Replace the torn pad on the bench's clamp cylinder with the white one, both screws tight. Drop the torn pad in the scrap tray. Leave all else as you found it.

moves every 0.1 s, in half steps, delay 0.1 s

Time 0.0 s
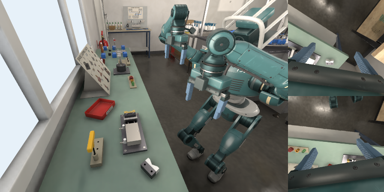C533 R540560425500600500552500414110e537539492 L551575342500600500552500415110e618550327

hold
R500496500 L500496500
R500488500e500488500 L500488500e500488500
R500474500e500474500 L500474500e500474500
R500462500e500462500 L500462500e500462500
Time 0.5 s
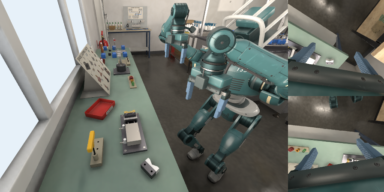C533 R540558425500600500552500414110e537538492 L551573342500600500552500415110e618549327

R500454500e501456498 L500454500e499456502
R500450500e501456498 L500450500e499454502
R500452500e501456498 L500452500e499456502
R500458500e500458500 L500458500e500458500
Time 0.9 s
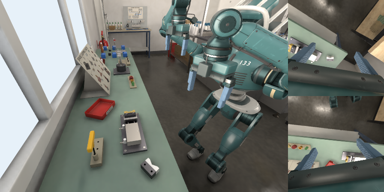C533 R540548425500600500552500414110e537529492 L551563342500600500552500415110e618540327

R500460500e500458500 L500458500e500458500
R500460500e500460500 L500458500e500458500
R500462500e500462500 L500462500e500462500
R500460500e500462500 L500462500e500462500
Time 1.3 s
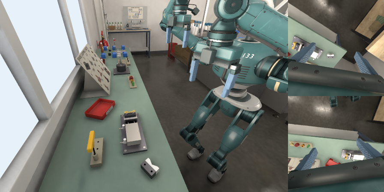C533 R540539425500600500552500414110e537520492 L551553342500600500552500415110e617531328

R500464500e500462500 L500464500e501462498
R500460500e500460500 L500460500e500460500
R500462500e500460500 L500462500e500462500
R500460500e500460500 L500462500e500462500
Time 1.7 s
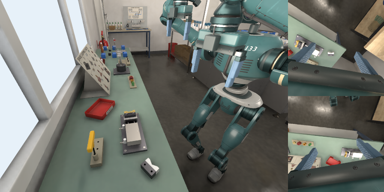C533 R540530425500600500552500414110e537512492 L551545342500600500552500415110e618523327

R500462500e500462500 L500462500e500462500
R500464500e500462500 L500462500e500462500
R500468500e499464502 L500466500e501464498
R500476500e497468505 L500476500e503468495
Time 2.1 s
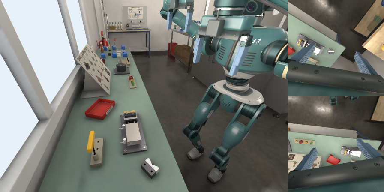C533 R540522425500600500552500414110e538503492 L551537342500600500552500415110e617514328

R500488500e497482503
L500498500
hold
hold
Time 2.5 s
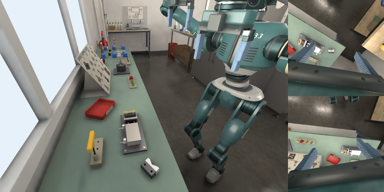C533 R540520425500600500552500414110e537499492 L551535342500600500552500415110e618510327

hold
hold
B505499496
B516498486
B530496475
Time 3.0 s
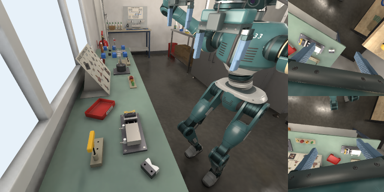C533 R539520426500600500551500414110e537499492 L550535342500600500551500414110e617510327

B543493465
B552491457
B558490451
B560489449
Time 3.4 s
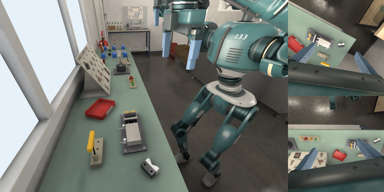C533 R519520430500600500541500409110e526499497 L520535346500600500541500409110e590510324

B560489449
B557490452
B551492457
B541493465
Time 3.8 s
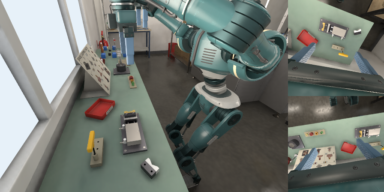C533 R494520440500600500527500404110e512499505 L483535357501600500527499404110e548510324

B530495474
B517497486
hold
hold
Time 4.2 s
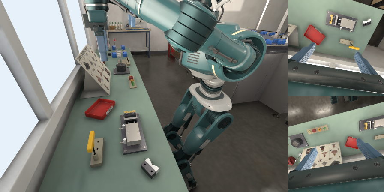C533 R484520446501600500520500402110e504499510 L467535364501600499521499402110e526510328

hold
hold
hold
hold
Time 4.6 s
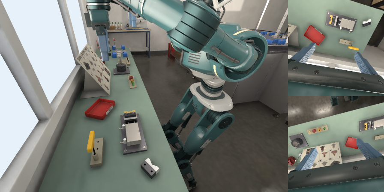C533 R485520446500600500521500402110e504499510 L468535364500600500521500402110e526510327

hold
R499514502500530500460e518484512 L512516484500496500464e517496479
R496530507500562500460e540466522 L522534469500490500500e535492457
R496540509500588500460e547462526 L536550450500484500500e551492440
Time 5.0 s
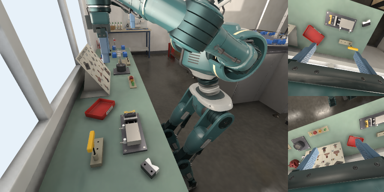C533 R484522447500600500505500400099e506498511 L469537361500600499523499403101e527510326

R495546512498604501460e533478522 L544558442500482500500e559500435
R493550512498612501460e521494521 L545564437502480499500e558518434
R493552512500612500460e515498516 L543566440502480499500
R493552512500614500460e515496515 L545566437500482500500
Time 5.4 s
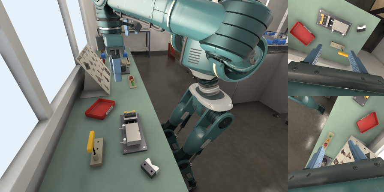C533 R483533449500600500434500425063e513493516 L478550349500600500537500407074e539510312

R494552514500616500465e509504516 L546566437500482500500
R494552514500614500500e506506515 L545564437500480500500
R493552512500614500500e508502512 L543564438500480500500
R493550512498614501500e511496509 L545564437500480500500
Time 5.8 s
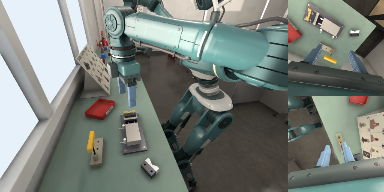C533 R482544452500600500400500500027e515493519 L488564336500600500549500413074e552518300

R493550512500614500500e503506510 L545566439499480498500
R494552514500614500500e497514511 L545566439500482500500
R494554514500614500500e492522515 L543566440500482500500
R494552514500614500500e489524513 L539568445500480500500
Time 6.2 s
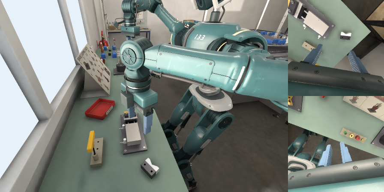C533 R480555455500600500435500576024e516494521 L498579322499600500561500421074e565527293

R493552512500614500500e485532515 L533576455500482500500
R493552512500614500500e487530514 L522580469500490500500
R493550512500614500500e489530513 L513580480
R494552514500616500500e488536516 L506582490
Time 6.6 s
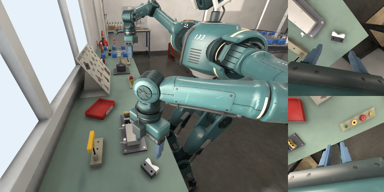C533 R479567458500600500513500599024e513500524 L504595314500600500569500428074e575533290

R494552514500616500500e489532513 L501580498
R493552512500612500500e489534512 L500566500500500500500
R493550512500608500500 L500550500
R494540510498588501500 L500526500
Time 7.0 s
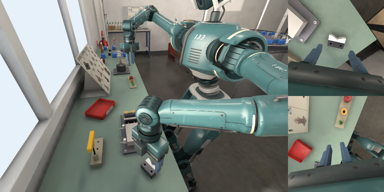C533 R478577460500600500577500564024e510508527 L505610313500600500569500428074e574536290

R498526507498562501500
R499514504500534500500
R501506502502512499500 L500500500
hold
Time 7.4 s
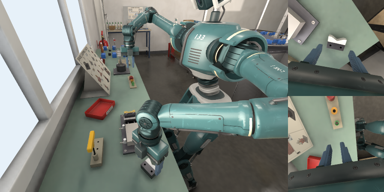C533 R477583462500600500598500520024e510510528 L505613313500600500569500428074e573537290

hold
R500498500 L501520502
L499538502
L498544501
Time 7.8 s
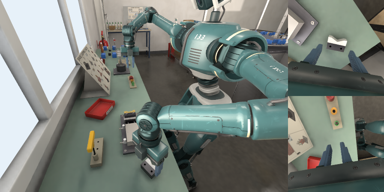C533 R477583462500600500598500519024e510510527 L505616313500600500569500428074e573538290

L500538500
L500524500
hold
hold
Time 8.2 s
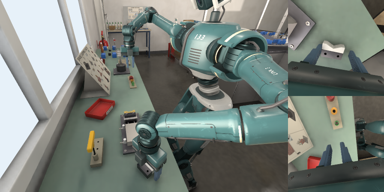C533 R477583462500600500598500519024e510510527 L505623313500600500569500428074e571540291

hold
L502476499
L500454500
L487456499
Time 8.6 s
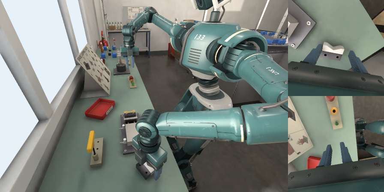C533 R477583462500600500598500519024e510510527 L505620313500600500569500428074e571539291

L479476500
L482504501
L492530500
L499538498
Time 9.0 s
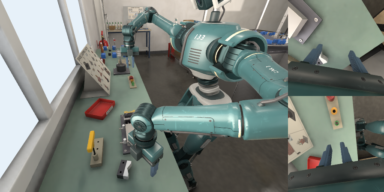C533 R477583462500600500598500519024e510510527 L501617313500600500569500428074e570538291

L500534500
L500520500
hold
L500500500
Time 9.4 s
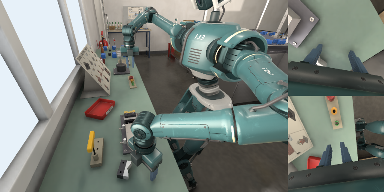C533 R477583462500600500598500519024e510510527 L501623313500600500569500428074e568540292

hold
L500496500
L500476500
L500454500500496500500
L494454502502480499500
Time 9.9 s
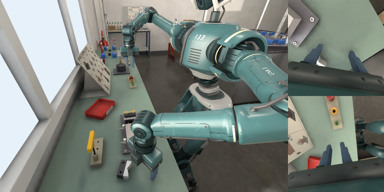C533 R477583462500600500598500519024e510510527 L501621313500600500569500428074e568540291

L490466501504460501500
L484482501507436502500
L481494499509422504500
L477500500509416504500
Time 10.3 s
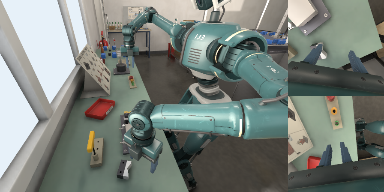C533 R477583462500600500598500519024e510510527 L499613313498600502587503451074e570538291

L477502500511414503500e494500500
L477502498511414503500e494498500
L479502498509414504500e498500501
L479502498509414504500e498502501
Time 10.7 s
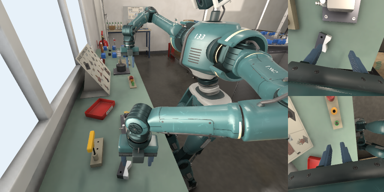C533 R477583462500600500598500519024e510509527 L494613313493599507599506513074e569538291

L477500498509414504500e495502504
L477500498509414504500e495498504
L477500498509414504500
L478500496511416503500
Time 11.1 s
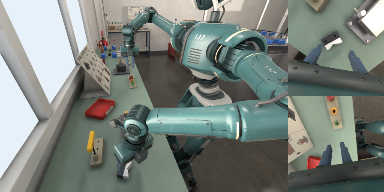C533 R477583462500600500598500519024e510510527 L490613313486599507576506564074e568539292

L478502496509418504500
L483502499507432502500
L487500499507450502500
L493500498504474501500
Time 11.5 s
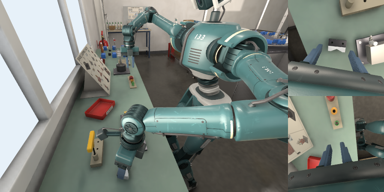C533 R477583462500600500598500519024e510510527 L485614312480598502520502598074e566539292

L499500498500492500500
hold
hold
hold
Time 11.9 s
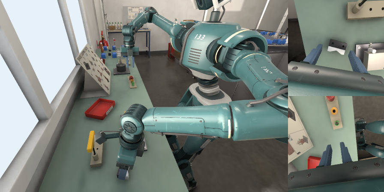C533 R477583462500600500598500519024e510510527 L484614312479598501508500600074e565539292

hold
L495518504500504500500
L491536507500506500500
L491542507500506500500
L493538506500506500500
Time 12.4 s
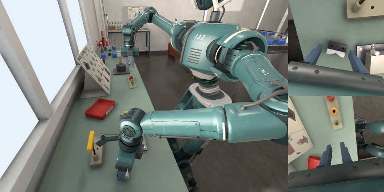C533 R477583462500600500598500519024e510510527 L483619312480598502511500599074e564540293

L497522503
L499508502501502502500
hold
hold
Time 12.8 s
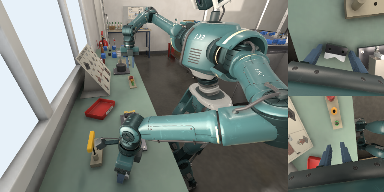C533 R477583462500600500598500519024e510510527 L482623313479598503513500599074e562542293

L500500500500500500460
L500500500500500500460
L500500500500500500460
L500500500500500500460
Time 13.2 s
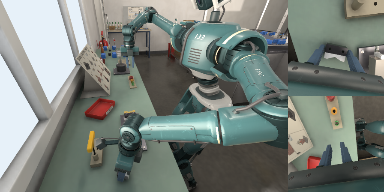C533 R477583462500600500598500519024e510510527 L482623313479598503513500599058e562542293

L500500500500500500460
L500500500500500500490
L500500500500500500490
L500500500500500500490
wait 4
L506474498e505482496
L512444499e519474493
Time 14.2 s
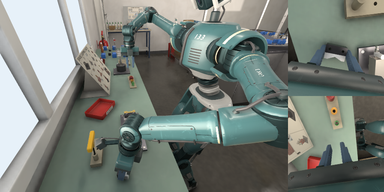C533 R477583462500600500598500519024e510510527 L483622313479598503514500599055e562542293

L516416498
L520402496
L522396498
L520400505501498498500
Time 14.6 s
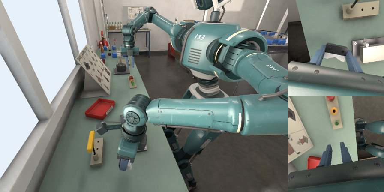C533 R477583462500600500598500519024e510510527 L486607313478598503513500599055e568537291

L517414531501484498500
L511432559499466498500
L503466582499452498500
L494496597500446500500e437478520
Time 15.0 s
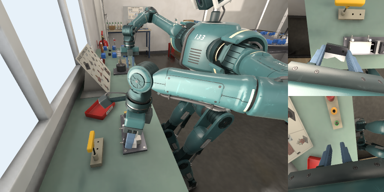C533 R477583462500600500598500519024e510510527 L489587321479598499496500600055e571533291

L492510604502442499500
L494512604502442499500
L494514604502442499500
L494514602502444499500
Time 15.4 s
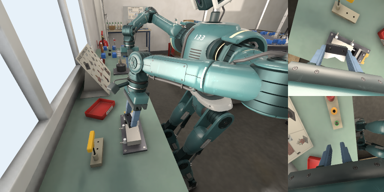C533 R477583462500600500598500519024e510510527 L488588340481598492460500592055e555529296

L494514602501442498500e406486564
L494514604499442498500
L494512604500442500500
L496512603500442500500
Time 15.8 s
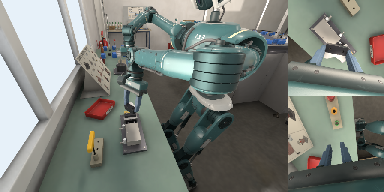C533 R477583462500600500598500519024e510510527 L486592365488598483422501563055e535526310

L496512601502444499500
L495512599502446499500
L496510580500456500500
L497506555500470500500
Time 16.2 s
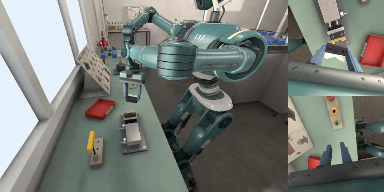C533 R477583462500600500598500519024e510510527 L485595387495598480404501527055e520528328

L500504529501484502500
L500500508501494502500
hold
hold
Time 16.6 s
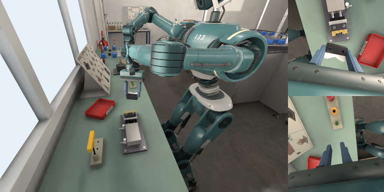C533 R477583462500600500598500519024e510510527 L485595392497598480401500517055e516529336

L488512518
L476526538
L468544555
L465558558
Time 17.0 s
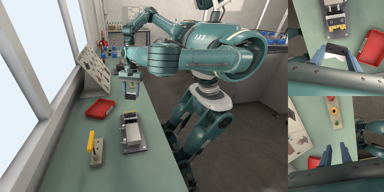C533 R477583462500600500598500519024e510510527 L482598396497598479401500517055e514531340

L475574543
L487578520
L496566507e498532513
L499548502e500520506
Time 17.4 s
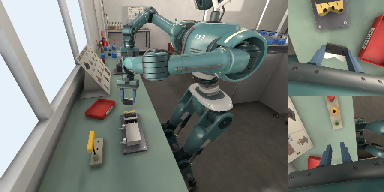C533 R477583462500600500598500519024e510510527 L477615405497598479401501517055e510540351

L500538500e500516506
L500530500
L502520499
hold
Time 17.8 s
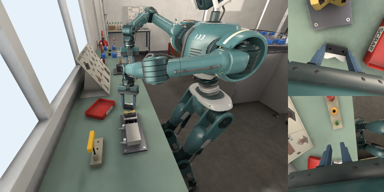C533 R477583462500600500598500519024e510510527 L477622405497598479401500517055e510544353

hold
L500500500
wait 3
L500500500500500500516
hold
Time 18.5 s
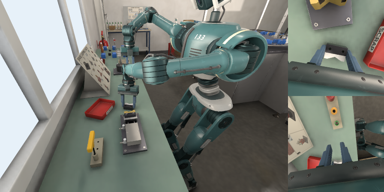C533 R477583462500600500598500519024e510510527 L477622405496598479401500517057e510544353

hold
hold
L500490500
L500466500
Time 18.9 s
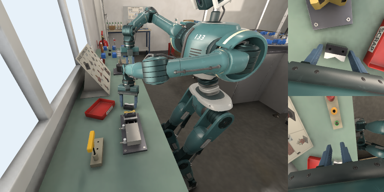C533 R477583462500600500598500519024e510510527 L477622405496598479401500517071e510544353

L499438498
L501416496
L501404487501498498478
L499406467501496498500
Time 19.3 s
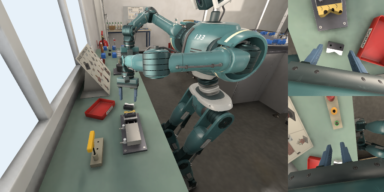C533 R477583462500600500598500519024e510510527 L477611405496598480401500517071e510538351

L498424442504494499500
L500446419506490498500
L500466404506488498500
L499476401506488500500
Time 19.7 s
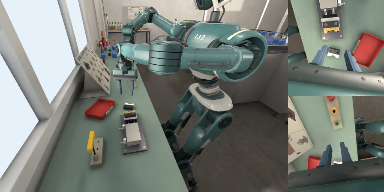C533 R477583462500600500598500519024e510510527 L477593391498599483401500511049e515529338

L498480399506486500500
L501482400506486498500
L498482397506488498500
L494482400506488498500
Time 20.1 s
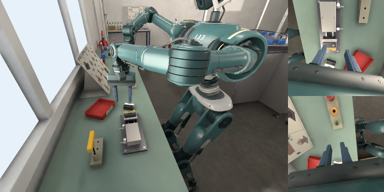C533 R477583462500600500598500519024e510510527 L477588369500599488400500501049e525528321

L487484398506488500500
L476490401506488500500e536498465
L464494402506486500500
L455498409506486500500
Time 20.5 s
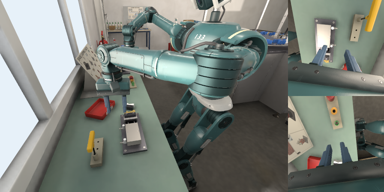C533 R477583462500600500598500519024e510510527 L473586347501600493400501492049e535528310

L448504413506488500500
L440506415505488503500
L444508427505488503500
L455506444502490501500
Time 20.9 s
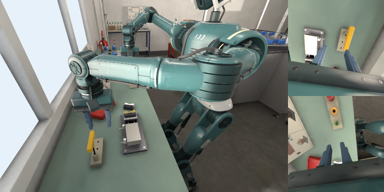C533 R477583462500600500598500519024e510510527 L462586328501600499402501482049e535530309

L469504463502494501500
L485502485
hold
hold
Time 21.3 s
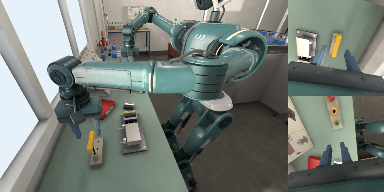C533 R477583462500600500598500519024e510510527 L457587321501600501402501479049e531532313

hold
L498518501498500501500
L498538501
L499552502
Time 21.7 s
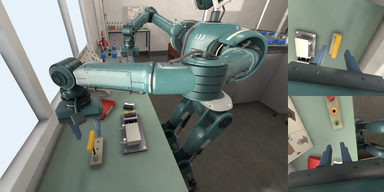C533 R477583462500600500598500519024e510510527 L457590321500600500402500479049e531532313

L499552502498502501500
L500550500
L500546500501500502500
L500542500
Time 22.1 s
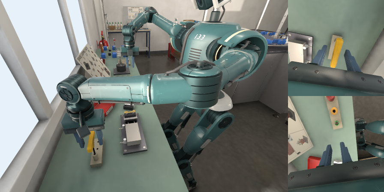C533 R477583462500600500598500519024e510510527 L457600321500600499402500480049e531537313

L500534500
L500518500
hold
hold
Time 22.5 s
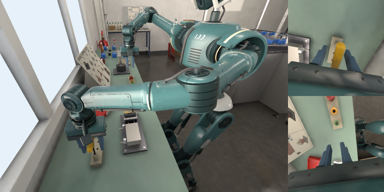C533 R477583462500600500598500519024e510510527 L457606322500600500402500479049e530540313

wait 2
L500500500500500500460
L500500500500500500460
L500500500500500500460
L500500500500500500460
hold
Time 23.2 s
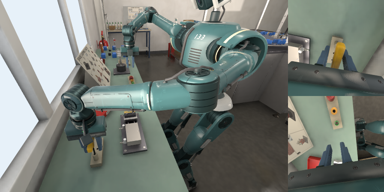C533 R477583462500600500598500519024e510510527 L457606321499600500402499479035e531540313

hold
hold
hold
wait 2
L500472500
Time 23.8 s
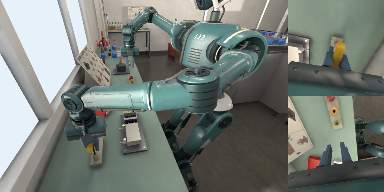C533 R477583462500600500598500519024e510510527 L456606321499600500402499479015e531540313

L500442500
L500414500
L501400502499502498500
L503400510501508498500
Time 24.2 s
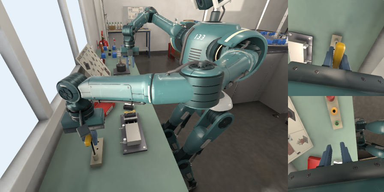C533 R477583462500600500598500519024e510510527 L456595321499600500402499479015e531536312

L509416516501520498500
L512446520500548500500
L513476523500576500500
L513492525500588500500e505488496
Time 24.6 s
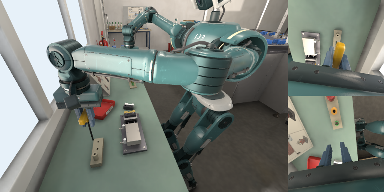C533 R477583462500600500598500519024e510510527 L458578324500600500400500491015e532528313

L516496527500590500500e507492494
L517498531500590500500
L519502532500590500500
L518502534500592500500
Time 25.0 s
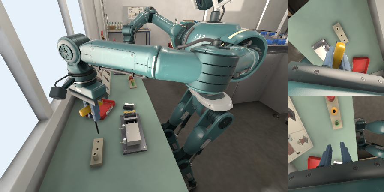C533 R477583462500600500598500519024e510510527 L461576330500600500420500560015e533527311

L518502532500590500500
L519500532500590500500
L519500532500590500500
L518500534502592499500
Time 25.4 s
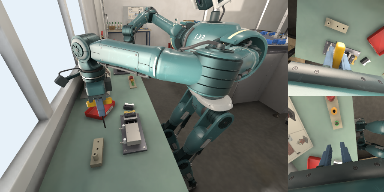C533 R477583462500600500598500519024e510510527 L465577337500600500468501595015e535528310

L518502532502590499500
L518502532500590500500e502496499
L519502532500590500500
L518500534500590500500
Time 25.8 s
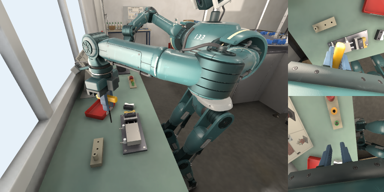C533 R477583462500600500598500519024e510510527 L469577345500600500543500590015e535528310

L518500534500592500500
L518500534500590500500
L519502532502590499500
L519502532502590499500
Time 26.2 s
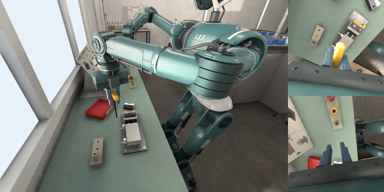C533 R477583462500600500598500519024e510510527 L473577351500600500587500550015e535529310

L519500532500590500500
L519500532500592500500e493498506
L518500532500592500500e495494505
L518500534500590500500
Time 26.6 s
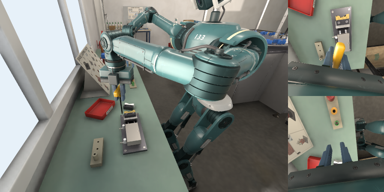C533 R477583462500600500598500519024e510510527 L477578359500600500597499476015e534530311

L520502534500590500500
L519502532500592500500
L518500532502590499500
L518500532502590499500
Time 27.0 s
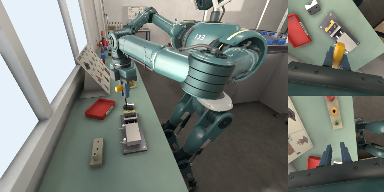C533 R477583462500600500598500519024e510510527 L481578366500600500560500420015e532530312

L519502530500590500500
L516504529500590500500
L513510523500582500500e492500509
L512522520500556500500e493508506
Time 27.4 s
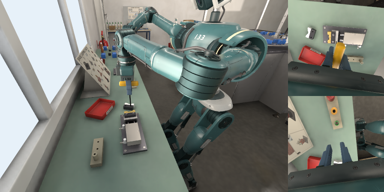C533 R477583462500600500598500519024e510510527 L485578373501600500497500400015e530532314

L509532516500530500500e495514504
L505538509
L503538503
L502524499501500502500
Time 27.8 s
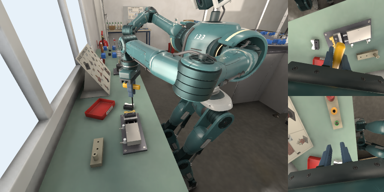C533 R477583462500600500598500519024e510510527 L487583376501600500470500405015e529534315

hold
L499500498500500500500
hold
hold
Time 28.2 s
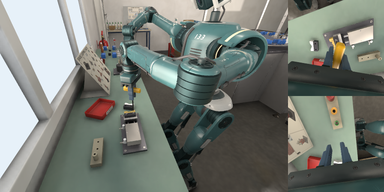C533 R477583462500600500598500519024e510510527 L487588376500600500469500405015e529536314

L501508502
L501516502502500501500
L500518500
L499514498
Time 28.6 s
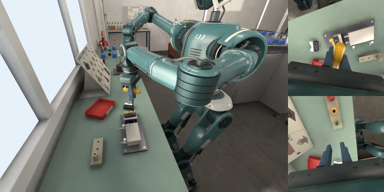C533 R477583462500600500598500519024e510510527 L487589376500600500469500405015e529537314

L500510500
L500508500
L500506500
hold
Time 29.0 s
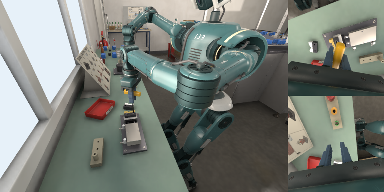C533 R477583462500600500598500519024e510510527 L487592376500600501469501405015e530538314

hold
L500502500500484500500
L500502500500464500500
L500502500500448500500
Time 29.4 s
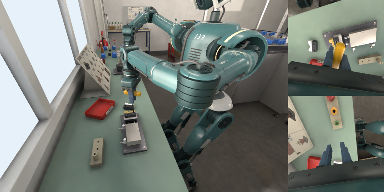C533 R477583462500600500598500519024e510510527 L487592376500600501477501403015e530538314

L500502500499436498500
L500502500499412498500
L500502500500392500500
L499502498500382500500e499494502
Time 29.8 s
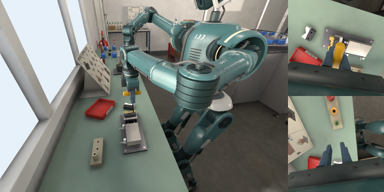C533 R477583462500600500598500519024e510510527 L487592376499600500533500405015e529538314

L499502498500380500500
L499502498500380500500
L500502500500380500500
L499502498500380500500
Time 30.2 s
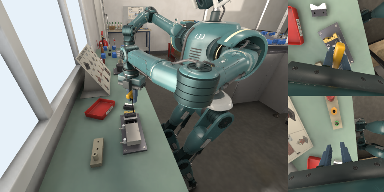C533 R477583462500600500598500519024e510509527 L487592376499600500594501466015e529538314

L499502498499382498500e499496502
L499502498499382498500
L500502500498380501500
L500502500498380501500
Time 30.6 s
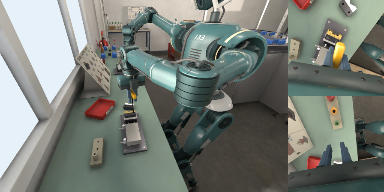C533 R477583462500600500598500519024e510510527 L487592376500600499591500541015e529537314

L500502500500382500500
L499502498500382500500
L499502498500382500500e499494502
L500502500499380498500
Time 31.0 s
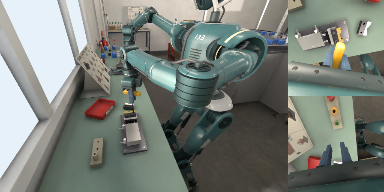C533 R477583462500600500598500519024e510510527 L487592376500600499515501599015e529538315

L500502500499382498500
L500502500500382500500
L500502500500382500500
L500502500499382498500
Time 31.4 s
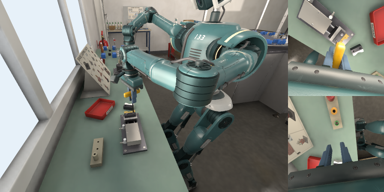C533 R477583462500600500598500519024e510510527 L487592376501600500433501574015e529537315

L500502500499380498500e500496500
L500502500499380498500
L500500500500390500500
L500490500500430500500
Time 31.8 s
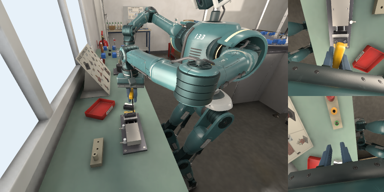C533 R477583462500600500598500519024e510510527 L487592376501600501400501495015e529536314

L500478500500482500500
L500462500500544500500
L500460500500594500500
L500472500500614500500
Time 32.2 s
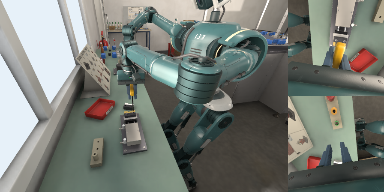C533 R477583462500600500598500519024e510510527 L487588376501600501401501489015e529535314

L498490501498618501500e499490502
L498500499500620500500
L496500499500618500500
L491500498501616502500
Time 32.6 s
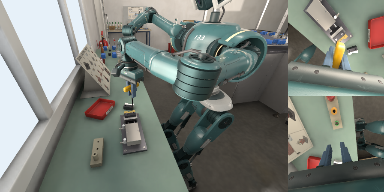C533 R477583462500600500598500519024e510510527 L487584376502600499427502569015e529533315

L491500496501616502500
L489500497500618500500
L487500498500618500500
L487500498501618502500
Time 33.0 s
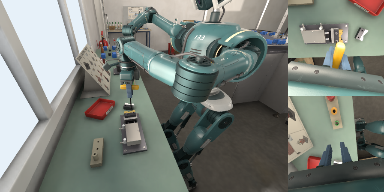C533 R477583462500600500598500519024e510510527 L484584375501600499517501598015e528535316

L487500498501618502500e500498500
L487500498500616500500
L487500498500618500500
L487500499501618502500
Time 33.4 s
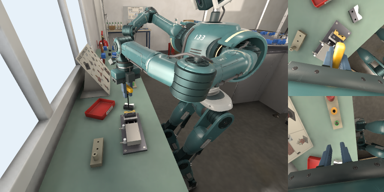C533 R477583462500600500598500519024e510510527 L482584375500600499581501559015e527535316

L487500499501618502500
L489500499500618500500
L491500498500618500500
L496504499500618500500
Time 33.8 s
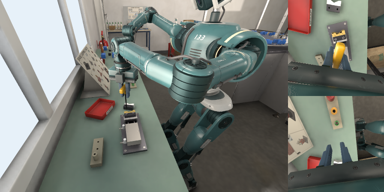C533 R477583462500600500598500519024e510510527 L479584374499600500594501465015e527536317

L498508499500618500500e500502500
L500510500500618500500e500500500
L500510500501618502500e500502500
L500510500501618502500
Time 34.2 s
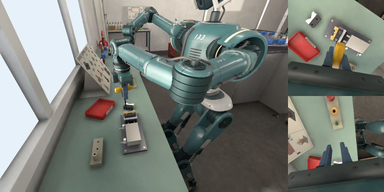C533 R477583462500600500598500519024e510510527 L478586374500600501532501405015e527537317

L500510500500608500500
L500506500500570500500
hold
L500500500498504501500
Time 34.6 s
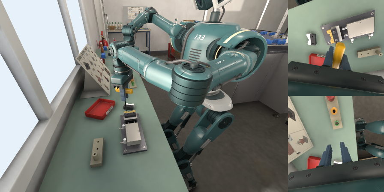C533 R477583462500600500598500519024e510510527 L478588374500600501471501404015e527539317

hold
L500502500500500500500
L502508499501500502500
L502516499
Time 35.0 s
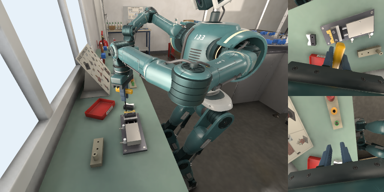C533 R477583462500600500598500519024e510510527 L478588374500600501469501405015e527539317

L502518499
L500514500
L500510500
L500510500
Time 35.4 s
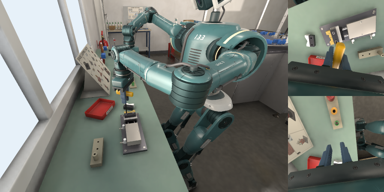C533 R477583462500600500598500519024e510510527 L479591374499600501469500405015e527540317

hold
hold
L500502500500484500500
L500502500500464500500
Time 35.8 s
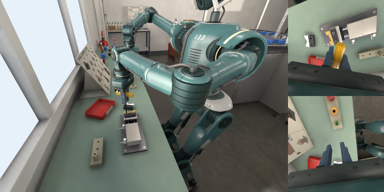C533 R477583462500600500598500519024e510510527 L479592374499600501471500404015e527541317

L500502500500450500500
L499502498500436500500
L499502498500414500500
L499502498500398500500
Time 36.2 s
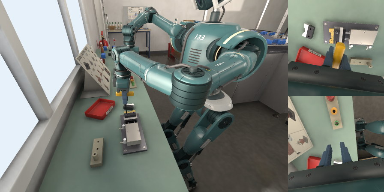C533 R477583462500600500598500519024e510510527 L479592374499600500512500401015e527541317

L499502498500390500500
L499502498500388500500e500496500
L499502498500388500500
L499502498499388498500
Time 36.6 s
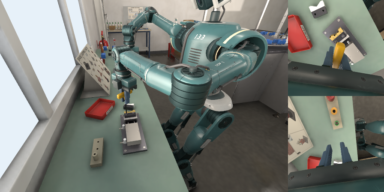C533 R477583462500600500598500519024e510510527 L479592374498600500574501432015e527541317

L499502498499390498500
L501502498500390500500
L501502498500390500500
L499502498500388500500
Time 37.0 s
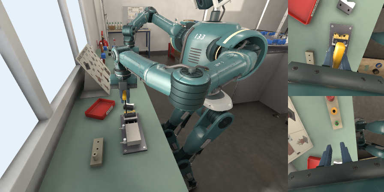C533 R477583462500600500598500519024e510510527 L479592374499600499598501519015e527541317

L500502500499388498500
L502502499499390498500e500498500
L502502499500390500500
L502502499500388500500
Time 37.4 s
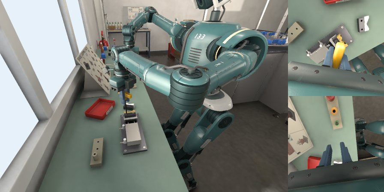C533 R477583462500600500598500519024e510509527 L479592374500600499552501585015e527542317

L500502500501388498500
L500502500501388498500
L502502499499390498500
L502502499499390498500e501496498
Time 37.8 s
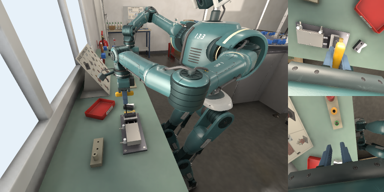C533 R477583462500600500598500519024e510509527 L479592374500600500473500596015e527542317

L500502500501388498500
L500502500501388498500
L500502500500390500500
L502502499500388500500
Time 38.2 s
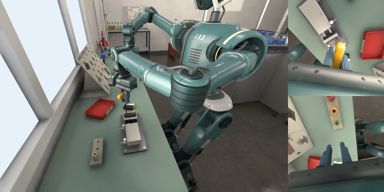C533 R477583462500600500598500519024e510510527 L479592374500600501410500544015e527542317

L500502500502390499500
L500502500501396498500
L500502500499434498500
L500502500499476498500
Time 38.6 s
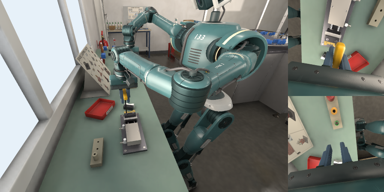C533 R477583462500600500598500519024e510510527 L479592374500600501405500470015e527543317

hold
L500502500500500500500
hold
L500498500
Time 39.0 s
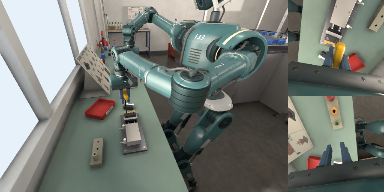C533 R477583462500600500598500519024e510510527 L479592374500600501406500465015e527543317

L500478500
L501454498
L507436488
R501500496 L513438471
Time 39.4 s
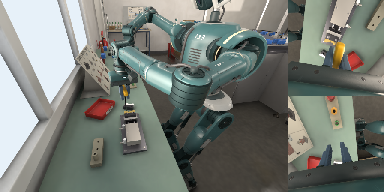C533 R477583462500600500598500519024e510510527 L479586374500600501406500466015e527541317

R504504476500498500500 L525460441
R507506450 L536486415
R508510425500496500500 L541498403
R510512410500494500500 L541502403
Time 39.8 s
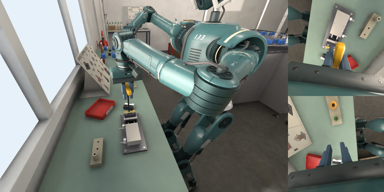C533 R478584455500600500598500520024e507509523 L485578360499600501406500466015e535537308

R512512403498492501500 L543502403
R511512401498492501500e462488411 L543500403
R511514401498494501500 L543500403
R511512401500494500500 L541502403
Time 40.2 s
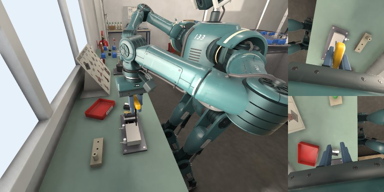C533 R481587434500600500597500526024e498506506 L495579339499600501406500466015e553538297

R512512403500494500500 L540502406
R511512401498494501500 L539500410
R512514403498494501500 L530500431
R510514404500494500500 L520500455
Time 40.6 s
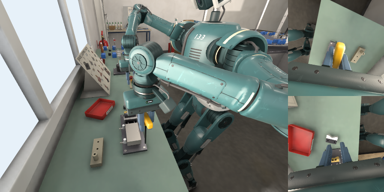C533 R483590412500600500595500530024e492507485 L503579319500600501406500466015e570539291

R510512404500492500500 L510500476
R509512402498492501500
R512514403498494501500
R511514407498494501500
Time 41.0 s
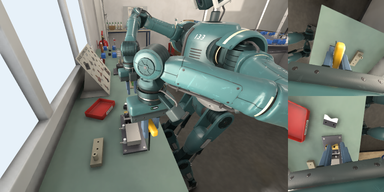C533 R486592391500600500594500535024e492512465 L505579315500600501406500466015e575539290

R508520427
R504528449498496501500
R501534475
R500536492
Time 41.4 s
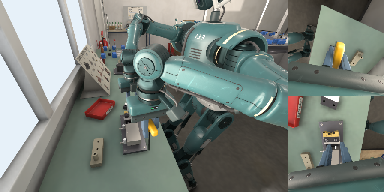C533 R488597377500600500593500538024e494518449 L505579315500600501406500466015e575539290

R498522501
hold
hold
hold
R501514502500504500500
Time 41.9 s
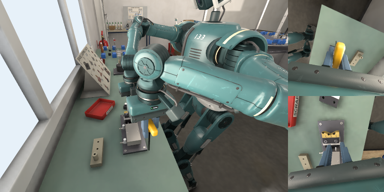C533 R488601376500600499593500538024e494521448 L505579315500600501406500466015e575539290

R501528502502508499500
R501534502502510499500
R498534501501510502500
R500528500
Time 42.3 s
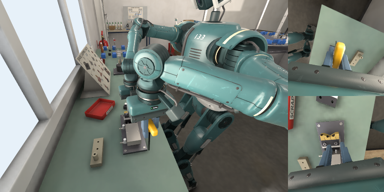C533 R488606377500600500594500533024e494523447 L505579315500600501406500466015e575539290

R501524502
hold
R500504500
hold
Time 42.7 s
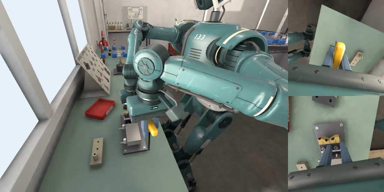C533 R488611377500600500595500531024e494526446 L505579315500600501406500466015e575539290

hold
R500500500500500500476
hold
hold
hold
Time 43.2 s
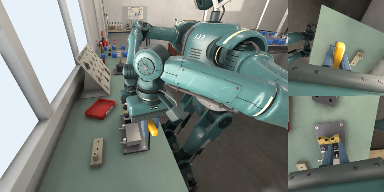C533 R488611377499600500595501531010e494526446 L505579315500600501406500466015e575539290

hold
hold
R500500500500474500500
R500500500502426499500
R500500500502392499500
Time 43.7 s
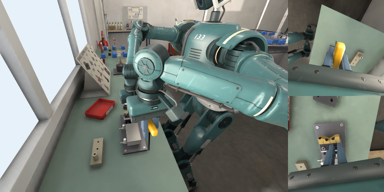C533 R487611377499600500593501538009e494526446 L505579315500600501406500466015e575539290

R500500500500382500500
R500500500499380498500
R502500499502380499500
R502500501500382500500
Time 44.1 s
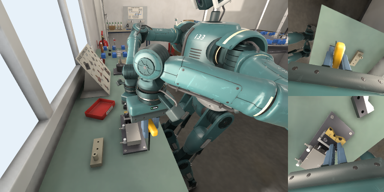C533 R487611377500600500543500590009e493530448 L505579315500600501406500466015e575539290

R502500501500382500500
R501500502502380499500
R501500502502380499500
R501500502502380499500
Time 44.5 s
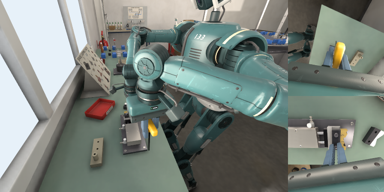C533 R487611377499600500447500585009e492533448 L505579315500600501406500466015e575539290

R501500502502380499500
R501500502502382499500
R501500502500380500500e499502502
R501500502500380500500
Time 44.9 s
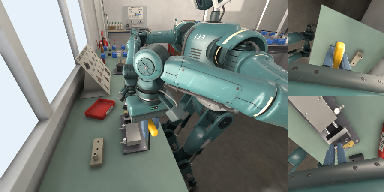C533 R488611376500600500401500512008e491535449 L505579315500600501406500466015e575539290

R499500502502380499500
R499500502502378499500
R499500502502380499500
R499500502500380500500
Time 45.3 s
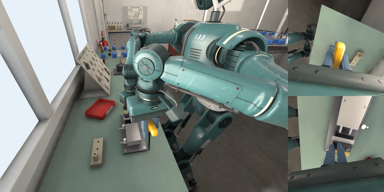C533 R488611377500600500421500438008e491536450 L505579315500600501406500466015e575539290

R499500502500382500500
R499500502501380502500
R499500502501380502500
R499500502502380499500
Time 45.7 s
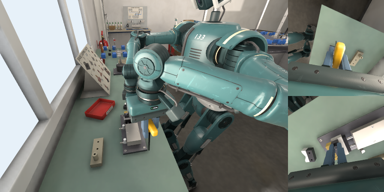C533 R488611377500600500510500401008e491538450 L505579315500600501406500466015e575539290

R498500501502382499500
R498500501502406501500
R498500501501456502500
R498500501500488500500
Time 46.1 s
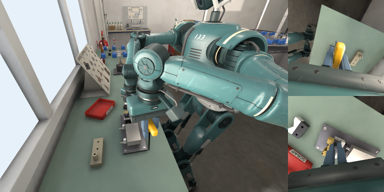C533 R488611377500600500580500440008e491539450 L505579315500600501406500466015e575539290

hold
hold
R498500501500502500514
R498500501500502500509
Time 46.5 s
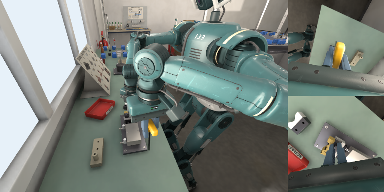C533 R488611377500600500583500444008e491539450 L505579315500600501406500466015e575539290

hold
R502500499
R502500499500526500500
R500500500500574500500
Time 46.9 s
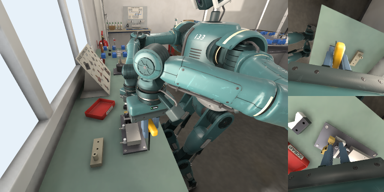C533 R487611377500600500583500444017e491539450 L505579315500600501406500466015e575539290

R500500500500608500500e501488498 Le499500498
R500500500501618502500
R500498500499618502500
R502500499498620501500
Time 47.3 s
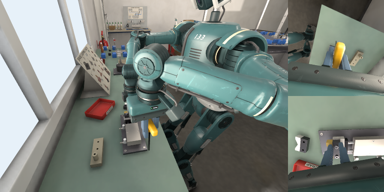C533 R487611377500600501528501404017e491538450 L505579315500600501406500466015e575539290

R500500500498622499500
R500500500500620500500
R500500500500620500500
R500500500500620500500
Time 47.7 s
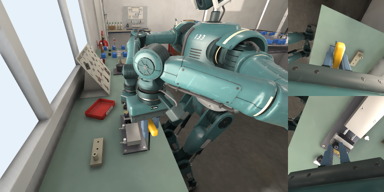C533 R487611377500600500442500418017e491537450 L505579315500600501406500466015e575539290

R500500500498620501500
R500500500498620501500
R500500500500622500500e503488495
R500500500500622500500
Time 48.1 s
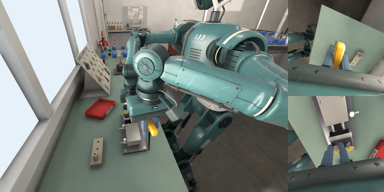C533 R487611377500600500400500493017e491535450 L505579315500600501406500466015e575539290

R502500499500620500500
R500500500500618500500
R500498500498618501500
R500500500498620501500
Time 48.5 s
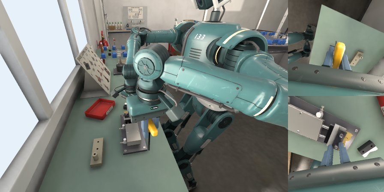C533 R488611377500600500432500574017e492533449 L505579315500600501406500466015e575539290

R500500500500620500500e505484495
R500500500500620500500
R500500500500620500500
R500500500500620500500
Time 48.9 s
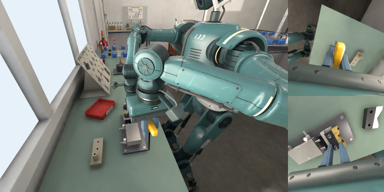C533 R487611377500600500515500599017e492530448 L505579315500600501406500466015e575539290

R500500500500620500500
R502500499500620500500
R500500500500592500483
R498498501500546500500
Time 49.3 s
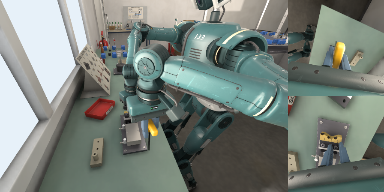C533 R488611377500600500581500559017e493527446 L505579315500600501406500466015e575539290

hold
R500500500
hold
hold
R500500500500472500500
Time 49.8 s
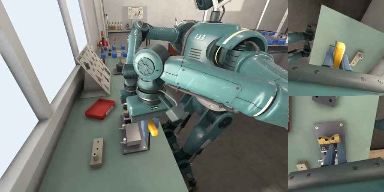C533 R487611377500600500595500531009e494527446 L505579315500600501406500466015e575539290

R500500500500426500500
R500500500500392500500
R500500500500382500500
R500500500500380500500
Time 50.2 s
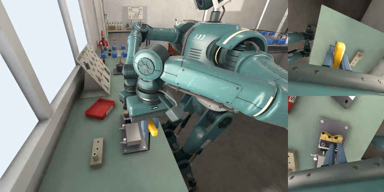C533 R487611377500600500571500571009e493528447 L505579315500600501406500466015e575539290

R501500502500380500500
R501500502502382499500
R501500502502382499500e499506502
R501500502502380499500
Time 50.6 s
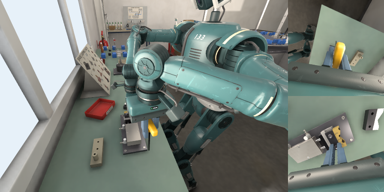C533 R487611377500600500489500599009e492532448 L505579315500600501406500466015e575539290

R501500502500380500500
R501500502500380500500
R501500502502380499500
R501500502502380499500
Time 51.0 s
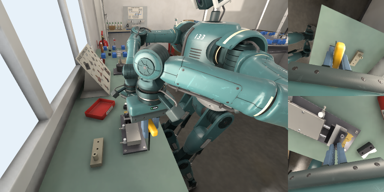C533 R487611377500600500415500553009e492533449 L505579315500600501406500466015e575539290

R501500502502382499500
R501500502500380500500
R499500502500380500500
R499500502502380499500
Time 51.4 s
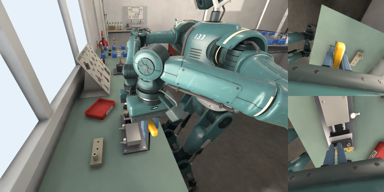C533 R488611377500600500405500467009e491536450 L505579315500600501406500466015e575539290

R499500502502380501500
R499500502501382502500
R499500502500380500500
R499500502502380499500
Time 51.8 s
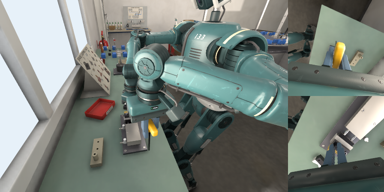C533 R488611377500600500466500406009e491537450 L505579315500600501406500466015e575539290

R499500502502380499500
R499500502502380499500
R499500502502380499500
R499500502501408502500
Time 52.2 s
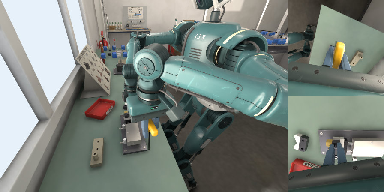C533 R488610377500600500553500415008e491539450 L505579315500600501406500466015e575539290

R499500502501456502500
hold
hold
R501500502502500499515
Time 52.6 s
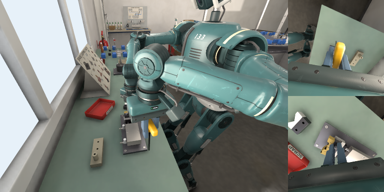C533 R488610377500600500583500444008e491539451 L505579315500600501406500466015e575539290

R501500502502500499509
R500500500
hold
R500500500500510500500
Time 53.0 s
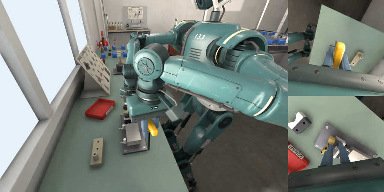C533 R488610377500600500583500444017e491539451 L505579315500600501406500466015e575539290

R500500500498550501500e500490500 Le500502500
R500500500498594501500
R500500500500614500500
R500500500500620500500
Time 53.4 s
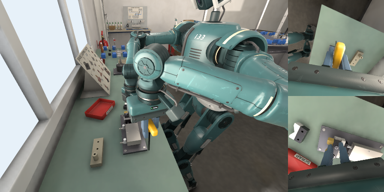C533 R487611377500600500558500419017e491538450 L505579315500600501406500466015e575539290

R500500500500620500500
R500500500500620500500
R500500500498620501500
R500500500498620501500
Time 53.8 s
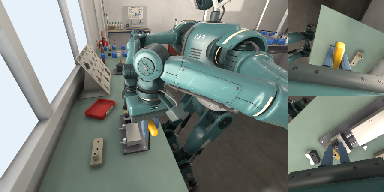C533 R488611377500600501473501404017e491537450 L505579315500600501406500466015e575539290

R500500500500620500500
R500500500500620500500e503486495
R500498500500618500500
R500498500498620501500
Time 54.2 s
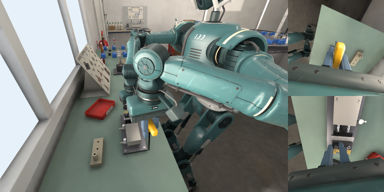C533 R488611377500600500413500451017e491536449 L505579315500600501406500466015e575539290

R502500499498620501500
R500500500500622500500
R500500500500620500500
R500500500500620500500
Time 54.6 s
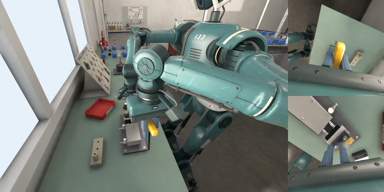C533 R488610377500600500412500548017e492534449 L505579315500600501406500466015e575539290

R500500500500620500500
R500500500500620500500
R500500500500620500500
R500500500500620500500e506480492
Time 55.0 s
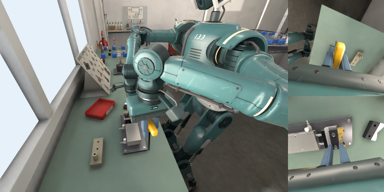C533 R488611377500600500482500598017e492532448 L505579315500600501406500466015e575539290

R500500500498618501500
R500498500498618501500
R500500500500620500500
R500500500500614500482
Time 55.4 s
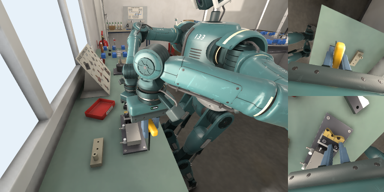C533 R488611377500600500556500583017e493528447 L505579315500600501406500466015e575539290

R500500500500572500500
hold
R500500500
hold
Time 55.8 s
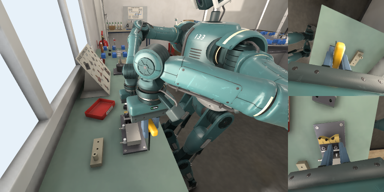C533 R488611377500600500595500531017e494526446 L505579315500600501406500466015e575539290

R500500500500500500500
hold
hold
R500500500500492500500
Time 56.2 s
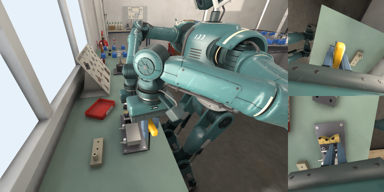C533 R487611377500600500595500531009e494526446 L505579315500600501406500466015e575539290

R500500500500450500500
R500500500500406500500
R500500500502384499500
R502500499502380499500
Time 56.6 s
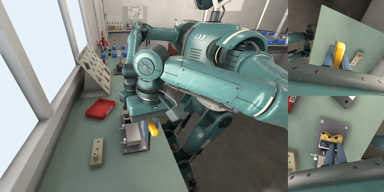C533 R487610377500600500571500570009e493527447 L505579315500600501406500466015e575539290

R502500499500380500500
R502500501500382500500
R502500501500380500500
R502500501502380499500
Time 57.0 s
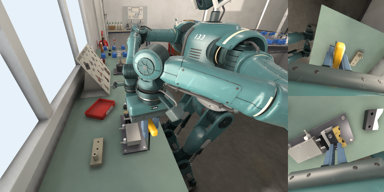C533 R487610377499600500489500599009e492531448 L505579315500600501406500466015e575539290

R501500502502378499500
R501500502502380499500
R501500502502382499500
R501500504502382499500
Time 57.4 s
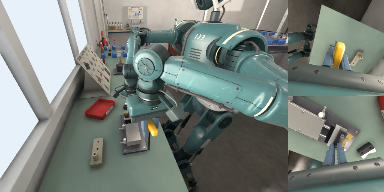C533 R487610377499600500415500553009e492534449 L505579315500600501406500466015e575539290

R501500504502380499500
R501500504502380499500
R501500502502380499500
R499500502502378499500
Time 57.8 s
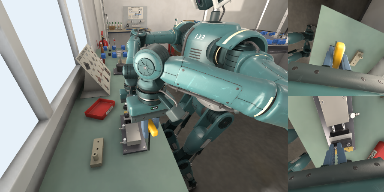C533 R488610377500600500405500468009e491536450 L505579315500600501406500466015e575539290

R499500502502380499500
R499500502500380500500
R499500502500380500500e499502502
R499500502502382499500
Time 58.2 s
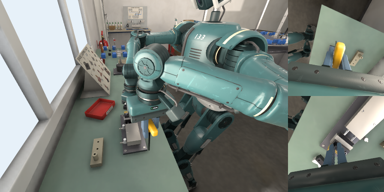C533 R488610377500600500466500406009e491538450 L505579315500600501406500466015e575539290

R499500502502380501500
R499500502501380502500
R499500502500380500500
R498500501502388499500
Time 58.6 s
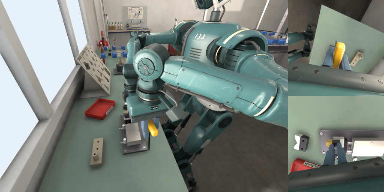C533 R488610377500600500552500415008e491538450 L505579315500600501406500466015e575539290

R498500501502430499500
hold
R498500501501496502500
hold
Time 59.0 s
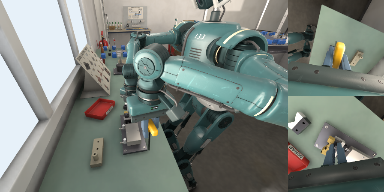C533 R488610377500600500583500444008e491539450 L505579315500600501406500466015e575539290

R498500501500500500515
R498500501500500500509
R500500500
hold
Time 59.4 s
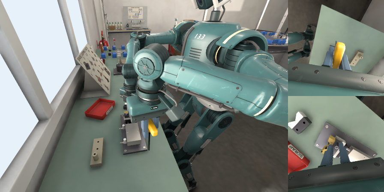C533 R487610377500600500583500444017e491539451 L505579315500600501406500466015e575539290

R502500499500508500500
R500500500500550500500
R500500500500594500500
R500500500500616500500
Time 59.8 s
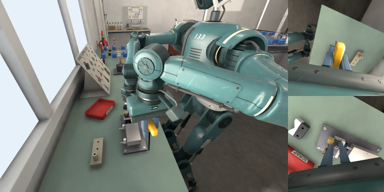C533 R487610377500600500566500425017e491539450 L505579315500600501406500466015e575539290

R500500500498620501500e501488498 Le499500498
R500500500498620501500
R500498500500622500500
R500500500500620500500
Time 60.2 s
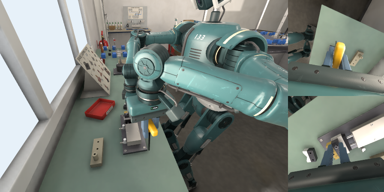C533 R487610377500600500484500401017e491537450 L505579315500600501406500466015e575539290

R500500500500620500500
R502500499498620501500
R500500500498620501500
R500500500500620500500
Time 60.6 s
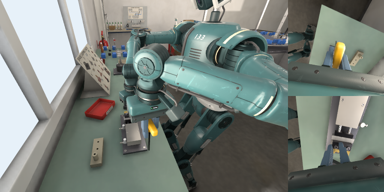C533 R488610377500600500413500451017e491536450 L505579315500600501406500466015e575539290

R500500500500620500500
R500500500500620500500
R500500500498620501500e502484499
R500500500498622501500
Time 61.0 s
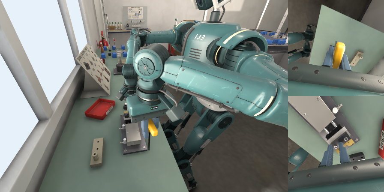C533 R487610377500600500407500537017e491535449 L505579315500600501406500466015e575539290

R500500500500620500500
R502500499500618500500
R500500500500622500500
R500498500500620500500
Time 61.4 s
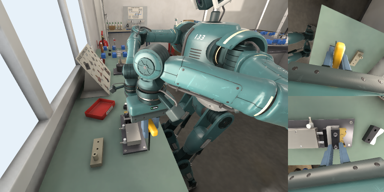C533 R488610377500600500471500596017e492532448 L505579315500600501406500466015e575539290

R500498500500618500500
R500500500500622500500
R500500500500620500500
R500500500498620501500
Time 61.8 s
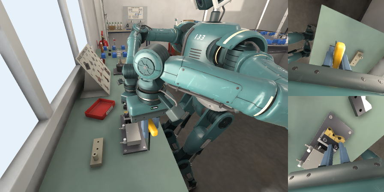C533 R488610377500600500547500588017e493530448 L505579315500600501406500466015e575539290

R500500500498612501482e506480492
R500500500500570500500
R500500500500526500500
hold
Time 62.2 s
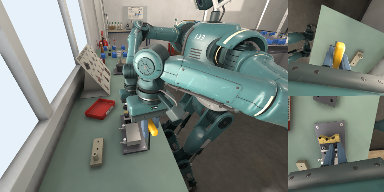C533 R488610377499600500595500531009e494526446 L505579315500600501406500466015e575539290

R500500500500492500500
R500500500502450499500
R500500500502404499500
R500500500500384500500
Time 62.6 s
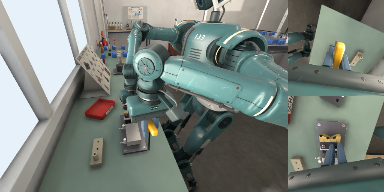C533 R487610377500600500589500545009e494527446 L505579315500600501406500466015e575539290

R500500500500380500500
R501500502500382500500
R501500502500382500500
R501500502502382499500
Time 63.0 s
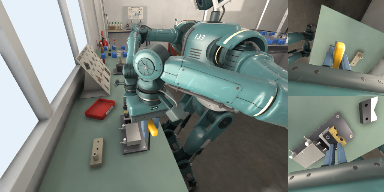C533 R487610377499600500512500599009e492530448 L505579315500600501406500466015e575539290

R501500502502378499500
R501500502502380499500
R501500502502380499500
R501500502502380499500
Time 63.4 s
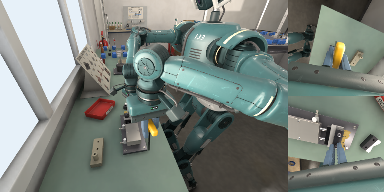C533 R487610377500600500438500578009e492533449 L505579315500600501406500466015e575539290

R501500502500380500500
R501500502500380500500
R501500502502380499500
R501500502502378499500
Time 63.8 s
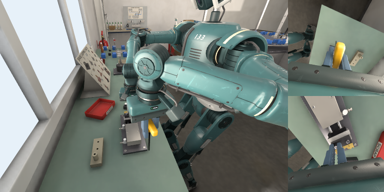C533 R488610377500600500401500490009e491535450 L505579315500600501406500466015e575539290

R499500502502380499500
R499500502500382500500e499500498
R499500502500380500500
R499500502501380502500
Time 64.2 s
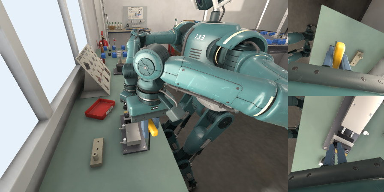C533 R488610377500600500446500416009e491537450 L505579315500600501406500466015e575539290

R499500502502380501500
R499500502502380499500
R500498500502382499500
R500498500500380500500
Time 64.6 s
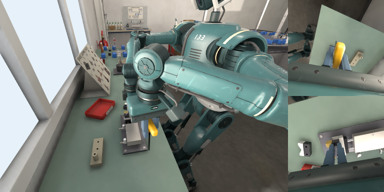C533 R488610377500600500532500405009e491538450 L505579315500600501406500466015e575539290

R500496500500388500500
R500498500500430500500
R500500500500474500500
R500500500
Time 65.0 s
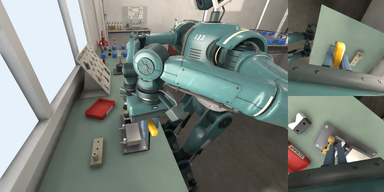C533 R488609377500600500583500444009e491539451 L505579315500600501406500466015e575539290

hold
R500496500
R500474500
R500452500
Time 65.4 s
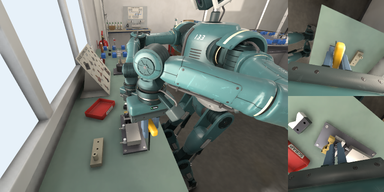C533 R488609377500600500583500444009e491539451 L505579315500600501406500466015e575539290

R499440504500506500500
R499444511500520500500
R494470524500554500500
R492496538500588500500
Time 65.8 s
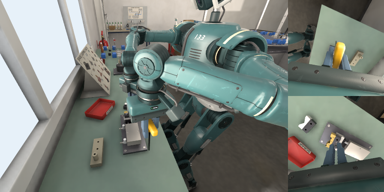C533 R487598378500600500579500439009e490533453 L505579315500600501406500466015e575539290

R492512544500604500500e490486538
R490516544500606500500
R490518546500606500500
R491518548500608500500
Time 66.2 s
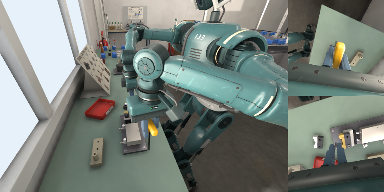C533 R485599387499600500520500402009e488530461 L505579315500600501406500466015e575539290

R488516547500608500500
R488516547500608500500
R490518546500606500500
R491518542498600501500e498492536
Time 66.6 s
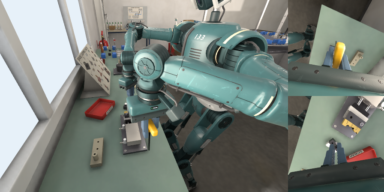C533 R483603398500600501435500424009e486529470 L505579315500600501406500466015e575539290

R494520531498576501500
R497522520500546500500
R499530511502522499500
R499530502
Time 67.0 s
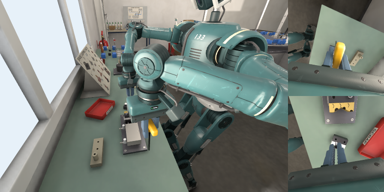C533 R482608404500600500407500463009e486529476 L505579315500600501406500466015e575539290

R500520500
hold
R500500500498500501500
hold
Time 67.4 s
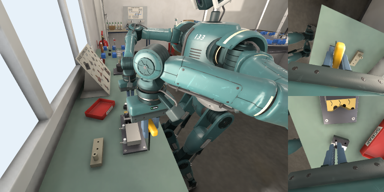C533 R482611404500600501407500464009e486531475 L505579315500600501406500466015e575539290

hold
hold
R501504498
R501510498
R501512498
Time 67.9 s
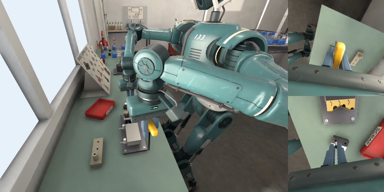C533 R482612404499600500407500464009e486531475 L505579315500600501406500466015e575539290

R500512500
R500512500
R500510500499500498500
R500510500
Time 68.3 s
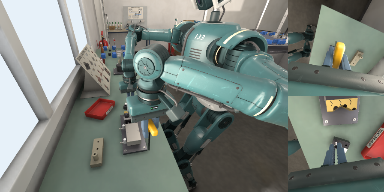C533 R482614404500600500407500464009e486533475 L505579315500600501406500466015e575539290

R500512500
R500512500
R500512500
R500512500
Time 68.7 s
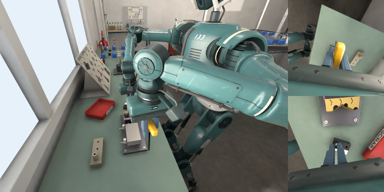C533 R482617404500600500407500464009e486535474 L505579315500600501406500466015e575539290

R500512500
R500510500
hold
hold
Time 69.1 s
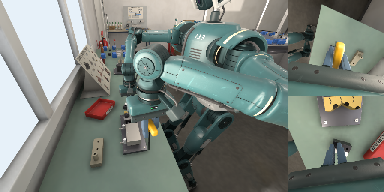C533 R482619404500600500407500464009e486536474 L505579315500600501406500466015e575539290

R500502500500500500514
R500502500500500500511
hold
hold
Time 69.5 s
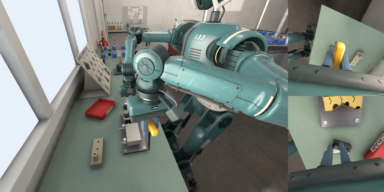C533 R482619404500600500407500464019e486536474 L505579315500600501406500466015e575539290

R500490500
R500466500
R499440498501502502500
R500420492501504502500
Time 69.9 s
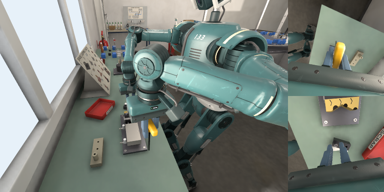C533 R482614404500600500407500464020e486534474 L505579315500600501406500466015e575539290

R499422484500522500500
R498450480500562500500e506466484
R498478478500596500500e506476476
R497492474500608500500e505488474
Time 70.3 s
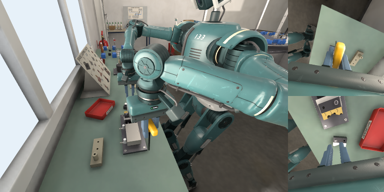C533 R481601400499600500400499495020e487526473 L505579315500600501406500466015e575539290

R498494470499608498500e506492469
R497496468498608501500e507488467
R497496468498610501500
R497498468500608500500
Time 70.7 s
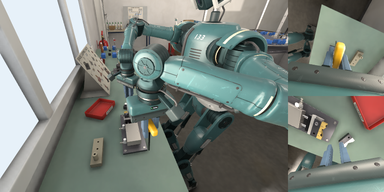C533 R481600395500600500421500562020e488524467 L505579315500600501406500466015e575539290

R497498468500608500500
R496498466500610500500
R496498466498610501500
R497498468498610501500
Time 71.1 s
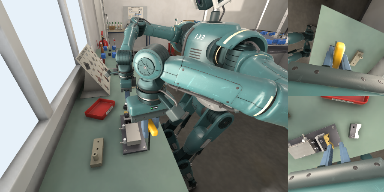C533 R480600386500600500501500600020e490522459 L505579315500600501406500466015e575539290

R497498468500608500500
R496496466500608500500
R497498468500606500500
R499500473498600501500
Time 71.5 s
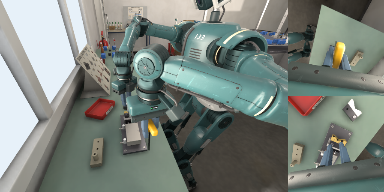C533 R480599379500600500573500568020e493521451 L505579315500600501406500466015e575539290

R499508482498580501500
R499518488500542500500
R498524492500514500500
hold
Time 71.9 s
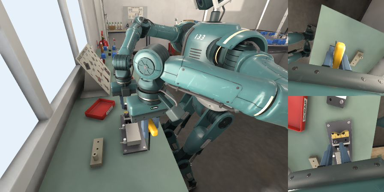C533 R479601375500600500596500527020e495522446 L505579315500600501406500466015e575539290

R499504498500500500500
hold
hold
R500518500500508500500
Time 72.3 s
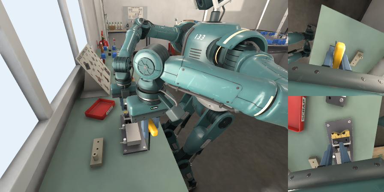C533 R479603375500600500596500527020e495523445 L505579315500600501406500466015e575539290

R500536500500516500500
R501540498500514500500
R500534500
R500518500
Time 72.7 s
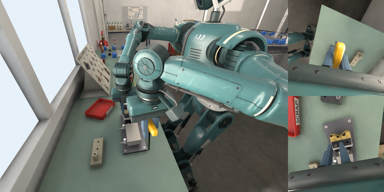C533 R479609375500600500598500519020e495526443 L505579315500600501406500466015e575539290

R500506500
hold
hold
R500500500500500500480
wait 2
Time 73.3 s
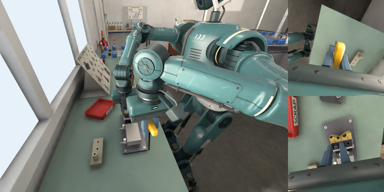C533 R479611375500600500598500519018e495528443 L505579315500600501406500466015e575539290

hold
hold
hold
R500500500500474500500
R500500500500426500500
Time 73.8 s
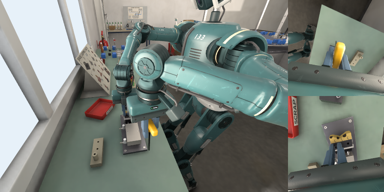C533 R479611375500600500598500519009e495528443 L505579315500600501406500466015e575539290

R500500500500392500500
R500500500500382500500e497506505
R500500500500380500500
R500500500500380500500
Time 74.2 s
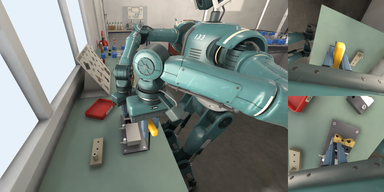C533 R479611375500600500572500569009e494529444 L505579315500600501406500466015e575539290

R500500500500382500500
R500500500500380500500
R500500500501380502500
R500500500501382502500
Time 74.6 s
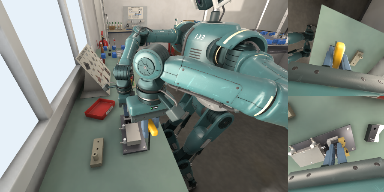C533 R479611375500600500491500600009e493532445 L505579315500600501406500466015e575539290

R499500498500380500500
R499500498502380499500
R499500498500380500500
R499500498500380500500
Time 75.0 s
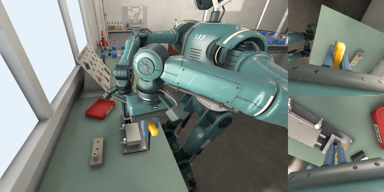C533 R479611375500600500411500546009e493535446 L505579315500600501406500466015e575539290

R499500498500382500500
R499500498500380500500
R499500498500380500500
R500500500500382500500
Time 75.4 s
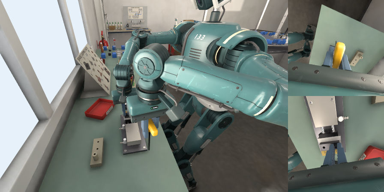C533 R479611375500600500408500460009e492537447 L505579315500600501406500466015e575539290

R500500500500382500500
R500500500500382500500
R500500500500380500500
R500500500500380500500
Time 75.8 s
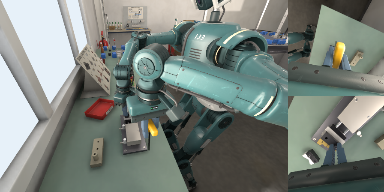C533 R479611375500600500473500404009e492539448 L505579315500600501406500466015e575539290

R500500500502380499500e501498498
R500500500502380499500
R500500500500406500500
R500500500500454500500
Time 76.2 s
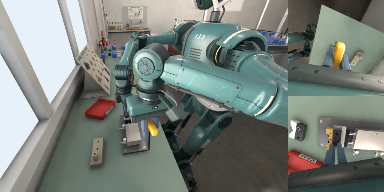C533 R479611375500600500558500419009e492539447 L505579315500600501406500466015e575538290

hold
hold
R500500500501500502514
R500500500501500502508
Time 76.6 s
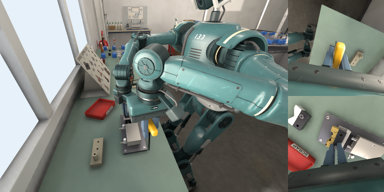C533 R479611375500600500573500432009e492539448 L505579315500600501406500466015e575538290

R500500500500500500500
hold
R500500500500508500500
R500500500500550500500
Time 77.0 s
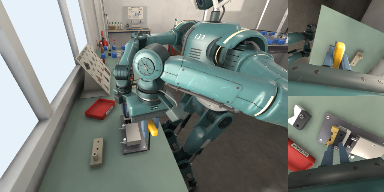C533 R479611375500600500574500432017e492539447 L505579315500600501406500466015e575538290

R500500500500594500500
R500500500500616500500
R500500500500620500500
R500500500498620501500
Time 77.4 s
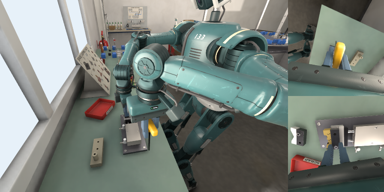C533 R479611375500600500524500403017e492539447 L505579315500600501406500466015e575538290

R502500499498618501500
R500498500498618501500
R500498500500620500500e503486495
R500500500499620498500
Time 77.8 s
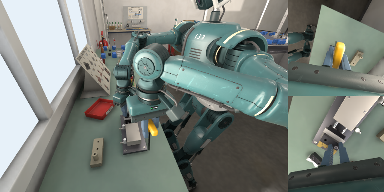C533 R479611375499600500440500420017e492538447 L505579315500600501406500466015e575538290

R500500500500618500500
R500500500500618500500
R500500500498618501500
R500500500498620501500
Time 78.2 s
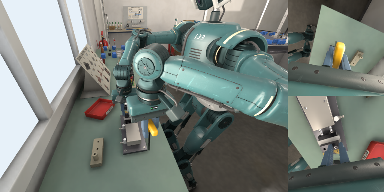C533 R479611375500600500400500496017e493536446 L505579315500600501406500466015e575539290

R500500500500620500500
R500500500500620500500
R500500500500618500500
R500500500500618500500e505486495
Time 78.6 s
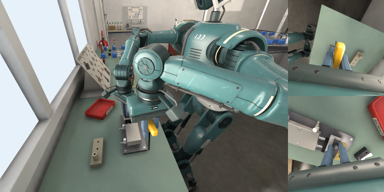C533 R479611375500600500427500569017e493534446 L505579315500600501406500466015e575539290

R500500500500620500500
R500500500498618501500
R502500499498618501500
R500500500500620500500
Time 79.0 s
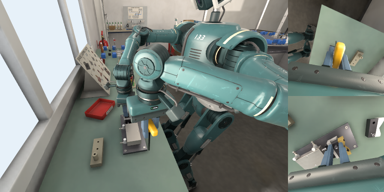C533 R479611375500600500517500598017e494531445 L505579315500600501406500466015e575539290

R500500500499620498500
R500498500499620498500
R500500500500612500483
R500500500500568500500
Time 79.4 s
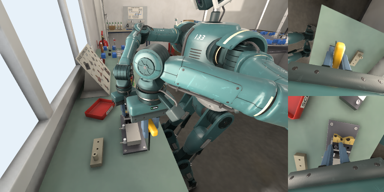C533 R479611375500600500588500547017e495529444 L505579315500600501406500466015e575539290

R500500500500526500500
hold
R500500500500492500500
R500500500500450500500
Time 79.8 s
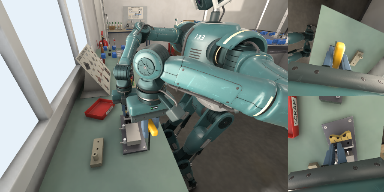C533 R479611375500600500598500518009e495528443 L505579315500600501406500466015e575539290

R500500500500406500500
R500500500500384500500
R500500500500380500500e497508503
R500500500500382500500
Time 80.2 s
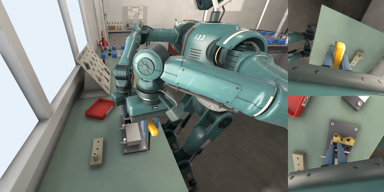C533 R479611375500600500572500569009e494530444 L505579315500600501406500466015e575539290

R500500500501380502500
R500500500501380502500
R500500500500382500500
R500500500500380500500
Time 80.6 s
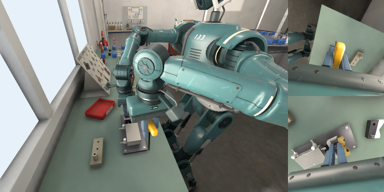C533 R479611375500600500491500600009e493532445 L505579315500600501406500466015e575539290

R499500498500380500500
R499500498500382500500
R499500498500382500500
R499500498500380500500
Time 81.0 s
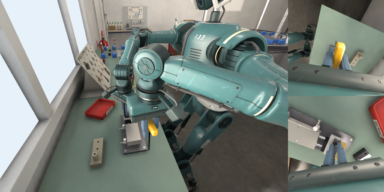C533 R479611375500600500417500556009e493535446 L505579315500600501406500466015e575539290

R499500498500380500500
R499500498500380500500
R499500498500380500500
R499500498500378500500
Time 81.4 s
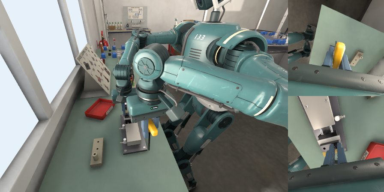C533 R479611375500600500404500471009e492537447 L505579315500600501406500466015e575539290

R501500498500380500500
R501500498500380500500
R502500499500380500500
R502500499500380500500e498500501
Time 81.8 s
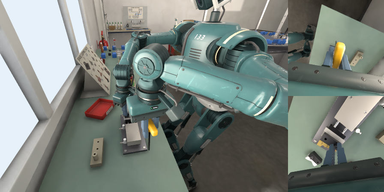C533 R479611375500600500463500407009e492539447 L505579315500600501406500466015e575539290

R502500499500380500500
R502500499502380499500
R502500499502388499500
R500500500500430500500
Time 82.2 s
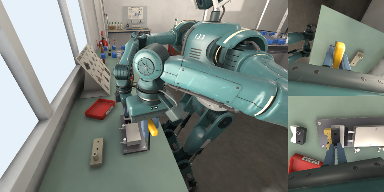C533 R479611375500600500549500413009e492539448 L505579315500600501406500466015e575538290

R500500500500476500500
R500500500500496500500
hold
R500500500500500500514
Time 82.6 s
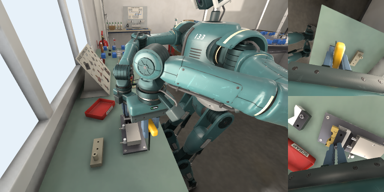C533 R479611375500600500573500432009e492540448 L505579315500600501406500466015e575538290

R500500500500500500508
hold
hold
R500500500500508500500
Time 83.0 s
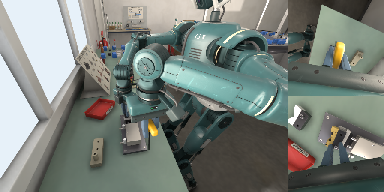C533 R479611375500600500573500432017e492540448 L505579315500600501406500466015e575538290

R500500500500550500500
R500500500500594500500
R500500500500616500500
R500500500500620500500
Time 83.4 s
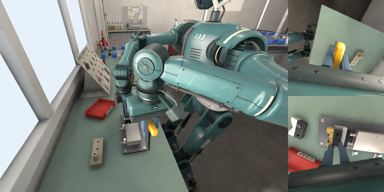C533 R479611375500600500545500411017e492539447 L505579315500600501406500466015e575538290

R500500500500620500500
R500500500498620501500e500486500 Le500502500
R500500500498620501500
R500498500500620500500
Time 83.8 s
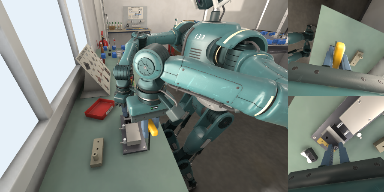C533 R479611375500600500469500405017e492538447 L505579315500600501406500466015e575539290

R502500501499620498500
R500500500500618500500
R500500500500618500500
R500498500498618501500
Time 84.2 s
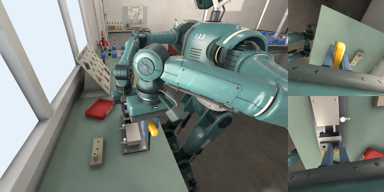C533 R479611375500600500406500465017e492536447 L505579315500600501406500466015e575539290

R500500500498620501500
R498500501500620500500
R500500500500618500500e504488491
R500500500500618500500e503492495 Le500494500
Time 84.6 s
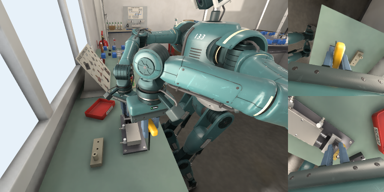C533 R479611375500600500420500560017e493535446 L505579315500600501406500466015e575539290

R500500500500618500500e505484495
R500500500500618500500
R500498500500620500500
R502500499498620501500
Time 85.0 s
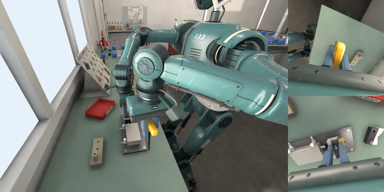C533 R479611375500600500485500599017e494532445 L505579315500600501406500466015e575538290

R500500500498620501500
R500500500500620500500
R500498500499620498500
R500500500499612498483
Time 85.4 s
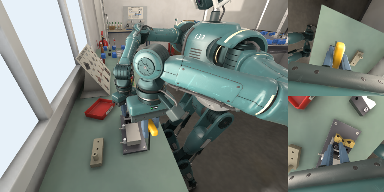C533 R479611375499600500575500566017e494529444 L505579315500600501406500466015e575538290

R500500500500570500500
R500500500500526500500
R500500500500504500500
R500500500500492500500
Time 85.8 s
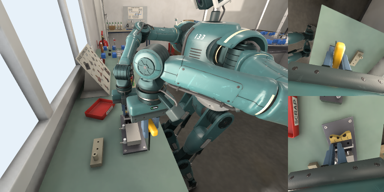C533 R479611375500600500598500519009e495527443 L505579315500600501406500466015e575538290

R500500500500450500500
R500500500500406500500
R500500500500384500500
R500500500500380500500
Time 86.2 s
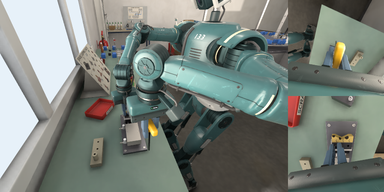C533 R479611375500600500586500552008e494529444 L505579315500600501406500466015e575538290

R500500500500380500500
R500500500501380502500
R500500500501382502500
R500500500500382500500
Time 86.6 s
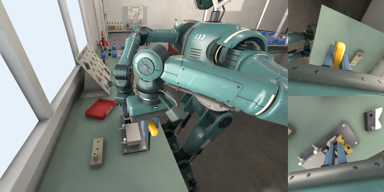C533 R479611375500600500513500599008e493532445 L505579315500600501406500466015e575538290

R500500500500380500500
R500500500500380500500
R500500500502380499500
R500500500502380499500
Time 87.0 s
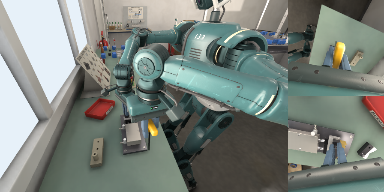C533 R479610375500600500440500580008e493534446 L505579315500600501406500466015e575538290

R499500498500382500500
R499500498500380500500
R499500498500380500500
R500500500500380500500e499500504
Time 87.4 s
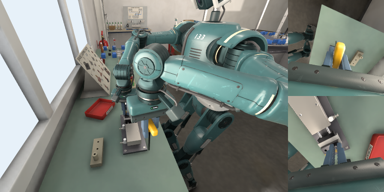C533 R479610375500600500400500493008e492537447 L505579315500600501406500466015e575538290

R500500500500380500500
R500500500500380500500
R500500500500380500500
R500500500500382500500
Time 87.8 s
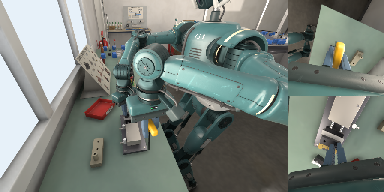C533 R479610375500600500435500424008e492537447 L505579315500600501406500466015e575538290

R500500500500380500500
R500500500500380500500
R500500500502382499500
R500500500502388501500
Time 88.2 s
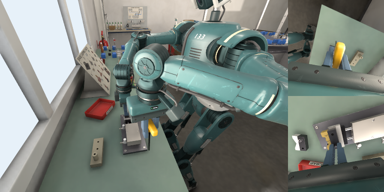C533 R479610375500600499528499404008e492539448 L505579315500600501406500466015e575538290

R500500500500430500500
R500500500500474500500
hold
hold
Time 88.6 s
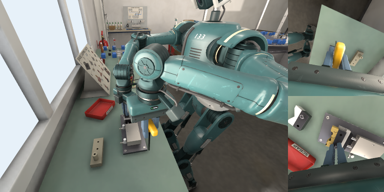C533 R479610375500600500573500432008e492540448 L505579315500600501406500466015e575538290

R500500500500502500515
R500500500500502500509
R500500500500500500500
hold
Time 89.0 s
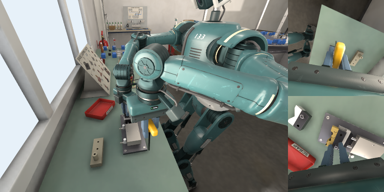C533 R479610375500600500573500432017e492540448 L505579315500600501406500466015e575538290

R500500500500508500500
R500500500500550500500
R500500500500594500500
R500500500500614500500
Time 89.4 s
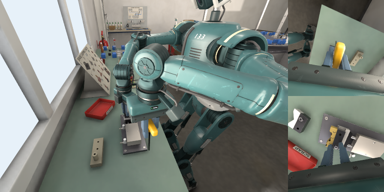C533 R479610375500600500562500421017e492540448 L505579315500600501406500466015e575538290

R500500500498618501500e501488498 Le500502500
R500500500498620501500
R502498499500618500500
R502498499500620500500
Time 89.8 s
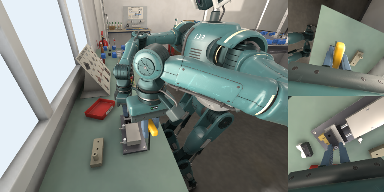C533 R479610375500600500491500400017e492538447 L505579315500600501406500466015e575538290

R500500500500620500500
R500502500498620501500
R500500500498620501500
R500500500499620498500
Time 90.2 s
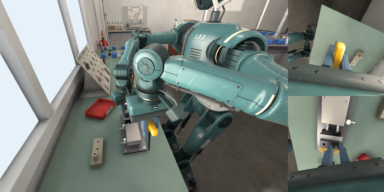C533 R479610375499600500411500454017e492537447 L505579315500600501406500466015e575538290

R500500500499618498500
R500500500500620500500
R500500500501618502500e503486497
R500500500500618500500
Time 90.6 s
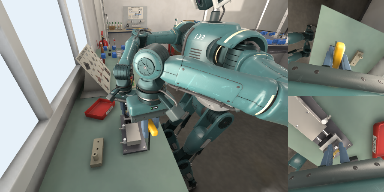C533 R479610375500600500409500541017e493536446 L505579315500600501406500466015e575538290

R500500500500620500500
R498498501498620501500
R500498500498618501500
R501500502500620500500e505482495
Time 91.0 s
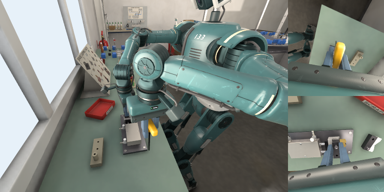C533 R479610375500600500474500596017e493533446 L505579315500600501406500466015e575538290

R502500499500620500500
R499500498500618500500
R500500500499620498500
R500500500500620500500
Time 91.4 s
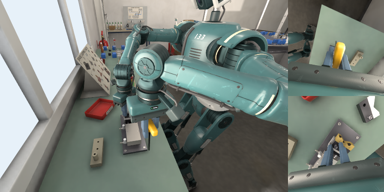C533 R479610375500600500559500581017e494530444 L505579315500600501406500466015e575538290

R500500500500612500483
R500500500500568500500
R500500500500526500500
R500500500
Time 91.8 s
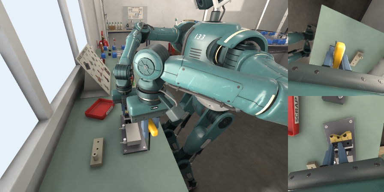C533 R479610375500600500598500520009e495528443 L505579315500600501406500466015e575538290

R500500500500492500500
R500500500500450500500
R500500500500404500500
R500500500500386500500
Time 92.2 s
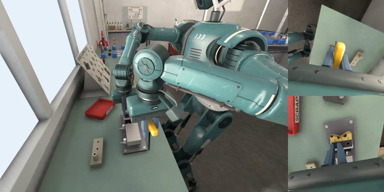C533 R479610375500600500597500525008e495528443 L505579315500600501406500466015e575538290

R500500500500382500500
R500500500500380500500
R500500500500382500500
R500500500500380500500
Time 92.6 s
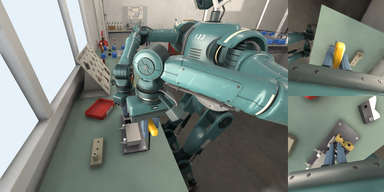C533 R479610375500600500535500594008e494531445 L505579315500600501406500466015e575538290

R500500500500380500500
R498500501500380500500
R499500498501380502500
R499500498501380502500
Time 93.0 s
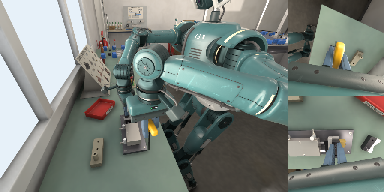C533 R479610375500600500460500591008e493534446 L505579315500600501406500466015e575538290

R499500498500380500500
R499500498500380500500
R499500498500382500500
R499500498500382500500
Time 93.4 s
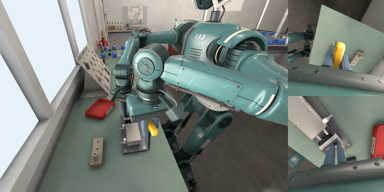C533 R479610375500600500401500514008e492536447 L505579315500600501406500466015e575538290

R499500498500380500500
R501500498500380500500
R501500498500382500500e501502502
R501500498500382500500
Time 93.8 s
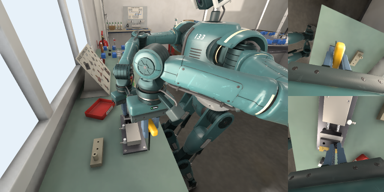C533 R479610375500600500427500432008e492538447 L505579315500600501406500466015e575538290

R500500500500380500500
R500498500500380500500
R500498500502380499500
R500498500502380501500
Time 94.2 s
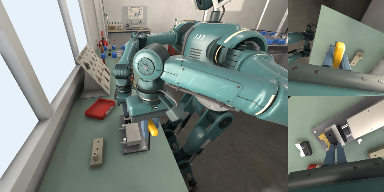C533 R479610375500600499495499400008e492539448 L505579315500600501406500466015e575538290

R500498500500388500500
R500498500500430500500
R501500502500476500500
hold
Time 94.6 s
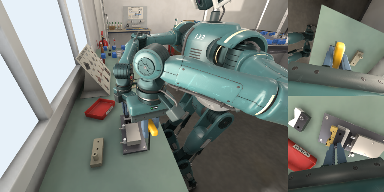C533 R479609375500600500572500431008e492540448 L505579315500600501406500466015e575538290

R500500500500500500500
hold
R500496500
R500476500
R500452500
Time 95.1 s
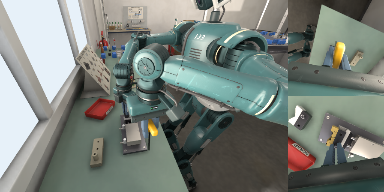C533 R479609375500600500573500432008e492539448 L505579315500600501406500466015e575538290

R500440506500504500500
R498444515502516499500
R491472540502550499500e489472541
R488504566500584500500e481482564
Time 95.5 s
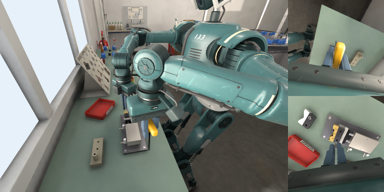C533 R479598376500600500570500428008e491533450 L505579315500600501406500466015e575538290

R484522582499602498500e479492579
R485528585499604498500
R484528584500602500500
R486528577500596500500
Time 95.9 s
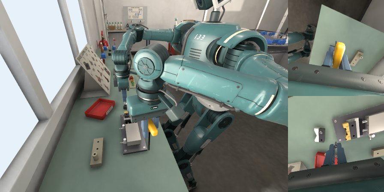C533 R476601392500600500508500400008e487531465 L505579315500600501406500466015e575538290

R489528557500572500500
R495528533500542500500
R498530515502520499500
R497530505
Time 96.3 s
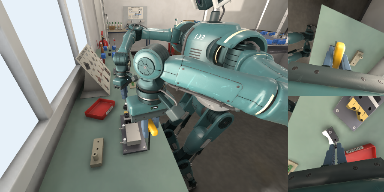C533 R474607405500600500456500410008e486532477 L505579315500600501406500466015e575538290

R498520501
R500508500
hold
hold
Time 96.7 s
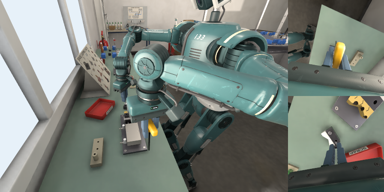C533 R473611405500600501453501412008e486534476 L505579315500600501406500466015e575538290

hold
R500504500498500501500
R500508500
R500512500
R499512498
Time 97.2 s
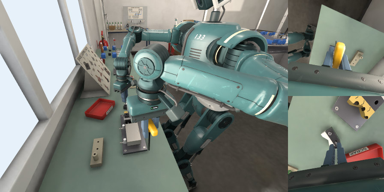C533 R473612405500600500453500412008e485535477 L505579315500600501406500466015e575538290

R502512499
R502512499
R500512500
R500510500
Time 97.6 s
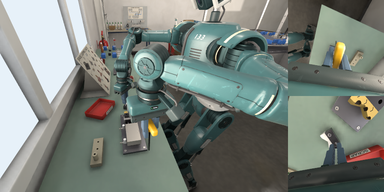C533 R473615405500600500453500412008e485536476 L505579315500600501406500466015e575538290

R500510500
R500512500
R500512500
R500512500
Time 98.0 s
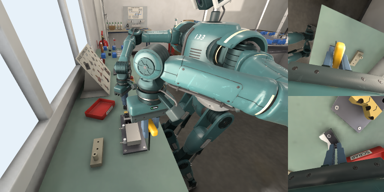C533 R473618405500600500453500412008e485538476 L505579315500600501406500466015e575538290

R500508500
R500504500
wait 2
R500500500500500500515
R500500500500500500512
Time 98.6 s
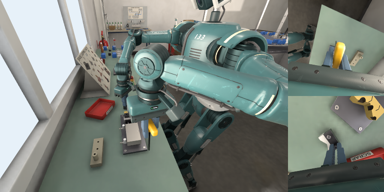C533 R473619405500600500453500412008e485539476 L505579315500600501406500466015e575538290

hold
hold
R500488500
R500466500
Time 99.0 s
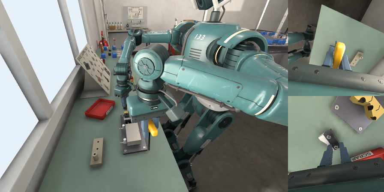C533 R473619405500600500453500412020e485539476 L505579315500600501406500466015e575538290

R501444496500502500540
R506428484500508500540e503458495
R512434463500528500540e505456467
R521458436500556500540e508474440
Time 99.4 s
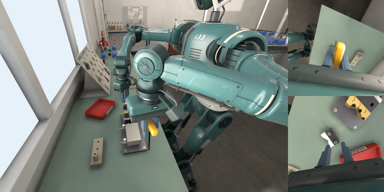C533 R474608404500600500451499413034e486533476 L505579315500600501406500466015e575538290

R527482420500574500500
R529490411500580500500
R528494417500576500500
R525500428498568501500
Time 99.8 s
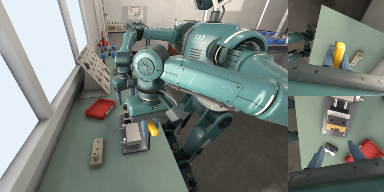C533 R478602390500600500420500441065e488529460 L505579315500600501406500466015e575538290

R518508447498550501500
R509520473
R504522491500504500500
R501512498
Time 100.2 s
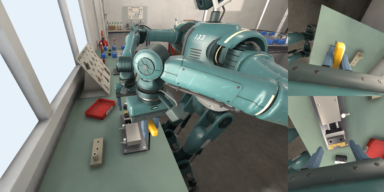C533 R483604376500600500402500480074e492531449 L505579315500600501406500466015e575538290

hold
hold
R498520499
R499540498
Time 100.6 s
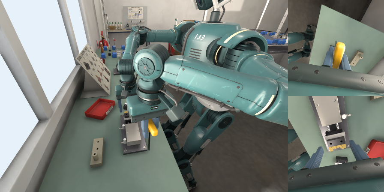C533 R483605376500600500402500480074e492532449 L505579315500600501406500466015e575538290

R499544498
R500534500
R502520499
R500508500
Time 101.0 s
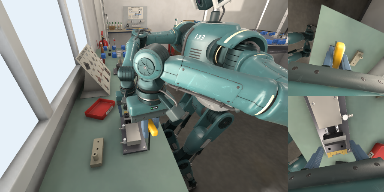C533 R483613376500600500402500480074e492537447 L505579315500600501406500466015e575538290

hold
R500500500
R500498500498500501460
R500498500498500501460
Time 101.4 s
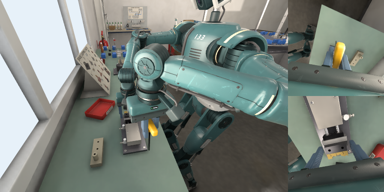C533 R483615376500600500402500480074e492537447 L505579315500600501406500466015e575538290

R500500500500500500460
R500500500500498500460
R500500500500498500490
R500500500500500500490
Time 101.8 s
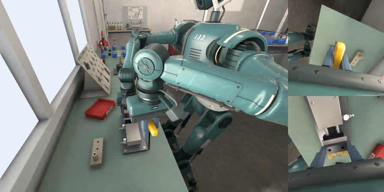C533 R483614376500600499402499480056e492537448 L505579315500600501406500466015e575538290

R500500500500502500490
hold
hold
hold
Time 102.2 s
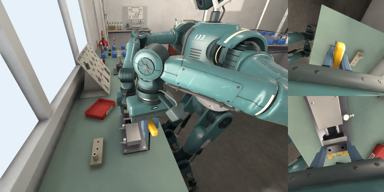C533 R483614376500600499402499480055e492537448 L505579315500600501406500466015e575538290

hold
R500478500
R498454501502498499500
R493438504502496499500
R483440513502488499500
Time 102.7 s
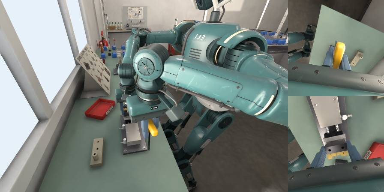C533 R483608376500600500402500479055e492534448 L505579315500600501406500466015e575538290

R456462529502468501500
R432486544505448503500
R419500552505438505500
R415502553505436505500
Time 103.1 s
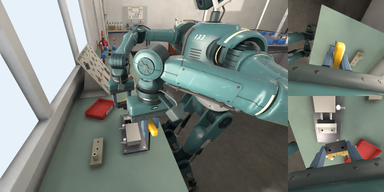C533 R472601383498600502412499452055e490531453 L505579315500600501406500466015e575538290

R415502553505436505500
R415504553505436505500
R415504553505436505500
R422508549504440505500
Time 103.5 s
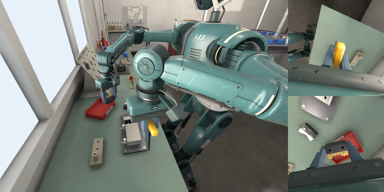C533 R454602394494600504444499417055e488533459 L505579315500600501406500466015e575538290

R436518539503452503500
R458530527503466503500
R479538512
R493536504501496502500
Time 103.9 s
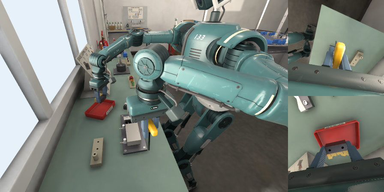C533 R442606401491600503471500404055e487537462 L505579315500600501406500466015e575538290

R500524500
hold
hold
hold
R502520499
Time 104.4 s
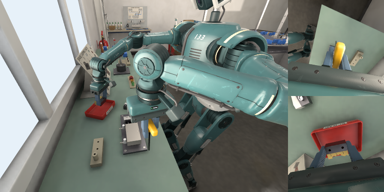C533 R441611402490599503473500404055e487540462 L505579315500600501406500466015e575538290

R504542501
R506550500
R504540501
R504522501
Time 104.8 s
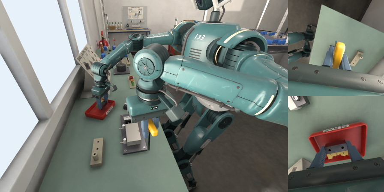C533 R442618402490599503473500404055e488544461 L505579315500600501406500466015e575538290

R502508499
R500500500
hold
R500498500500500500519
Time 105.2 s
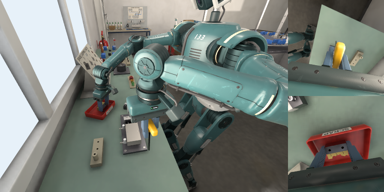C533 R443621402490599503473500404055e488545461 L505579315500600501406500466015e575538290

R500500500
hold
hold
R500496500
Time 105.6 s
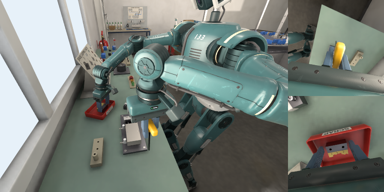C533 R442621402490599503473500404074e488545461 L505579315500600501406500466015e575538290

R500476500
R500452500
R507436502499502498500
R520434503499510498500e497452518 Le499500498
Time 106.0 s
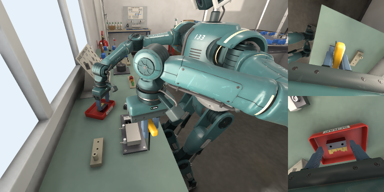C533 R442618402490599503473500404074e487542462 L505579315500600501406500466015e575538290

R534452503498538499500
R549478505495568497500
R560494506495580495500
R566498504495582495500
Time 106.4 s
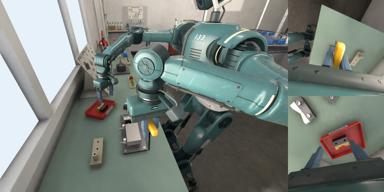C533 R449606403492600503448499415074e486534467 L505579315500600501406500466015e575538290

R570500505495584495500
R570502505495584495500
R568502504495584495500
R566502504495582495500e501480518
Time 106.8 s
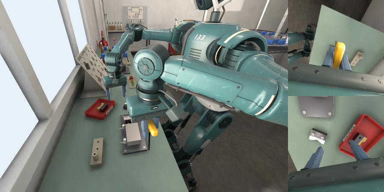C533 R464606404497600503408498461074e486531472 L505579315500600501406500466015e575538290

R559508504495570497500e501486516
R545516504497554497500e500496506
R525530501499532496500e499512502
R510534499
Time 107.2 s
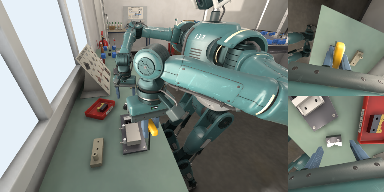C533 R476607405499600500400499507074e486529476 L505579315500600501406500466015e575538290

R504524499
R500508500
hold
hold
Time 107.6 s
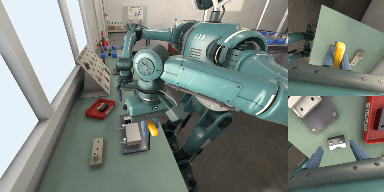C533 R478613405501600500401501517074e486531475 L505579315500600501406500466015e575538290

R500514500
R498528501
R498536501499500502500
R498536499
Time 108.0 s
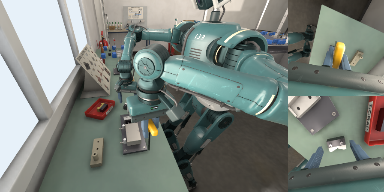C533 R478616405501600500401500516074e486533474 L505579315500600501406500466015e575538290

R500534500
R500528500
R500516500
hold
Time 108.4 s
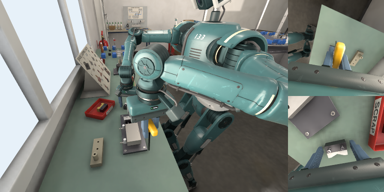C533 R478623405500600500401500516074e486537474 L505579315500600501406500466015e575538290

R500500500
hold
R500500500500502500460
R500500500500502500460
R500500500500500500460
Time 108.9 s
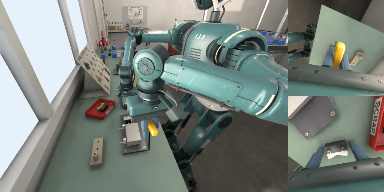C533 R477623405500600500401500517068e486537473 L505579315500600501406500466015e575538290

R500500500500500500460
R500500500500500500460
R500500500500500500490
R500500500500500500490
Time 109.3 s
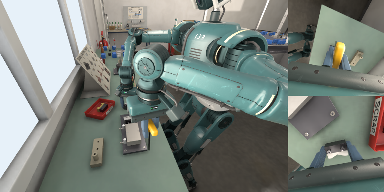C533 R477623405500600500401500517055e486537473 L505579315500600501406500466015e575538290

R500500500500500500490
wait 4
R500476500
R500452500
R500432500
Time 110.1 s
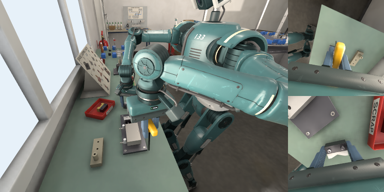C533 R477620405500600499401500517055e486536474 L505579315500600501406500466015e575538290

R501424498
R504428484502494499500
R508438469502488499500
R511462445500480500500
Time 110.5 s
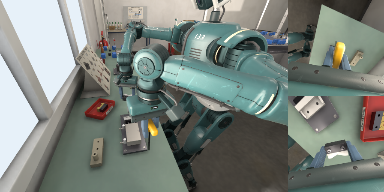C533 R478605403500600500401500514055e486529475 L505579315500600501406500466015e575538290

R515482427500472500500
R516496416500468500500
R517498414500468500500
R517502427500472500500
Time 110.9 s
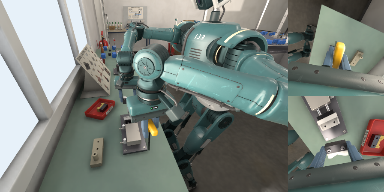C533 R481601387500600500400500493055e488528462 L505579315500600501406500466015e575538290

R513506442498478501500
R505516465498486501500
R500524485
R499518498
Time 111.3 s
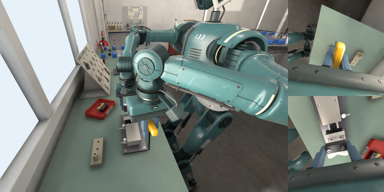C533 R483603376500600500402500480055e491532450 L505579315500600501406500466015e575538290

R502506499
hold
hold
R500510500
R500522500
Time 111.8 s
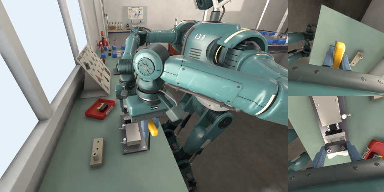C533 R483605376500600500402500480055e491533449 L505579315500600501406500466015e575538290

R500528500
R500524500
R500520500e502504493
R500514500
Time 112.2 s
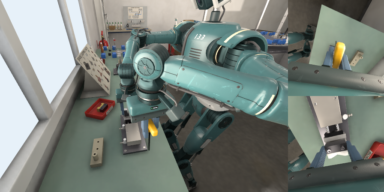C533 R484610376500600500402500480055e492536449 L505579315500600501406500466015e575538290

R499510498
R500512500
R500516500
R500520500
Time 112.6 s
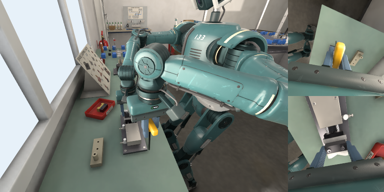C533 R483612376500600499402500480055e492536448 L505579315500600501406500466015e575538290

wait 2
R500512500
R500506500
R501500502
R499496502
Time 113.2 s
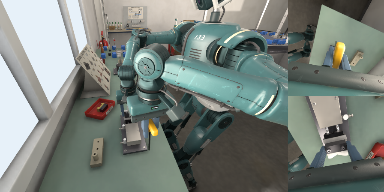C533 R483612376500600499402500480055e492536448 L505579315500600501406500466015e575538290

hold
R501498502
R501504502
R500506500
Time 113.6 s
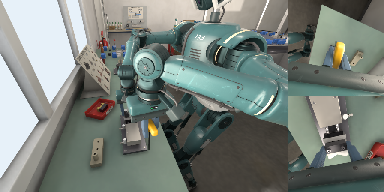C533 R483611376500600500402500480055e492536448 L505579315500600501406500466015e575538290

R500506500
R499506498
R499506498
R501506498
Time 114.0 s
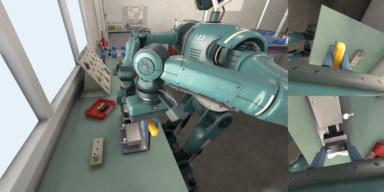C533 R483613376500600500402500480055e492537448 L505579315500600501406500466015e575538290

R499504498
R500506500
hold
hold
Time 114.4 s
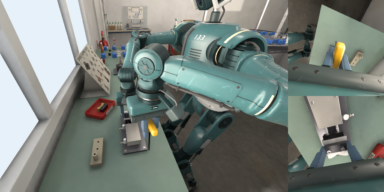C533 R483614376500600500402500480055e492537448 L505579315500600501406500466015e575538290

R500502500500500500515
hold
hold
hold
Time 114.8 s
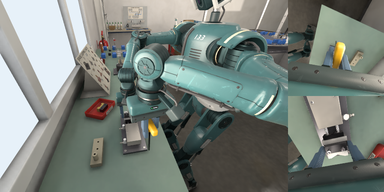C533 R483615376500600500402500480066e492538448 L505579315500600501406500466015e575538290

hold
hold
R500496500
R502476499
R501452502
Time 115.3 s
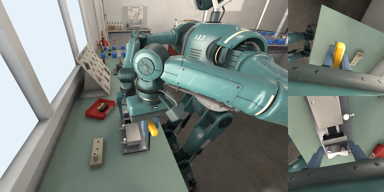C533 R483614376500600500402500480070e492538448 L505579315500600501406500466015e575538290

R500432506
R499428517502500499540
R496440545
R494458573500500500500 L499500504500502500500
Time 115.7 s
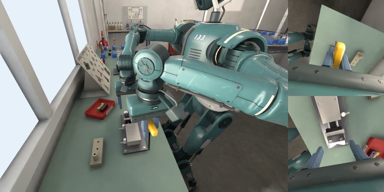C533 R483601377500600500402500480073e491530451 L505579315500600501406500466015e575538290

R490476590 L494498523500510500500
R490486596 L488498545500520500500
R491492598 L481500564500528500500
R491492598 L476500577500532500500
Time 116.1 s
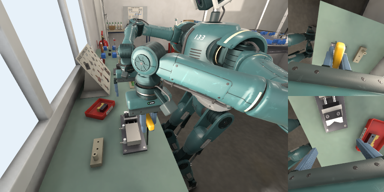C533 R481595398499600500402499480110e487524469 L503579321500600501403500476015e572538291

R491492598e505482590 L476498584500536500500
R491492598e511484590 L477498586500538500500
R490490596 L478500583500536500500
R491492598 L476500584500536500500
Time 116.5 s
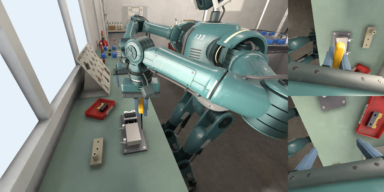C533 R479593419500600500402499479110e488521490 L498579339501600501400501503015e559538294

R490490596 L476498584500536500500
R491492592 L476498584501536502500
R494494574 L476498584501536502500
R495496549 L477500581500534500500
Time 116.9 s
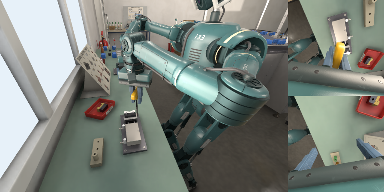C533 R477591437500600500402500480110e494521510 L493579355501600500404501526015e544538302

R496498524 L479502579500534500500
L479504573502534499500
R500500500 L485516550502522499500
L492530529500512500500
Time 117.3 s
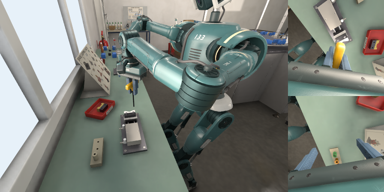C533 R476590444500600500402500479110e497522516 L488579374501600500415501552015e531538312

L498536513501504502500e495510505
L499534504
L500522500
L499508498
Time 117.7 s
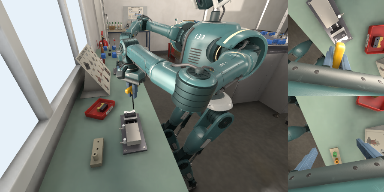C533 R476590444500600500402500480110e497522515 L487587376501600500416500555015e529540315

hold
hold
L500508500500504500500
L499516498500506500500
L499518498
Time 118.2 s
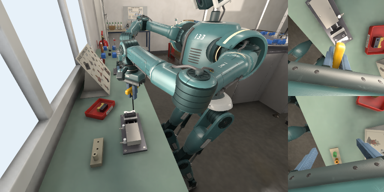C533 R476590444500600500402500480110e497522515 L487587376501600500416500555015e529541315

L498514499500502500500
L500510500
L500508500
hold
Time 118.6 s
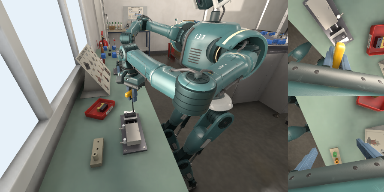C533 R476590444500600500402500480110e497522515 L487591376501600501418500557015e529543314

hold
L500502500500520500500
L500500500500544500500
L500500500500574500500
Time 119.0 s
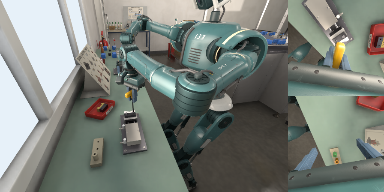C533 R476590444500600500402500480110e497522515 L487591376501600501421500562015e529543314

L500500500500598500500
L502500499500610500500
L502500499501614502500
L502500499501614502500
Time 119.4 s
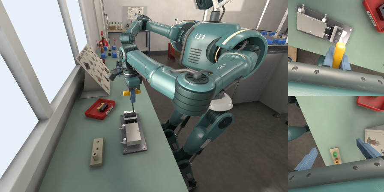C533 R476590444500600500402500480110e497522515 L487591376501600500477500597015e529543315

L499500498498614501500
L499500498498614501500
L499502498500614500500e500494500
L499500498500614500500
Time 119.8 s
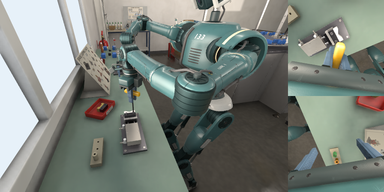C533 R476590444500600500402500480110e497522515 L487591376501600500558500582015e529543315

L500500500498614501500
L500500500498616501500
L499500498498614501500
L499500498500614500500
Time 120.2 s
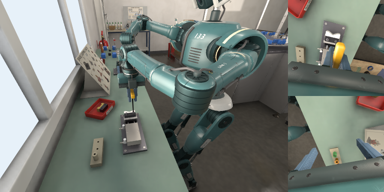C533 R476590444500600500402500480110e496521515 L487591376500600499599500510015e529542315

L499500498500614500500
L499500498498614501500
L500500500498612501500
L500500500498614501500
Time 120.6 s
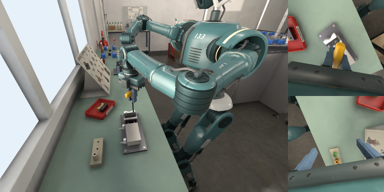C533 R476590444500600500402500480110e496521515 L487591376500600500573500432015e529542314

L500500500499614502500
L499500498501614502500
L499500498500612500500e501492498
L500500500498612501500
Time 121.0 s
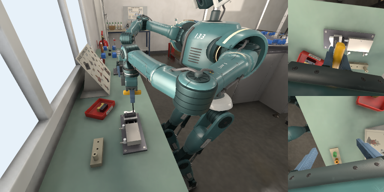C533 R476590444500600500402500480110e496521515 L487591376499600500497500400015e530542314

L500500500498606501500
L500496500498566501500
L499490498500512500500
L499490498500452500500
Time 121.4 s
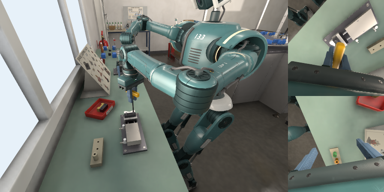C533 R476590444500600500402500480110e497522515 L487591376500600501433500425015e529541314

L502494499498408501500
L501500502500388500500
L500500500500386500500
L500500500502384499500
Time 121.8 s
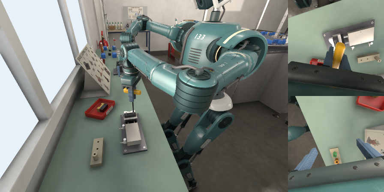C533 R476590444500600500402500480110e497522515 L487590376499600500483499401015e529541314

L500500500502382499500e501494498
L500500500500384500500
L500498500499384498500
L500500500499386498500
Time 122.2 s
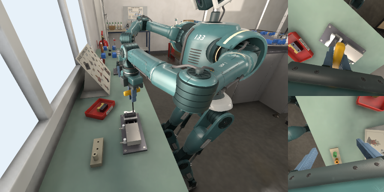C533 R476590444500600500402500480110e497522515 L487590376499600500556500417015e529540314

L500500500500384500500
L500500500500384500500
L502500499500382500500
L500500500500384500500
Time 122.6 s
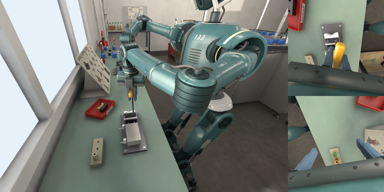C533 R476590444500600500402500480110e497522515 L487590376500600499599500488015e529541315

L500500500500384500500
L500500500500382500500
L500500500500384500500e500494500
L500500500500384500500
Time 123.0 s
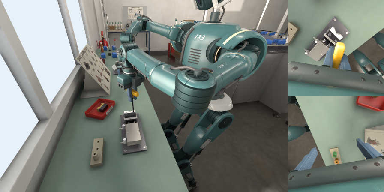C533 R476590444500600500402500480110e497522515 L487590376501600499565500576015e529542315

L500498500500384500500
L501500502502384499500
L500500500500384500500
L500500500499384498500
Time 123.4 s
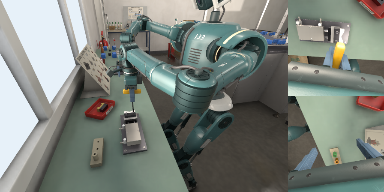C533 R476590444500600500402500480110e497522515 L487590376501600500484500599015e529541314

L500500500499384498500
L500500500500386500500
L500500500500388500500
L500500500500416500500e500494500
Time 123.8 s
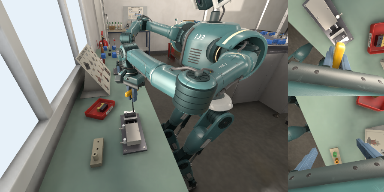C533 R476590444500600500402500480110e497522515 L487590376500600500414500552015e529542314

L500502500500448500500
L500506500500476500500
L500510500
hold
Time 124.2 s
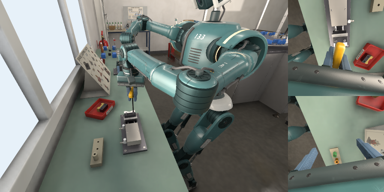C533 R476590444500600500402500480110e496522515 L487591376500600500401500510015e529541314

L500502500500500500500
hold
hold
L500500500500520500500
L500500500500544500500
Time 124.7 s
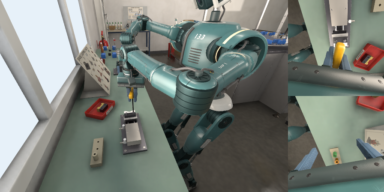C533 R476590444500600500402500480110e496522515 L487591376500600501401500511015e529542314

L499500498500574500500
L500502500500600500500
L500502500498612501500
L502500499498616501500
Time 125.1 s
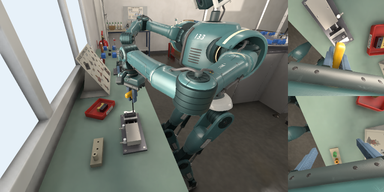C533 R476590444500600500402500480110e496522515 L487591376501600501425500566015e529542314

L501500498500616500500
L501502498500616500500
L499502498500616500500
L500502500498614501500
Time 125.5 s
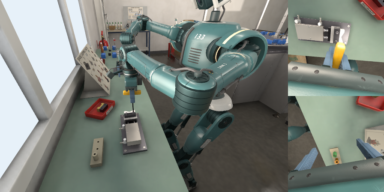C533 R476590444500600500402500480110e496522515 L487591376501600500491500600015e529542314

R500500500 L500502500498616501500e497492503
L499502498500616500500
L499502498500616500500
L501500498500616500500
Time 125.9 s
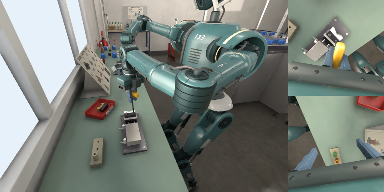C533 R476590444500600500402500480110e497522515 L487591376501600499570500572015e529541315

L499502498498616501500
L499502498498618501500
L499502498498616501500
L499502498500616500500
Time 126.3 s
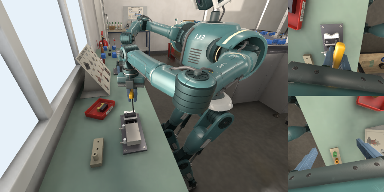C533 R477590444500600500402500480110e497522515 L487591376500600499600500493015e529542315

L499502498498616501500e501492498
L500500500498614501500
L500500500498616501500
L499502498498618501500
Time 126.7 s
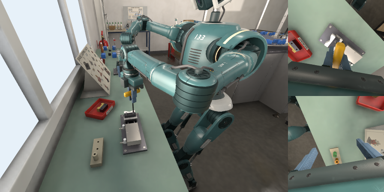C533 R476590444500600500402500480110e497522515 L487591376499600500551500414015e529541314

L499502498500618500500
L499502498500616500500
L500500500498616501500
L500500500499606502500
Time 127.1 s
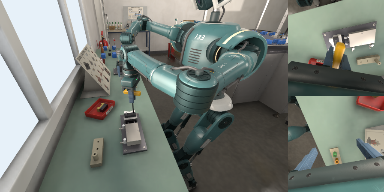C533 R476590444500600500402500480110e497522515 L487592376500600501477500403015e530541314

L500496500498566501500
L499490498500514500500
L499490498500454500500e500490500
L502494499498408501500e501490498
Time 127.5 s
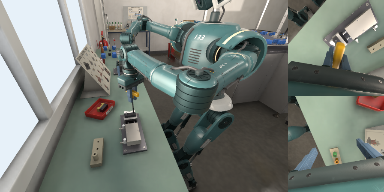C533 R476590444500600500402500480110e497522515 L487590376499600501438500421015e530541314

L501500502500388500500
L500500500500384500500
L500500500501384498500
L500500500502384499500
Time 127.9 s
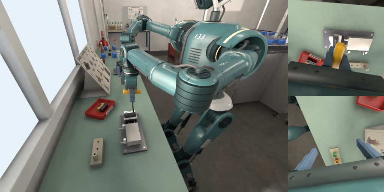C533 R476590444500600500402500480110e497522515 L487590376499600499515499401015e529540314

L500500500500382500500
L500500500500384500500e498492501
L500500500500384500500
L500498500500384500500
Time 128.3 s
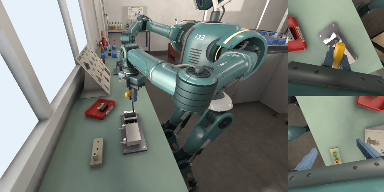C533 R477590444500600500402500480110e497522515 L487590376499600499585500448015e529540314

L500498500502384499500
L502500499501384498500
L500500500499384498500
L501500502500384500500
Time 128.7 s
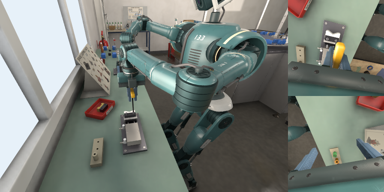C533 R476590444500600500402500480110e497522515 L487590376501600499598500521015e529540314

L501500502500384500500
L500500500500384500500
L500500500500384500500
L500500500500384500500
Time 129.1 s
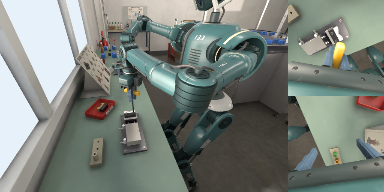C533 R476590444500600500402500480110e497522515 L487590376501600500537500593015e529541315

L500500500499384498500e500496500
L500500500499382498500
L500500500500384500500
L500500500500384500500
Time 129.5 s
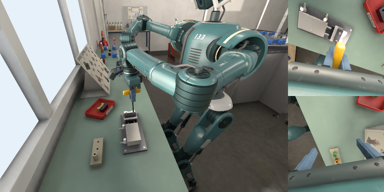C533 R476590444500600500402500480110e497522515 L487590376501600500453500588015e529540315

L500498500500384500500
L500500500500388500500
L500500500500416500500e501492498
L500502500499448498500
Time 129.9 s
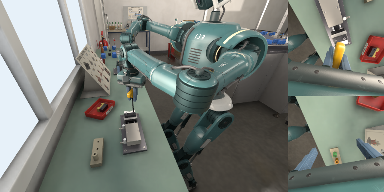C533 R476590444500600500402500480110e497522515 L487590376500600501403500526015e529541314

L500506500499476498500
L500510500
hold
L501502498500500500500
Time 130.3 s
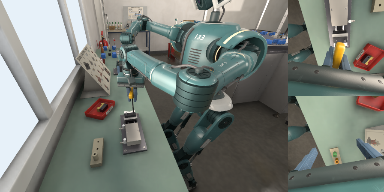C533 R476590444500600500402500480110e497522515 L487592376500600501400500510015e529540314

hold
hold
L500500500500520500500
L500500500500544500500
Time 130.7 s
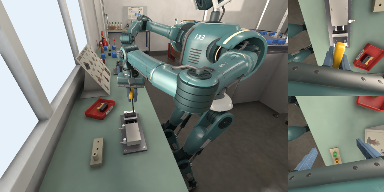C533 R476590444500600500402500480110e497522515 L487592376500600501401500511015e530541314

L500500500498574501500
L500502500498600501500
L499502498500612500500
R500500500 L499500498500616500500
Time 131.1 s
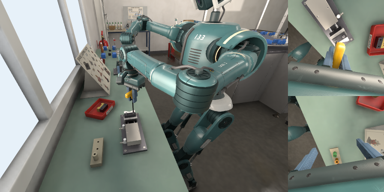C533 R476590444500600500402500480110e497522515 L487592376501600501425500566015e529541314

L501500498498616501500
L502500499499616502500
L500502500499618502500
L499502498500618500500e500496500
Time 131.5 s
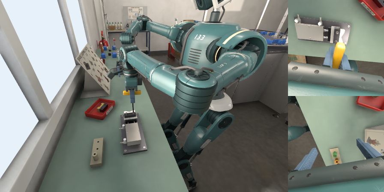C533 R476590444500600500402500480110e497522516 L487592376500600500502500600015e529541314

L499502498500616500500
L499502498500616500500
L500502500498616501500
L500500500498616501500
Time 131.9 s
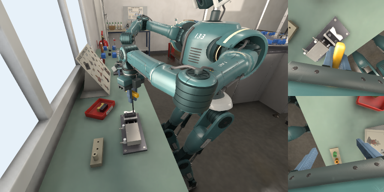C533 R476590444500600500402500480110e496521515 L487592376501600500577500563015e529541314

L500502500498616501500
L499502498500616500500
L499502498500616500500
L499502498500616500500
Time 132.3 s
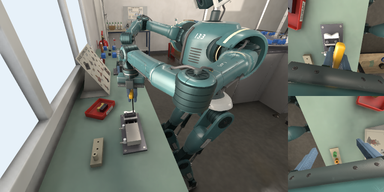C533 R477590444500600500402500480110e496521515 L487592376500600499598500482015e529541315

Re502500499 L500502500498616501500e500492500
L502500499498614501500
L502500499498616501500
L499502498500616500500
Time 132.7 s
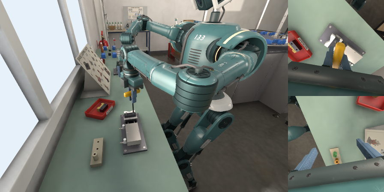C533 R476590444500600500402500480110e497521515 L487592376499600500551500414015e529540314

L499502498500616500500
L500502500498616501500
L500502500498616501500
L500500500498610501500
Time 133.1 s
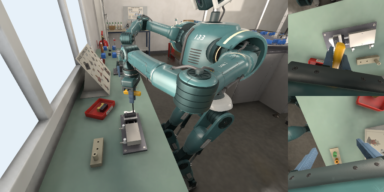C533 R476590444500600500402500480110e497521515 L487592376499600500467500406015e530541314

L499496498500566500500e501488498
L499490498500512500500
L499490498500452500500
L500494500498408501500
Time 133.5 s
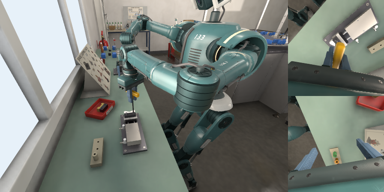C533 R476590444500600500402500480110e497521515 L487591376500600501434501425015e530539314

L500498500499388498500
L500498500499384498500
L501500502500386500500
L501500502500384500500
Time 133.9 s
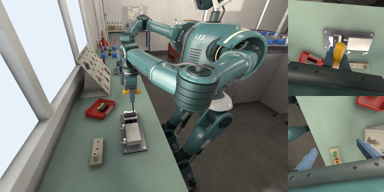C533 R476590444500600500402500480110e497521515 L487590376500600499515499401015e529539314

L500500500500382500500
L500500500500382500500
L500500500500386500500
L502500499500384500500e501496498
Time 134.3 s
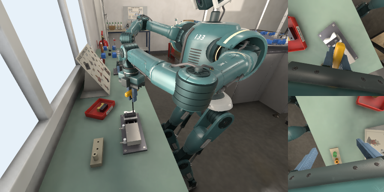C533 R476590444500600500402500480110e497521515 L487590376500600499586500448015e529540315

L502500499500384500500
L500500500500384500500
L500500500502384499500
L500500500502384499500
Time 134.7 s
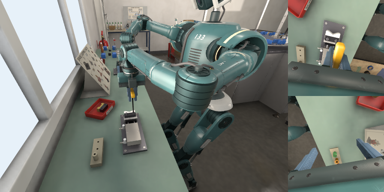C533 R476590444500600500402500480110e497521515 L487590376500600499595500531015e529539315

L500500500500382500500
L500500500499384498500e498492501
L500500500499384498500
L500498500500384500500
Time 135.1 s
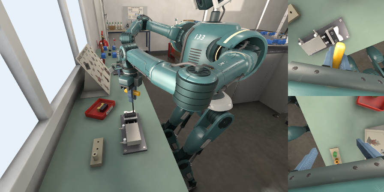C533 R476590444500600500402500480110e497521515 L487590376501600500537500593015e529539314

L500498500500384500500
L500500500500384500500
L500500500500384500500
L500500500500384500500
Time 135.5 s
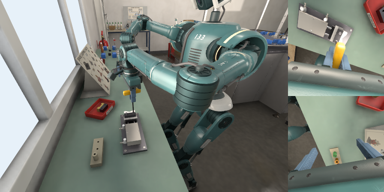C533 R476590444500600500402500480110e497521515 L487590376501600500453500588015e529539314

L500500500499384498500
L500500500499390498500
L501500502500416500500
L500502500500450500500e501494498
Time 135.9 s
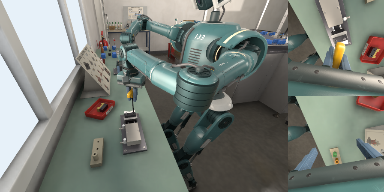C533 R476590444500600500402500480110e497521515 L487590376500600500403500526015e529540314

L500506500502476499500
L500508500
L500506500500498500500
hold
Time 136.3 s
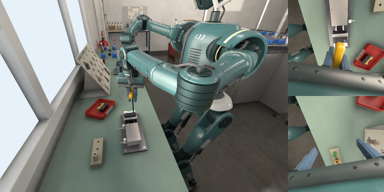C533 R476590444500600500402500480110e497521515 L487592376500600501400500510015e530539314

hold
L500500500498520501500
L500500500498544501500
L499500498500576500500
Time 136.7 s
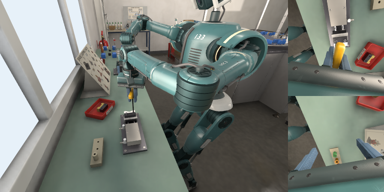C533 R476590444500600500402500480110e497521515 L487592376500600501402500520015e530540314

L499502498500600500500
L499500498498612501500
L500500500498614501500
L499500498500616500500
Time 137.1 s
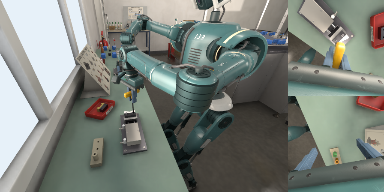C533 R476590444500600500402500480110e497521515 L487592376501600501441500581015e529540314

L501502498500616500500
L502502499499614502500e501494498
L502502499499614502500
L499502498500618500500
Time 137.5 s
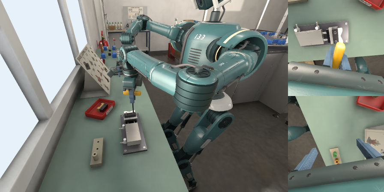C533 R476590444500600500402500480110e497521515 L487592376500600500523500597015e529540314

L499502498499618498500
L499502498498616501500
L500500500498616501500
L499500498498616501500
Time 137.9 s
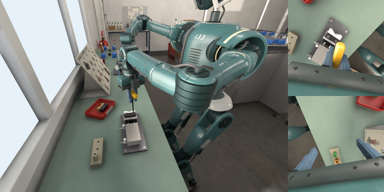C533 R476590444500600500402500480110e497521515 L487592376500600499589500545015e529540314

L499502498500616500500
L499502498500614500500e501494498
L500502500498616501500
L500502500498616501500
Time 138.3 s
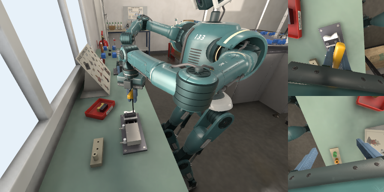C533 R477590444500600500402500480110e497521515 L487592376500600500592500461015e529540314

L499500498498616501500
L499500498500616500500
L499500498500616500500
L500500500498616501500
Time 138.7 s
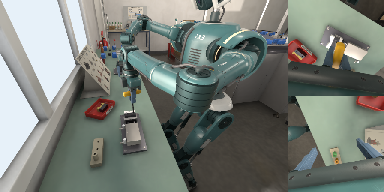C533 R476590444500600500402500480110e497521515 L487592376500600500530500405015e529540314

L502502499498614501500e501494498
L502500499498616501500
L499500498500610500500
L499496498500568500500
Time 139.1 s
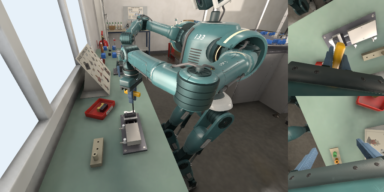C533 R476590444500600500402500480110e497521515 L487592376499600500457500410015e530539314

L500490500498512501500
L500490500498452501500
L500494500498408501500
L500498500500388500500
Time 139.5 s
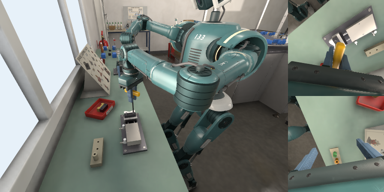C533 R476590444500600500402500480110e497521515 L487591376499600500453500412015e529539314

L500500500502384499500
L500500500502384499500e498496501
L500500500499384498500
L500500500499384498500
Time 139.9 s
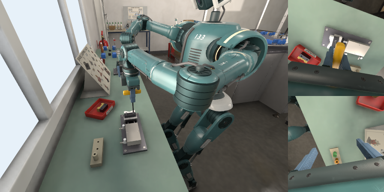C533 R476590444500600500402500480110e497521515 L487591376499600500526500403015e529539314

L500500500500384500500
L500500500500384500500
L502500499500384500500e498496501
L500500500500386500500
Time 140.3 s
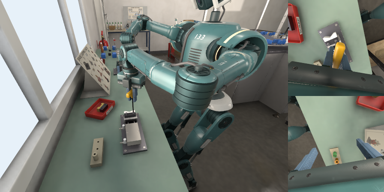C533 R476590444500600500402500480110e497521515 L487591376500600499595499467015e529539315

L500498500500382500500
L501500502500384500500
L501500502500384500500
L500500500500384500500e499496498
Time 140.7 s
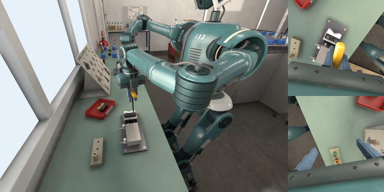C533 R476590444500600500402500480110e497521515 L487591376501600499586500551015e529539315

L500500500500384500500
L500498500500384500500
L500500500500384500500
L500500500500384500500
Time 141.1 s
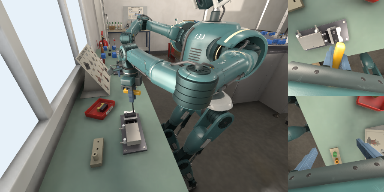C533 R476590444500600500402500480110e497521515 L487591376501600500517500599015e529539315

L500500500500384500500e499496498
L500498500499384498500
L500498500499384498500
L500500500500382500500
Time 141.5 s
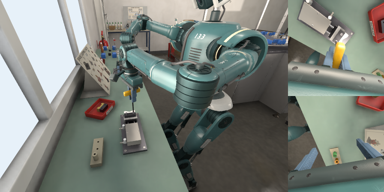C533 R476590444500600500402500480110e497521515 L487590376501600500436500577015e529538314

L500500500500388500500
Re500502500 L500500500500416500500e501494498
L500502500500450500500
L500506500500476500500
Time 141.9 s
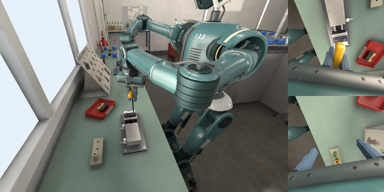C533 R476590444500600500402500480110e497521515 L487591376500600500401500516015e529538314

L500510500
L500508500
L499504498500500500500
hold
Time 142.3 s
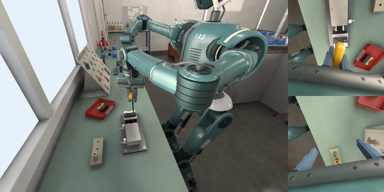C533 R476590444500600500402500480110e497521515 L487592376500600501400500510015e529539314

hold
L500500500500518500500
L500500500500544500500
L500500500498576501500
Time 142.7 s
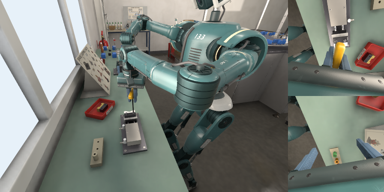C533 R476590444500600500402500480110e497521515 L487592376500600501401500515015e530539314

L500502500498602501500
L501500498500614500500
L501500498500618500500
L501500498500618500500
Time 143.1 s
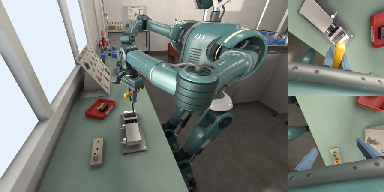C533 R476590444500600500402500480110e497521515 L487592376501600501442500581015e529539314

L500500500498618501500e498496501
L500502500498618501500
L500502500498618501500
L501502498500618500500
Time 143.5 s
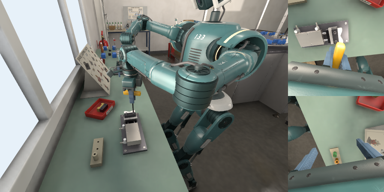C533 R476590444500600500402500480110e497521515 L487592376501600500515500599015e529539315

L501502498500618500500
L499502498500618500500e499496498
L499500498500618500500
L500500500498616501500
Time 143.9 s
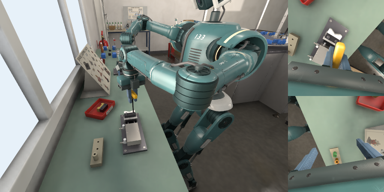C533 R476590444500600500402500480110e497521515 L487592376500600500586500551015e529539314

L500500500498618501500
L500502500498618501500
L499502498500618500500
L499500498500618500500
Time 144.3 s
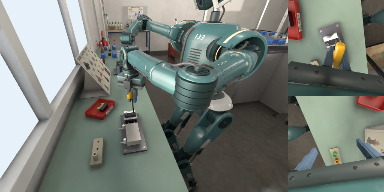C533 R476590444500600500402500480110e497521515 L487592376500600499594500467015e529539315

L499500498500618500500e501494498
L500500500498618501500
L500500500498618501500
L500500500498618501500
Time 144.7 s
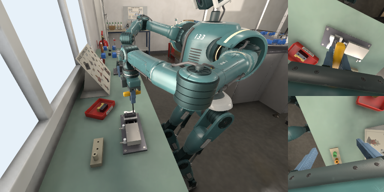C533 R476590444500600500402500480110e497521515 L487592376499600500535500406015e529539314

L501502498500614500500
L501502498500590500500
L502500499498564501500
L500500500498552501500
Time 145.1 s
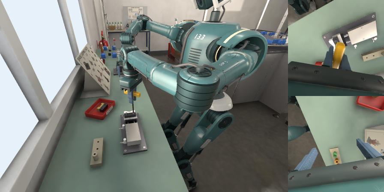C533 R476590444500600500402500480110e497521515 L487592376499600501458500409015e530540314

L500500500500546500500
L501500498500530500500
hold
hold
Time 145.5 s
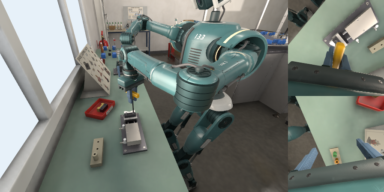C533 R476590444500600500402500480110e497521515 L487592376500600501433500426015e530540314

L500496500
L500490500500492500500
L502490499500462500500e498490501
L502490499500428500500e501490502
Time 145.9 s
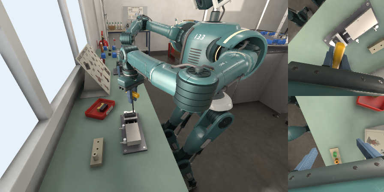C533 R476590444500600500402500480110e497521515 L487592376500600501437500422015e529540314

L500496500500412500500e500494500
L500500500500410500500
L500500500500408500500
L500500500500412500500
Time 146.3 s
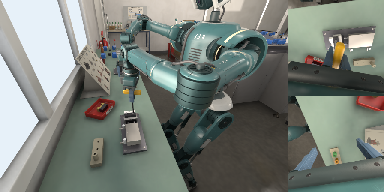C533 R476590444500600500402500480110e497521515 L487591376499600500496500400015e530538314

L500500500499430498500
L500502500499454498500
L500506500500476500500
L500510500
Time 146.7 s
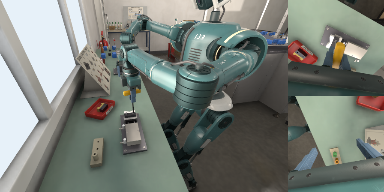C533 R476590444500600500402500480110e497521515 L487591376500600499540499409015e529538314

hold
hold
hold
L499500498500514500500
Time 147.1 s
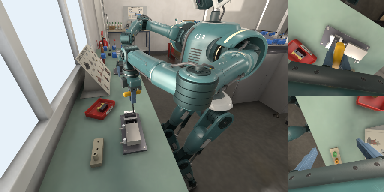C533 R476590444500600500402500480110e497521515 L487592376499600499542500409015e529539314

L499500498500528500500
L500500500500538500500
L500502500498544501500
L500502500498550501500
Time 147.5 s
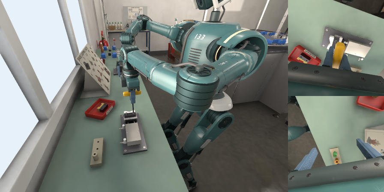C533 R476590444500600500402500480110e497521515 L487592376500600500522500403015e529539314

L499502498500548500500
L501502498500538500500
L501502498500526500500
L500500500500498500500
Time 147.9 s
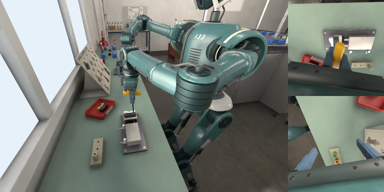C533 R476590444500600500402500480110e497521515 L487592376499600500494500400015e529540314

hold
hold
hold
hold
L499490498500492500500
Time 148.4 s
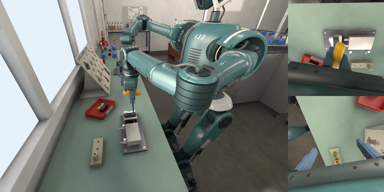C533 R476590444500600500402500480110e497521515 L487592376499600500497500400015e529540314

L499478498500478500500
L499458498500442500500
L500452500500406500500
L500468500500388500500
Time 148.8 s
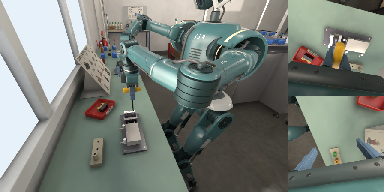C533 R476590444500600500402500480110e497521515 L487586376499600500527500404015e529538314

L498488501500384500500
L496500499499386498500e500492500
L493500498499386498500
L491498498500386500500
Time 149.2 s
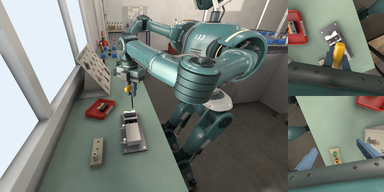C533 R476590444500600500402500480110e497521515 L486583375500600499591499458015e529535315

L489500499500386500500
L487502498500386500500
L487500498500384500500
L487500498500384500500
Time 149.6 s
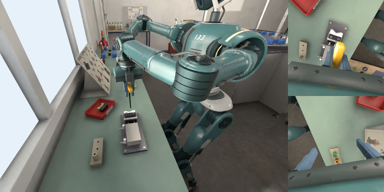C533 R476590444500600500402500480110e497521515 L484583375501600499591500541015e528534316

L485500498501386502500e499490502
L485500498500386500500
L486498496500386500500
L489500497500386500500
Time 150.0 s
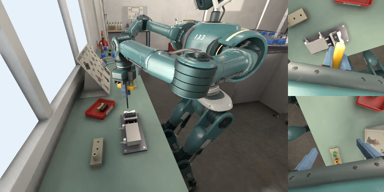C533 R476590444500600500402500480110e497521515 L481583375501600500528500596015e527533317

L489500499500386500500
L494504500500384500500
L496508499500384500500
L498510499502386499500
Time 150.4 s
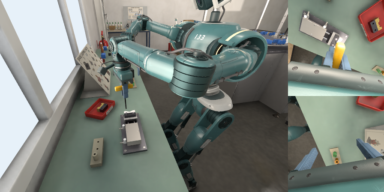C533 R476590444500600500402500480110e497521515 L479584374500600500446500584015e527533317

L498510499502386499500e500496500
L500510500499386498500
L500510500499392498500
L500506500500434500500
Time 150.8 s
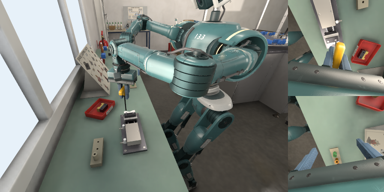C533 R476590444500600500402500480110e497521515 L478586374500600501403500524015e527532317

L500502500500476500500
L500500500500496500500
hold
hold
L502508501500498500500
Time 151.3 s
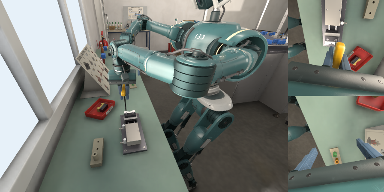C533 R476590444500600500402500480110e497521515 L478587374500600501400500495015e527533317

L502516501501496502500
L502518501
L502514501
L500512500
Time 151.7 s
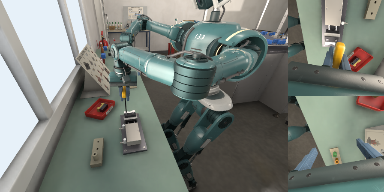C533 R476590444500600500402500480110e497521515 L479590374499600501400499493015e527534316

L500510500
L500506500
hold
hold
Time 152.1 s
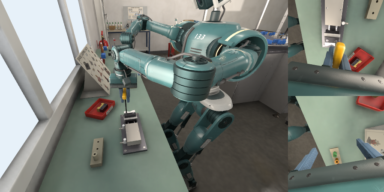C533 R476590444500600500402500480110e497521515 L479591374499600501400499493015e527535316

L500502500499518498500
L500502500500542500500
L500502500500576500500
L500502500500602500500
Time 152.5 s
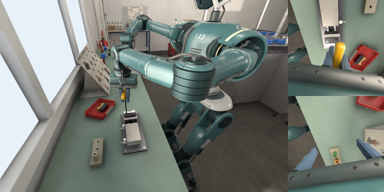C533 R476590444500600500402500480110e497521515 L479591374499600501401499515015e527535316

L500502500500614500500
L502502499500618500500
L502502499501618502500e499494502
L502502499498616501500
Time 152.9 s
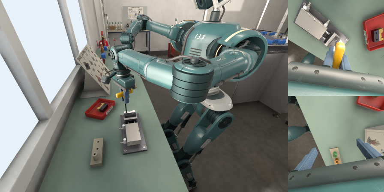C533 R476590444500600500402500480110e497521515 L479591374501600501446499584015e527536317

L502502499498618501500
L500502500500618500500
L500502500500620500500
L502502499500618500500
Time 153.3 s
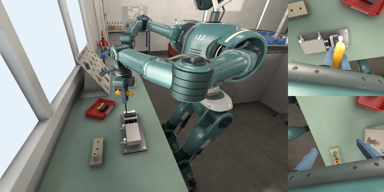C533 R476590444500600500402500480110e497521515 L479591374501600500519500598015e527536317

L502502499500616500500
L500502500500618500500
L500502500500618500500
L500502500498618501500e500496500
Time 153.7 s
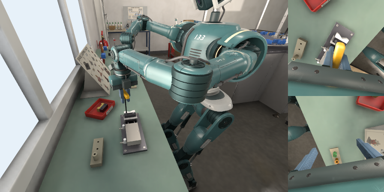C533 R476590444500600500402500480110e497521515 L479591374500600499593500538015e527537317

L500502500498616501500
L500502500500618500500
L499502498500620500500
L500502500500618500500
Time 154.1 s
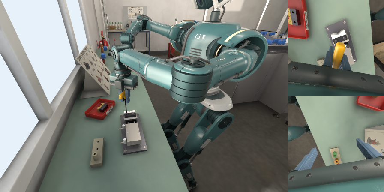C533 R476590444500600500402500480110e497521515 L479591374499600499588500453015e527537317

L500502500498618501500
L500502500498618501500
L500502500500616500500e500498500
L500502500500616500500
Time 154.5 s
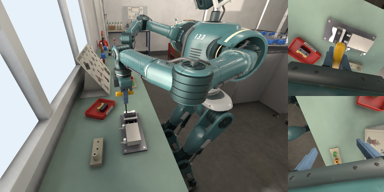C533 R476590444500600500402500480110e497521515 L479591374498600500520500402015e527537317

L500502500498618501500
L500500500498610501500
L500496500500566500500
L500490500500514500500
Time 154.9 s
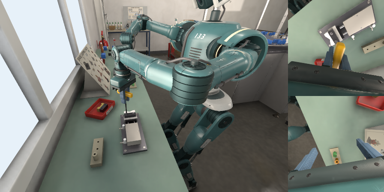C533 R476590444500600500402500480110e497521515 L479591374499600500443499418015e527537316

L500490500500454500500
L500494500499408498500
L500498500499388498500e499490502
L500500500500384500500
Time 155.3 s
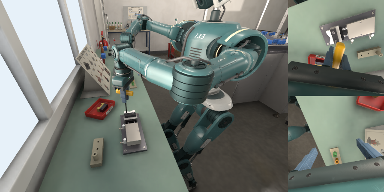C533 R476590444500600500402500480110e497521515 L479590374499600500482500402015e527537317

L500498500500384500500
L500500500502382499500
L499500498502382499500
L499500498500384500500
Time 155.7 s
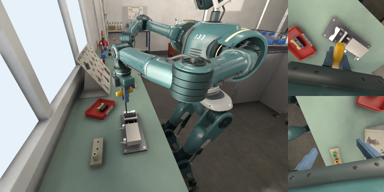C533 R476590444500600500402500480110e497521515 L479590374499600499563500422015e527536317

L500500500500384500500
L501500502500384500500
L500500500502384499500e500496500
L500500500502382499500
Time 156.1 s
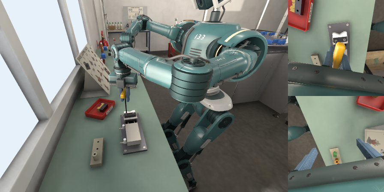C533 R476590444500600500402500480110e497521515 L479590374500600499599500487015e527536317

L502500499502382499500
L502500499499386498500
L500500500499384498500e499492502
L501500502500384500500
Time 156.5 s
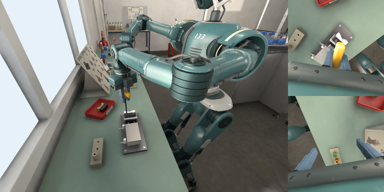C533 R476590444500600500402500480110e497521515 L479590374501600500574500567015e527536317

L500498500500382500500
L500498500502384499500
L498500501502386499500
L500500500499384498500
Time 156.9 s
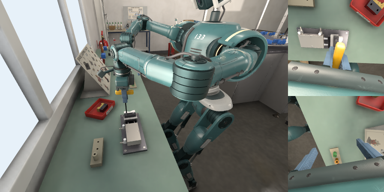C533 R476590444500600500402500480110e497521515 L479590374501600501486499599015e527535317

L500500500499382498500
L500500500500384500500e503492497
L500500500500384500500
L500500500501390498500
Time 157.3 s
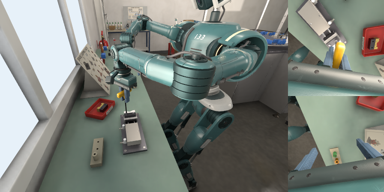C533 R476590444500600500402500480110e497521515 L479590374500600501421499562015e527534317

L501500502501418498500
L500502500500448500500
L500506500500474500500
L500508500500492500500
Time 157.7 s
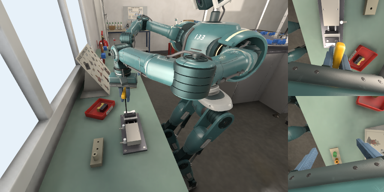C533 R476590444500600500402500480110e497521515 L479590374499600501400499501015e527534317

L500506500
hold
L500502500
hold
L500502500500504500500
L500502500500520500500
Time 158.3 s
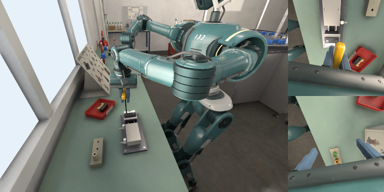C533 R476590444500600500402500480110e497521515 L479591374499600501400499500015e527534317

L500502500500542500500
L500502500500574500500
L500502500500600500500
L500502500500612500500e500498500
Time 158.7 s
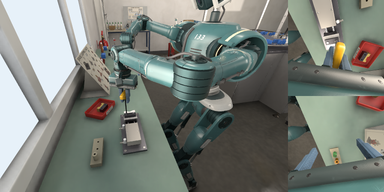C533 R476590444500600500402500480110e497521515 L479591374500600501405500532015e527535317

L500502500501616502500
L502502499499616502500
L502502499498614501500
L500502500500614500500
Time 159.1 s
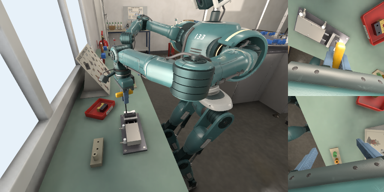C533 R476590444500600500402500480110e497521515 L479591374500600501452499588015e527535317

L500502500500616500500
L502502499500616500500
L502502499500616500500e500500500
L500502500500616500500
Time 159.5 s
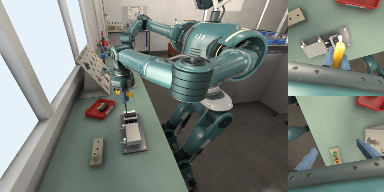C533 R476590444500600500402500480110e497521515 L479591374501600500544500590015e527536317

L500502500500618500500
L500502500500616500500
L500502500500616500500
L500502500500616500500
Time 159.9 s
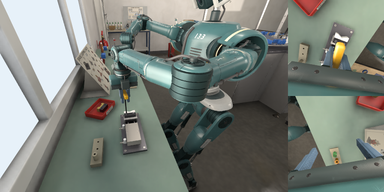C533 R476590444500600500402500480110e497521515 L479591374500600499597500524015e527536317

L502502499500616500500e503496497
L502502499500616500500
L500502500498616501500
L500502500498616501500
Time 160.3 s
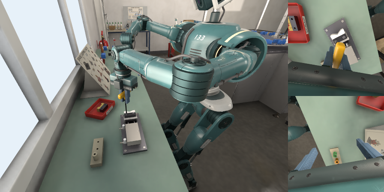C533 R477591444500600500402500480110e497522515 L479591374499600499581500442015e527536317

L500502500500614500500
L500502500500616500500
L500502500498618501500
L500502500498616501500e500496500
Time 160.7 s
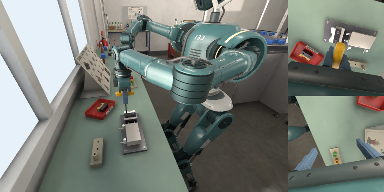C533 R476590444500600500402500480110e497522515 L479592374498600500508500400015e527537317

L500500500500608500500
L500496500500564500500
L500490500500514500500
L500490500499454498500
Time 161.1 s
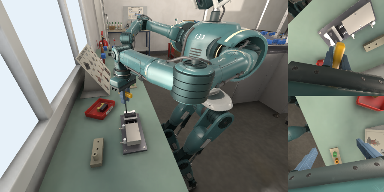C533 R476590444500600500402500480110e497521515 L479592374498600501441500419015e527537316

L500494500499408498500
L500500500500386500500
L499500498500384500500
L499498498502384499500e500496500
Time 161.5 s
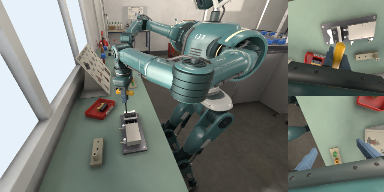C533 R476590444500600500402500480110e497521515 L479590374499600500492500400015e527536317

L500500500502384499500
L500500500500382500500
L500500500499382498500
L500498500502384499500e499492502
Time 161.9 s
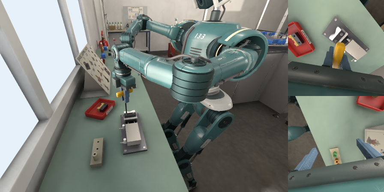C533 R476590444500600500402500480110e497521515 L479590374499600499571500430015e527536317

L500500500502386499500
L502500499500384500500
L500500500500382500500
L500500500500386500500
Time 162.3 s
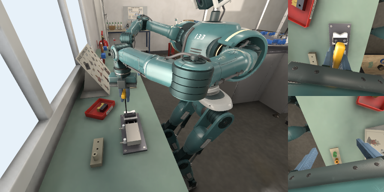C533 R477590444500600500402500480110e497521515 L479590374500600499600500498015e527535317

L500500500502384499500
L501500502502384499500e499494502
L500500500501384498500
L500498500499382498500
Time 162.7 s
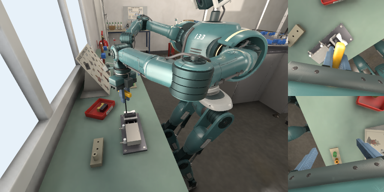C533 R476590444500600500402500480110e497521515 L479590374500600500566500575015e527535317

L500498500500384500500
L501500502500384500500
L500500500502384499500
L500500500501382498500e503492497
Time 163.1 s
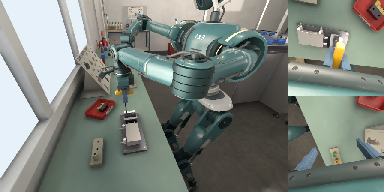C533 R476590444500600500402500480110e497521515 L479590374500600500475500597015e527534317

L500500500499382498500
L500500500499384498500
L501500502500390500500
L500500500500416500500
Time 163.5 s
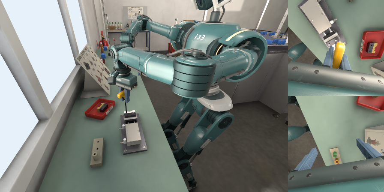C533 R476590444500600500402500480110e497521515 L479590374500600501415500553015e527533317

L500502500500450500500
L500506500500476500500
L500510500500492500500
hold
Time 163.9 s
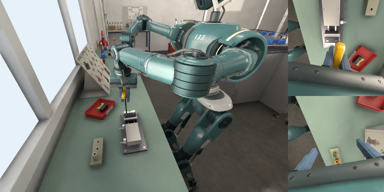C533 R476590444500600500402500480110e497521515 L479591374499600501400499501015e527533317

hold
L500502500500520500500
L500502500500544500500
L500502500500574500500
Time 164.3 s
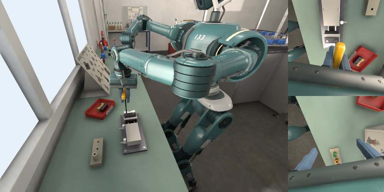C533 R476590444500600500402500480110e497521515 L479592374499600501400499506015e527533317

L500502500500600500500
L500502500500614500500e500498500
L500502500500618500500
L502502499499616502500
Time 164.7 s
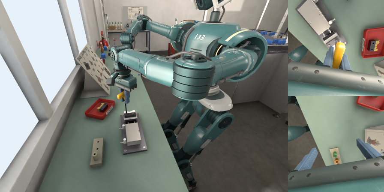C533 R476590444500600500402500480110e497521515 L479592374500600501426500567015e527534317

L502502499501616502500
L500502500500616500500
L500502500500618500500
L500502500498616501500
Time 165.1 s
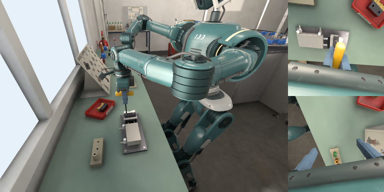C533 R476590444500600500402500480110e497521515 L479592374500600501492499600015e527535317

L502502499500614500500
L500502500500616500500e500498500
L500502500500616500500
L500502500500616500500
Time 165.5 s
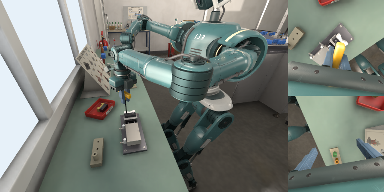C533 R476590444500600500402500480110e497521515 L479592374500600500578500563015e527535317

L500502500500616500500
L500502500500616500500
L502502499500616500500
L502502499500616500500
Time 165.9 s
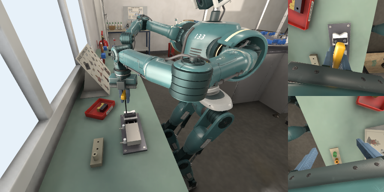C533 R476590444500600500402500480110e497521515 L479592374500600499600500491015e527536317

L500502500498618501500e500498500
L500502500498616501500
L500502500500614500500
L500502500500614500500
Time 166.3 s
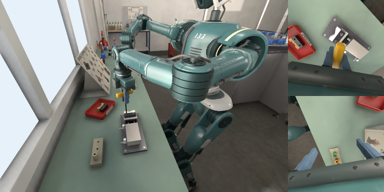C533 R476590444500600500402500480110e497521515 L479592374499600499558500418015e527536317

L500502500498616501500
L500502500498618501500
L500500500500608500500
L500496500500564500500
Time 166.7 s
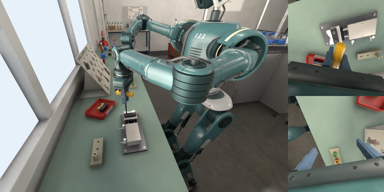C533 R477590444500600500402500480110e497521515 L479592374498600500465499406015e527537316

L500490500500514500500
L500490500499454498500e499486502
L500494500499408498500
L500498500500386500500
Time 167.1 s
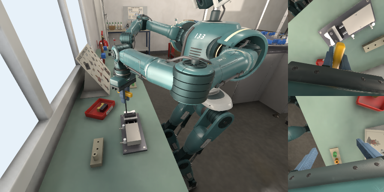C533 R476590444500600500402500480110e497521515 L479591374499600501452500412015e527536316

L500498500500384500500
L499500498500386500500
L500500500502384499500
L500500500502382499500
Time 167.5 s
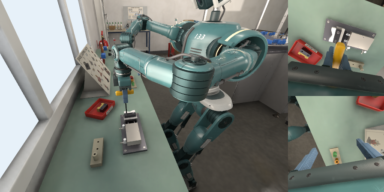C533 R476590444500600500402500480110e497521515 L479590374499600499524500403015e527535317

L500500500500384500500e499494502
L500500500499384498500
L500500500502384499500
L500500500502382499500
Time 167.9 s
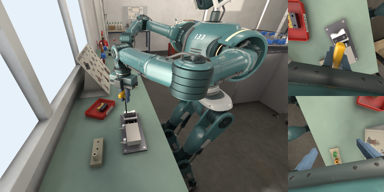C533 R476590444500600500402500480110e497521515 L479591374499600499590500456015e527535317

L502500499500382500500e499492502
L500500500499384498500
L500498500500384500500
L500500500502384499500
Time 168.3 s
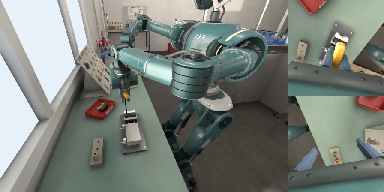C533 R476590444500600500402500480110e497521515 L479590374501600499586500550015e527534317

L500500500502384499500
L501500502499384498500
L501500502499384498500e499492502
L500500500500384500500
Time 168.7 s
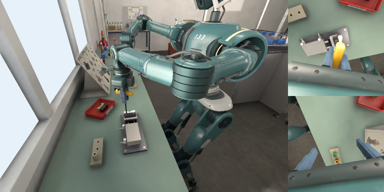C533 R476590444500600500402500480110e497521515 L479590374501600500528499596015e527534317

L499498498500384500500
L500498500500386500500
L500500500500384500500
L500500500502384499500
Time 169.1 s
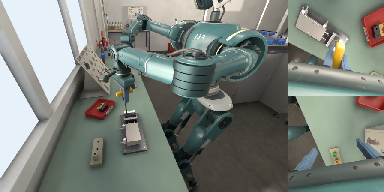C533 R476590444500600500402500480110e497521515 L479590374500600501437500577015e527533317

L500500500501390498500e502488499
L500500500499416498500
L500502500500446500500
L500506500500474500500
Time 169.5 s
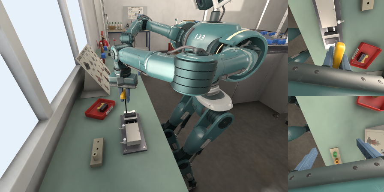C533 R476590444500600500402500480110e497521515 L479591374500600501401500512015e527531317

L500510500
hold
L500502500500500500500
hold
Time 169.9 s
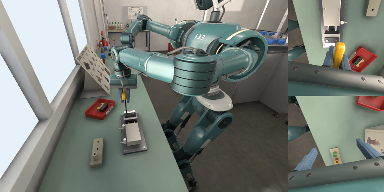C533 R476590444500600500402500480110e497521515 L479592374500600501400500500015e527532317

hold
L500502500500520500500
L500502500500544500500
L500502500500576500500
L500502500500602500500
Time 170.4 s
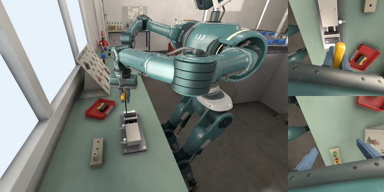C533 R476590444500600500402500480110e497521515 L479592374500600501401499515015e527532317

L500502500500612500500
L502502499501614502500
L502502499501616502500
L502502499500616500500
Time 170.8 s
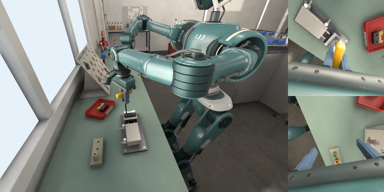C533 R476590444500600500402500480110e497521515 L479592374501600501434500575015e527534317

L500502500498616501500e495498505
L500502500498614501500
L502502499500616500500
L502502499500616500500
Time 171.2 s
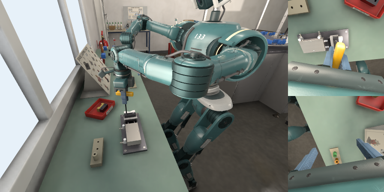C533 R476590444500600500402500480110e497521515 L479592374501600500525500597015e527534317

L500502500500614500500
L500502500500616500500
L500502500500616500500
L500502500500616500500e500500500
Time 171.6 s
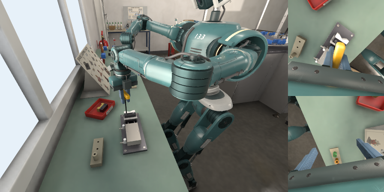C533 R477590444500600500402500480110e497521515 L479592374500600499590500544015e527535317

L500502500500616500500
L500502500500616500500
L500502500500616500500
L500502500500616500500
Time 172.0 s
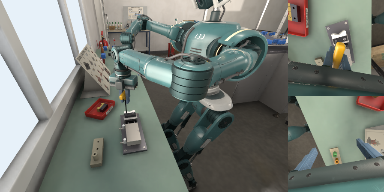C533 R476590444500600500402500480110e497521515 L479592374499600499592500461015e527535317

L500502500500614500500e503494497
L500502500500616500500
L500502500498616501500
L500502500498616501500
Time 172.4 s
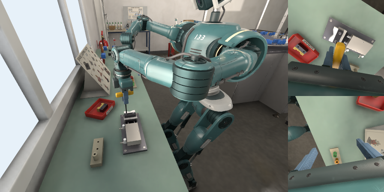C533 R477590444500600500402500480110e497522515 L479592374499600500540500408015e527535317

L500502500500616500500
L500500500500608500500
L500496500500566500500
L500490500500514500500
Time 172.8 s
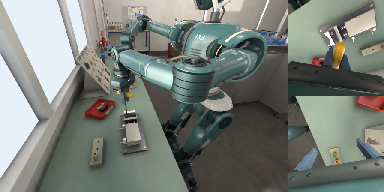C533 R476590444500600500402500480110e497521515 L479592374499600500448500414015e527536317

L500490500500452500500
L500494500500408500500
L500498500500388500500e500492500
L500500500500384500500
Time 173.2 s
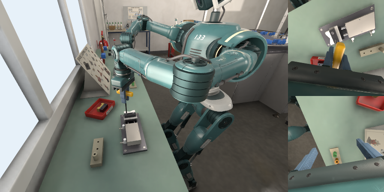C533 R476590444500600500402500480110e497521515 L479591374499600500462500408015e527536317

L500500500502384499500
L500502500502384499500
L499500498502384499500e499494502
L502500499499384498500
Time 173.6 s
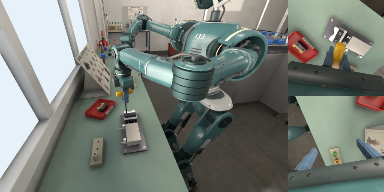C533 R476590444500600500402500480110e497521515 L479591374499600499545500411015e527535317

L500498500499384498500
L500498500500384500500
L500500500502384499500
L500500500502384499500
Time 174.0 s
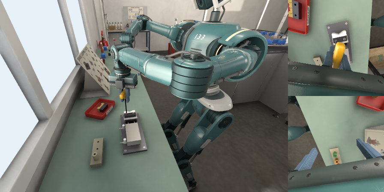C533 R476590444500600500402500480110e497521515 L479591374500600499599500487015e527534317

L500500500500382500500e499492502
L500500500500384500500
L502500501500384500500
L502500499499384498500
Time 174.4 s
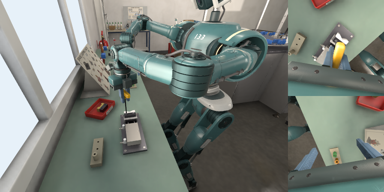C533 R476590444500600500402500480110e497521515 L479591374500600499574500568015e527533317

L500500500501384498500
L498498501502384499500e503492497
L500498500500384500500
L500498500500382500500
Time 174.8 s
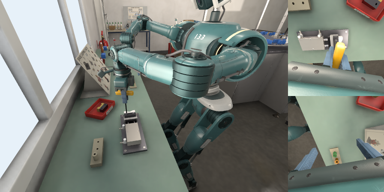C533 R476590444500600500402500480110e497521515 L479591374501600501497499600015e527533317

L500502500499384498500
L500502500499384498500
L500500500499384498500
L500498500500390500500e502490499
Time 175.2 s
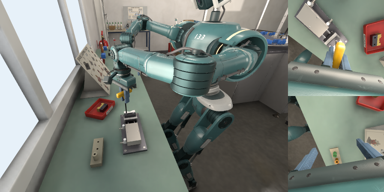C533 R476590444500600500402500480110e497521515 L479591374500600501421500561015e527532317

L500500500500416500500
L500502500502448499500
L500506500502474499500
L500510500
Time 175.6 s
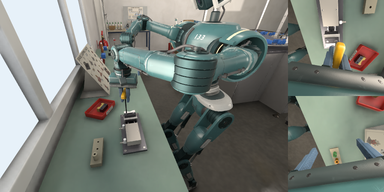C533 R476590444500600500402500480110e497521515 L479591374500600501400500504015e528531317

hold
hold
L500502500500520500500
L500502500500544500500
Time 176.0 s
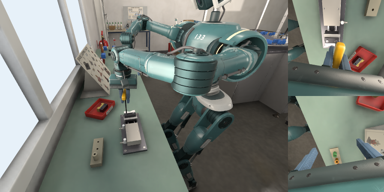C533 R476590444500600500402500480110e497521515 L479592374499600501400499500015e528531317

L500502500498574501500
L500502500498598501500
L500502500500610500500
L500502500500612500500e500500500
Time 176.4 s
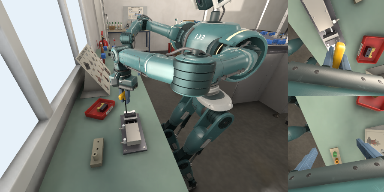C533 R476590444500600500402500480110e497521515 L479592374500600501413500550015e527532317

L502502499501616502500
L502502499501614502500
L500502500500614500500
L500502500498614501500
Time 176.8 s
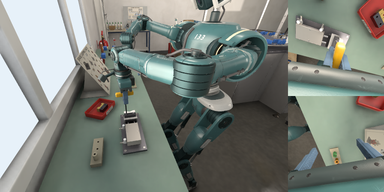C533 R476590444500600500402500480110e497521515 L479592374500600501479499598015e527533317

L500502500498614501500
L500502500500614500500e500498500
L500502500500614500500
L500502500500614500500
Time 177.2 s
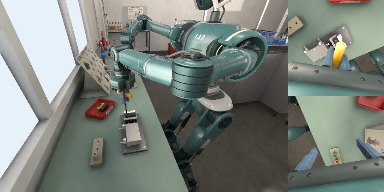C533 R476590444500600500402500480110e497521515 L479592374501600499551500586015e527534317

L500502500500616500500
L500502500500614500500
L502502499500612500500
L502502499500614500500
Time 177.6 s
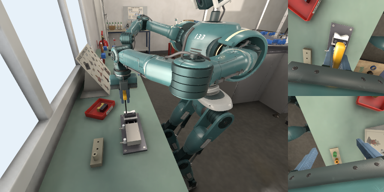C533 R476590444500600500402500480110e497521515 L479592374500600499600500508015e527534317

L500502500500614500500e500500500
L500502500500614500500
L500502500500614500500
L500502500498608501500
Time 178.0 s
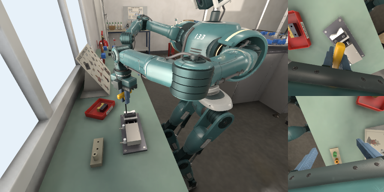C533 R476590444500600500402500480110e497521515 L479592374499600499572500430015e527535317

L500502500498586501500
L500502500500560500500
L500502500500550500500
L500502500500548500500
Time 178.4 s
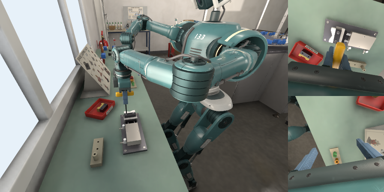C533 R476590444500600500402500480110e497521515 L479592374498600499521500402015e527536317

L500502500500548500500
L500502500500548500500
L500502500500536500500e499494502
L500502500500524500500
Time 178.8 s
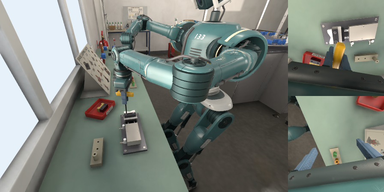C533 R476590444500600500402500480110e497521515 L479592374499600500486500401015e527536317

L502502499500520500500
L501502498500518500500
L501502498500518500500
L500502500500518500500
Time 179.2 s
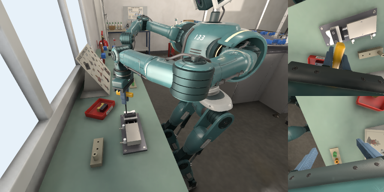C533 R476590444500600500402500480110e497521515 L479592374499600500468500405015e527535317

L500502500500520500500
L500502500500520500500
L502502499500520500500
L502502499500518500500
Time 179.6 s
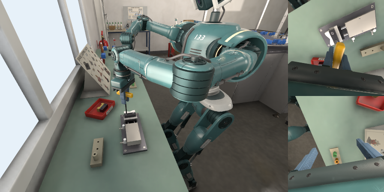C533 R476590444500600500402500480110e497521515 L479592374499600500459500409015e527535317

L500500500500498500500
hold
hold
hold
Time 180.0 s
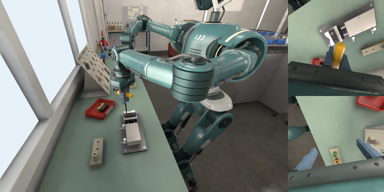C533 R476590444500600500402500480110e497522515 L479592374499600500455500410015e527535317

hold
L500492500500492500500
L499480498500486500500
L499456496500496500500
L496446493
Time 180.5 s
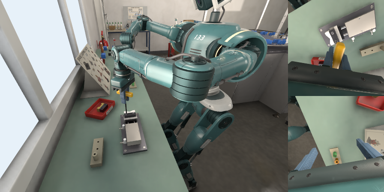C533 R476590444500600500402500480110e497522515 L478590374499600500460500408015e527535317

L494458485500474500500
L492478479500436500500
L488490474499414498500
L487496470499410498500
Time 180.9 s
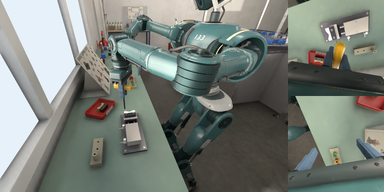C533 R476590444500600500402500480110e497521515 L477582371499600500480500402015e528531316

L487498470500410500500e510490491
L487498468501410502500
L487498468500410500500
L487498468500410500500
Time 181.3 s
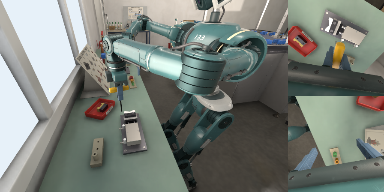C533 R476590444500600500402500480110e497522515 L475581365499600499546500411015e530529314

L487498468500408500500
L487498468500410500500
L487498468500410500500
L487498470500410500500e505492496
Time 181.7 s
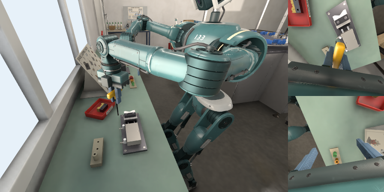C533 R476590444500600500402500480110e497522515 L472581358500600499592500460015e531529313

L487498470500408500500e505490496
L487498470500408500500
L487498468500410500500
L487498468500410500500
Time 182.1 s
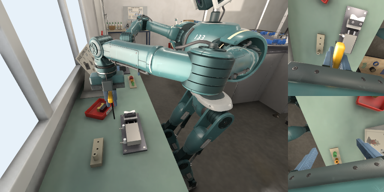C533 R476590444500600500402500480110e497521515 L470580352501600499598500519015e532528312

L487498468500410500500
L487498468500410500500
L487498470500410500500
L487496470500410500500
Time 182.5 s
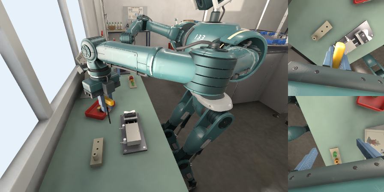C533 R476590444500600500402500480110e497521515 L466580345501600500558500581015e533528312

L487496470500410500500e504492499
L487498470500410500500e501488502
L487498468500410500500
L485498469500410500500
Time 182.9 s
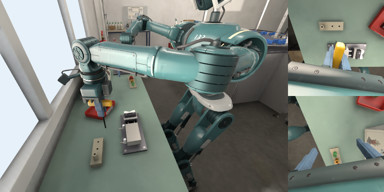C533 R476590444500600500402500480110e497522515 L464579339501600500502500600015e533527312

L485498469500408500500
L487498470500410500500
L487498470500410500500
L487498468500410500500
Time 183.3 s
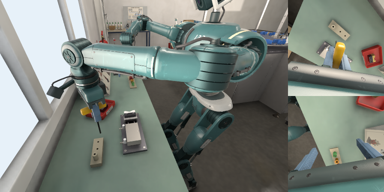C533 R476590444500600500402500480110e497522515 L461579331501600501433500574015e533526312

L487500470500412500500
L488502472500410500500
L490504478500416500500
L493510481500426500500
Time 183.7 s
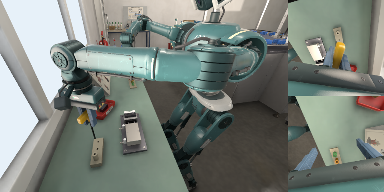C533 R476590444500600500402500480110e497522515 L458579326500600501403500524015e532527313

L494524485500454500500
L494540487500482500500
L496546493
L499540498
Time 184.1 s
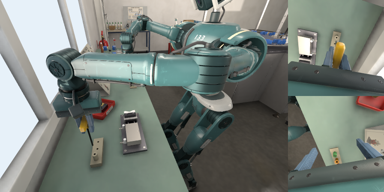C533 R476590444500600500402500480110e497522515 L457584321499600501402500479015e532529313

L500524500
hold
hold
hold
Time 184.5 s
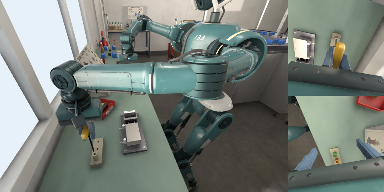C533 R476590444500600500402500480110e497522515 L456590321499600501402500479015e531531313

L500502500
L500506500
L500510500
L500512500
L501512502
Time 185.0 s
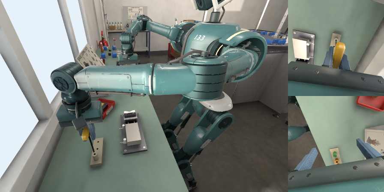C533 R476590444500600500402500480110e497522515 L456591321499600501402500479015e531532313

L499510502
L500510500
L500512500
L500512500
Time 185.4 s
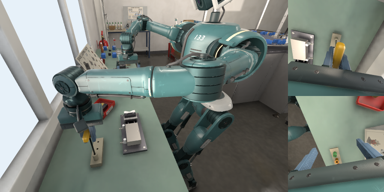C533 R476590444500600500402500480110e497522515 L456594321499600501402500479015e531533313

L500510500
hold
L500502500
hold
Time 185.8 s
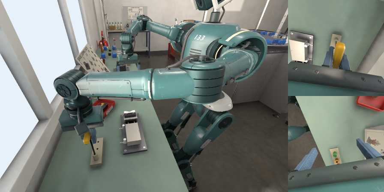C533 R476590444500600500402500480110e497522515 L456596321499600501402499479015e531534313

hold
L500514500
L500528500
L500536500
L498534501
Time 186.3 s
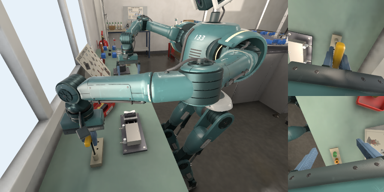C533 R476590444500600500402500480110e497522515 L456600321499600501402500479015e531535313

L498532501501500498500
L500528500
L500516500
hold
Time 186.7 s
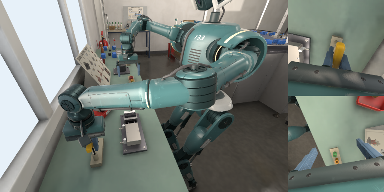C533 R476590444500600500402500480110e497522515 L456606321501600502402501479015e529539314

hold
hold
L500502500500500500530
hold
hold
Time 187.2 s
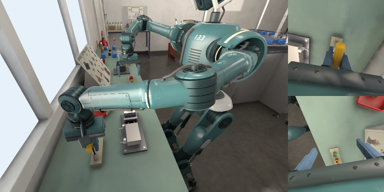C533 R476590444500600500402500480110e497522515 L456606321501600502402501479021e529539314

hold
hold
hold
hold
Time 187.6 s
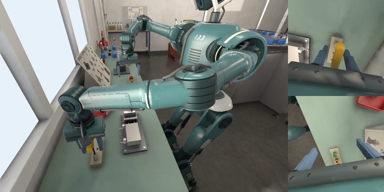C533 R476590444500600500402500480110e497522515 L456606321501600502402501479045e529539314

hold
L500486500
L500460500e504472499
L500434500e506460498
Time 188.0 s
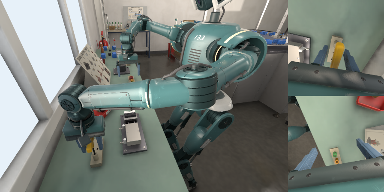C533 R476590444500600500402500480110e497522515 L456604321501600502402501479045e530539314

L502418499e507464496
L513416501500500500540e516460489
L530424502500500500540e529458479
L556438507500500500540e549470461
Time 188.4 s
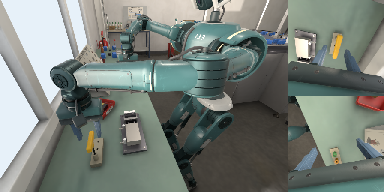C533 R476591444500600500402500480110e497521515 L458587321500600502402500479053e532530313

L582454510500500500540
L599470511500500500540
L601476513499500498534
L591480512
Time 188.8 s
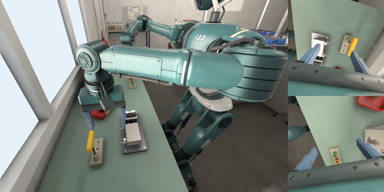C533 R476590444500600500402500480110e497522515 L476578324499600501402499479089e546525302

L569486509
L541492507
L518498503
hold
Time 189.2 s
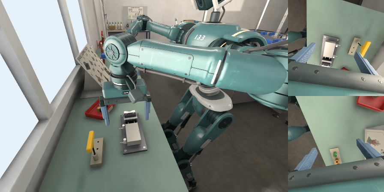C533 R477590444500600500402500480110e497522515 L488575325500600501402500479109e557525296

L500500500502500499500
hold
hold
hold
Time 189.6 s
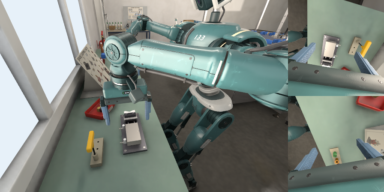C533 R476590444500600500402500480110e497522515 L489575325500600501402500479109e558525296

hold
hold
hold
hold
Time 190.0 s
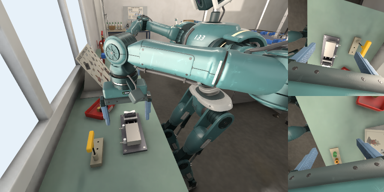C533 R476590444500600500402500480110e497522515 L489575325500600501402500479109e558525296

hold
hold
hold
hold
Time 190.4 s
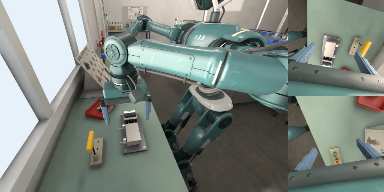C533 R476590444500600500402500480110e497522515 L489575325500600501402500479109e558525296

done
